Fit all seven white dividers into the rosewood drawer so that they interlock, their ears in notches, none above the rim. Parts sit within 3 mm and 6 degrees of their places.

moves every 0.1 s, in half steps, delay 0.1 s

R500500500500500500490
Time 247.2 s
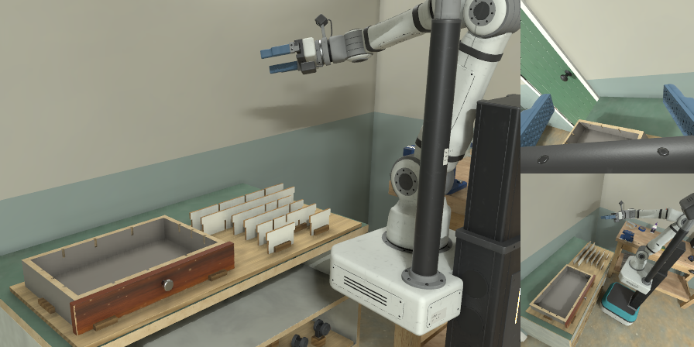C517 R503542620403519513520542588110e616508540

R496514507501494493500
R486534517504486484480
R476558530507478473500
R471576537510472462470
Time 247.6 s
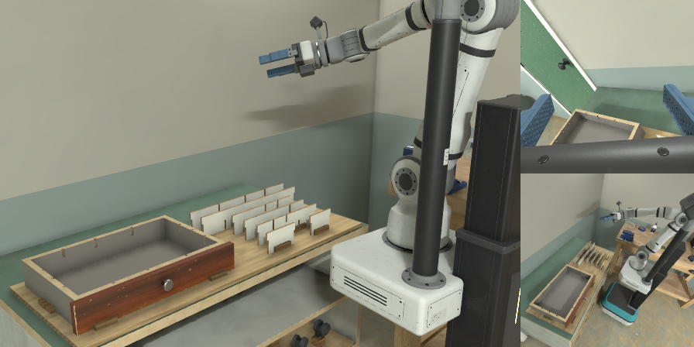C517 R501547622404527507517538591110e612506544

R473588541510468456500
R473594544512464455461
R476594544515464452500
R477594542515464449470
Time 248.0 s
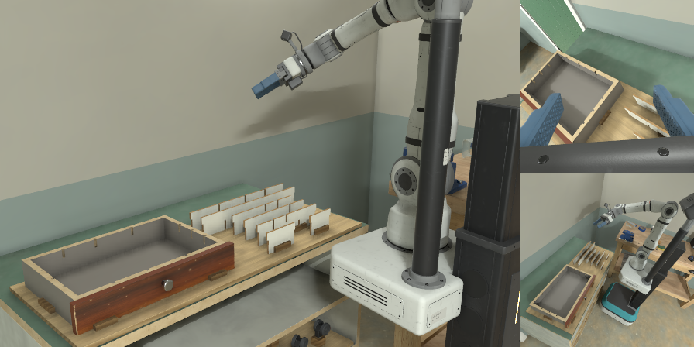C517 R494567631418556487503526596086e597502564

R481594541516466451500
R484594541519466451478
R486592539519466451500
R487590538520468449486
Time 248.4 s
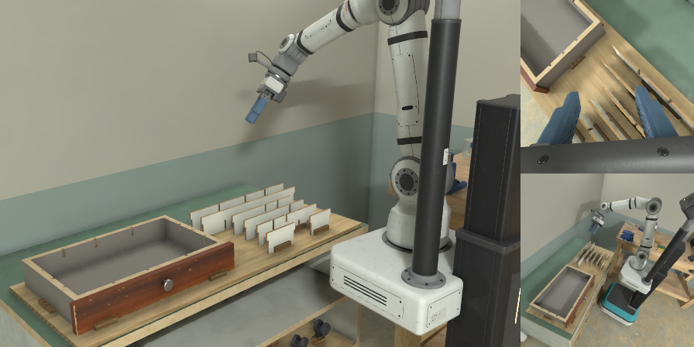C517 R490587640450584478485516598051e580504585

R488590540522468451500
R491588540526468452496
R493586538527468454500
R493584535529468455500
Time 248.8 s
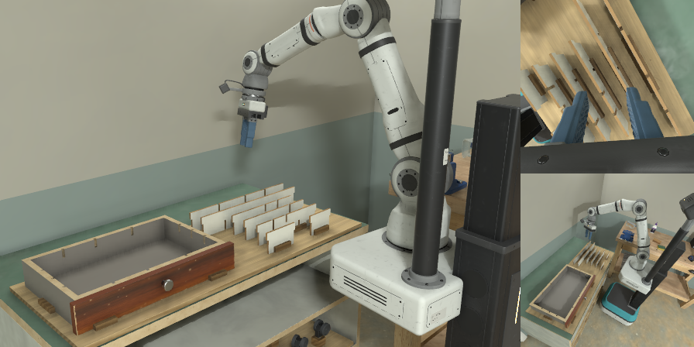C517 R487610649494599488463508592038e557515600

R493584535531468455500
R494582534533468456500
R494578531534468461500
R494572528534468463500
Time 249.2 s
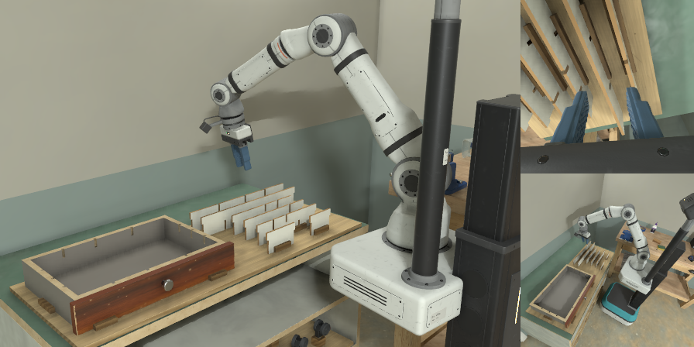C517 R486626655523597510445504584038e544523603

R494558523530474471500
R497544517523480480500
R500526508514486489500
R501510501507494496500
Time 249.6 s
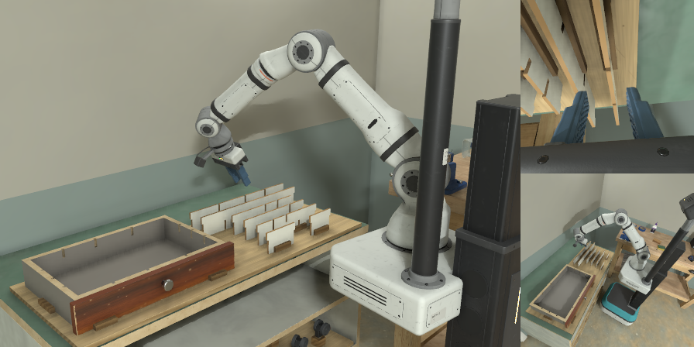C517 R485639659537586535431500572038e531533603

hold
hold
hold
hold
R499522499499500501491
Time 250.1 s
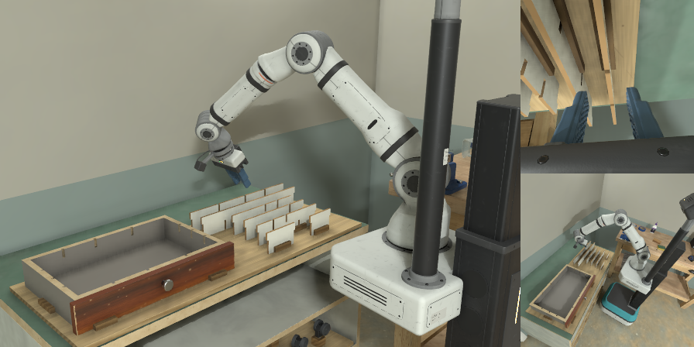C517 R485639659537586536430500572038e531533603

R496544499497498500485
R496560499
R497564500499498501492
R500556500
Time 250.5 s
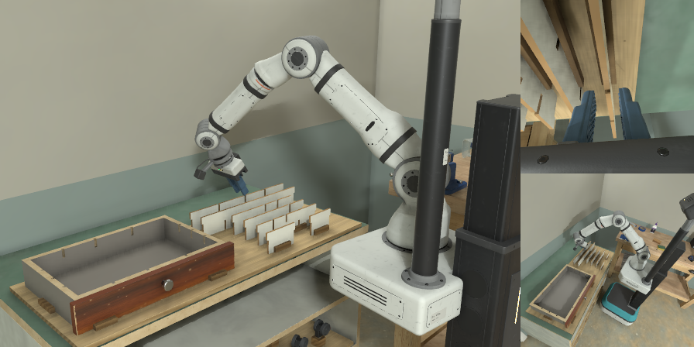C517 R484647659537586535430501571023e527537605

R500540500
R500522500
hold
hold
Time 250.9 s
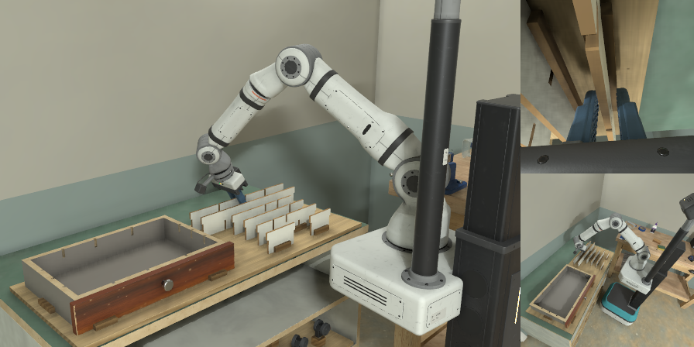C517 R484656659536587535429501571018e524542607

R501498499500500500482
hold
hold
R500500500
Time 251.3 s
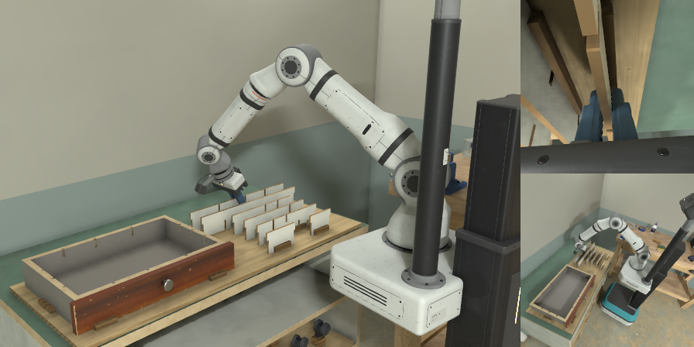C517 R484656659536587535429500571006e524542606

hold
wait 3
R500474500
R500444500
R499418496500496500500
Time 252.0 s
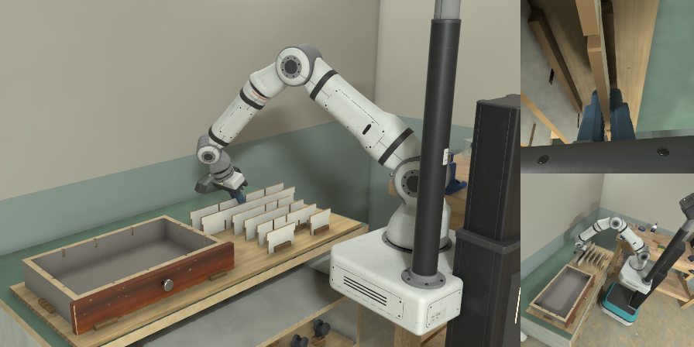C517 R484655659536586535429501571006e525541606

R496408487500490500500
R480422463500468500500
R467444438500446500500
R458464423501436499500
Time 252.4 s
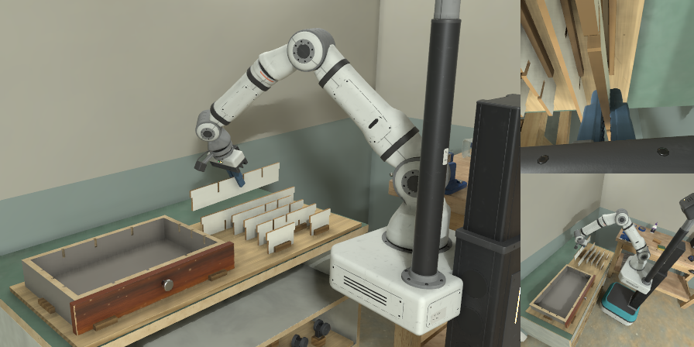C517 R481636654529587541418500557006e534528596

R455476423500436500500
R454486425500436500500
R454490425500434500500
R452492423499434501500
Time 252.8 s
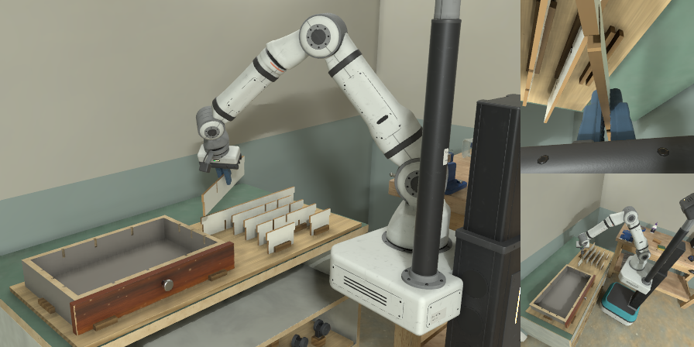C517 R471631637506586551401500511006e539521585

R451492425499434501500
R448496425500434500500
R447498426500434500500
R447500426500434500500
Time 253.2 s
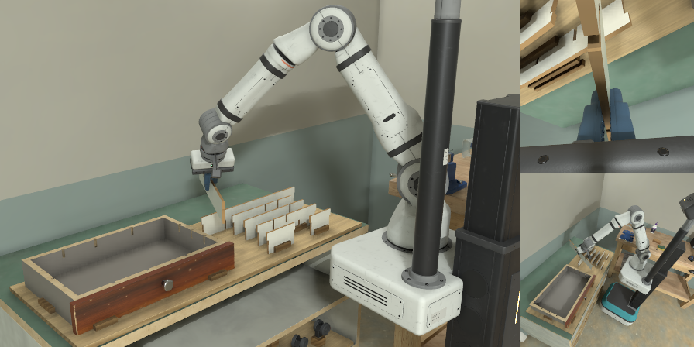C517 R462630622483586548406500467006e542518580

R445498427499436501500
R444498429499436501500
R444500429500434500500
R448500436499440499500
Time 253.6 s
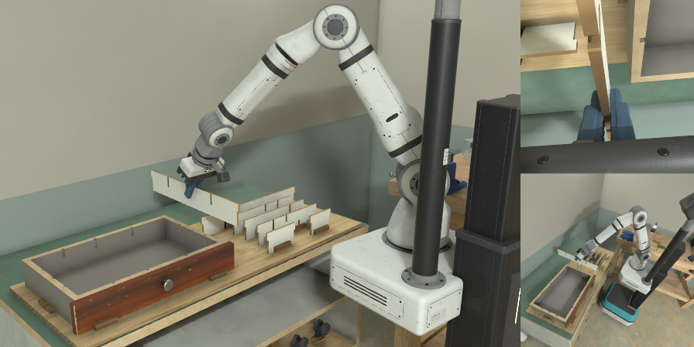C517 R450629606461586534433499426006e542517576

R452500443499446499500
R454500447499450501500
R457500450497452500500
R458500454497454500500
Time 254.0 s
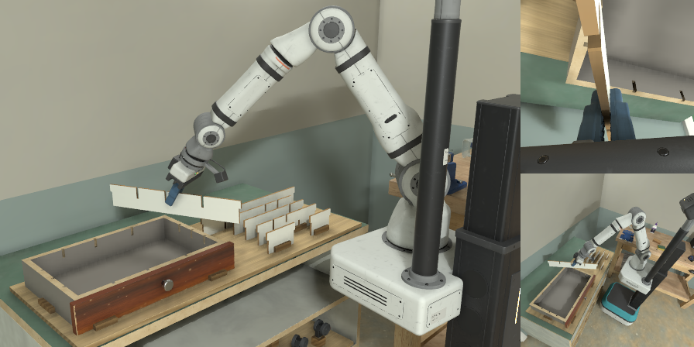C517 R439629593451586515470500405006e540519575

R458500454497454500500
R455500452499450501500
R451500447499446501500
R445502444499442501500
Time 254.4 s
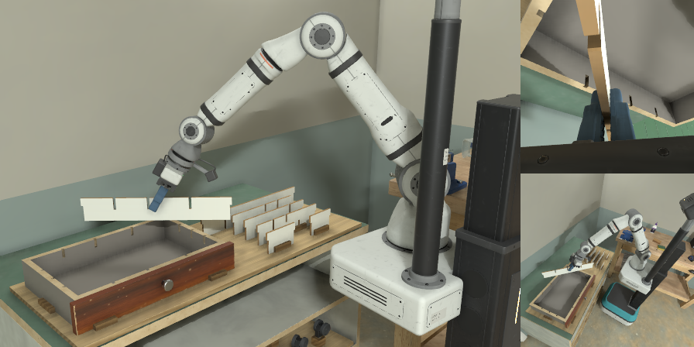C517 R430629583448586497505500400006e534522576

R440504442499436501500
R441506443499436501500
R445508447497440500500
R458512460497454500500
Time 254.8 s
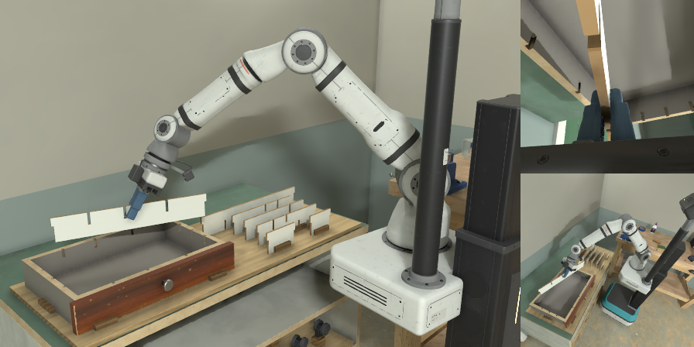C517 R418631570455586475549501413006e524532577

R471518473500468500500
R486514486500482500500
R494508494
R500502500
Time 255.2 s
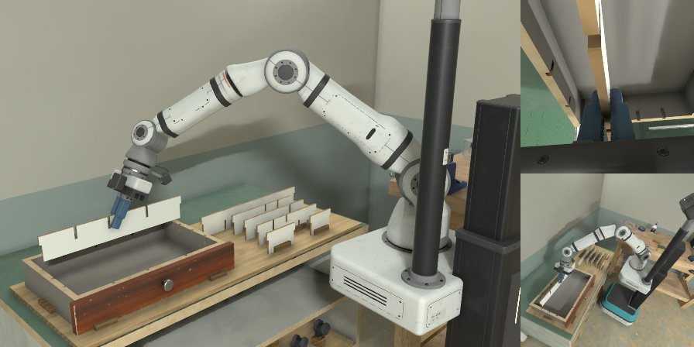C517 R411634564464586463571500429006e515542577

hold
hold
R500500500
R500504500
R499508501501500501500
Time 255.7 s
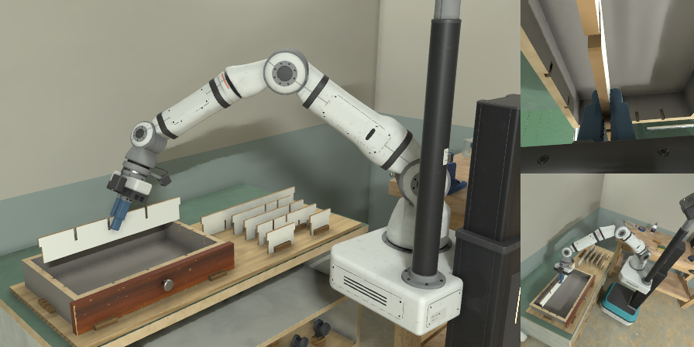C517 R411635564463585463570500429006e515542577

R499508501
R500508500
R500510500
R499510501500502500500
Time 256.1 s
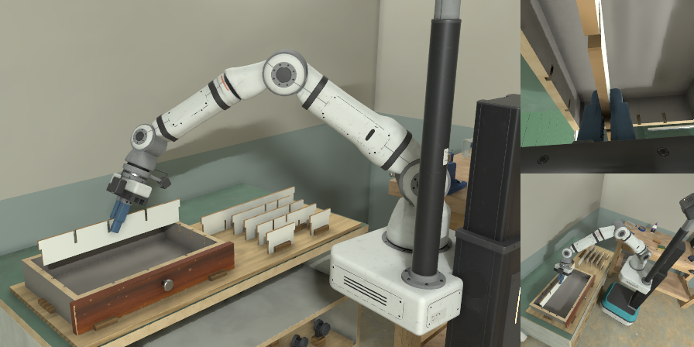C517 R410637564463586464570501429006e514543577

R499508501
R500508500
R499506499
R497504497
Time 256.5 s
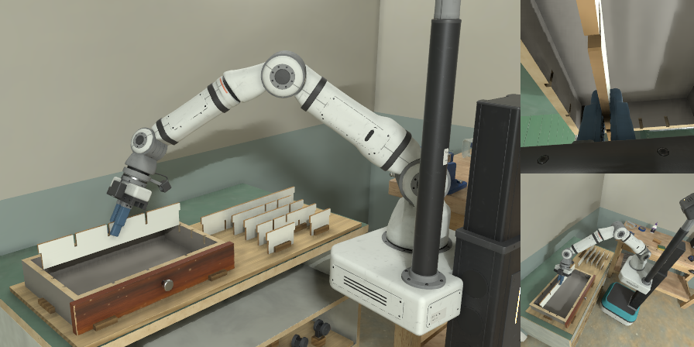C517 R410639564463586464570501428006e514544577

R497506497
R499508499
R499512499
R500512497
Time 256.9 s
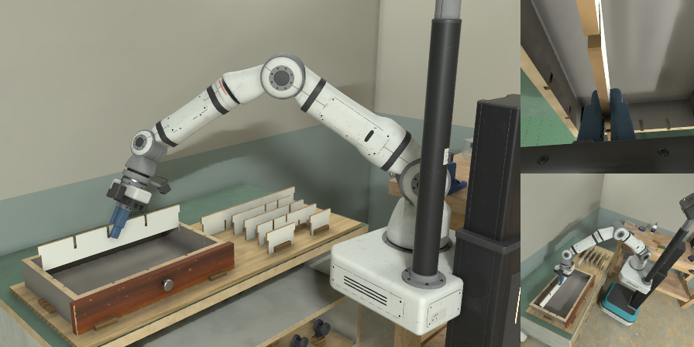C517 R410640564462585464570501428006e513544577

R501512499
R500512500
R500510500
R500510500
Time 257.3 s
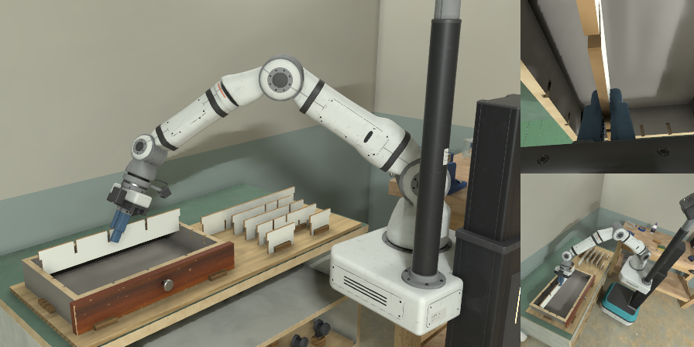C517 R410643564463586464570501428006e512545577

R500510500
R500510500
R500510500
R501510499
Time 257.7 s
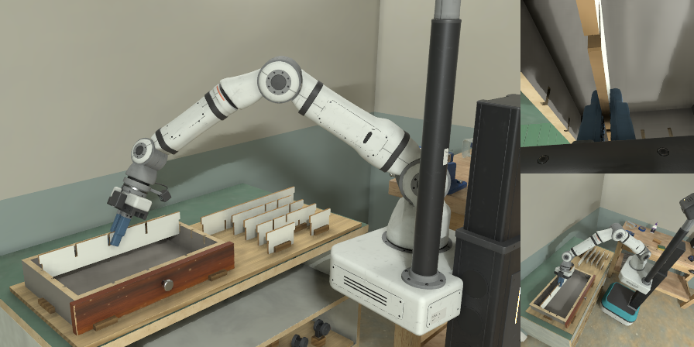C517 R410645564462586464570501428006e512546577

R501510499
R500510500
R500510500
R500510500
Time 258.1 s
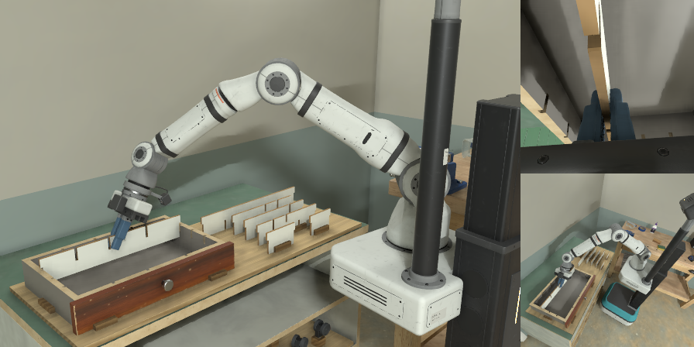C517 R410648564463586464570501428006e511548577

R501506499
hold
R503504497
R503504494
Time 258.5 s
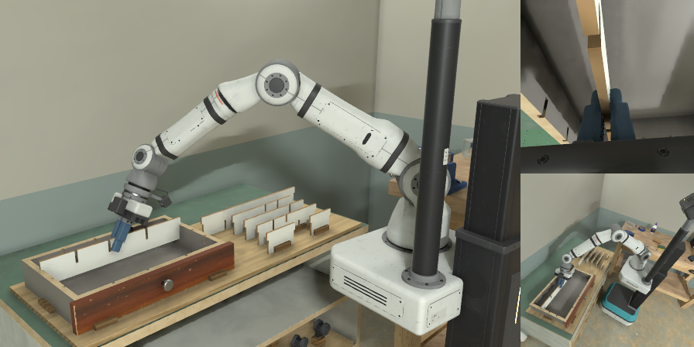C517 R410649564462586464570501428006e511548577

hold
R503506494
R501508496
R500512497
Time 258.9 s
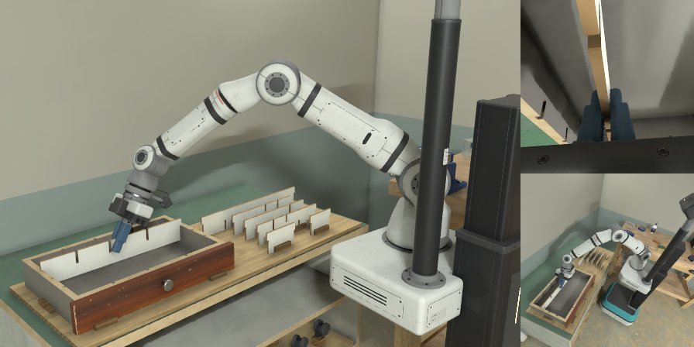C517 R410649564462585464569501428006e511548577

R500514497
R499516499
R497516497
R497518497
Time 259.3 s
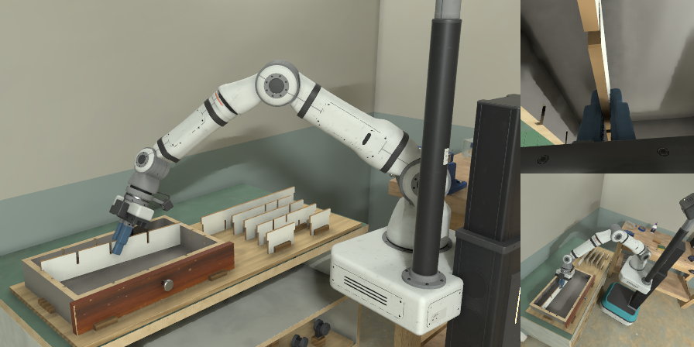C517 R410651564461585464570501428006e510549578

R497522497
R497502500500500500500
R497502497501500499500
hold
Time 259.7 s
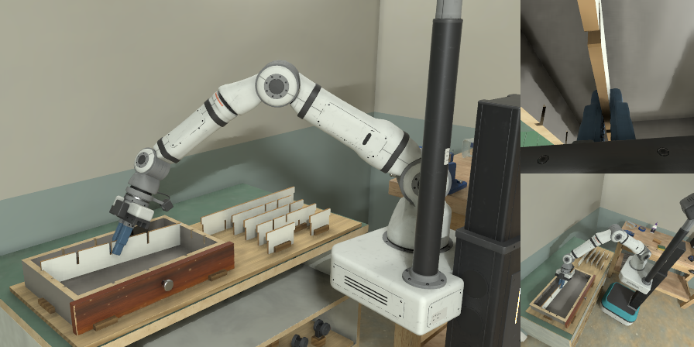C517 R410651564461585464570501428006e510549578

hold
hold
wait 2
R500500497503498497500
R500496497506498494500
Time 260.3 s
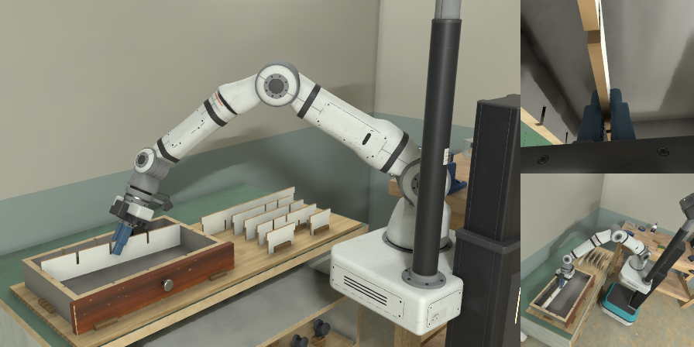C517 R410651564462585464570501428006e510549578

R500494497507500493500
R500494497504498496500
R501494496
hold
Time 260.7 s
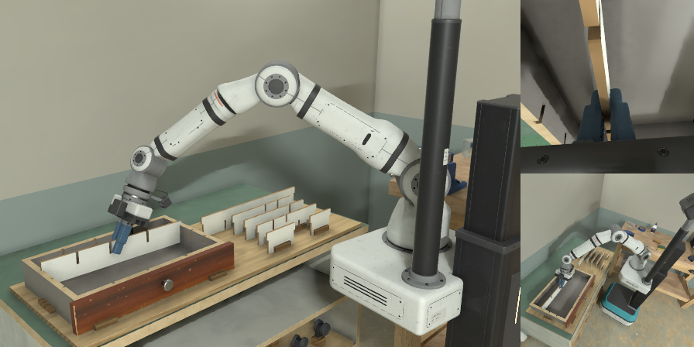C517 R411650563464587466570501429006e510549577

hold
R501500496500498500500
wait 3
R503504497
R501506499
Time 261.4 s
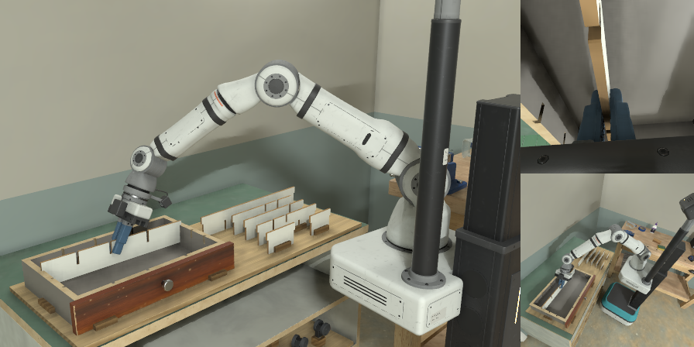C517 R411650563464587466570501429006e510548576

R500508500499500499500
R499508499
R499510499501500499500
R499508499
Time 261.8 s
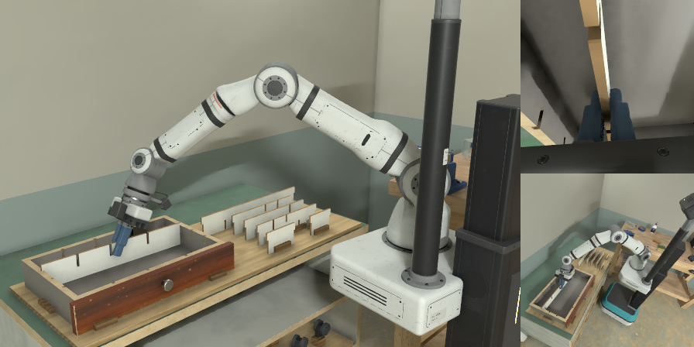C517 R411652563465587466570500429006e510550577

R499510499
R499510499501500499500
R499512499
hold
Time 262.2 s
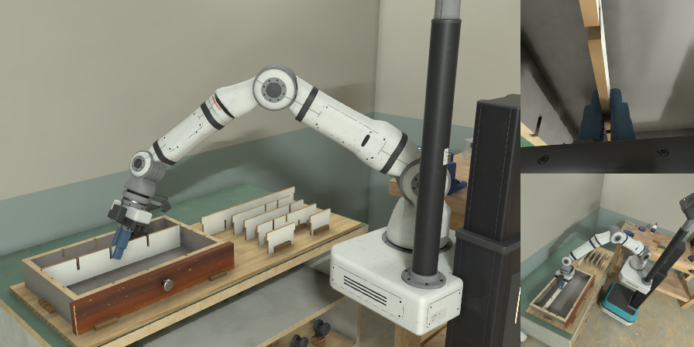C517 R411654563466588467570501429006e509551576

hold
R500504500499500501515
R500504500499500501508
hold
hold
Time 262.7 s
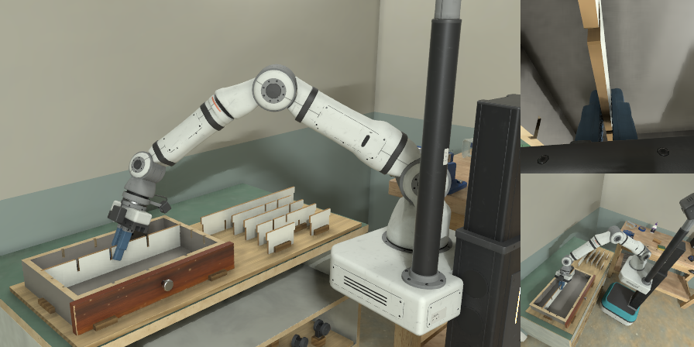C517 R411654563466588467570501429013e509551576

hold
hold
R500494500500500500524
R500472500
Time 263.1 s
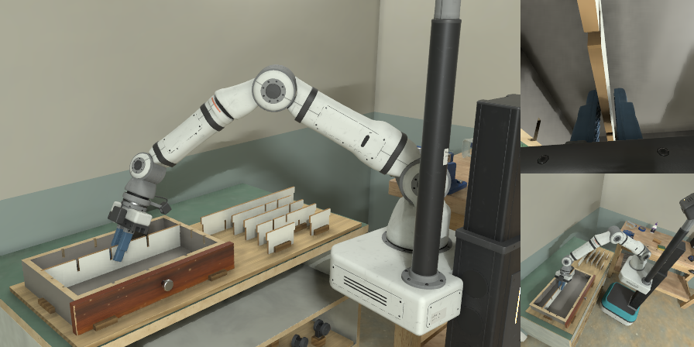C517 R411655563465588467570500429014e509551577

R503446503
R517428511
R532424524
R555442544
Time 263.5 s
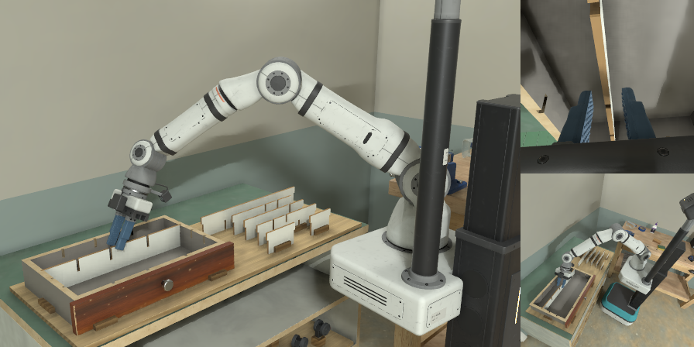C517 R413642565465588467570501429037e515542577

R575466559
R583484567
R584490569499498501500
R584494571
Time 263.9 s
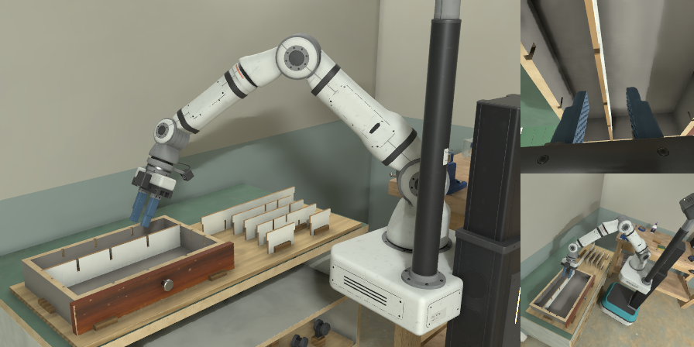C517 R426635576465588467570501429038e524532582

R584498571
R586500570
R584500569
R583500570499500499500
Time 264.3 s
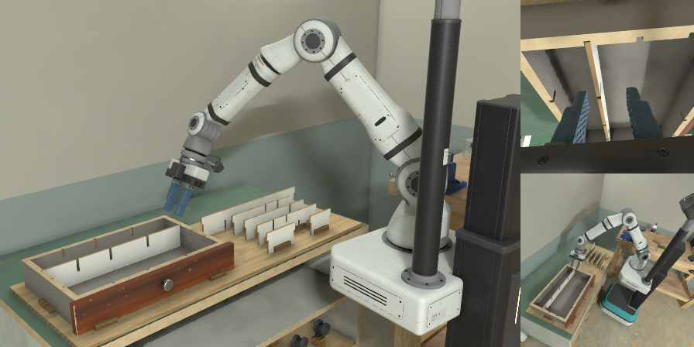C517 R447635594465587466571501429038e538523590

R583502570
R584502571
R584502571500500500500
R583504570
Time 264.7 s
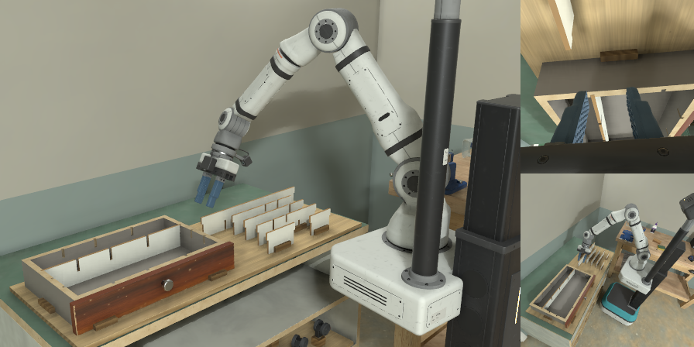C517 R463635607465587466570500429038e545520595

R583504570
R583508570
R583512570500500500500
R579520566
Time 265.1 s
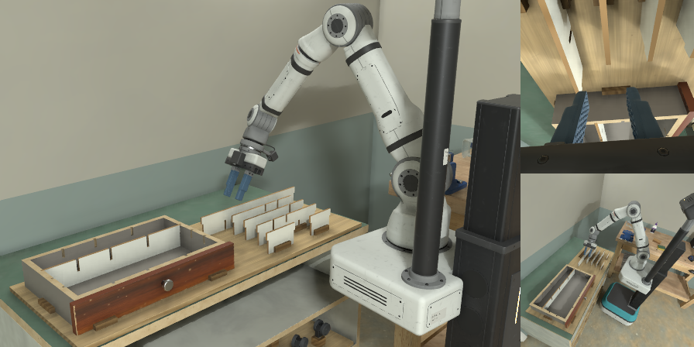C517 R482636623464587466570501429038e553517602

R570528560
R548534543
R528534526
R513522510
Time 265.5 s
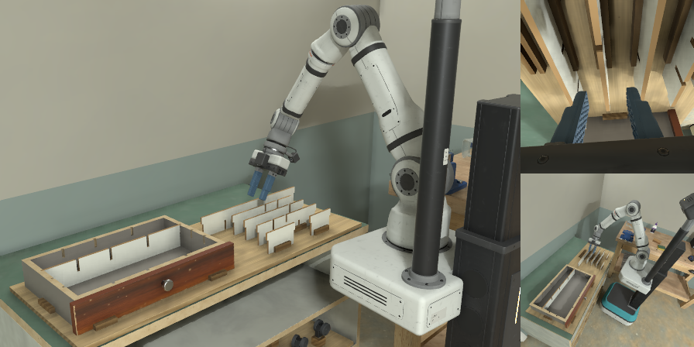C517 R497642636464587465570501429038e558520612

R503508503500500500500
R500500500
hold
R500504500500500500491
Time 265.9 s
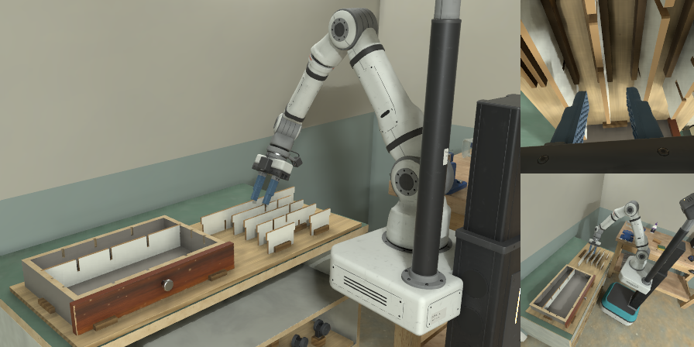C517 R498644637464587465570501429038e558520613

R499524504500502500500
R497546508500502500481
R497552508
R499546504
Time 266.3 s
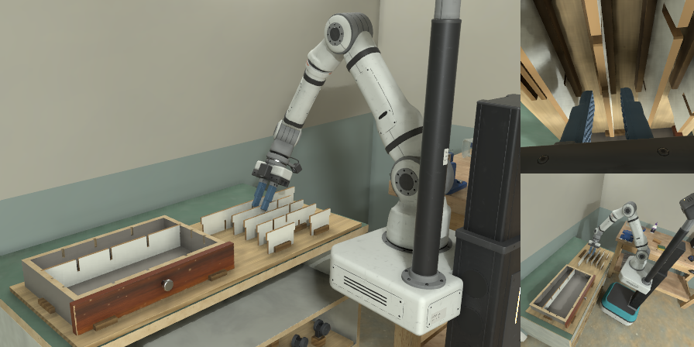C517 R498651638464587465570500429022e555523616

R500526500
R501508499500502500500
hold
R500498500500500500482
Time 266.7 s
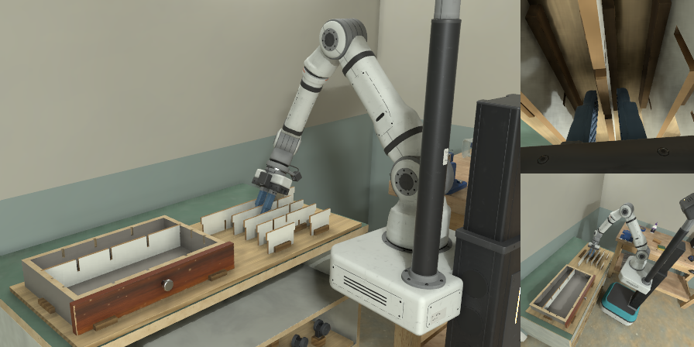C517 R498656638464587465569500428019e553527619

hold
hold
hold
hold
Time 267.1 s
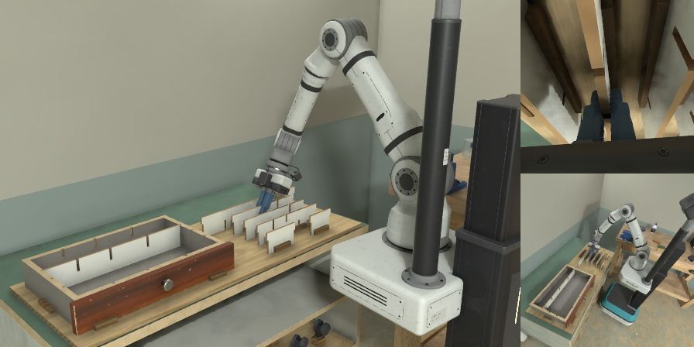C517 R498656638464587465570500428006e553527619

hold
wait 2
R499474501
R499446499
R497422497501502501500
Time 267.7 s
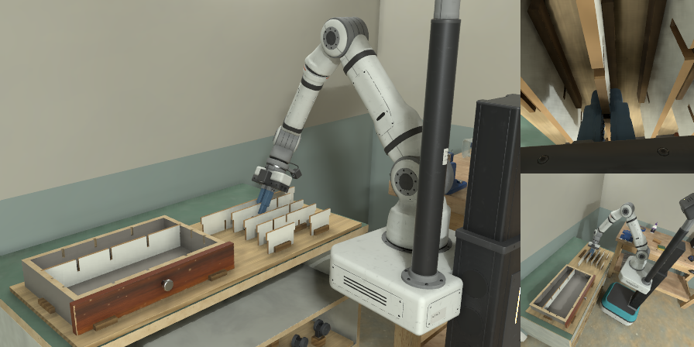C517 R497650638464587465570500428005e555524616

R492412489501506501500
R468424467500514500500
R442446444500524500500
R428466433499530501500
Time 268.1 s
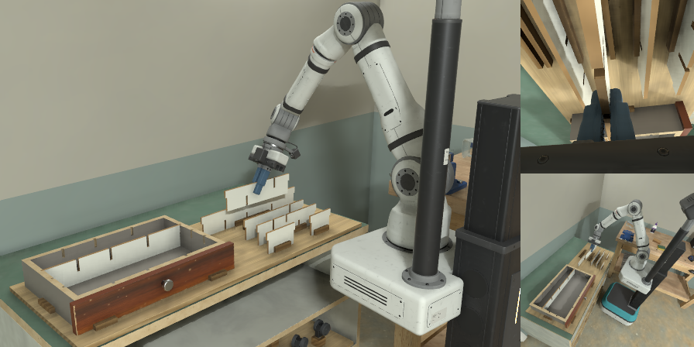C517 R490634631460587470561501421005e560515604

R427476429499532501500
R426484430499532501500
R423490427499532501500
R423494427500534500500
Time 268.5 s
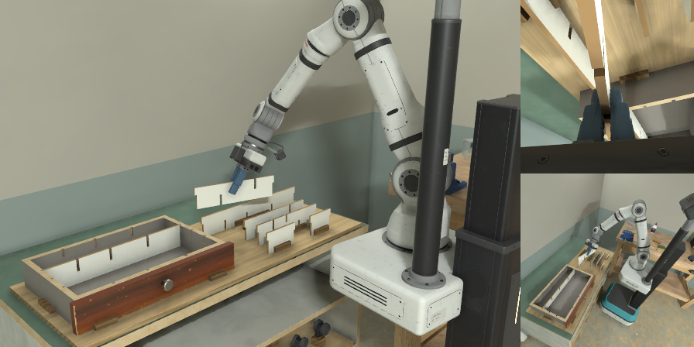C517 R476631618454586479543501410005e558513595

R426494427500534500500
R426496427499534501500
R427498432499532501500
R434500439500528500500
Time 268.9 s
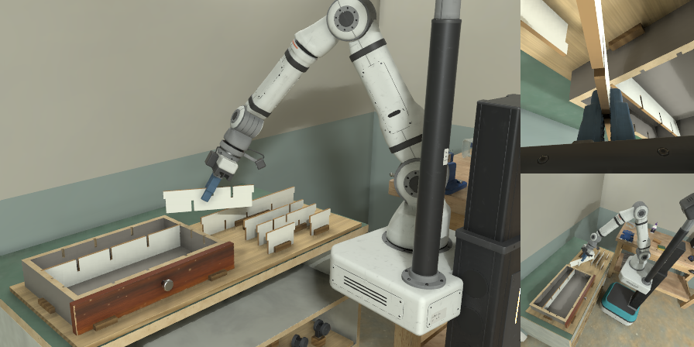C517 R460630602450586491518500402005e552513585

R444500446500526500500
R449500452500526500500
R452498454500524500500
R451498456500524500500
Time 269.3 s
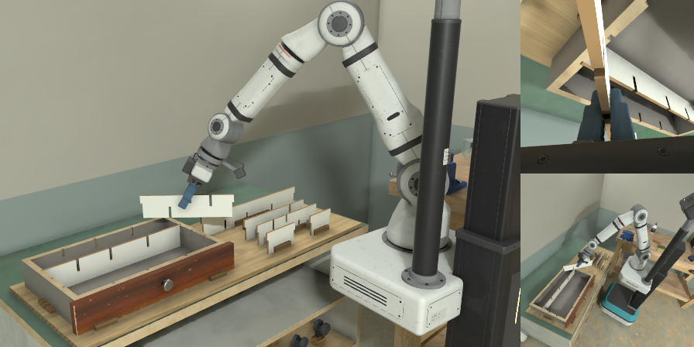C517 R447630590449586501499500400005e546515578

R452498457500524500500
R451500453500524500500
R445498450501526501500
R440498444501530501500
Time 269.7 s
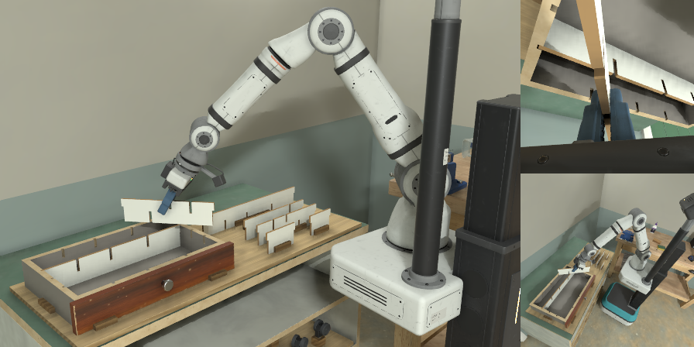C517 R435630578450586510480500402005e537520570

R433498434500532500500
R428498430499534501500
R427500429500534503500
R430500429500534503500
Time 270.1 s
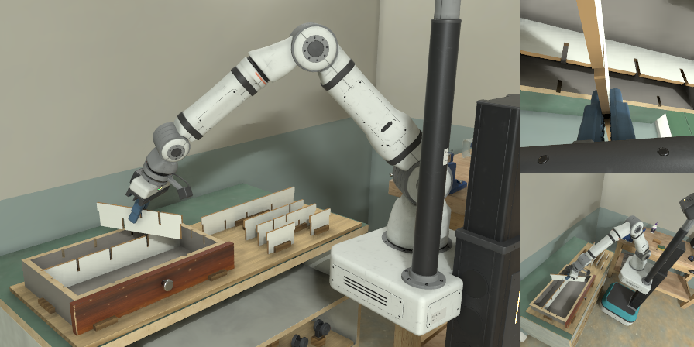C517 R421630564454587520459500409005e528527563

R430502426499534501500
R433504429499532501500
R434508433500530500500
R445510444501526501500
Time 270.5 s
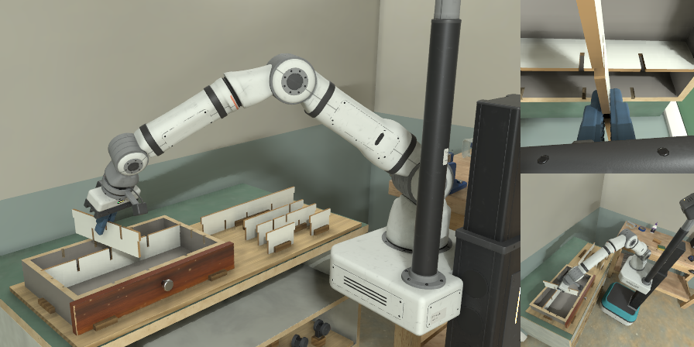C517 R405632547462587532436500423005e512548549

R462516459500518503500
R478514474499510501500
R490508490
R497504500
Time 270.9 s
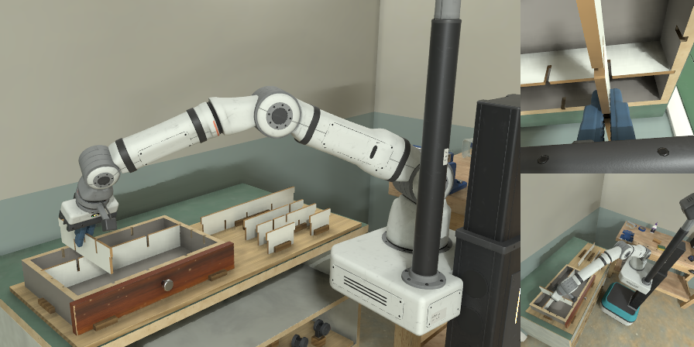C517 R399635541465587535429499430005e507559545

R501500501
hold
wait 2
R500502500
R500506500
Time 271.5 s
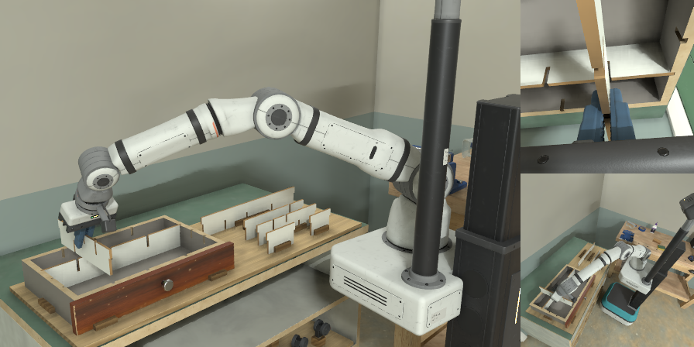C517 R399635541464587535429499430005e507559545

R501508499
R501508499499498499500
R501508499
R503510500
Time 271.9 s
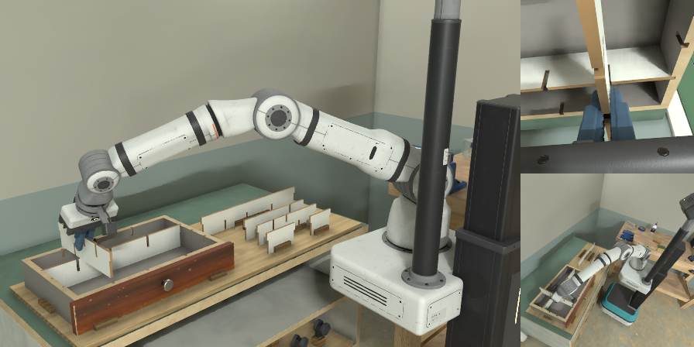C517 R399637540465587534429499429005e507560545

R503510500499500499500
R500508500
R499506501499500499500
R497504503
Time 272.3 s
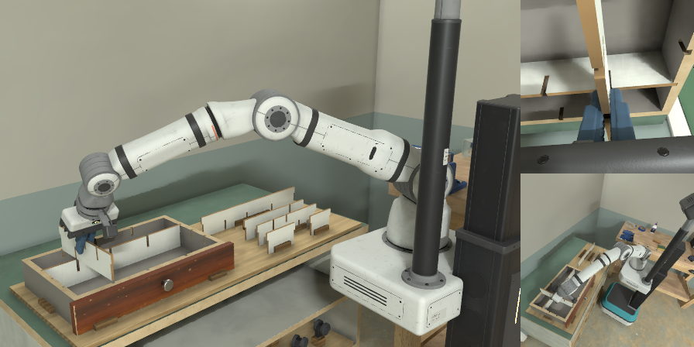C517 R400639540465588534430499429005e506561545

R496504504
R499506501501500501500
R500510503503500503500
R500512503
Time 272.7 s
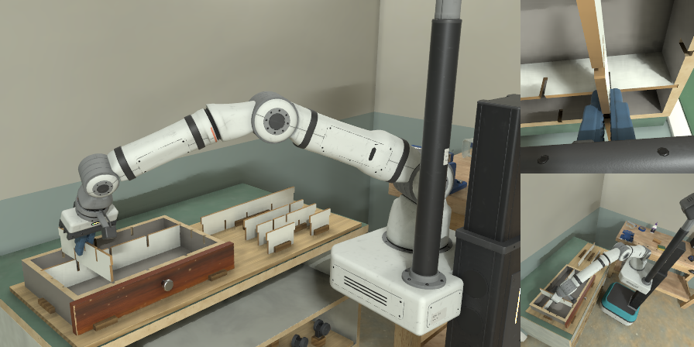C517 R399640541465588534430499429005e506562545

R499510501501500501500
R499510501
R500510500501500501500
R501510501
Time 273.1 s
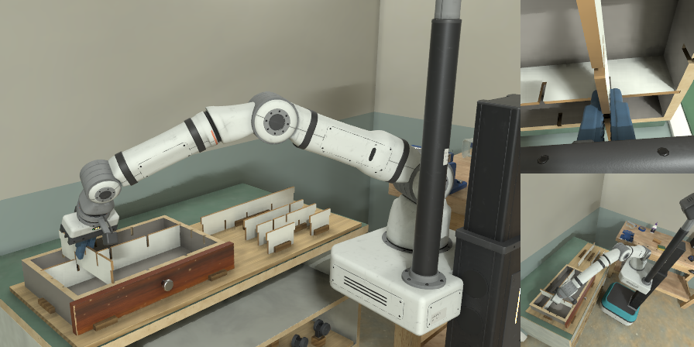C517 R399642541464587535429499429005e506562544

R499512501
R499510501
R499510501
R499512501
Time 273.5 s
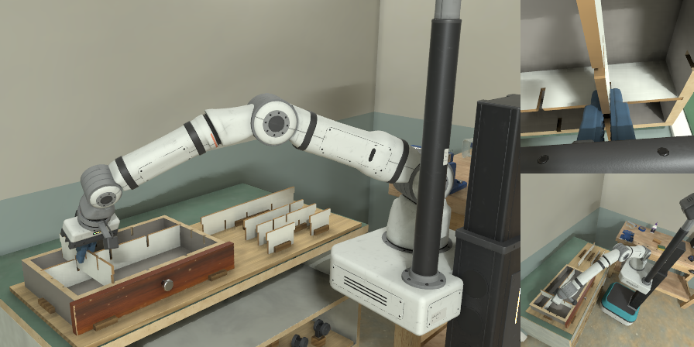C517 R399645541464587535429499429005e505563544

R499512501
R499510499
hold
R497502497
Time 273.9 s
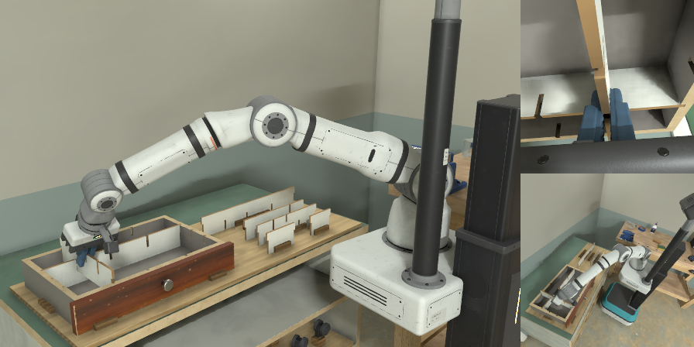C517 R399647540464587535429499429005e505564544

R499500496
R499502496
R500506497500500500500
R499510499
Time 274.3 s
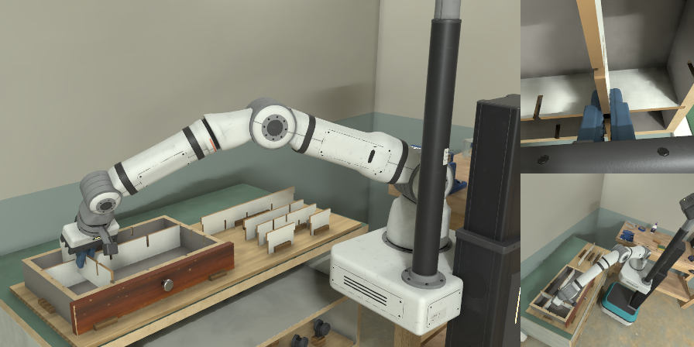C517 R399647540464586535429499429005e505565544

R500512500
R500510500
R500504500500496500500
R500502500500494500500
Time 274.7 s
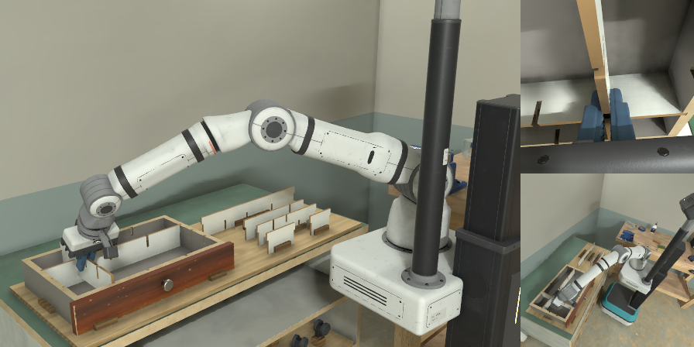C517 R399649540464587535429499429005e504566544

R499502499501494501500
R499502499500494500500
R497502497
R499504499
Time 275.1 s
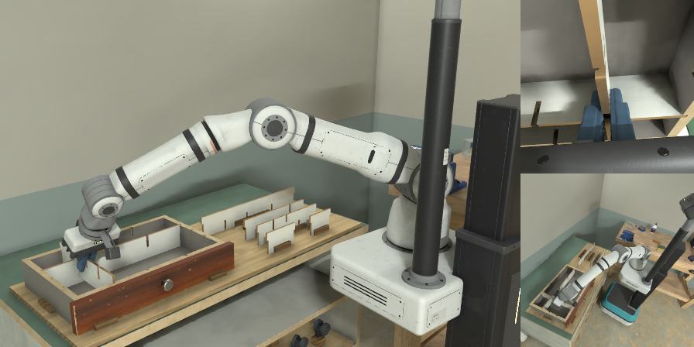C517 R399650540463586535431500428006e505565544

R499508499500502500500
R499510499499504499500
R499510499
R499506499499502501500
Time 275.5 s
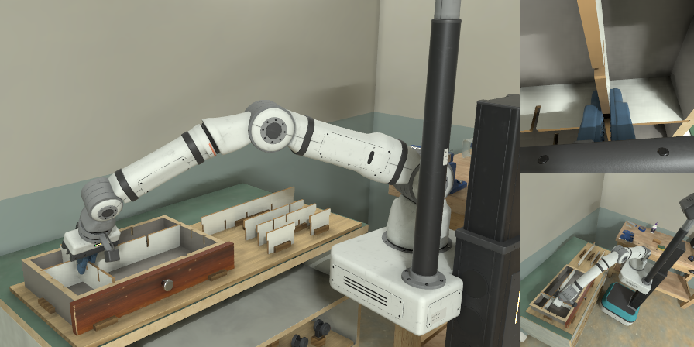C517 R399651540464587535430500429005e504566544

R499510499
R499512499
R499512499
R499512499500500500500
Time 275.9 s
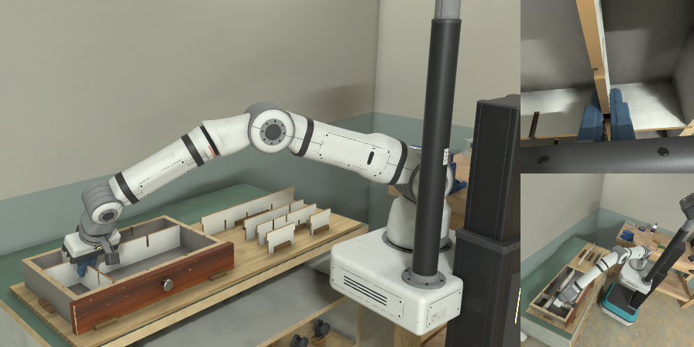C517 R399653540464586535430499429005e504567544

R499508499
hold
hold
R500500500
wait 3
R500500500500500500514
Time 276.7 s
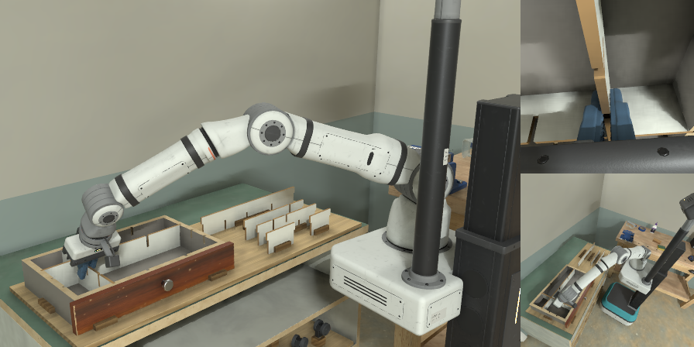C517 R399654540464587535430499429005e504568544

R500500500500500500509
hold
hold
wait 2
R500476500500500500524
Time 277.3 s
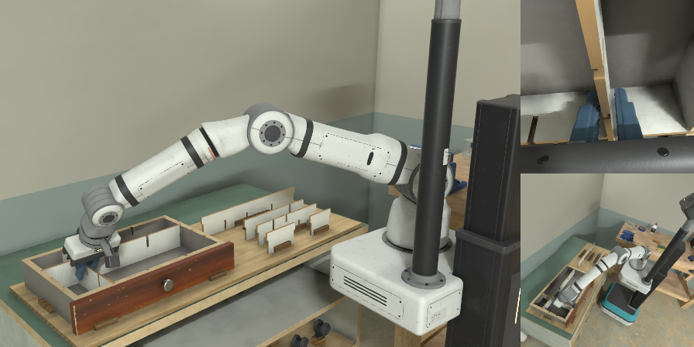C517 R399654540464587535430499429014e504568544

R501450501
R513430510500496500500
R525428523500488500500
R546444541500480500500
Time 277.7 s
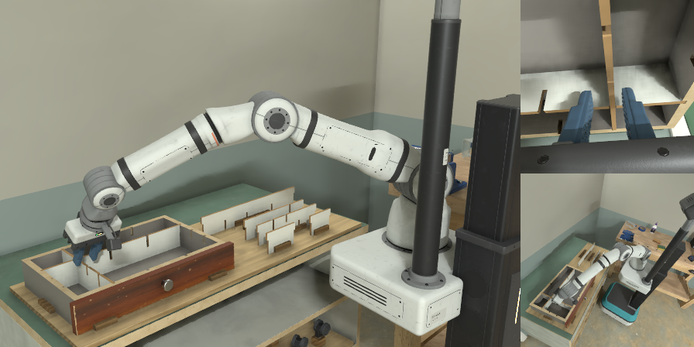C517 R401643542463586534432499427033e506561545

R566466558500472500500
R576482566501468499500
R577488567500468497500
R577494564500468497500
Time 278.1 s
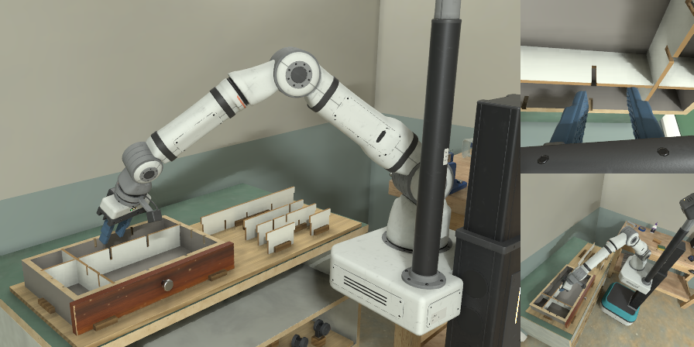C517 R415636554456586526449499414038e518539553

R579496566500468497500
R579498566499468499500
R576498563499468499500
R567500554501472499500
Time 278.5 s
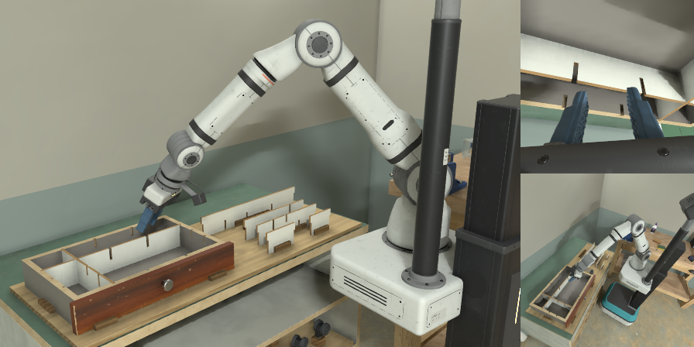C517 R432635569451586514471499404038e531525564

R556500546501476499500
R552502539500478497500
R546502536497480497500
R542500531499482499500
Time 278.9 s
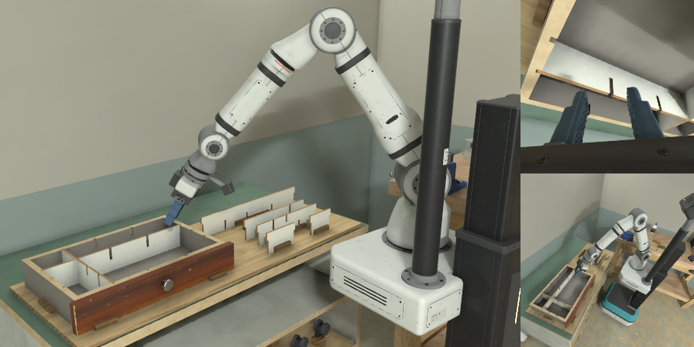C517 R444635579450586506489500401038e540518571

R541500530500482500500
R542498531500480500500
R545498537500478500500
R548500540500478500500
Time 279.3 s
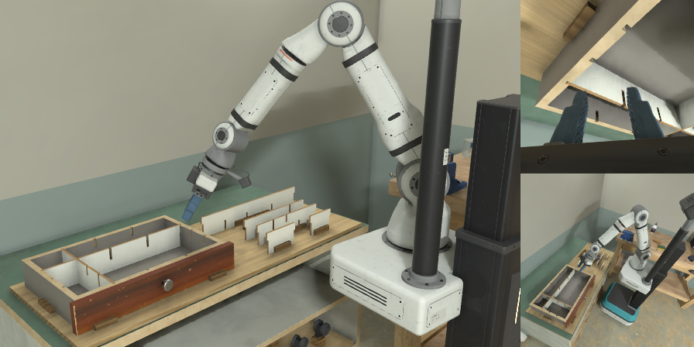C517 R454634587450587499502500400038e545515576

R552500541499478501500
R562498549499474501500
R575500559500468500500
R580502564503466500500
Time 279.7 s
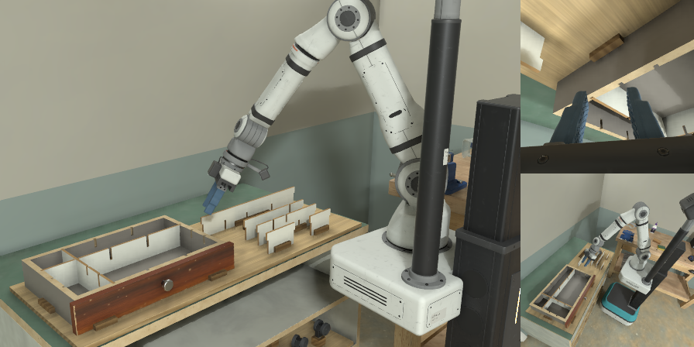C517 R467634598451587490520500402038e552513582

R582504566501466499500
R582504566501468499500
R583506564501468499500
R583508564501466499500
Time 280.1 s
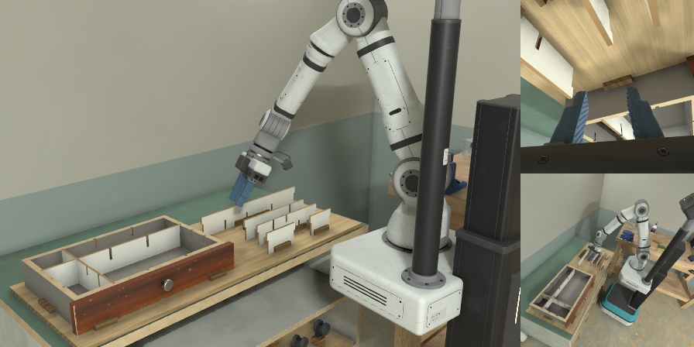C517 R484635612455587479544500410038e559511591

R580514564501466499500
R577520561501470499500
R570526554501472499500
R551530540501480499500
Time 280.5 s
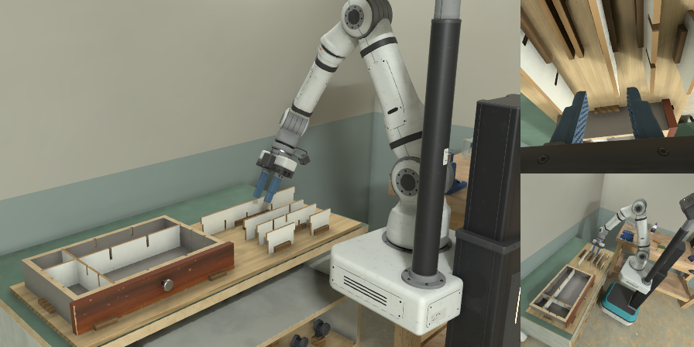C517 R502638625461587469563501423038e563513601

R530532524501488499500
R513520510
hold
R500500500501500499500
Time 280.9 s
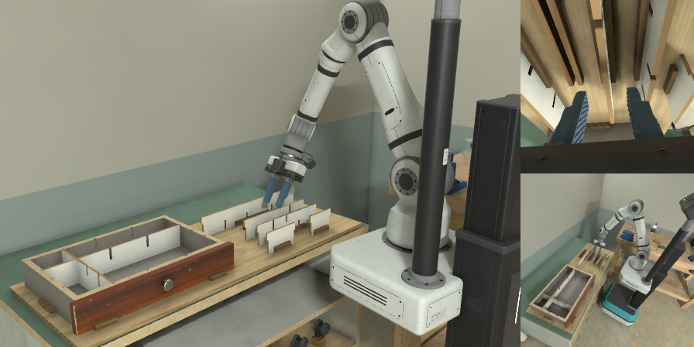C517 R507643630464587466570501428038e563516608

hold
R499504501500500500490
R499526501
R499550501501500499480
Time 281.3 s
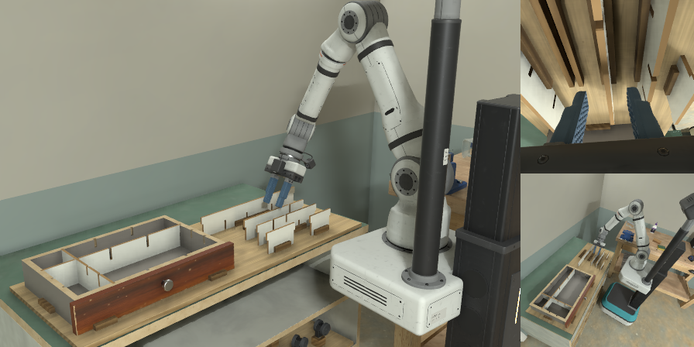C517 R507646630464587466570501428031e562517609

R500556500
R500548500500500500500
R501528501
hold
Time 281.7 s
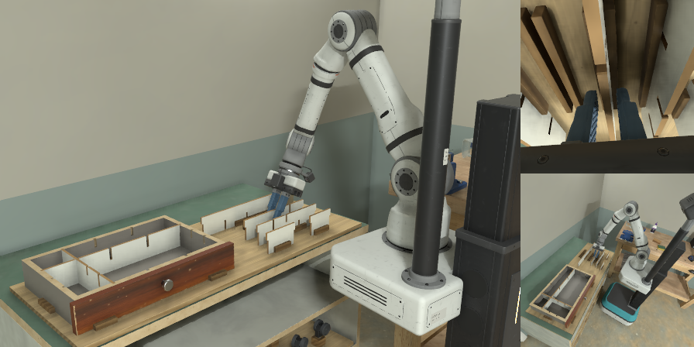C517 R507655630465587466570500428018e557522614

hold
R501498499500500500482
hold
R500500500
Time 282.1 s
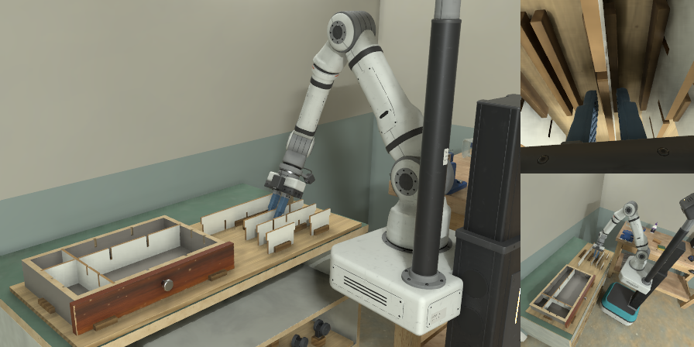C517 R507656630465587467570501428017e557522615

hold
hold
hold
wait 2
R499476501
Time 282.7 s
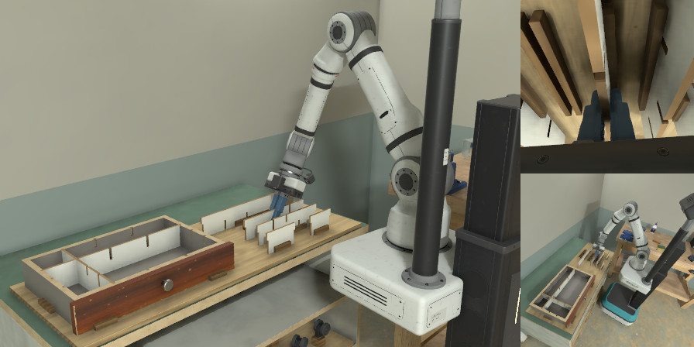C517 R508656630465587466570500428005e557522615

R497448500
R497420497501502501500
R492410491500506500500
R466422471500516500500
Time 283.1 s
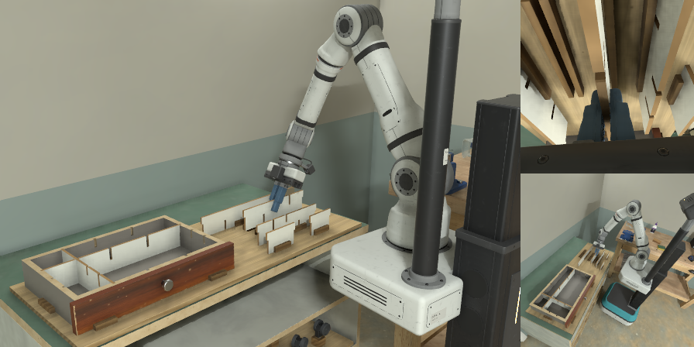C517 R507643630464587467569501427005e564514605

R440444453500526500500
R425464441500532500500
R424478440499536501500
R423486439499536501500
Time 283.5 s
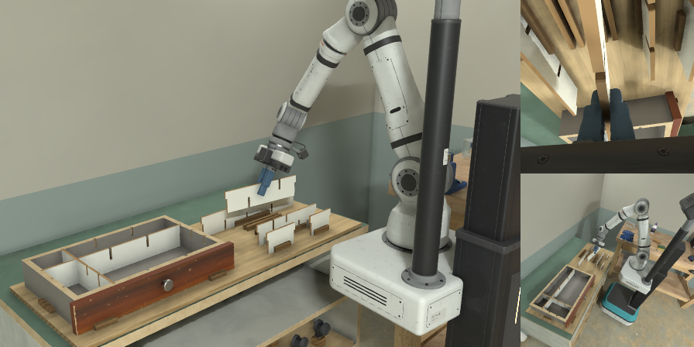C517 R496633621460588474556501417005e565510595

R423490439499536501500
R423494439499536501500
R424496440499536501500
R423498441500536500500
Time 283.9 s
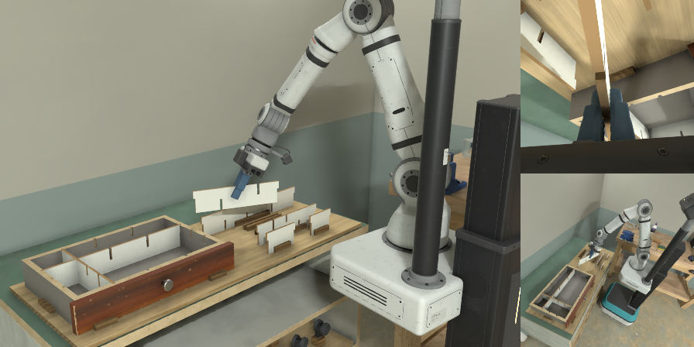C517 R479630608453587485531501405005e561509586

R425500441500536500500
R437500450500532500500
R451500461500526500500
R456500467499522499500
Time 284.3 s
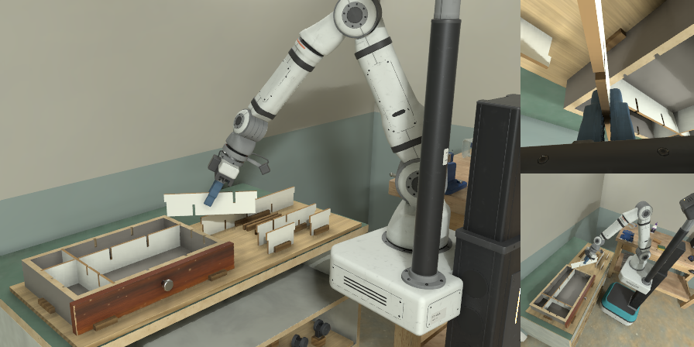C517 R463630595451587498505501400005e554511579

R456500467500522500500
R456500467500524500500
R459498467500524500500
R456498467501524501500
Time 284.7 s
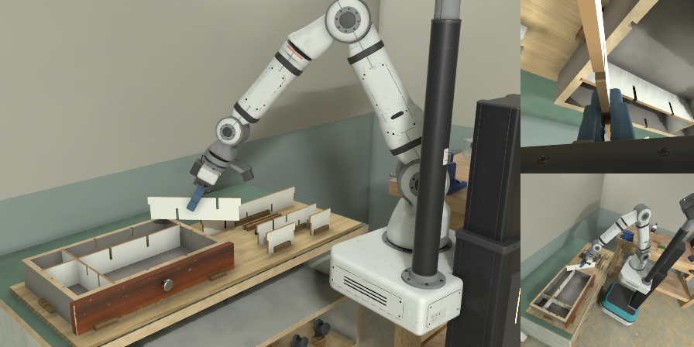C517 R453630587451587505489500401005e548514575

R448498461501526501500
R442498456500528503500
R437500450500532503500
R431500444499536501500
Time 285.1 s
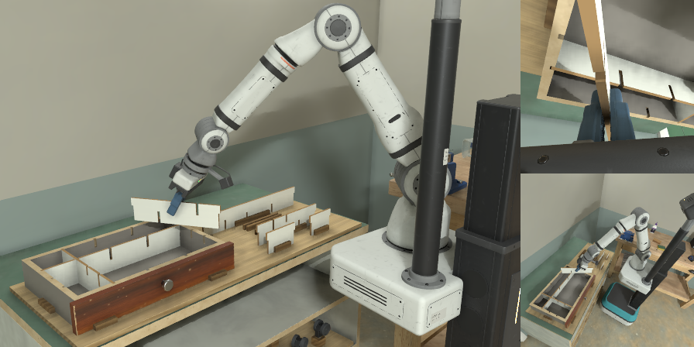C517 R442630578453587514471500404005e541518569

R427502440500538500500
R428506439501536501500
R433508440500534503500
R435512443499532501500
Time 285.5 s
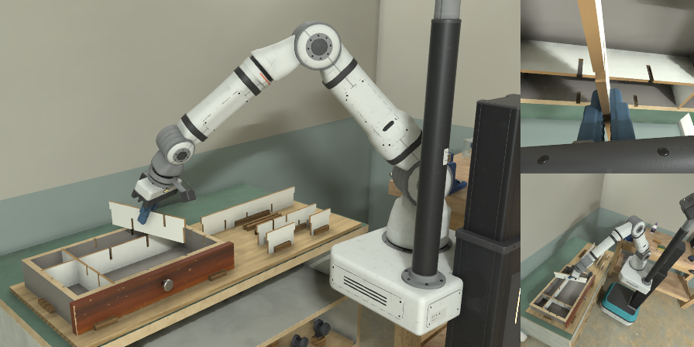C517 R427632565459587526446500416005e528527560

R449518454499526501500
R465524470499518501500
R482518484500510500500
R494510494
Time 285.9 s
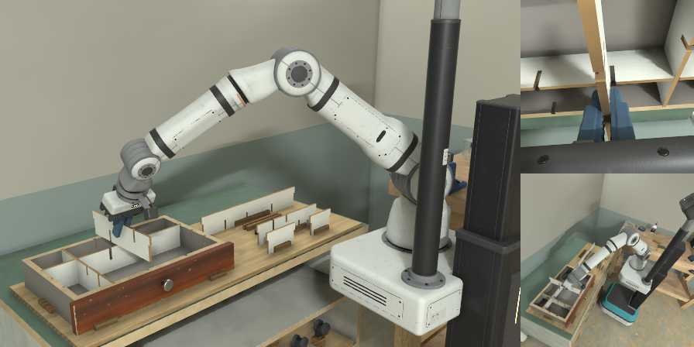C517 R415636555465588534430499429005e516541552

R499504499
hold
hold
hold
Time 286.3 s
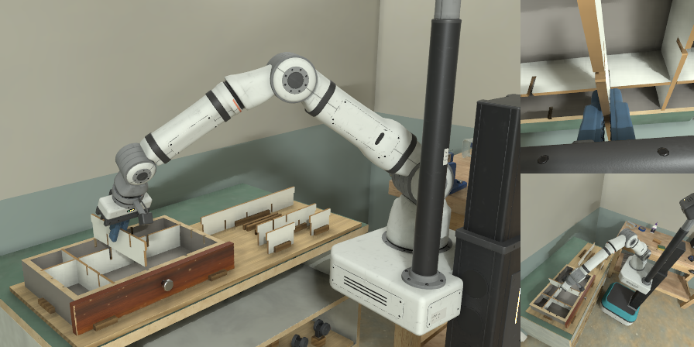C517 R415637554466588534429499429005e516542552

hold
R503502500
R504506501499498499500
R504506501497498497500
R501506501497500497500
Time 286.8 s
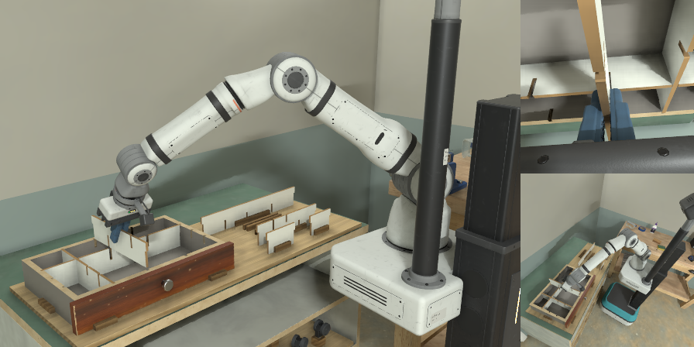C517 R416638555466588533430499429005e516542552

R499506501
R496504504
R497504506
R500508503500500503500
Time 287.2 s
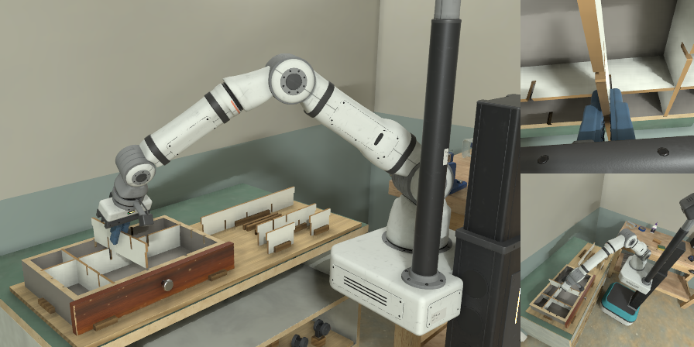C517 R415639555467589532430499429005e515543553

R499510501503500503500
R499510501
R499510501501500501500
R500508500
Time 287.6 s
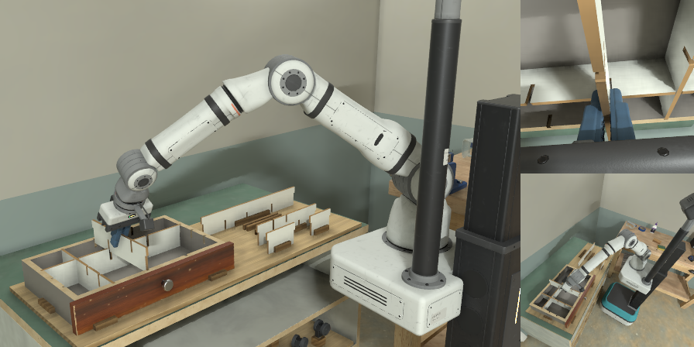C517 R415641555466588533430499429005e515543552

R500508500501500501500
R500510500
R500512500
R500512500
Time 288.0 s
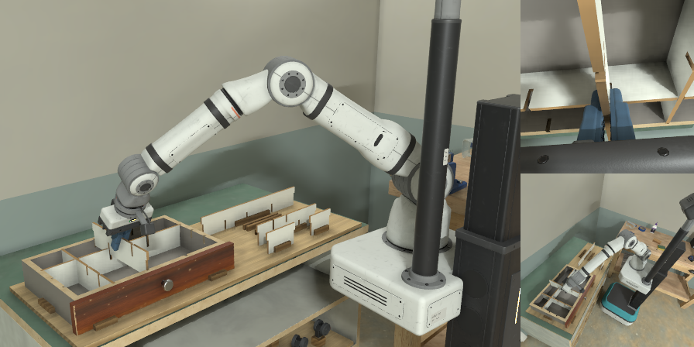C517 R415644555465587534430499429005e515544552

R500512500
R500510500
R500510500
R499508499
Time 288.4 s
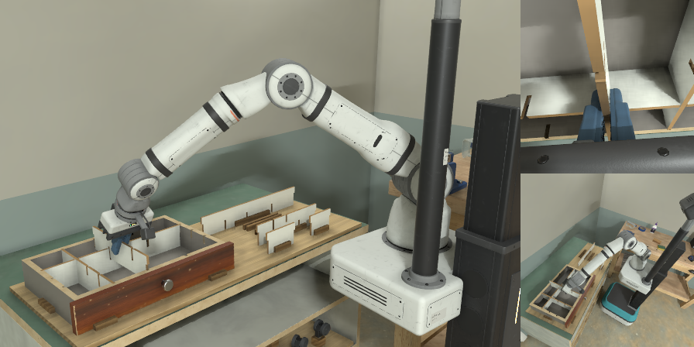C517 R415646555465587534430499429005e514545552

hold
R499500496
R499500496
R500502497
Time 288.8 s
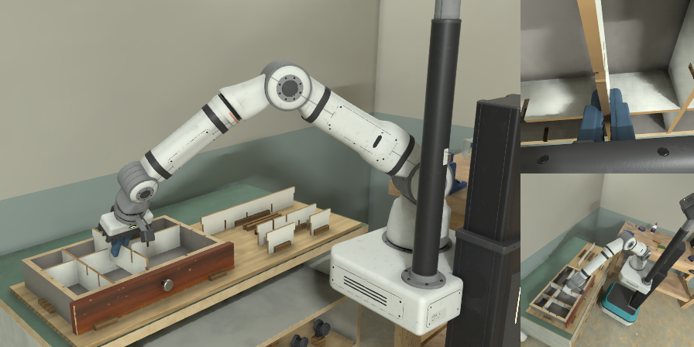C517 R415647554465587534430499429005e513546552

R500506500500502500500
R500508500
R500510500
R501508501
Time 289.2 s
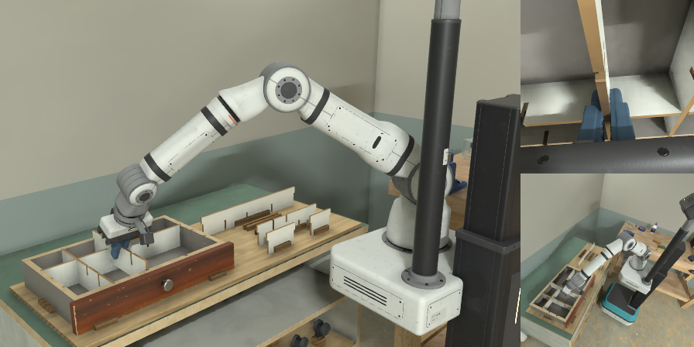C517 R415649554465587534429500430005e513547551

R500504500500496500500
R500502500500494500500
R500502500501492501500
hold
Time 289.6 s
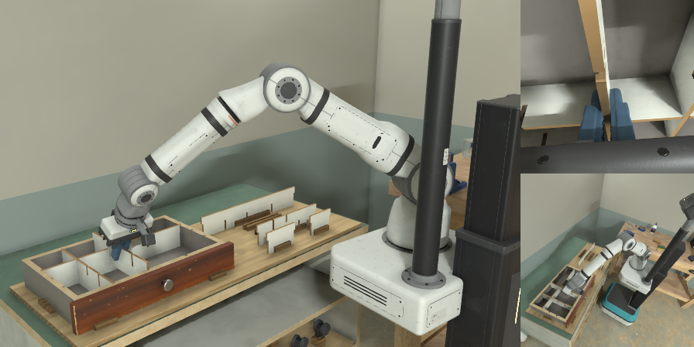C517 R415650555464587534431499428005e513547552

R499502499
R499504499
R500506500497502500500
R500508500497504500500
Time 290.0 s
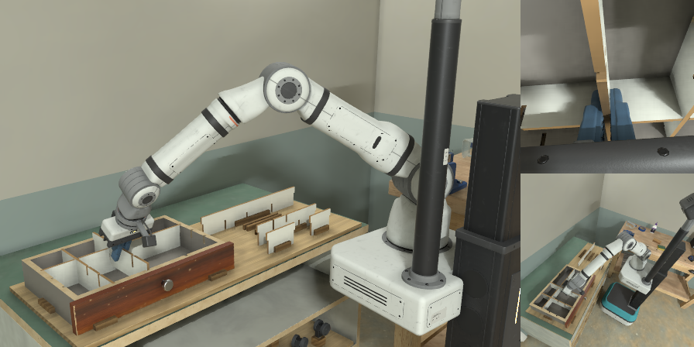C517 R415650554464587534431499428005e513547551

R500508500
R500508500
R500510500
R500510500
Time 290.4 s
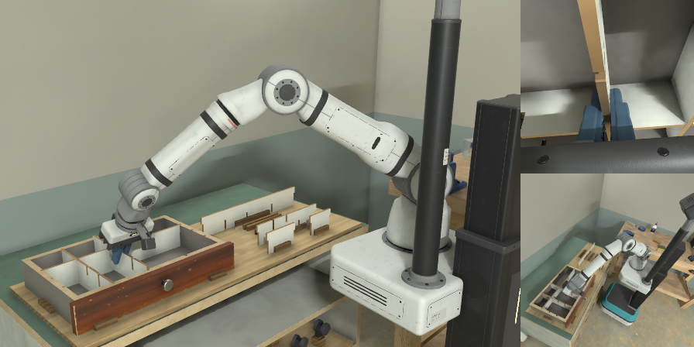C517 R415652554465587533430499429005e512548551

R500510500
R500510500
hold
hold
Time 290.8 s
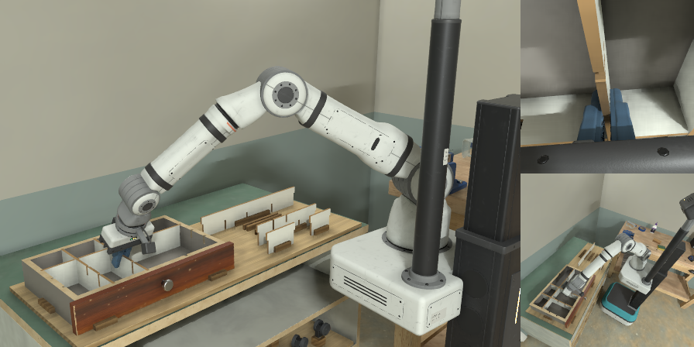C517 R415654555465587533430499429005e511549551

R500502500501500499514
R500502500501500499509
R500502500500500500500
hold
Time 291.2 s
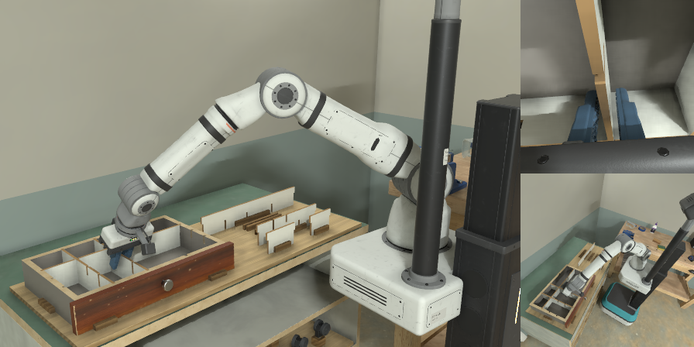C517 R415655555465587534430500429019e511550551

hold
hold
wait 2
R500474500500500500524
R501448501
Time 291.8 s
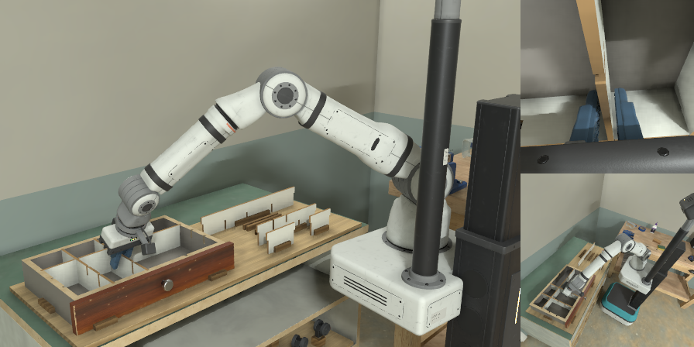C517 R415655555465587534430499429014e511549551

R514428509500506500500
R530426521500512500500
R552442536500522500500
R573464551500532500500
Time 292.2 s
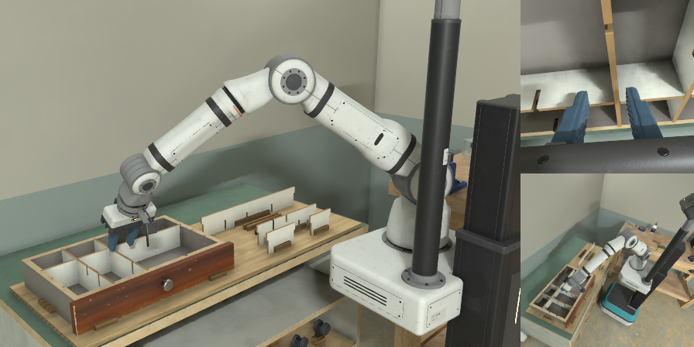C517 R418641557466587535427499432038e517541553

R583480559500536500500
R583486559499536499500
R584492557499538499500
R583496559501538499500
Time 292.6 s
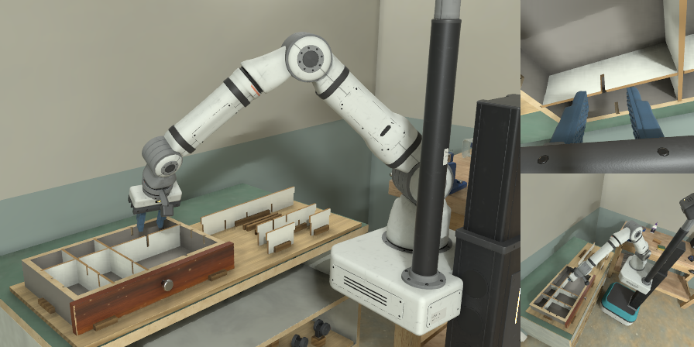C517 R435635568476588542412499452038e525531557

R584498557501536499500
R584498557499536499500
R584498557499536499500
R583500556500538500500
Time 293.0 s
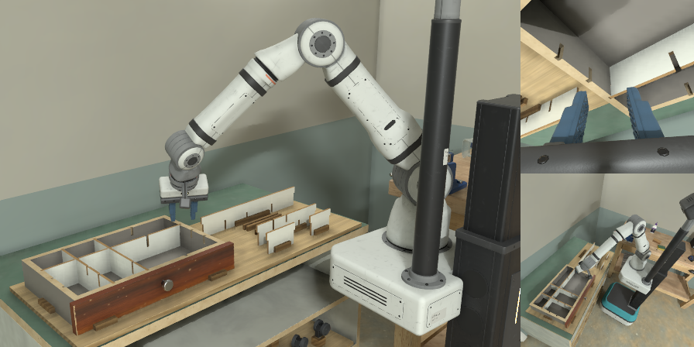C517 R453634581489588546402499478038e532524562

R584500554500538500500
R584500554500536500500
R584500554500536497500
R584500554500536497500
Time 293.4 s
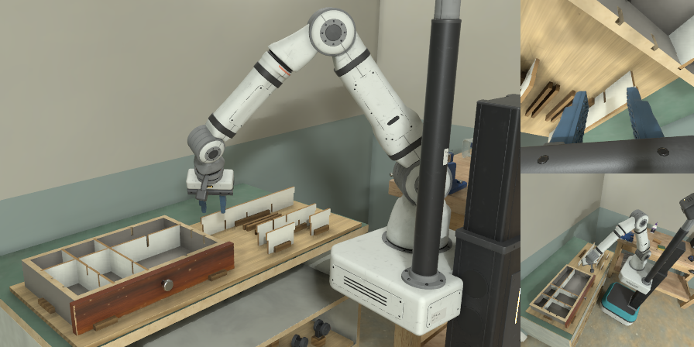C517 R474634595503588547400499509038e541518569

R583502553500536500500
R584502552500536500500
R584504552500536500500
R583506553499536499500
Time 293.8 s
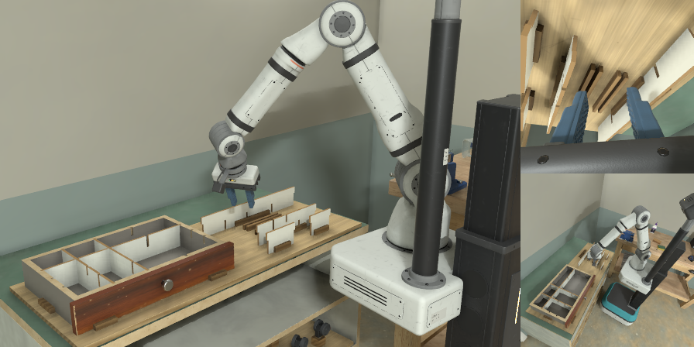C517 R492635607516588544407499536038e547514575

R583508553499536499500
R583512550500536500500
R577518547500534500500
R570524543501530499500
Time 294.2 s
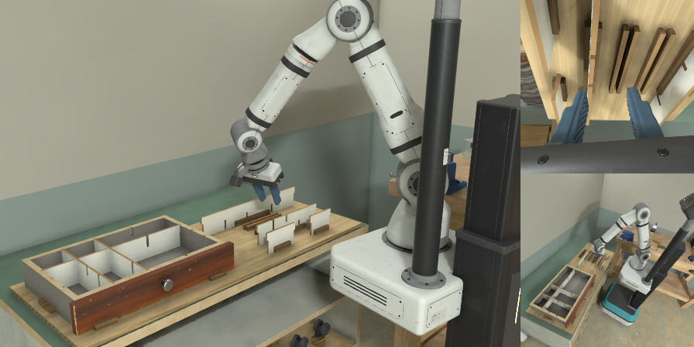C517 R508637617526589538418500558038e551513580

R551532531501522499500
R528532517500512500500
R513518507
R504506501
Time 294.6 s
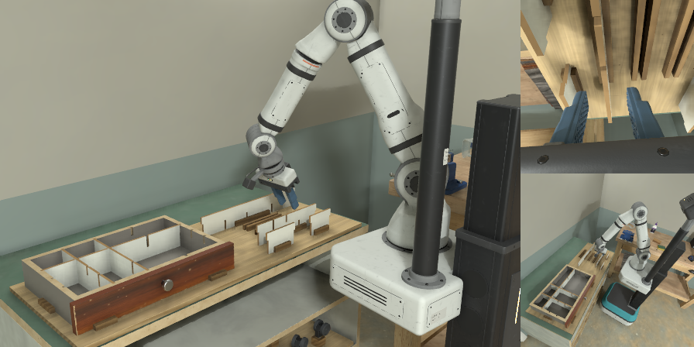C517 R519643624533589533429500571038e551514586

hold
hold
R500526500500500500490
R500552500500500500480
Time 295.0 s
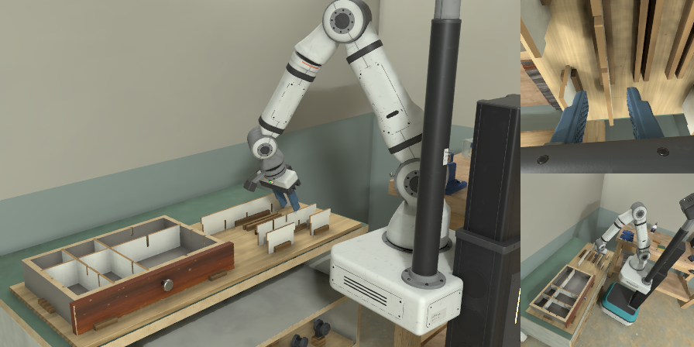C517 R520644624533589533429500571038e550514586

R500558500
R500548500
R501526499500500500500
hold
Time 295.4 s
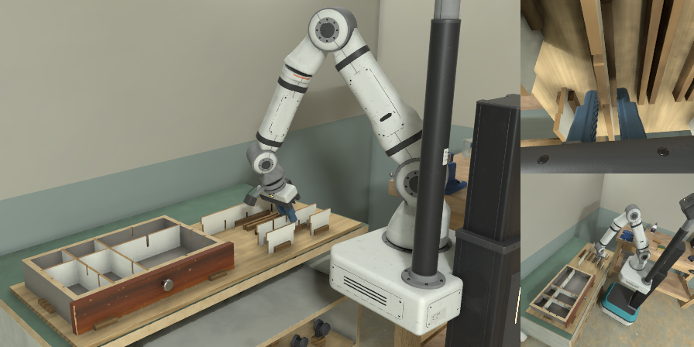C517 R520655624533589533429500571018e542520589

R500500500
R500500500500500500482
hold
hold
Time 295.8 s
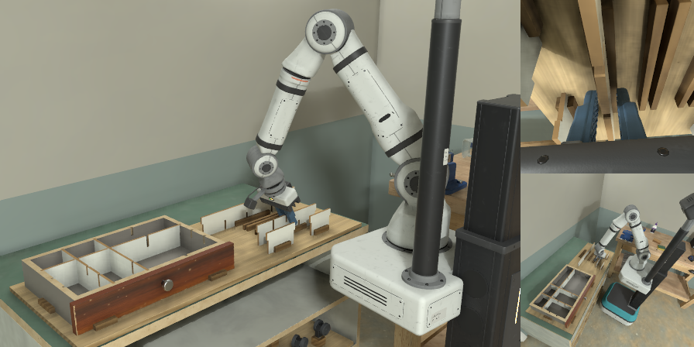C517 R520656624533589533429500571018e541521590

hold
hold
hold
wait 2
R500474500
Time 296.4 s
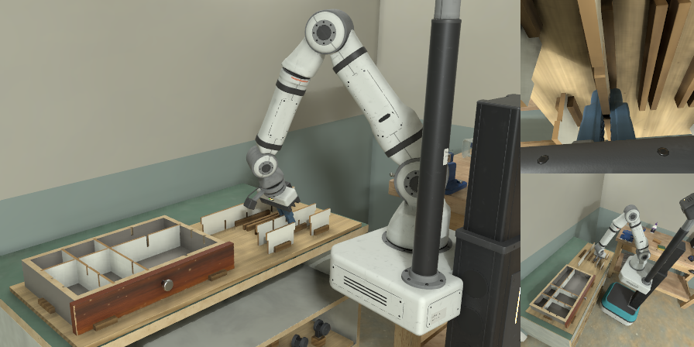C517 R520656624533589533429500571006e541521590

R500446500
R499420499
R493410496500496500500
R469422483500484500500
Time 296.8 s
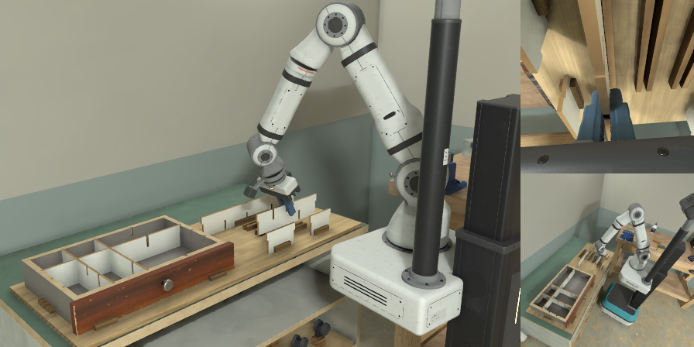C517 R520646624533589533429500571006e548515586

R446442471500472500500
R431462464501466499500
R430478463500464500500
R430488463500464500500
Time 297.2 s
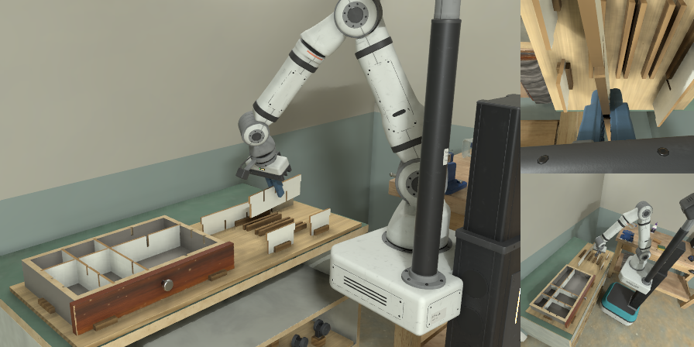C517 R510632619526588539418500557006e555511579

R430490463500464500500
R430494463500464500500
R430496463499462501500
R430498463499462501500
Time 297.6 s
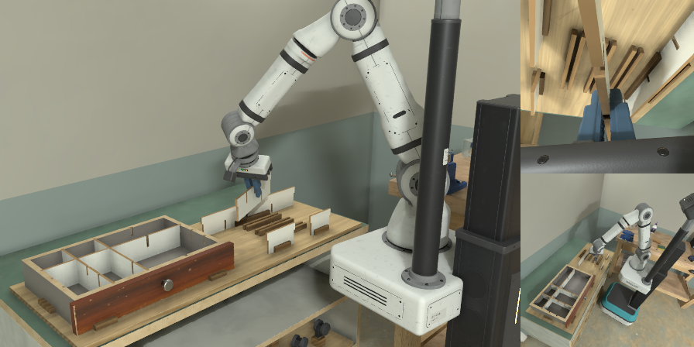C517 R492630609513588545404500528006e550512574

R430498460500464500500
R430498460500464500500
R430500460500464500500
R430500460499464501500
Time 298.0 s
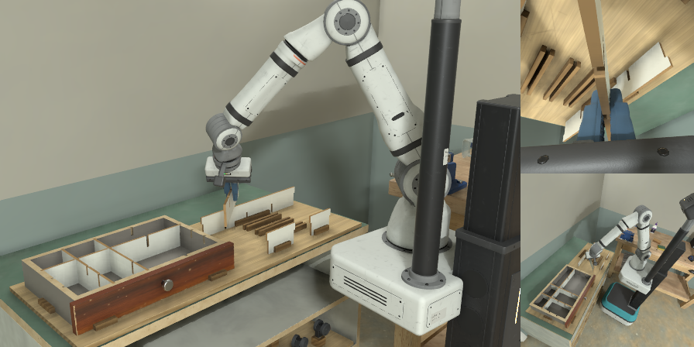C517 R479630601502588547400500504006e547514571

R430500460499464501500
R430500460500464500500
R430500457500464500500
R430502457499464501500
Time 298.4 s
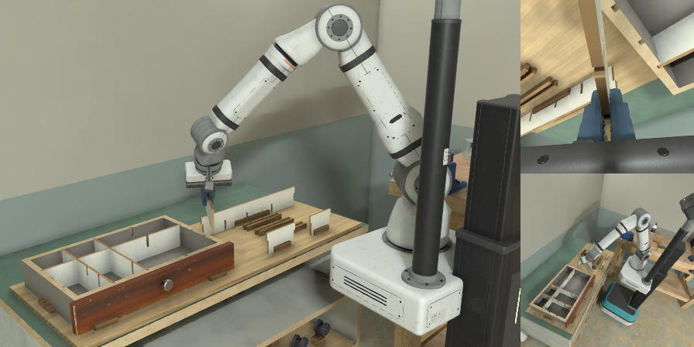C517 R463630592489589545403500477006e541517567

R431504458499462501500
R430506460500462500500
R431508458501464501500
R434510458500466503500
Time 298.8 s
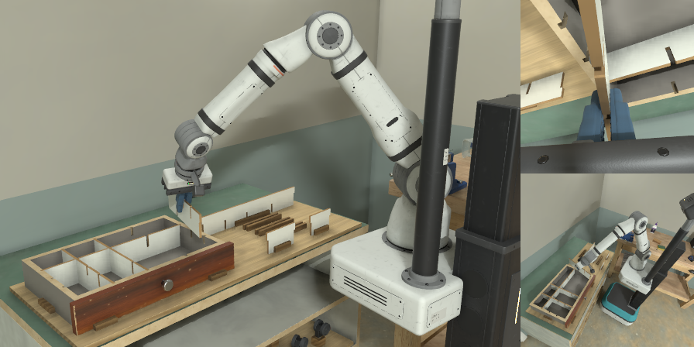C517 R448631583477589540413500450006e535521565

R441514463499468501500
R455520471500476500500
R469524480500484500500
R485518490
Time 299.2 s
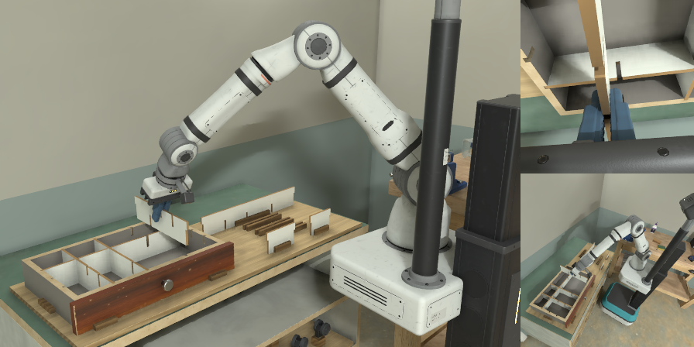C517 R435634575468588534427500432006e529526562

R497510497
hold
hold
hold
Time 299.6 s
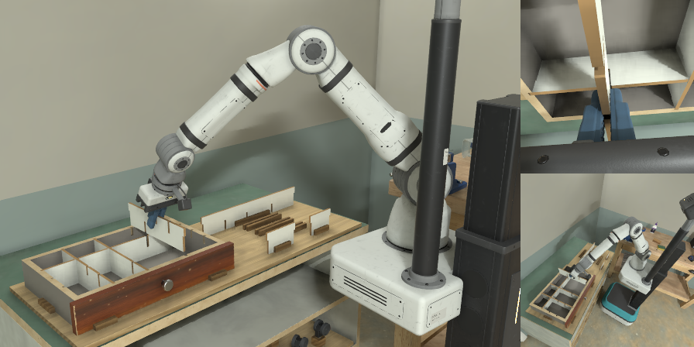C517 R433637574466588533429499430006e527528562

R501502501499498499500
R503506500
R504510499497500497500
R501510499497500497500
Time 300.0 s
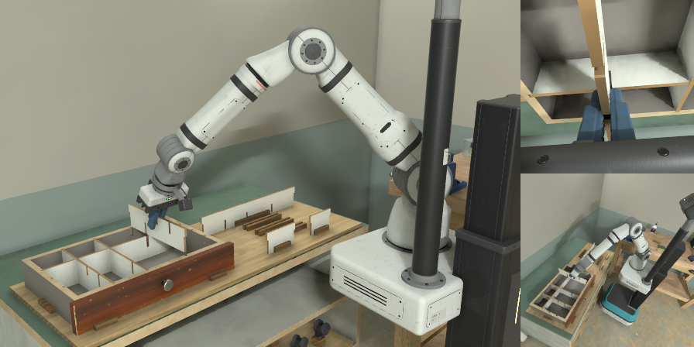C517 R434638574467589532429499429006e527529562

R499506501
R497502503
R497502503
R499506501501500501500
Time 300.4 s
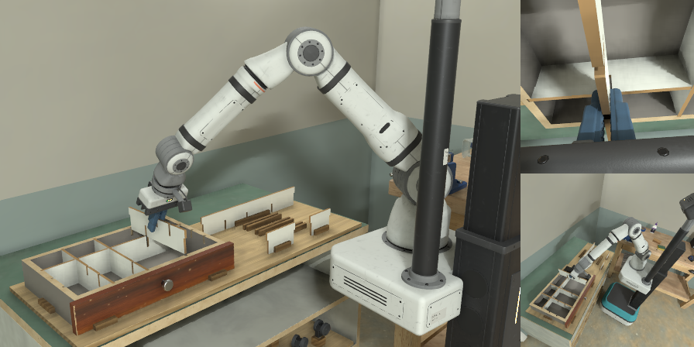C517 R433640574468589531430499429006e526529563

R499510501
R499512501501500501500
R499510501503500503500
R500510500
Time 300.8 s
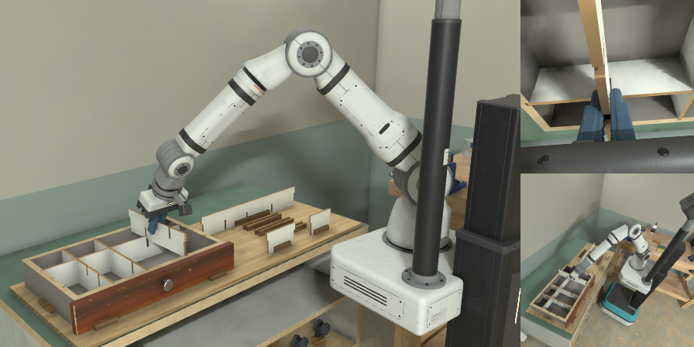C517 R433641574466588532429499429006e525530562

R500510500
R500510500
R499510501
R499512501
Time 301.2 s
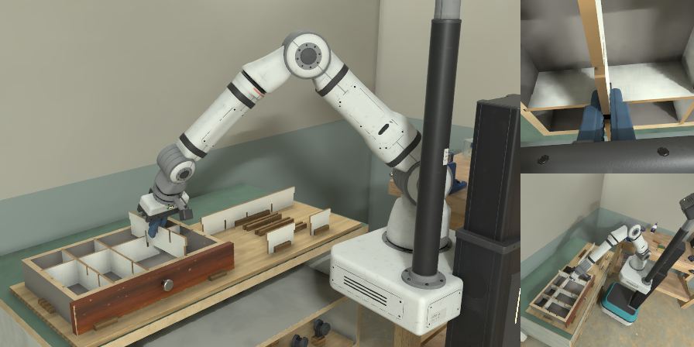C517 R433644574466588533430499429006e524531562

R500510500
R499512501
R499512501
R500508500
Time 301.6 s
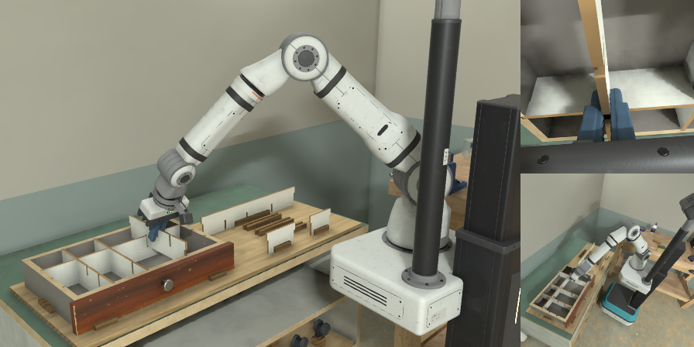C517 R433646574466588533430499429006e523532562

R499506499
R497502497
R499500496
R500502497
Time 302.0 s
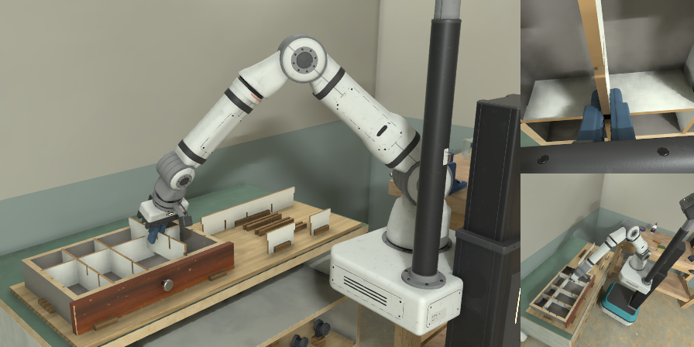C517 R433647573467588533429499429006e522533562

R499504499
R500508500500502500500
R500512500
R500514500
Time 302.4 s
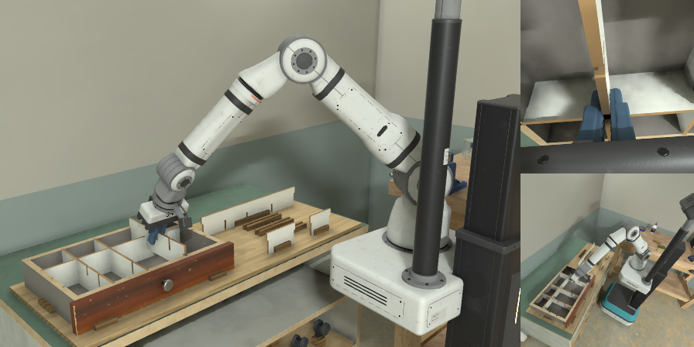C517 R433649573467588533429500430006e522534561

R500506500499496501500
R500502500500494503500
R499500501501492501500
R499502501503492500500
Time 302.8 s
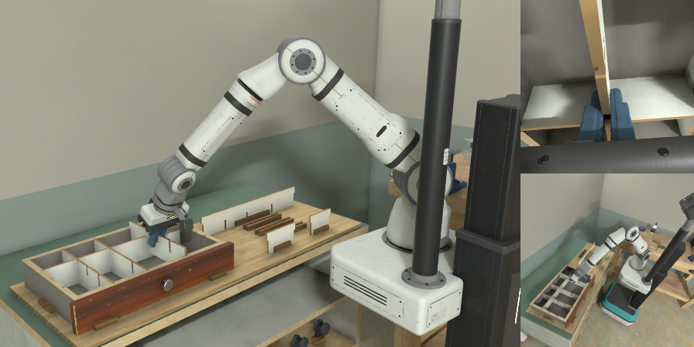C517 R433649573466589532430498429006e522534562

R499502499
R499504499500498500500
R499506499500500500500
R500506500500504500500
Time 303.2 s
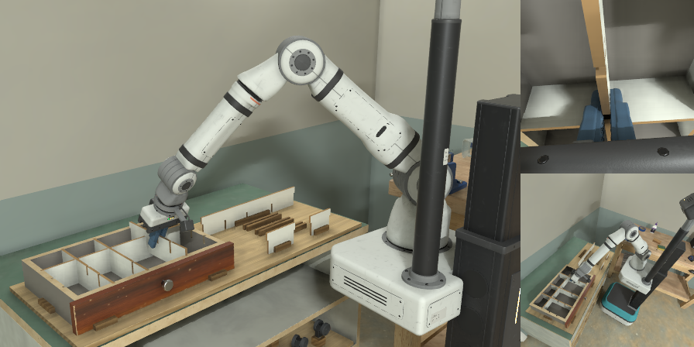C517 R433650574466588532431499428006e521534562

R500506500
R500508500
R500510500
R500512500
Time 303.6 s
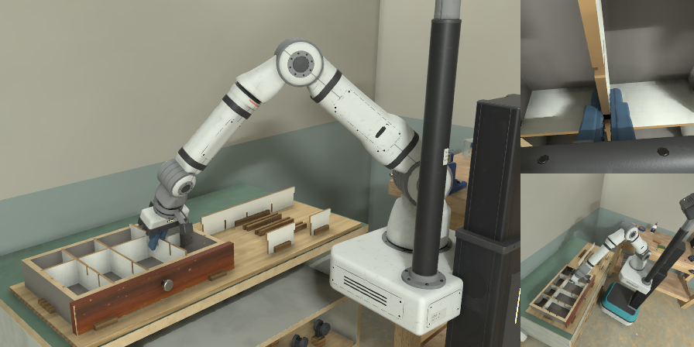C517 R433652574466588532430499429006e521535562

R499512499
R499510499
R499506499
hold
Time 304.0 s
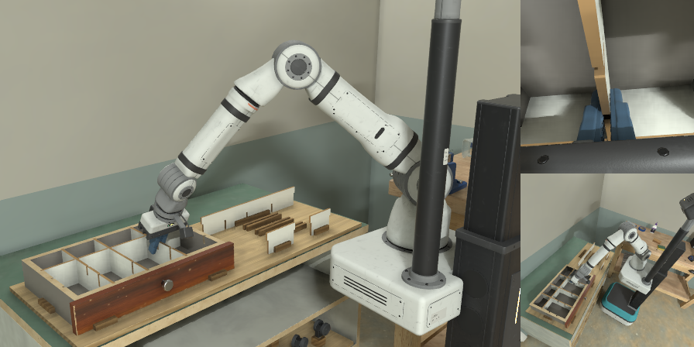C517 R433654574466588533430499429006e519536561

hold
R500500500500500500500
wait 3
R500500500500500500514
R500500500500500500508
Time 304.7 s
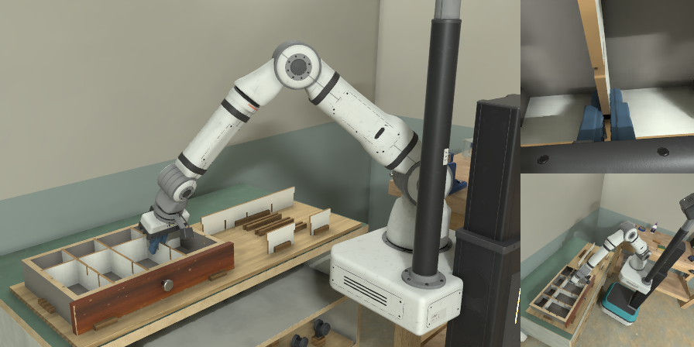C517 R433654574466588533430499429006e519536561

hold
hold
hold
hold
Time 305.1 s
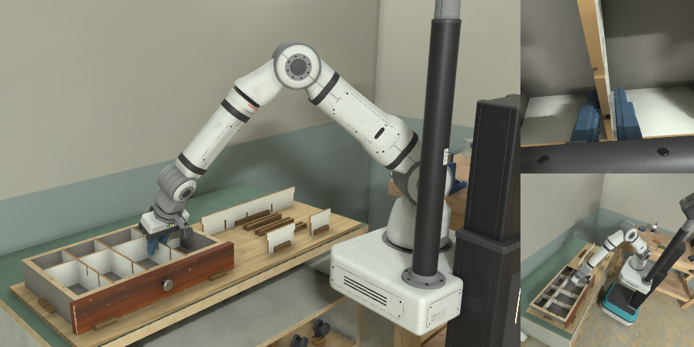C517 R433654574466588533430499429014e519536561

R500474500500500500524
R501448501
R510426513500492500500
R521424527500484500500
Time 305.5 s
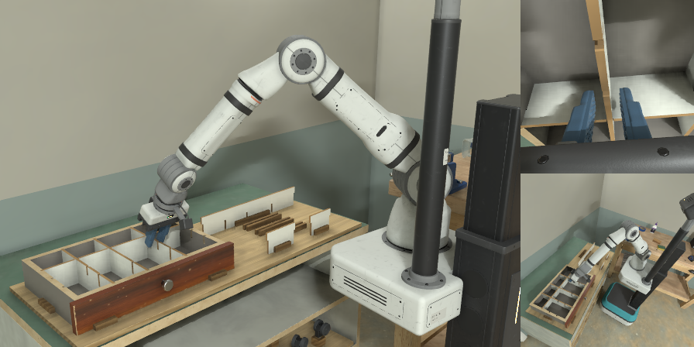C517 R434647574466588532430499428029e522533562

R534444546500474500500
R542468560500466500500
R546484567500462500500
R548490563500462500500
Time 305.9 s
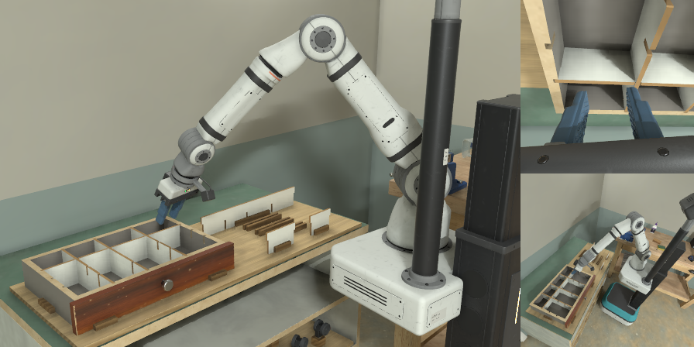C517 R441636585459588524447499415038e534523568

R543496553500466497500
R536498546500472497500
R532500541500474500500
R529500538500474500500
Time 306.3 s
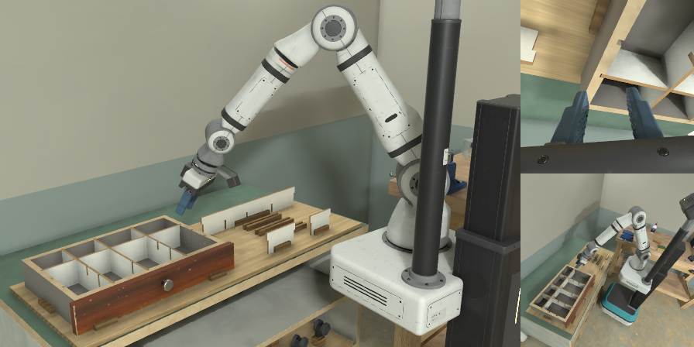C517 R449635597454588514469499405038e542517577

R528500534500476500500
R525500531500478500500
R528498534499478501500
R529498538499474501500
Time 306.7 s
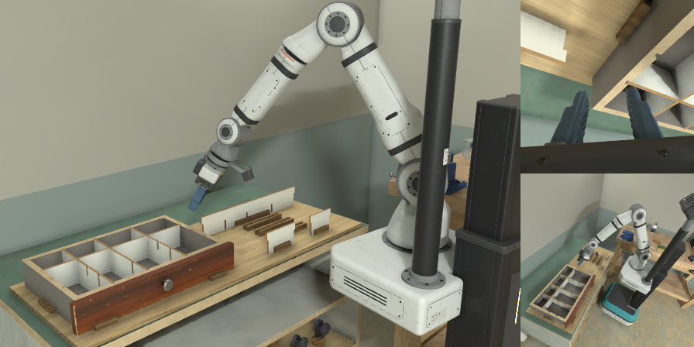C517 R456635605452587507485500401038e546516582

R532498544501472501500
R538500550501468501500
R545498557500464503500
R549498561501462501500
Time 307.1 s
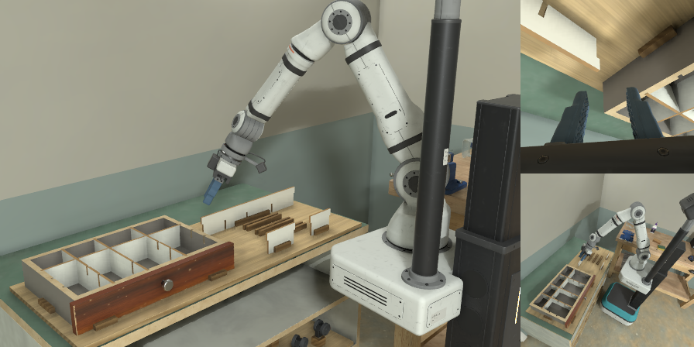C517 R464635615451587497507500400038e550515589

R550500563501462501500
R552502564500462500500
R553504565500462500500
R553506565501462499500
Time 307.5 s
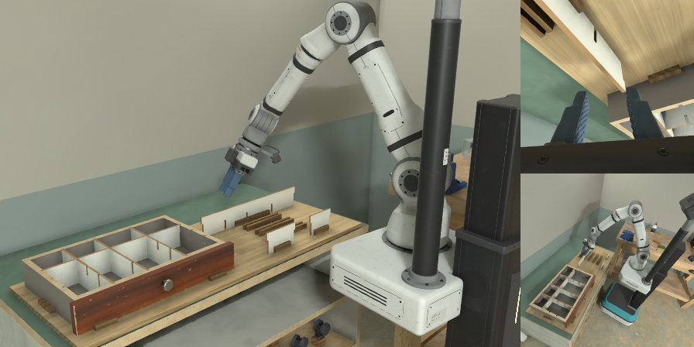C517 R475635630453587483535500406038e554516599

R553510563501462499500
R552516561500462500500
R550522560500464500500
R539528548500472500500
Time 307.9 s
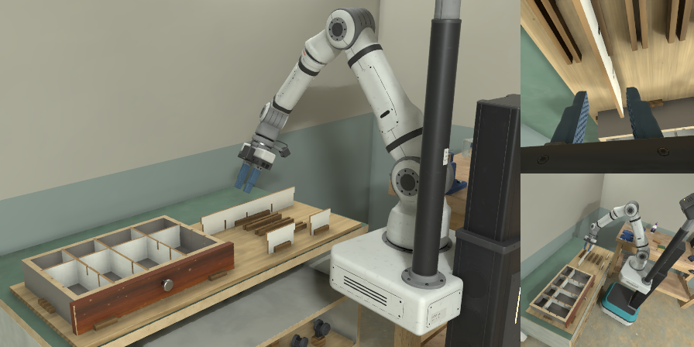C517 R486637643460587470560500420038e555520610

R527534533501482499500
R514526517501490499500
R506512506
hold
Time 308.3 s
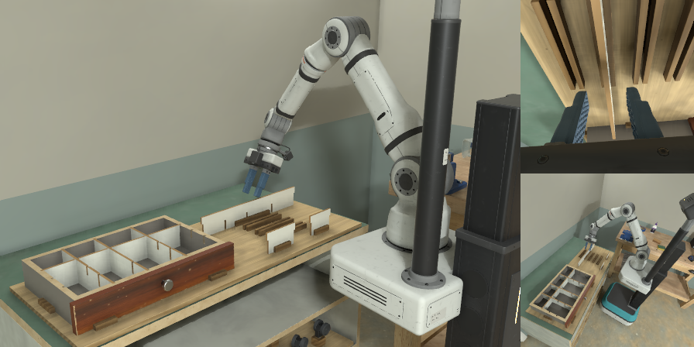C517 R491643650465587466570500429038e554525618

hold
R497526500501500501491
R497552500501500501481
R497560500
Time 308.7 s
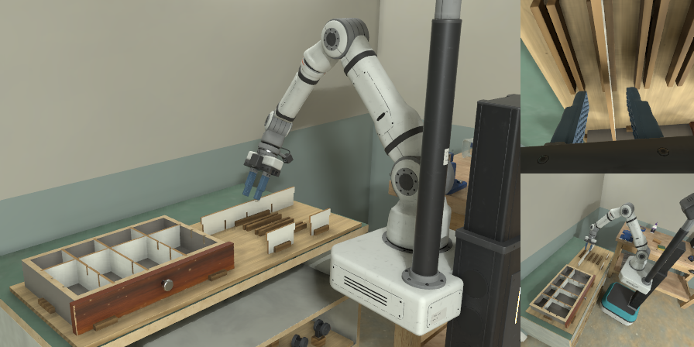C517 R491647650464587466570501429033e554527619

R500548500
R501526499500502500500
R500508500
R500500500
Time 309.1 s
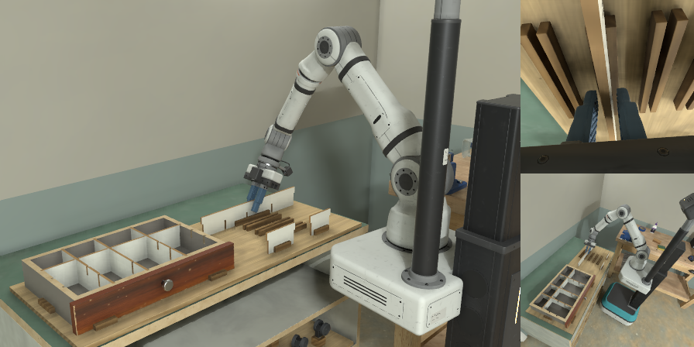C517 R491656650464587466569501428019e550532624

R500500500500500500482
hold
hold
hold
hold
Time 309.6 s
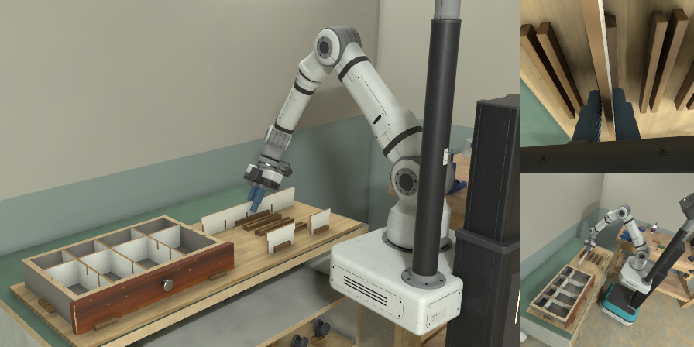C517 R491656650464587466569501428008e550532624

hold
hold
hold
R499474501
R499444501
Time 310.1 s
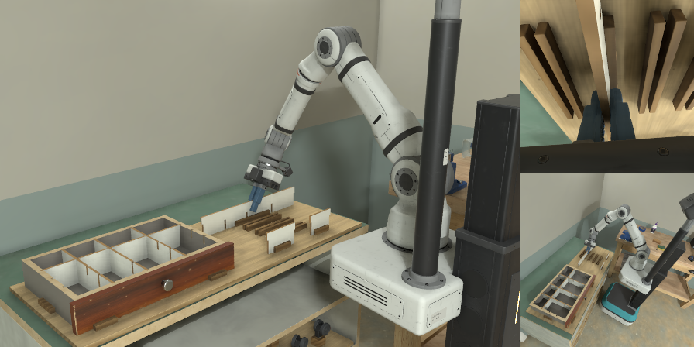C517 R491656649464587466570500428006e550532624

R497418497
R494410486
R479420459
R461442432
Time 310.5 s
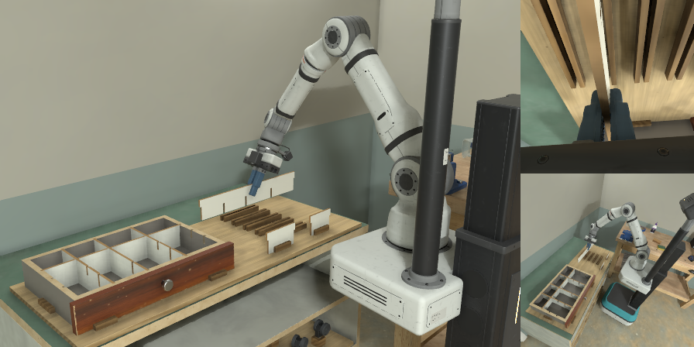C517 R490641648464587467569501428006e555524617

R450464415
R447476412
R447484409
R447490409
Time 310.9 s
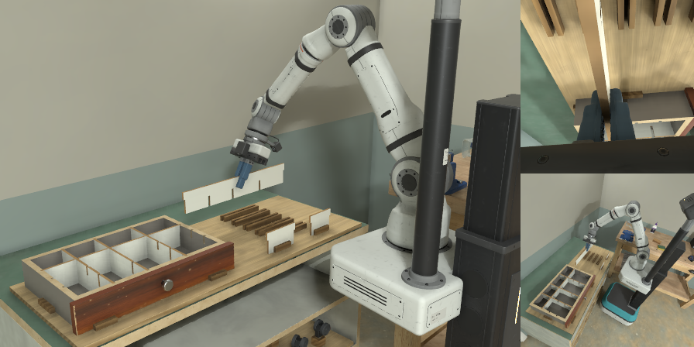C517 R480631631464587466569501428006e554518604

R446494408
R446496408
R446498408
R447498409
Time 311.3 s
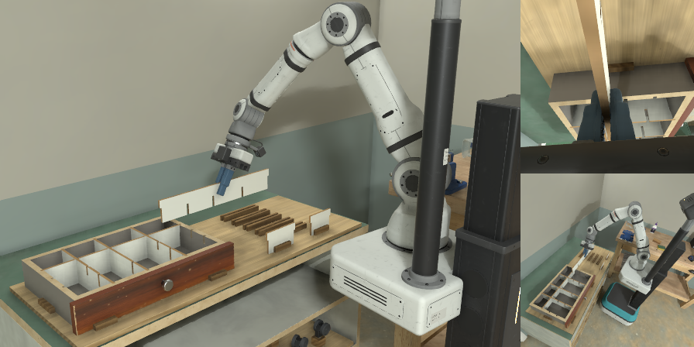C517 R468630611464587466569501428006e550517595

R447498409
R447500409
R446500408
R446498408
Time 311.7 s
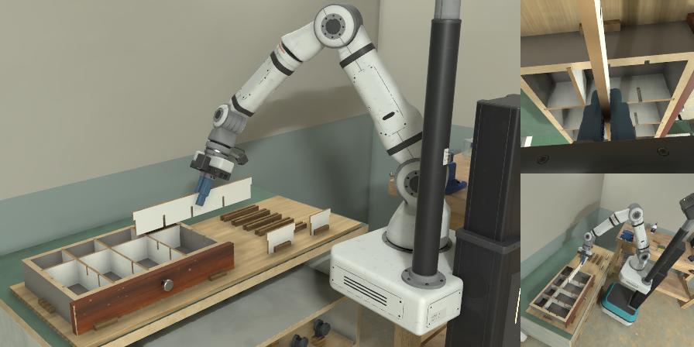C517 R457630591464587466569501428006e545517587

R444498409
R446502410
R446504410
R447506409
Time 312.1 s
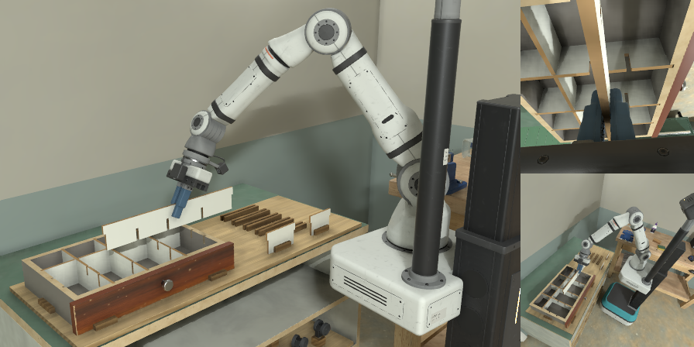C517 R445630570464587466569501428006e538520578

R448510413
R454514422
R466520443
R479522464
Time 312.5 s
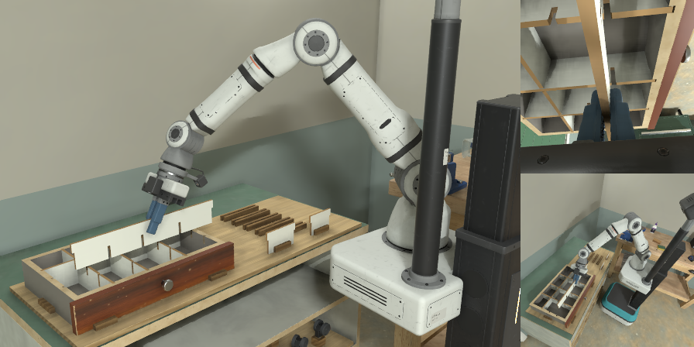C517 R433633551464587466569501428006e530526570

R489516483
R496510496
R501504501
hold
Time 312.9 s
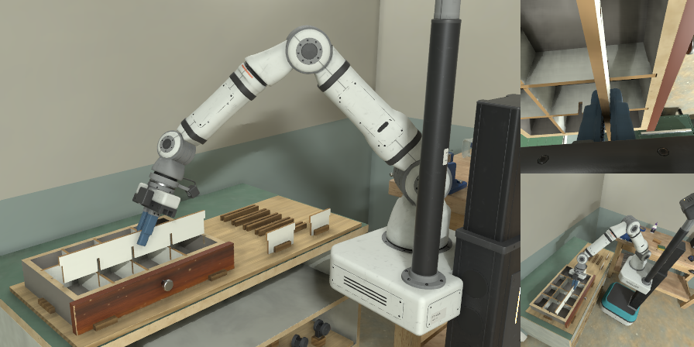C517 R430637546464587466569501428006e526529568

hold
hold
hold
R500502503
R497506506500498500500
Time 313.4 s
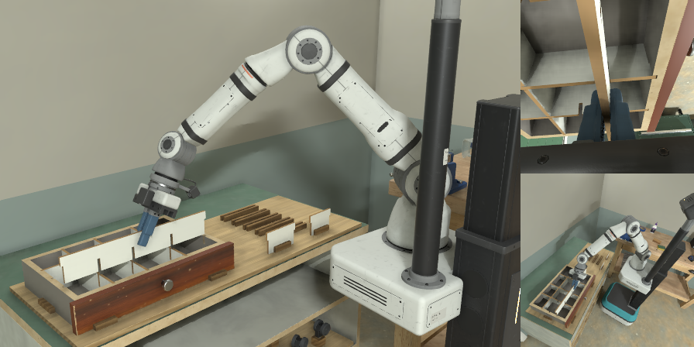C517 R431637547464587466569501428006e526529568

R497508506
R499508501
R500506497
hold
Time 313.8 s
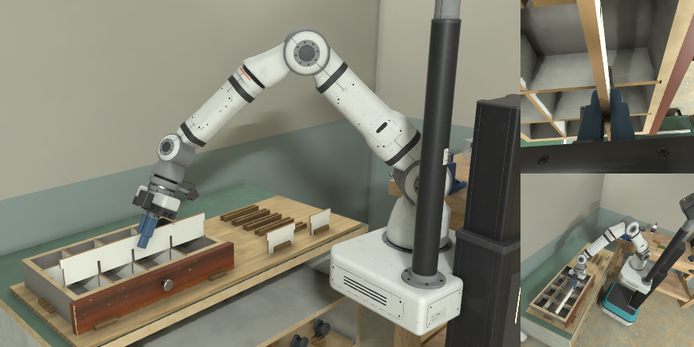C517 R430639547464587466570501429006e525530568

R499502499
R497502497
R497504497
R499508499
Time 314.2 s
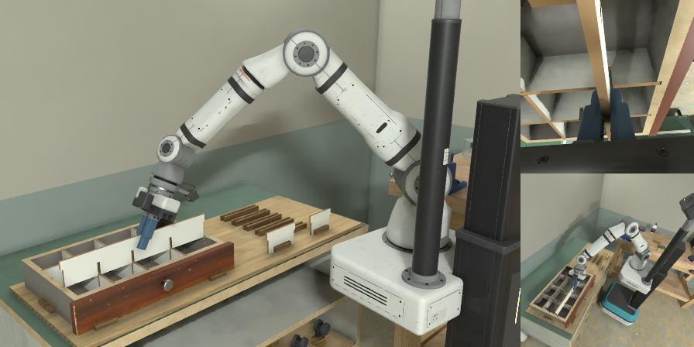C517 R430639547464587465570501429006e525530568

R499512499
R499514499
R500510500
R500510500
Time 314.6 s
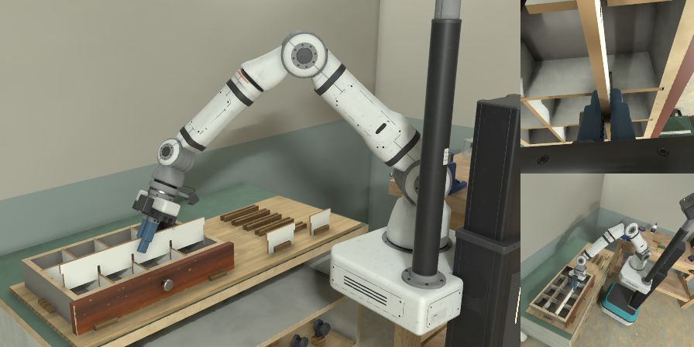C517 R430642547464587466570501429006e524531568

R500510500
R500510500
R501510499
R501510499
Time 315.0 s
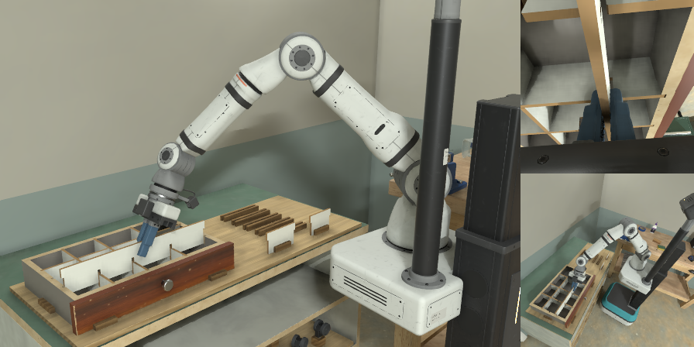C517 R430644547464587466570501429006e523532568

R500510500500498500500
R500510500
R500508500
R501502499
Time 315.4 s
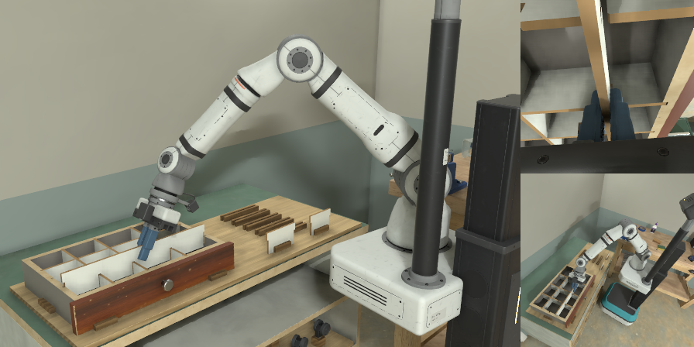C517 R430646547464587465571501429006e522533568

R503502497
R504502496500502500500
hold
R501502496500504500500
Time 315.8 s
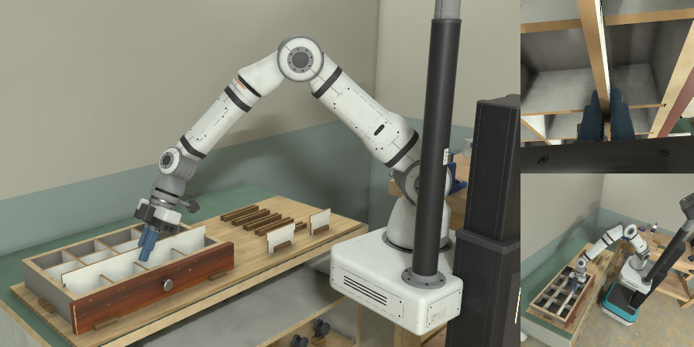C517 R431647547464587466570501429006e522533568

R501504499
R500506500
R499510499497500500500
R499510499
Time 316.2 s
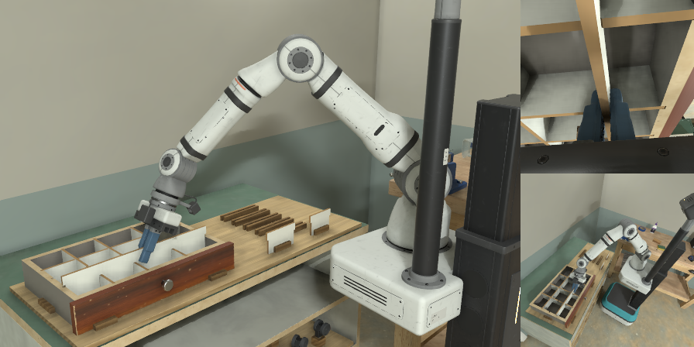C517 R431648546464587466569501428006e522533568

R497506500500500500500
R497504500
R496502501500498500500
R497504503500496500500
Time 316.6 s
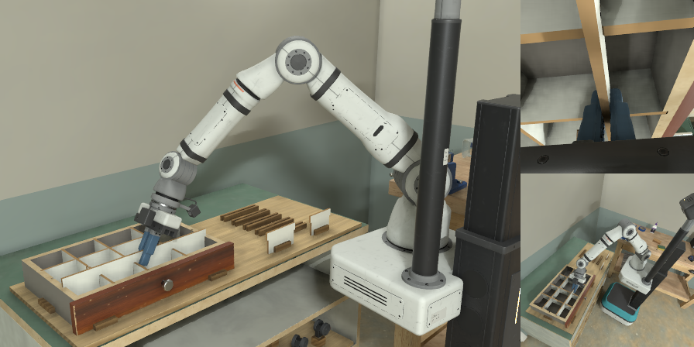C517 R431649547464587465570501428006e521534568

R497508500
R497510500500500500500
R499512499
R497516500
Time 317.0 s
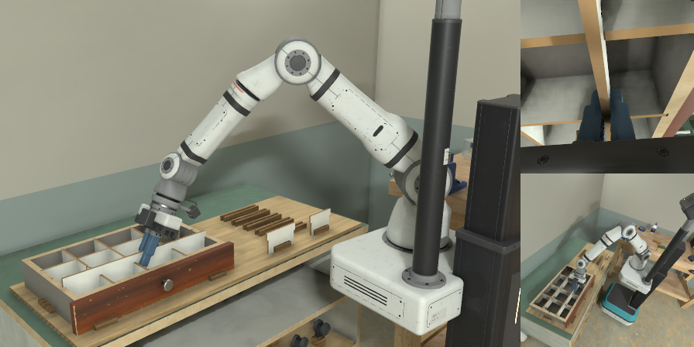C517 R431650547463586465570500429006e520535568

R497518500
R496516499
R496518499
R496522499
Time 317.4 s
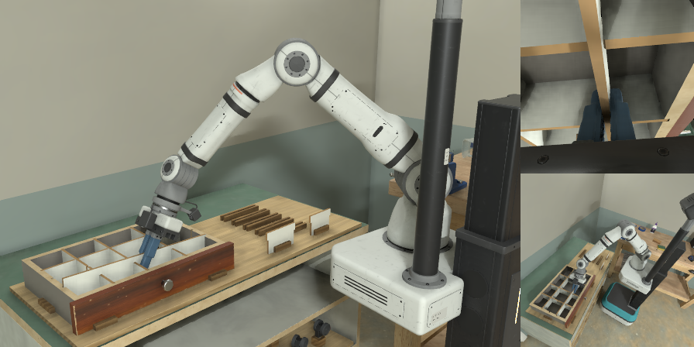C517 R431651547463586464570501429006e520536568

R497502500501500499500
hold
R497488500
hold
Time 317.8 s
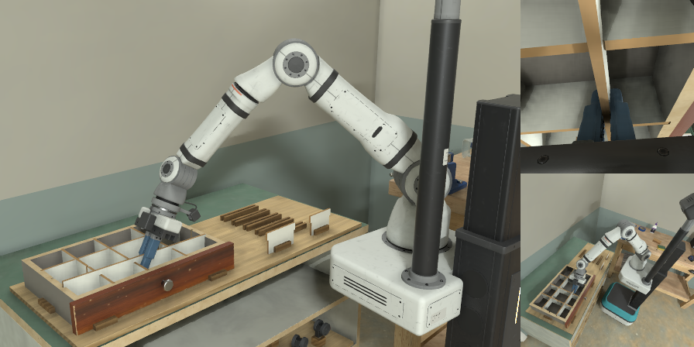C517 R431652547464586465570501429006e520536568

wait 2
R497500500500500500500
R497504500501500499500
R499510499503500497500
R499514499503500497500
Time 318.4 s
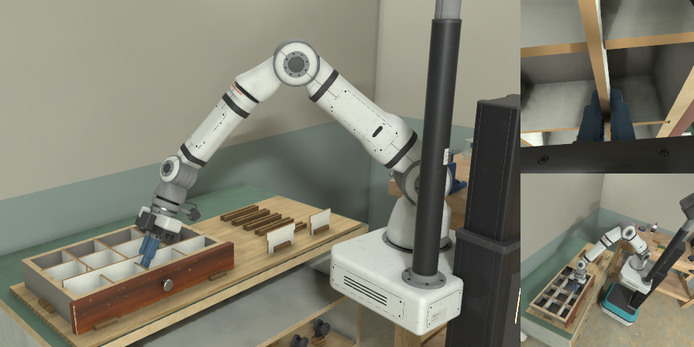C517 R431652547464587465570501429006e519536568

R499512499501500499500
R500508500501500499500
hold
hold
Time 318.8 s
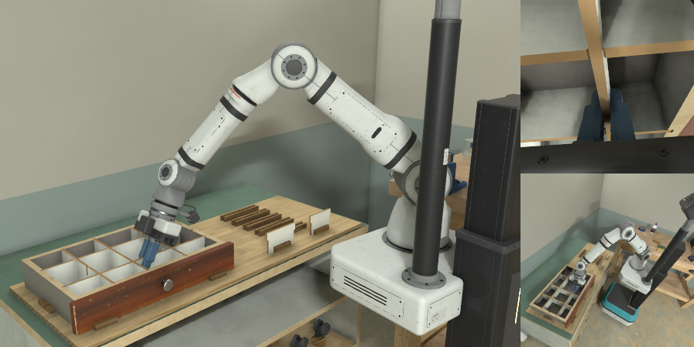C517 R431654547465588467570501429006e518537568

R500500500
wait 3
R500500500500500500514
R500500500500500500509
hold
hold
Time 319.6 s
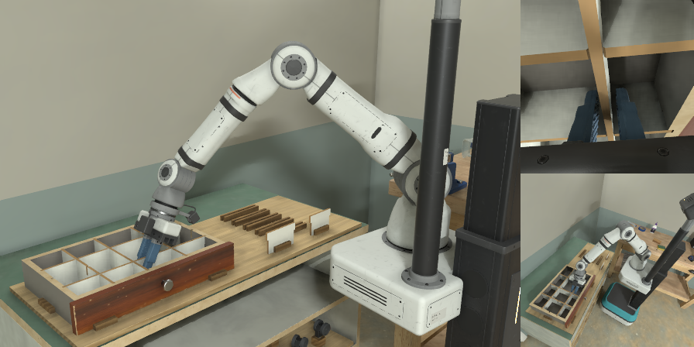C517 R431654547465588467570501429017e518537568

hold
hold
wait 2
R500476500500500500523
R504450501
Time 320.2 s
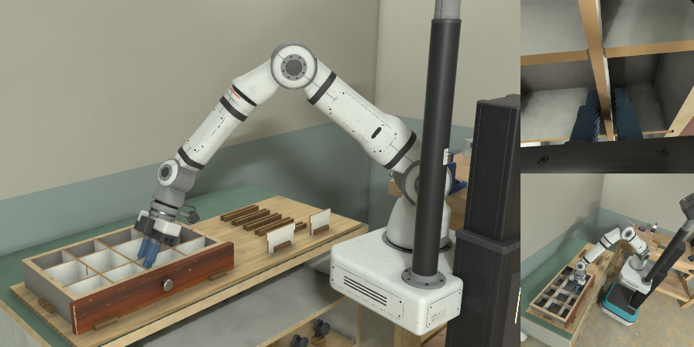C517 R431654547465588467570500429015e518537568

R514430509
R530426519
R553442537
R575464553
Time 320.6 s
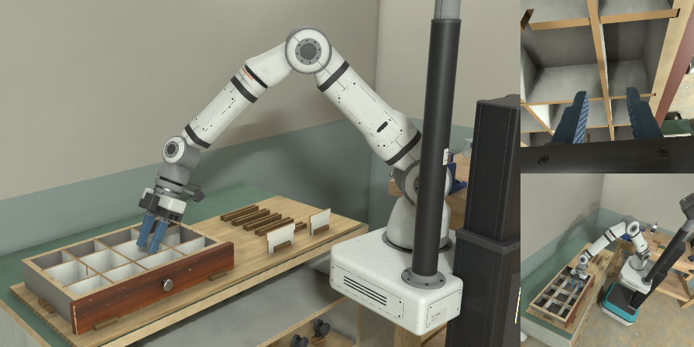C517 R435639550465588467570501428038e526529569

R584480560
R587490560
R587494560
R586496561
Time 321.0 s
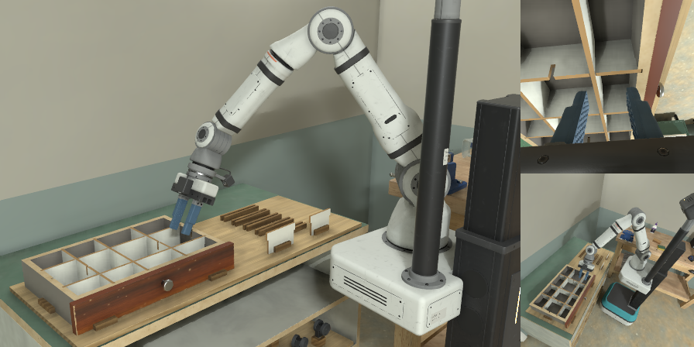C517 R453635563465588467570501428038e539519574

R586498561
R587500560
R587500560
R586500561
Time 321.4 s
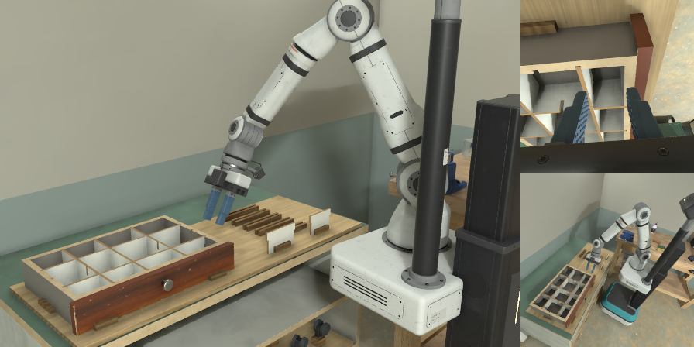C517 R472634576465588467570501428038e551513579

R587502563
R587502563
R586500561
R586500561500500500500
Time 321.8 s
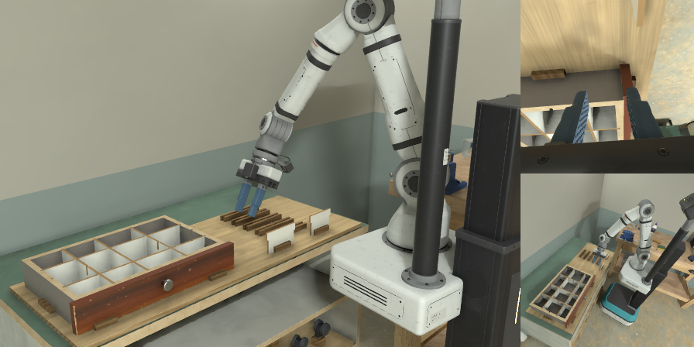C517 R492634590465588467570501428038e562509584

R587502563
R586504564
R586506564501500499500
R587508563
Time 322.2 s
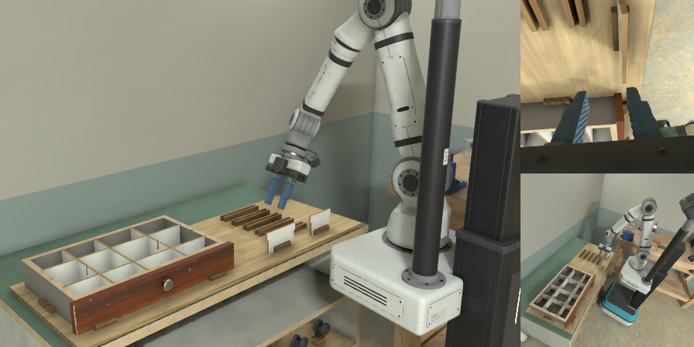C517 R513635605465587467570501428038e573506588

R586510561
R584514563
R579520560
R572526553
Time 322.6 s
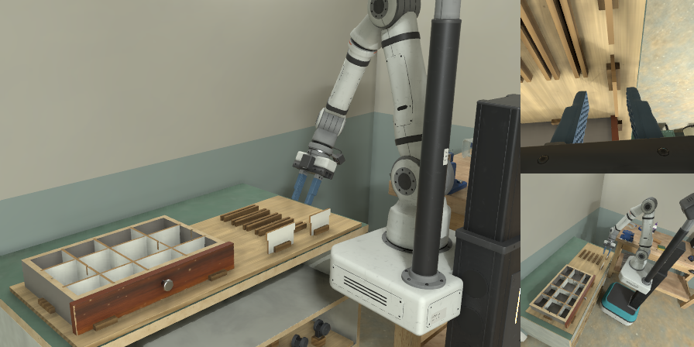C517 R529637617465587467570501428038e577507593

R552530539
R531532526
R513522513
R504508504
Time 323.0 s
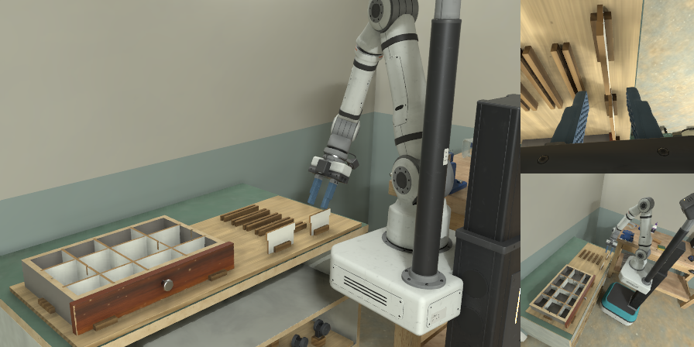C517 R539643624465588467570501428038e579509602

hold
hold
R500526503500500500491
R501552504500502500481
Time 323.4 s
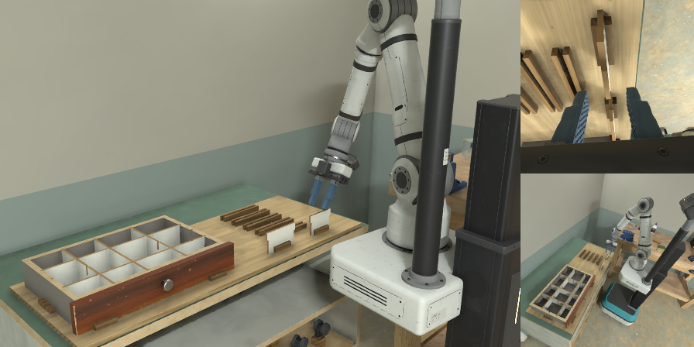C517 R539644624465588467570501428038e579510603

R500558506
R500548503501500501500
R500528500
R500508500500500500500
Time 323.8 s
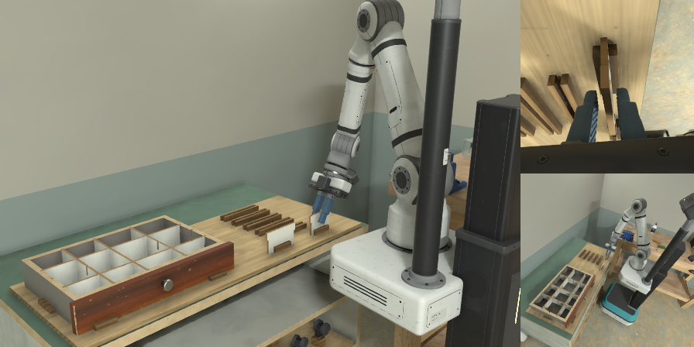C517 R539655625465588467570501428019e574515614

R500500500
R501500499500500500482
R500500500
hold
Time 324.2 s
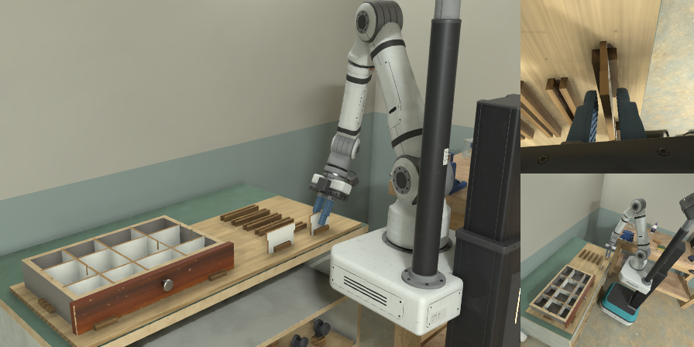C517 R539656625465588467570501428014e574516615

hold
hold
hold
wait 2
R499472501
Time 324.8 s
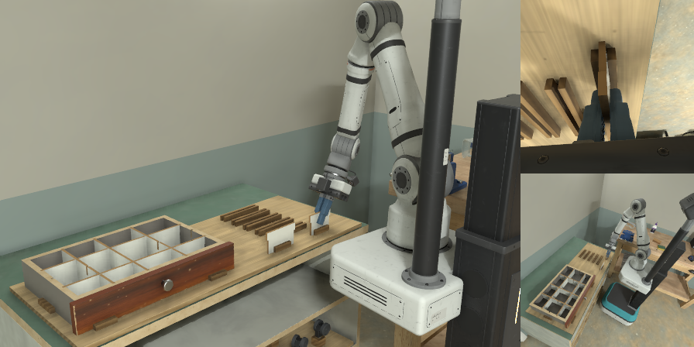C517 R540656625465588467570500428005e574516615

R497442500
R493418496
R483410486
R455426469
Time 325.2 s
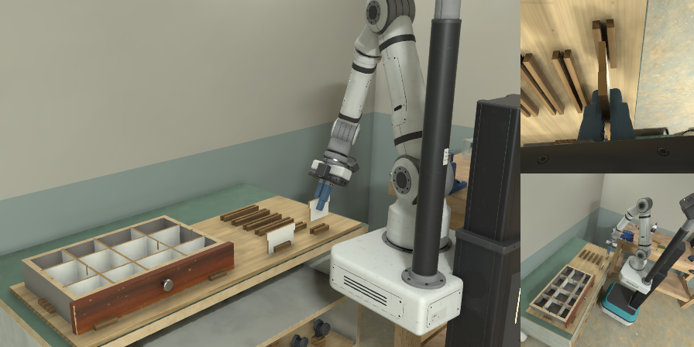C517 R537640624465588468569501428005e580508599

R427452451
R413472443
R410480440
R409486438
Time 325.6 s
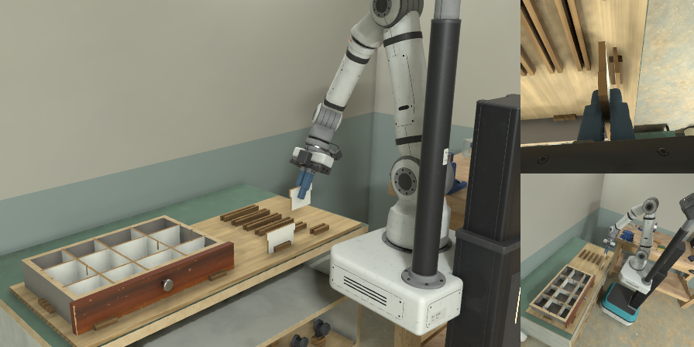C517 R522633614465588467569501428005e578506590

R407490437
R406494438
R406496438
R407498440499500501500
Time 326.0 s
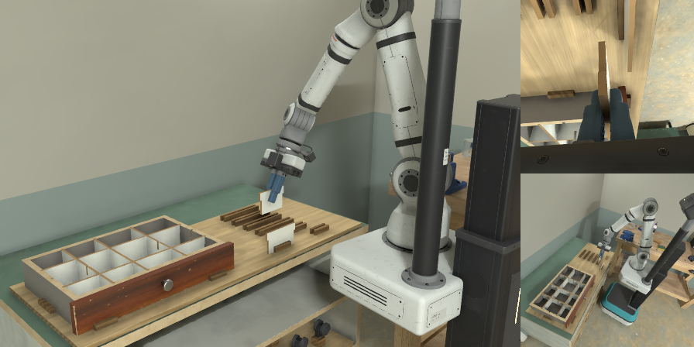C517 R502631600465588467569501428005e572506585

R407498440
R406498438
R406500438
R409502438
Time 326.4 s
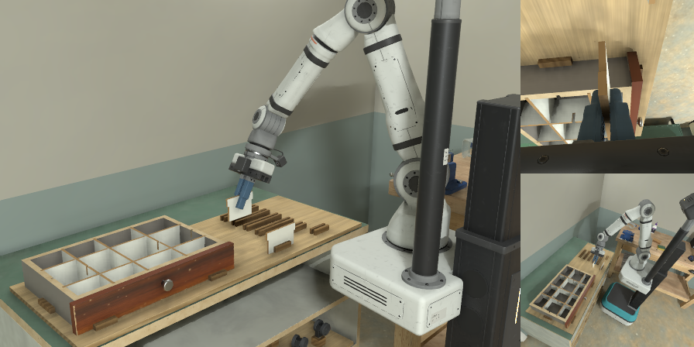C517 R479630585465588467570501428005e559509582

R407502440
R406500438
R406500438
R407502440
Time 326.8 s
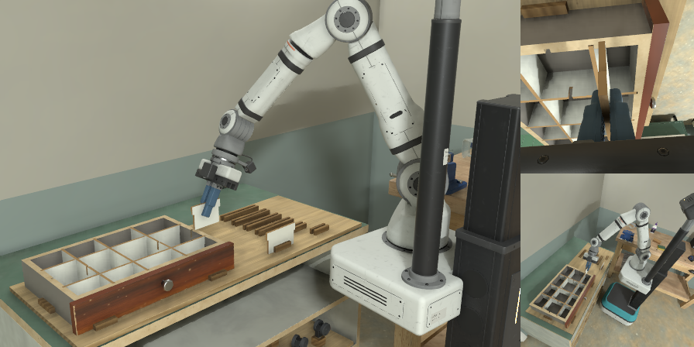C517 R462630573465587467570501428005e550513579

R407502440
R406502438
R406502438
R407502440
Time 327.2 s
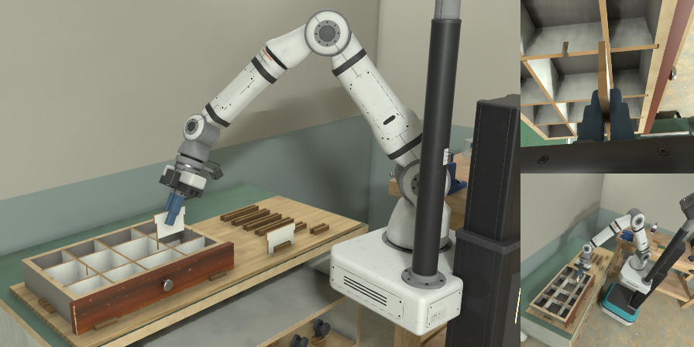C517 R441630559464587467570501428005e537520574

R406502441
R406504441
R407506440
R406508438
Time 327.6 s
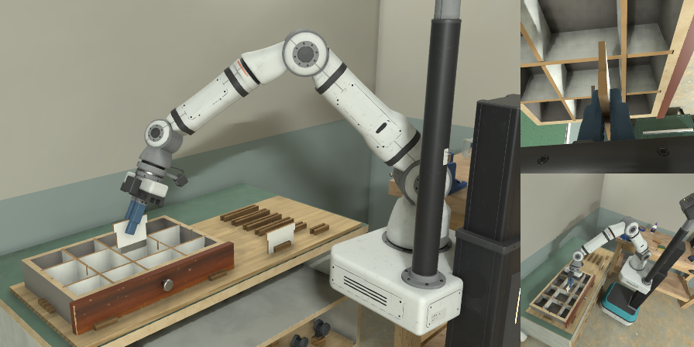C517 R421631546464587466570501428005e525530568

R407510440
R410514443
R417516447
R437522461
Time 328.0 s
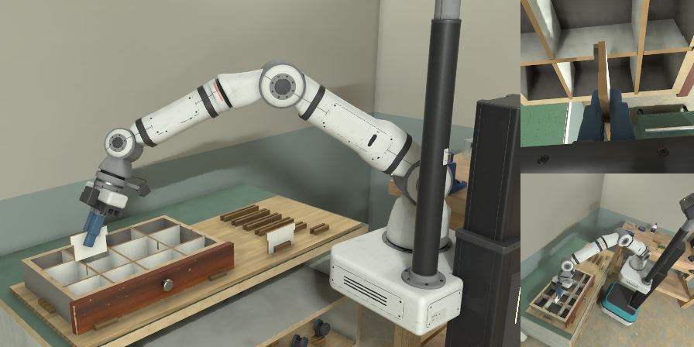C517 R402633533465587466570500428005e511546562

R458524474
R479518487
R493510496
R500504500
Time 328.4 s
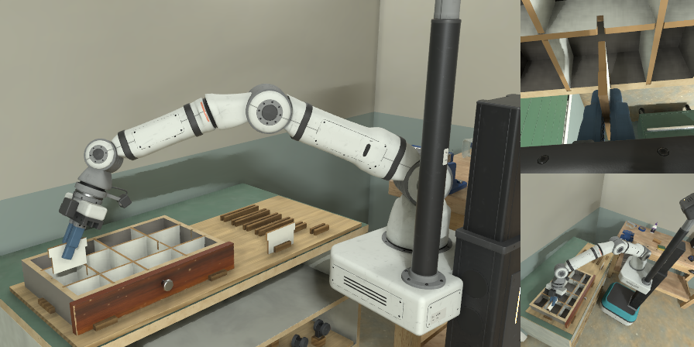C517 R394637528464587466570501428005e504560559

hold
hold
hold
R500502503
R499506504
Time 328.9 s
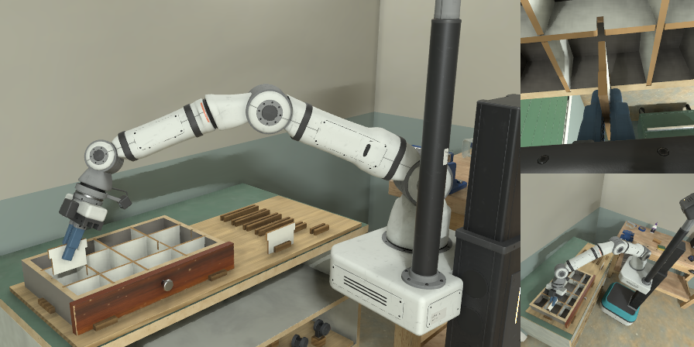C517 R394637528464587466570501428005e504560559

R499508504500498500500
R500508503
R500508500
R497506497
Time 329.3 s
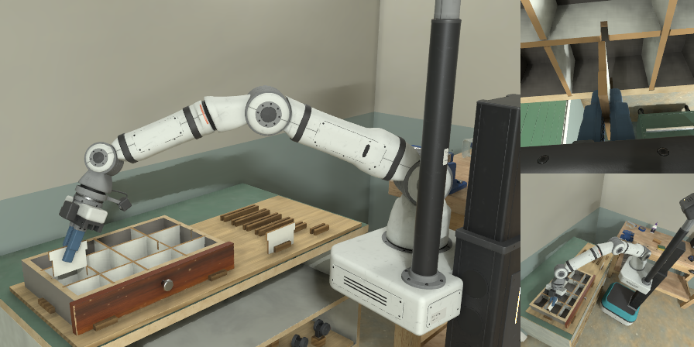C517 R394639529464587465570501429005e504561559

R496504496
R500506497
R500510497
R499512499
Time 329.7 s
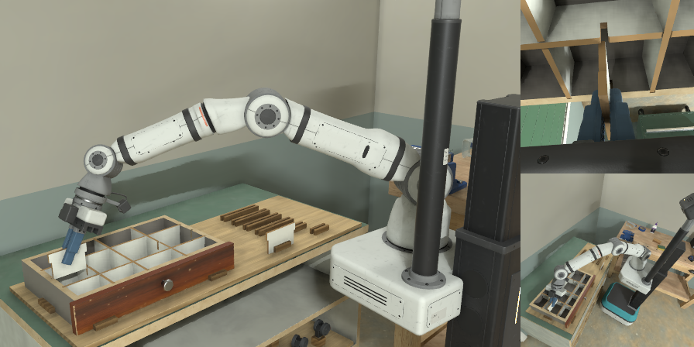C517 R393640528464587465570501429005e503562559

R500512500
R500512500
R500510500
R500510500
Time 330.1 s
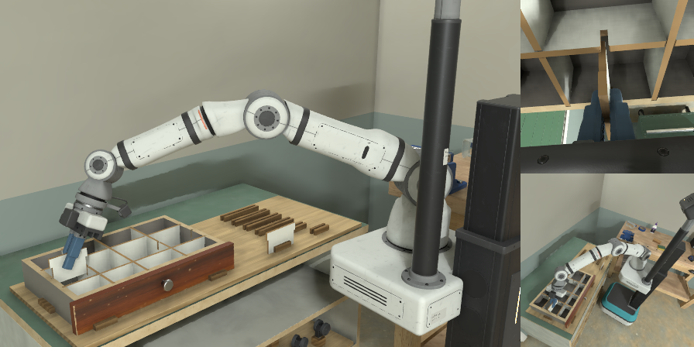C517 R393643528464587465570501429005e503563559

R500510500
R500510500
R500510500
R500512500
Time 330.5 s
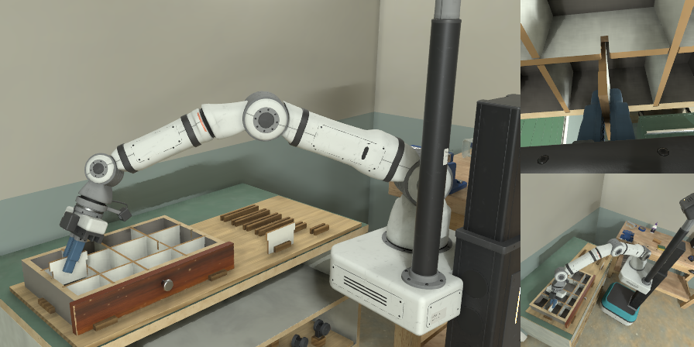C517 R393645528464587465570501429005e502564559

R500512500
R501510499
R501510499
R500510500
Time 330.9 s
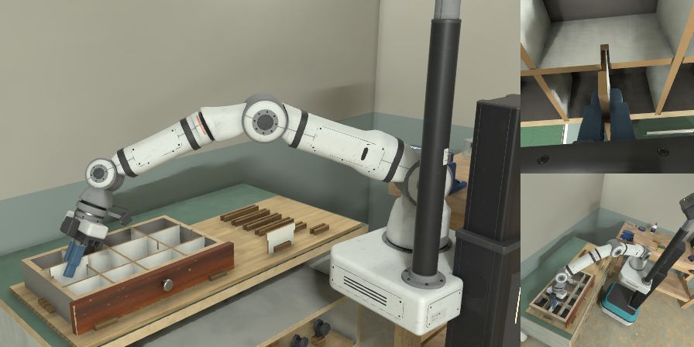C517 R393648528464587465570501429005e502565559

R500510500
R501504499
R501502496
R503502494
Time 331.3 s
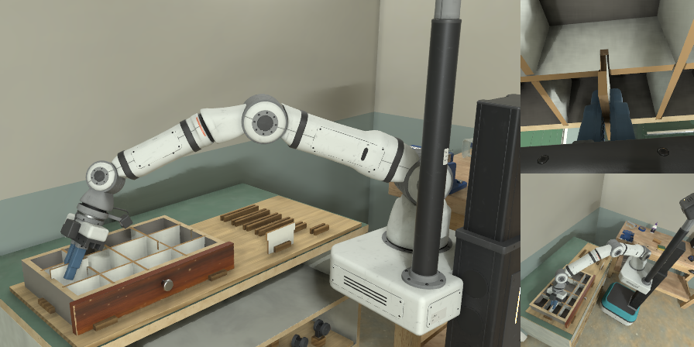C517 R394649528464587466570501429005e502565559

R504506496
R501510496
R497510500
R497510500
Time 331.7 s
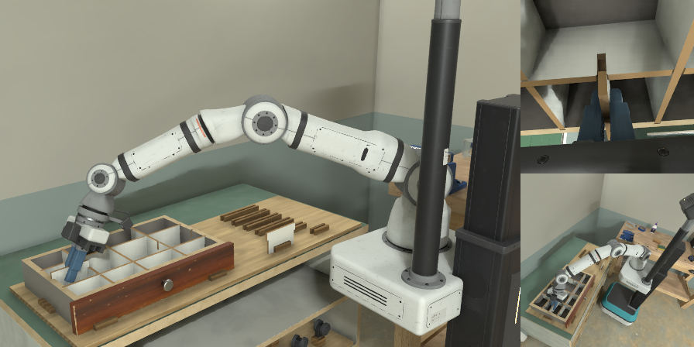C517 R394651528464587466570501429005e501566558

R497512500
R499512499
R497512500
R497512500
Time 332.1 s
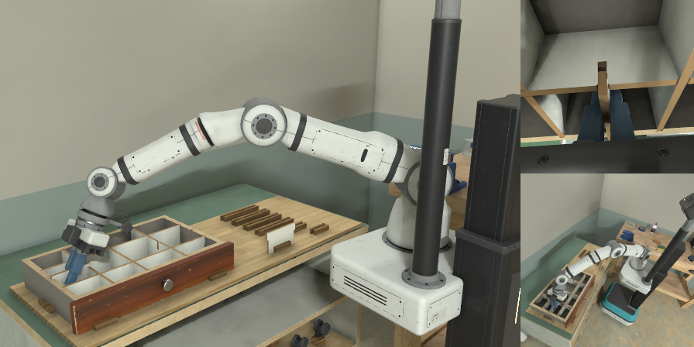C517 R394653528464587465570501429005e501567558

R499510499
R499508499
hold
hold
R500500500
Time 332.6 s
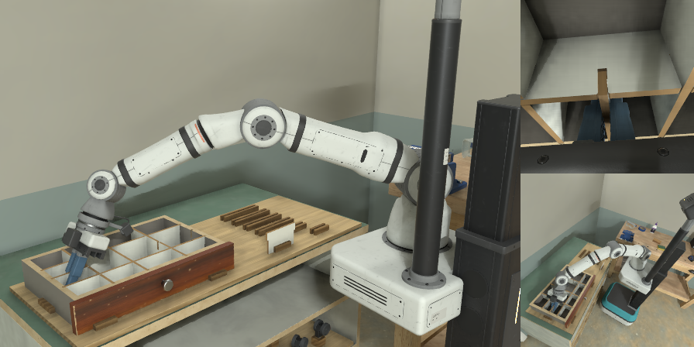C517 R394654528464587465570501429005e501568558

hold
hold
hold
R500500500500500500515
R500500500500500500509
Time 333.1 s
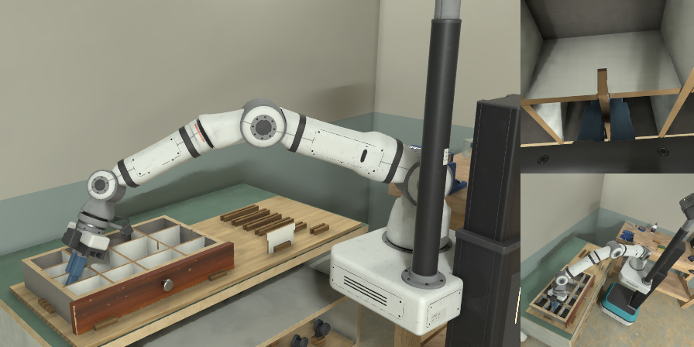C517 R394654528464587465570501429005e501568558

hold
hold
hold
hold
R500476500500500500524
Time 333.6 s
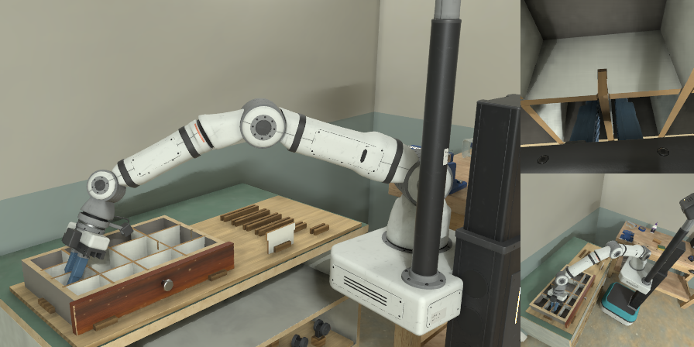C517 R394654528464587466570501429014e501568558

R501448501
R515428510
R534426520
R561442533
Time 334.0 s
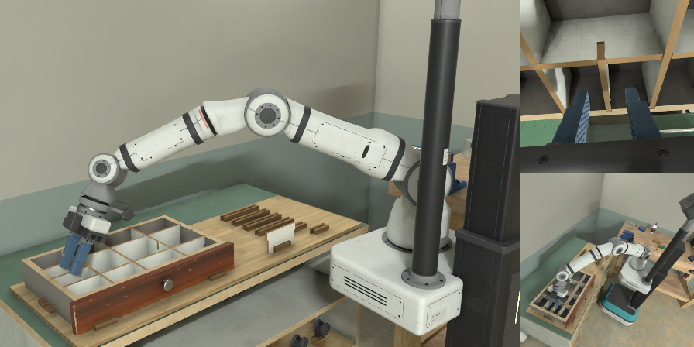C517 R397641530464587465570501429038e505557560

R582466546
R592482553500500497500
R594490553
R593494552
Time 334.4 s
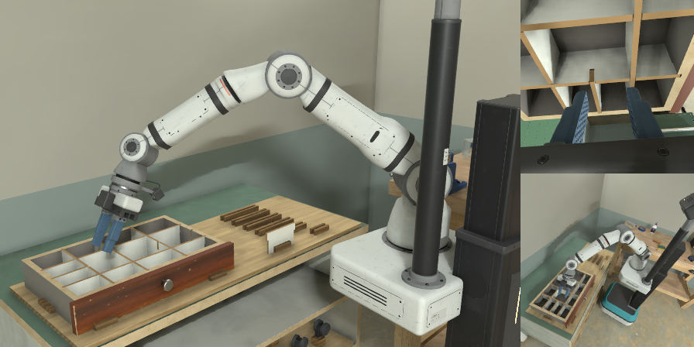C517 R413635540464587466570501429038e515541564

R594496553501500499500
R594498553
R593500554
R593500554
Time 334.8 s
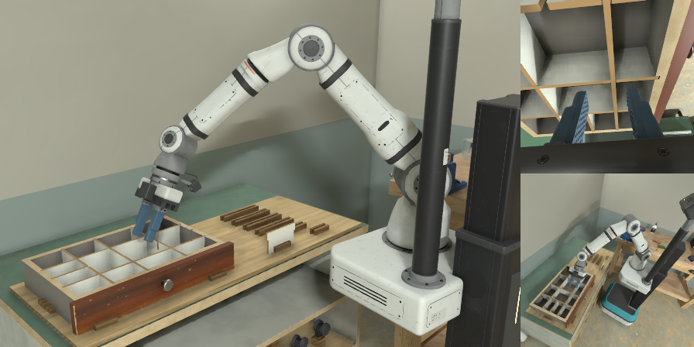C517 R434635551464587467570501428038e528527569

R593500554
R593500552
R593502552
R593502554503500497500
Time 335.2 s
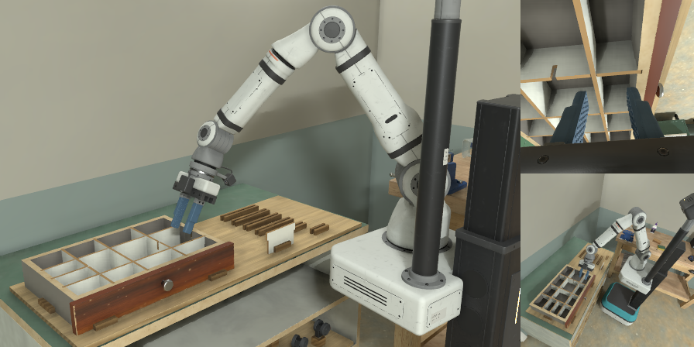C517 R454634563465587467570501428038e540518574

R593500554
R592500553
R592502553
R593506554
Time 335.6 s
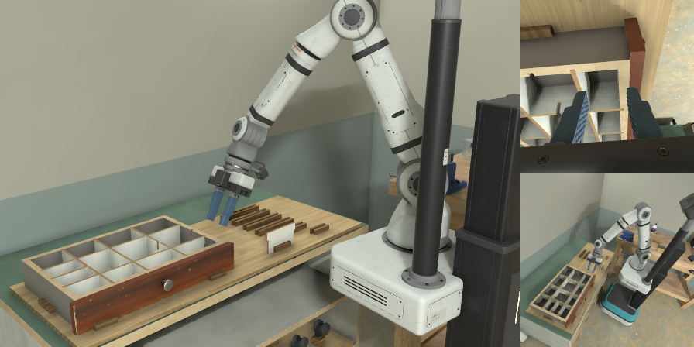C517 R475634575465588468570501428038e553512578

R593506554
R593508554
R590512554
R584520552
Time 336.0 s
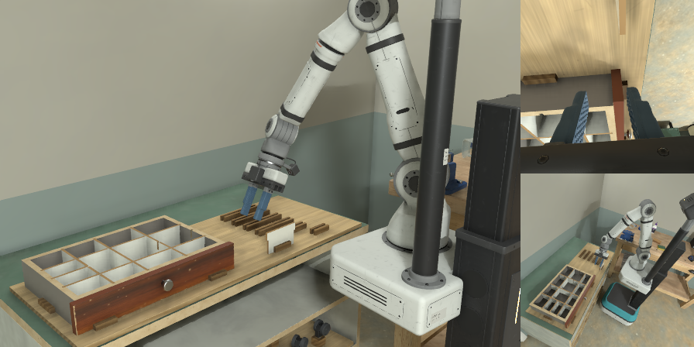C517 R495636587465588468570501428038e564508582

R576526546503500497500
R555530533
R532532521
R513522510
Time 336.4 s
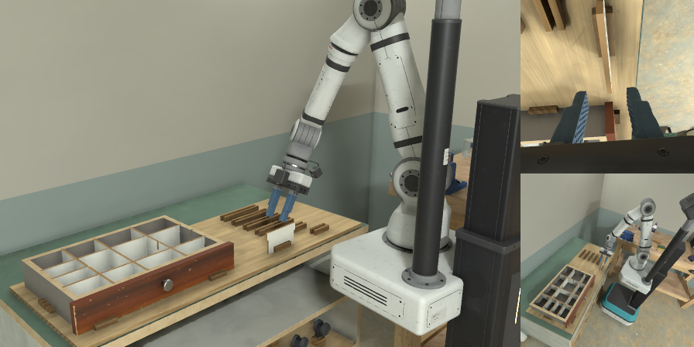C517 R511642596466589469570501428038e567508588

R503508503
hold
hold
R499526501500500500490
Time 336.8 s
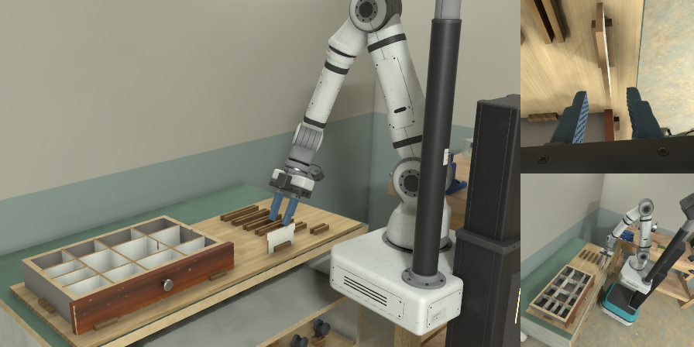C517 R511643596467589469570501428038e566508589

R499552501499500501480
R497558503
R499548501
R500528500
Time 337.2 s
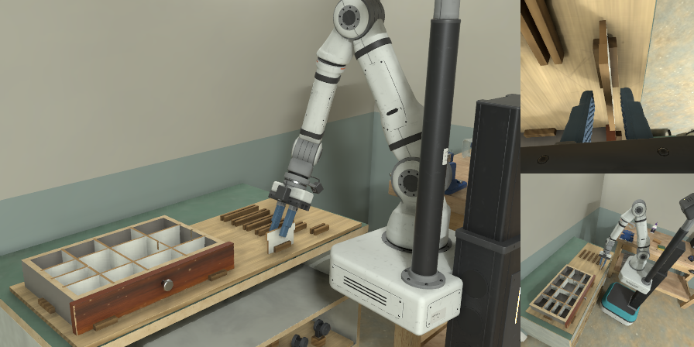C517 R511653597467589468570501428021e558513595

hold
hold
R501498499500500500482
hold
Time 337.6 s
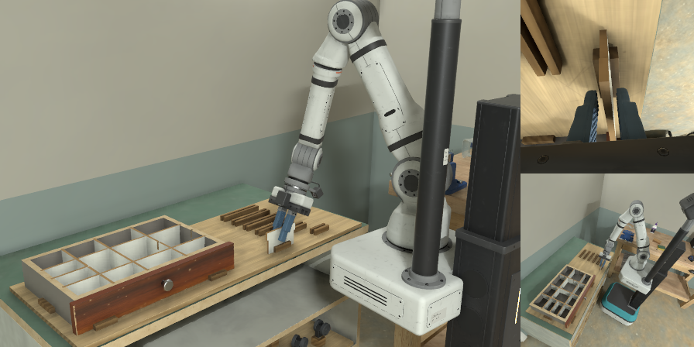C517 R511656597467589469570501428018e555515598

hold
hold
hold
hold
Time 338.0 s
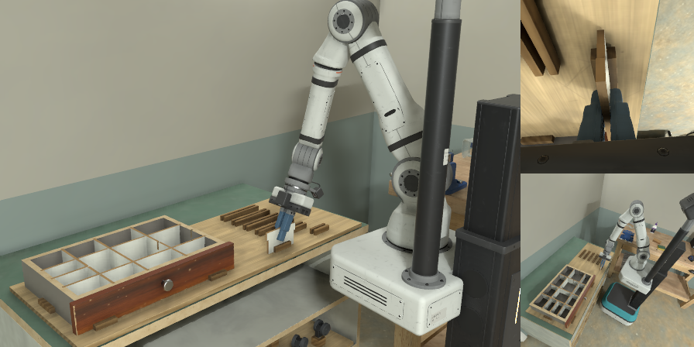C517 R511656596467589468570500428005e555515598

hold
hold
R499474501
R499446501
R499422501
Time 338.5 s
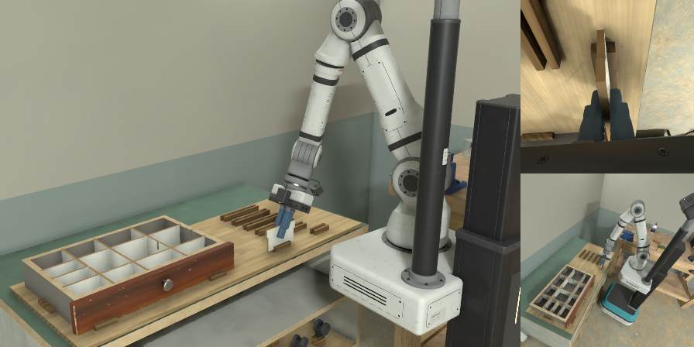C517 R511652596467589468570500429005e557514596

R494410497
R466418488500500497500
R434436481
R411460478
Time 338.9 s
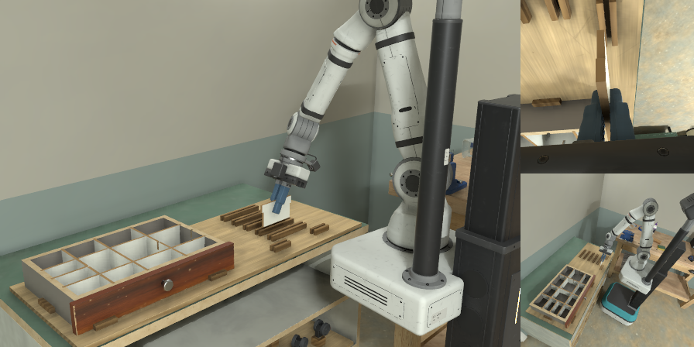C517 R503633594467589469570501428005e571506583

R403476475
R400488472
R397496472
R397500475
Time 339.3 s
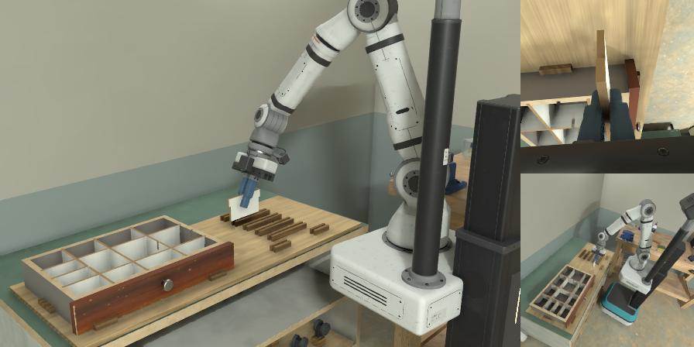C517 R484630589467589469570500428005e563508582

R398500474
R398502474
R398506474
R403512478
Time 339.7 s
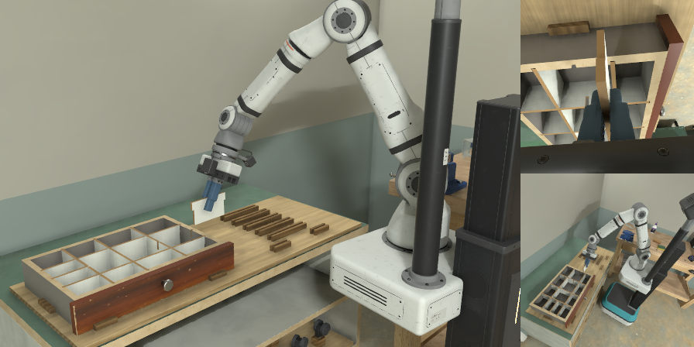C517 R462630583467589468570500428005e550514582

R412518480
R436524484
R462528490
R483522497
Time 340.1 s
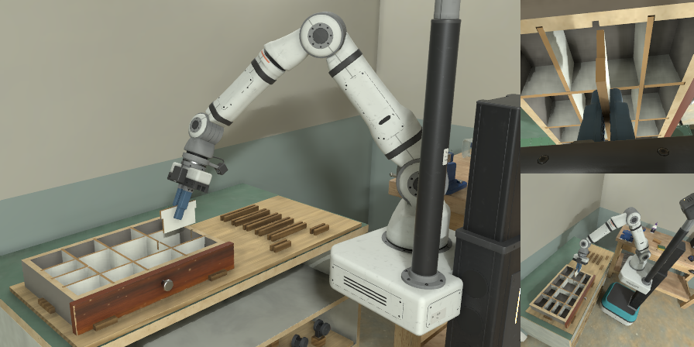C517 R445635579467589468570500428005e536522582

R496512501
hold
hold
R500502500
hold
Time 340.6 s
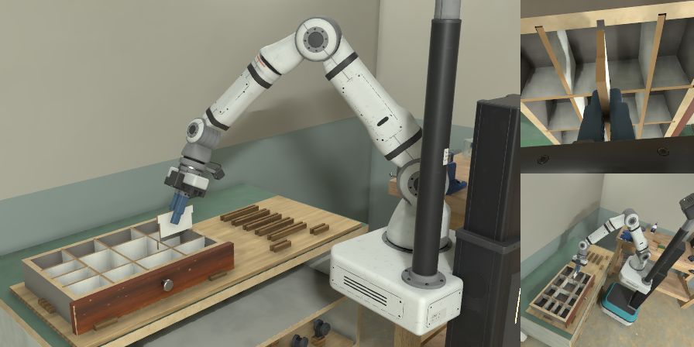C517 R444637579466589468570501428005e534524582

hold
R500502500
R499508501
R499510501499500501500
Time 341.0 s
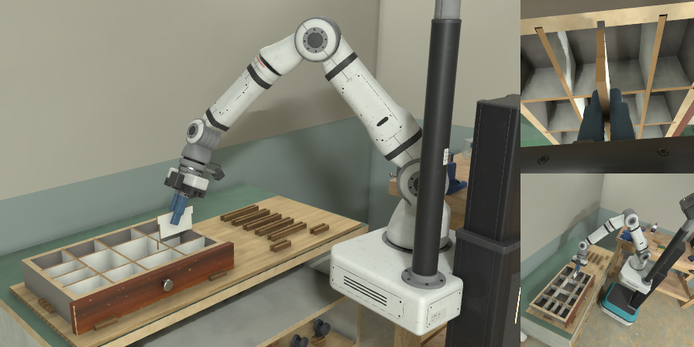C517 R444638579466589468570501428005e533524582

R497508500
R497504497
R496504496
R497508497
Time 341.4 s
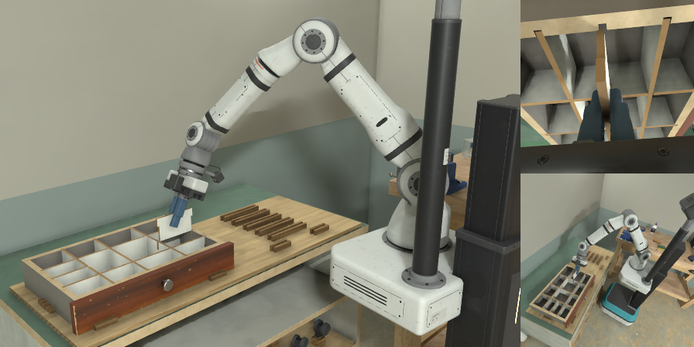C517 R443639579466588468570501428005e532525583

R500508500
R500512500
R500512500
R500512500
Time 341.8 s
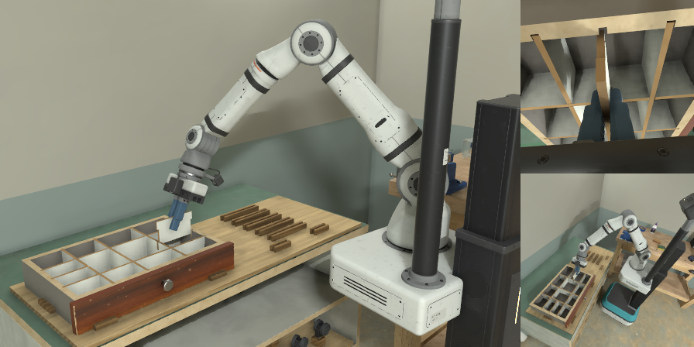C517 R443642579466588468570501428005e531526583

R501510501
R501510501
R500510500
R500510500
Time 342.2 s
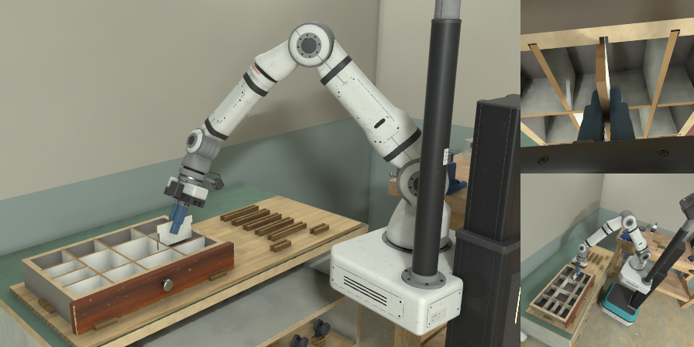C517 R443644579466588468570501428005e530527583

R500510500
R501510499
R500510500
R500512500
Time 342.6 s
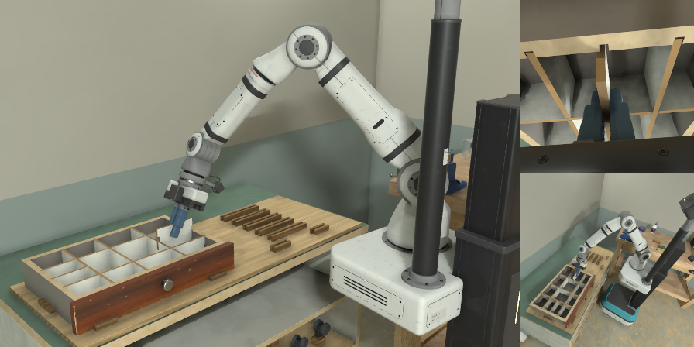C517 R443646579466588468570501428005e529528583

R500512500
R500510500
R501508499
hold
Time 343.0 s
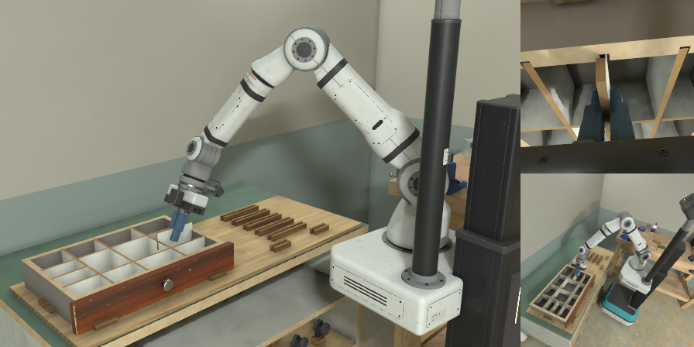C517 R443649579466588468570501428005e527529584

R503502497
R503502497
R503504494
R500506497
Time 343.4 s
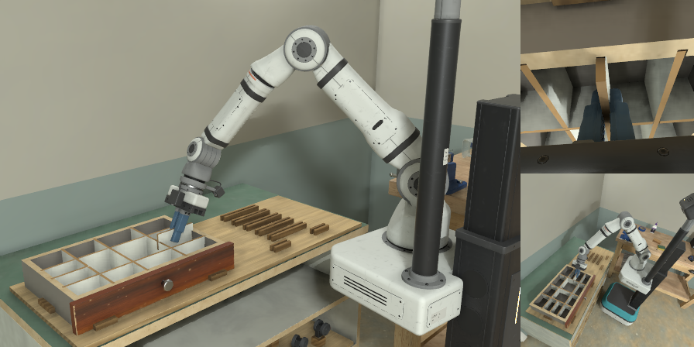C517 R444649578466588468570501428005e527529584

R500508500
R499510501
R499512501
R499510501
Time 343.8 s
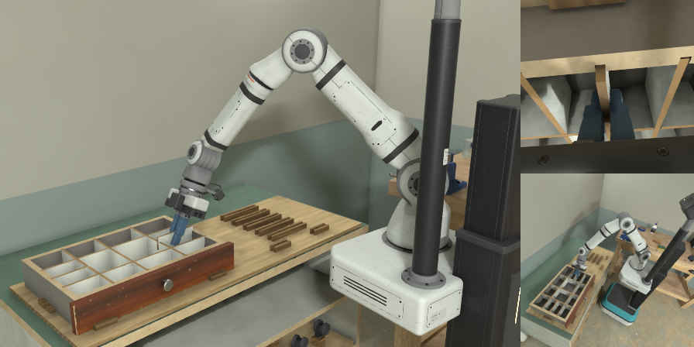C517 R444651578466588468570500428005e526530584

R499510501
R499510501
R499510501
R499506501
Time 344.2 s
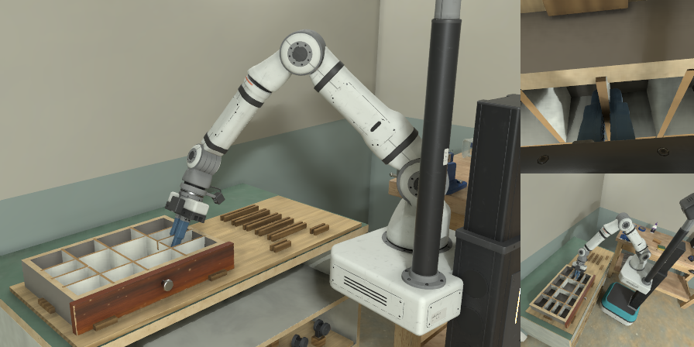C517 R444654578466588468570501428005e525532584

hold
hold
R500500500
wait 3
R500500500500500500514
R500500500500500500509
hold
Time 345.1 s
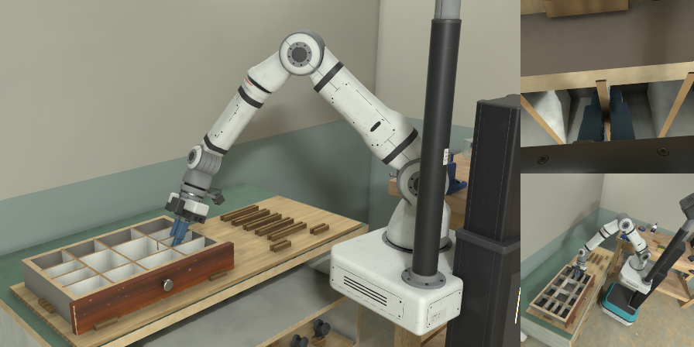C517 R444654578466588468570501428008e525532584

hold
hold
hold
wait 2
R500478500500500500540
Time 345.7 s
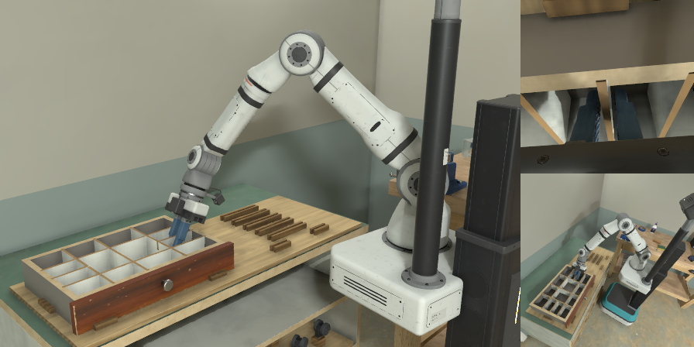C517 R444654578466588468570501428014e525532584

R501454501500500500540
R507430507500500500540
R514420514500500500540
R521420521
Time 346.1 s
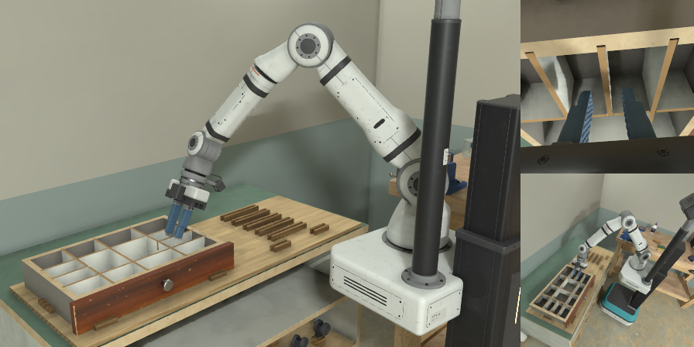C517 R445643579466588468570501428034e530527583

R527426524
R524442521
R517460514
R507480507
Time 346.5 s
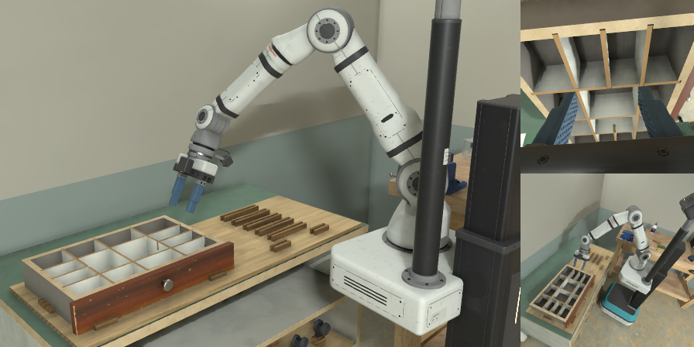C517 R449628584465588468570501428060e540519583

R503494503
hold
hold
hold
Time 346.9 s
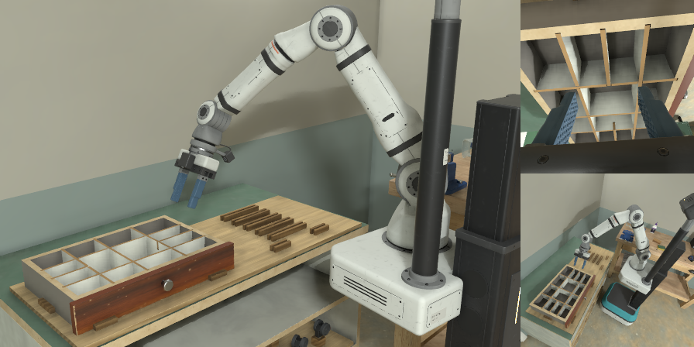C517 R450627585466588468570501428060e542518583

hold
hold
hold
hold
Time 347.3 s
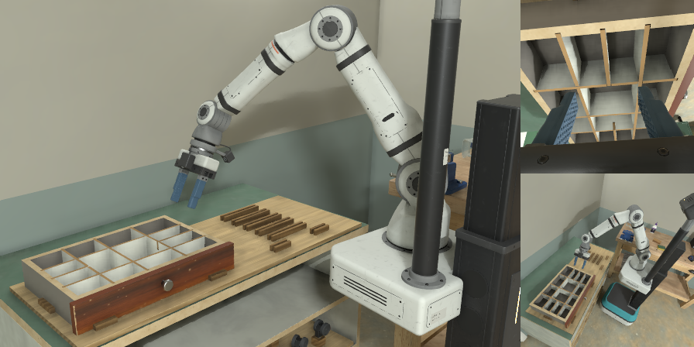C517 R450627585466588468570501428060e542518583

hold
hold
hold
hold
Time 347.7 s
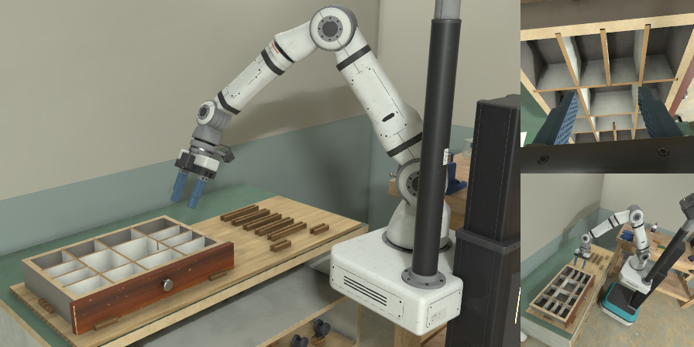C517 R450627585466588468570501428060e542518583

done
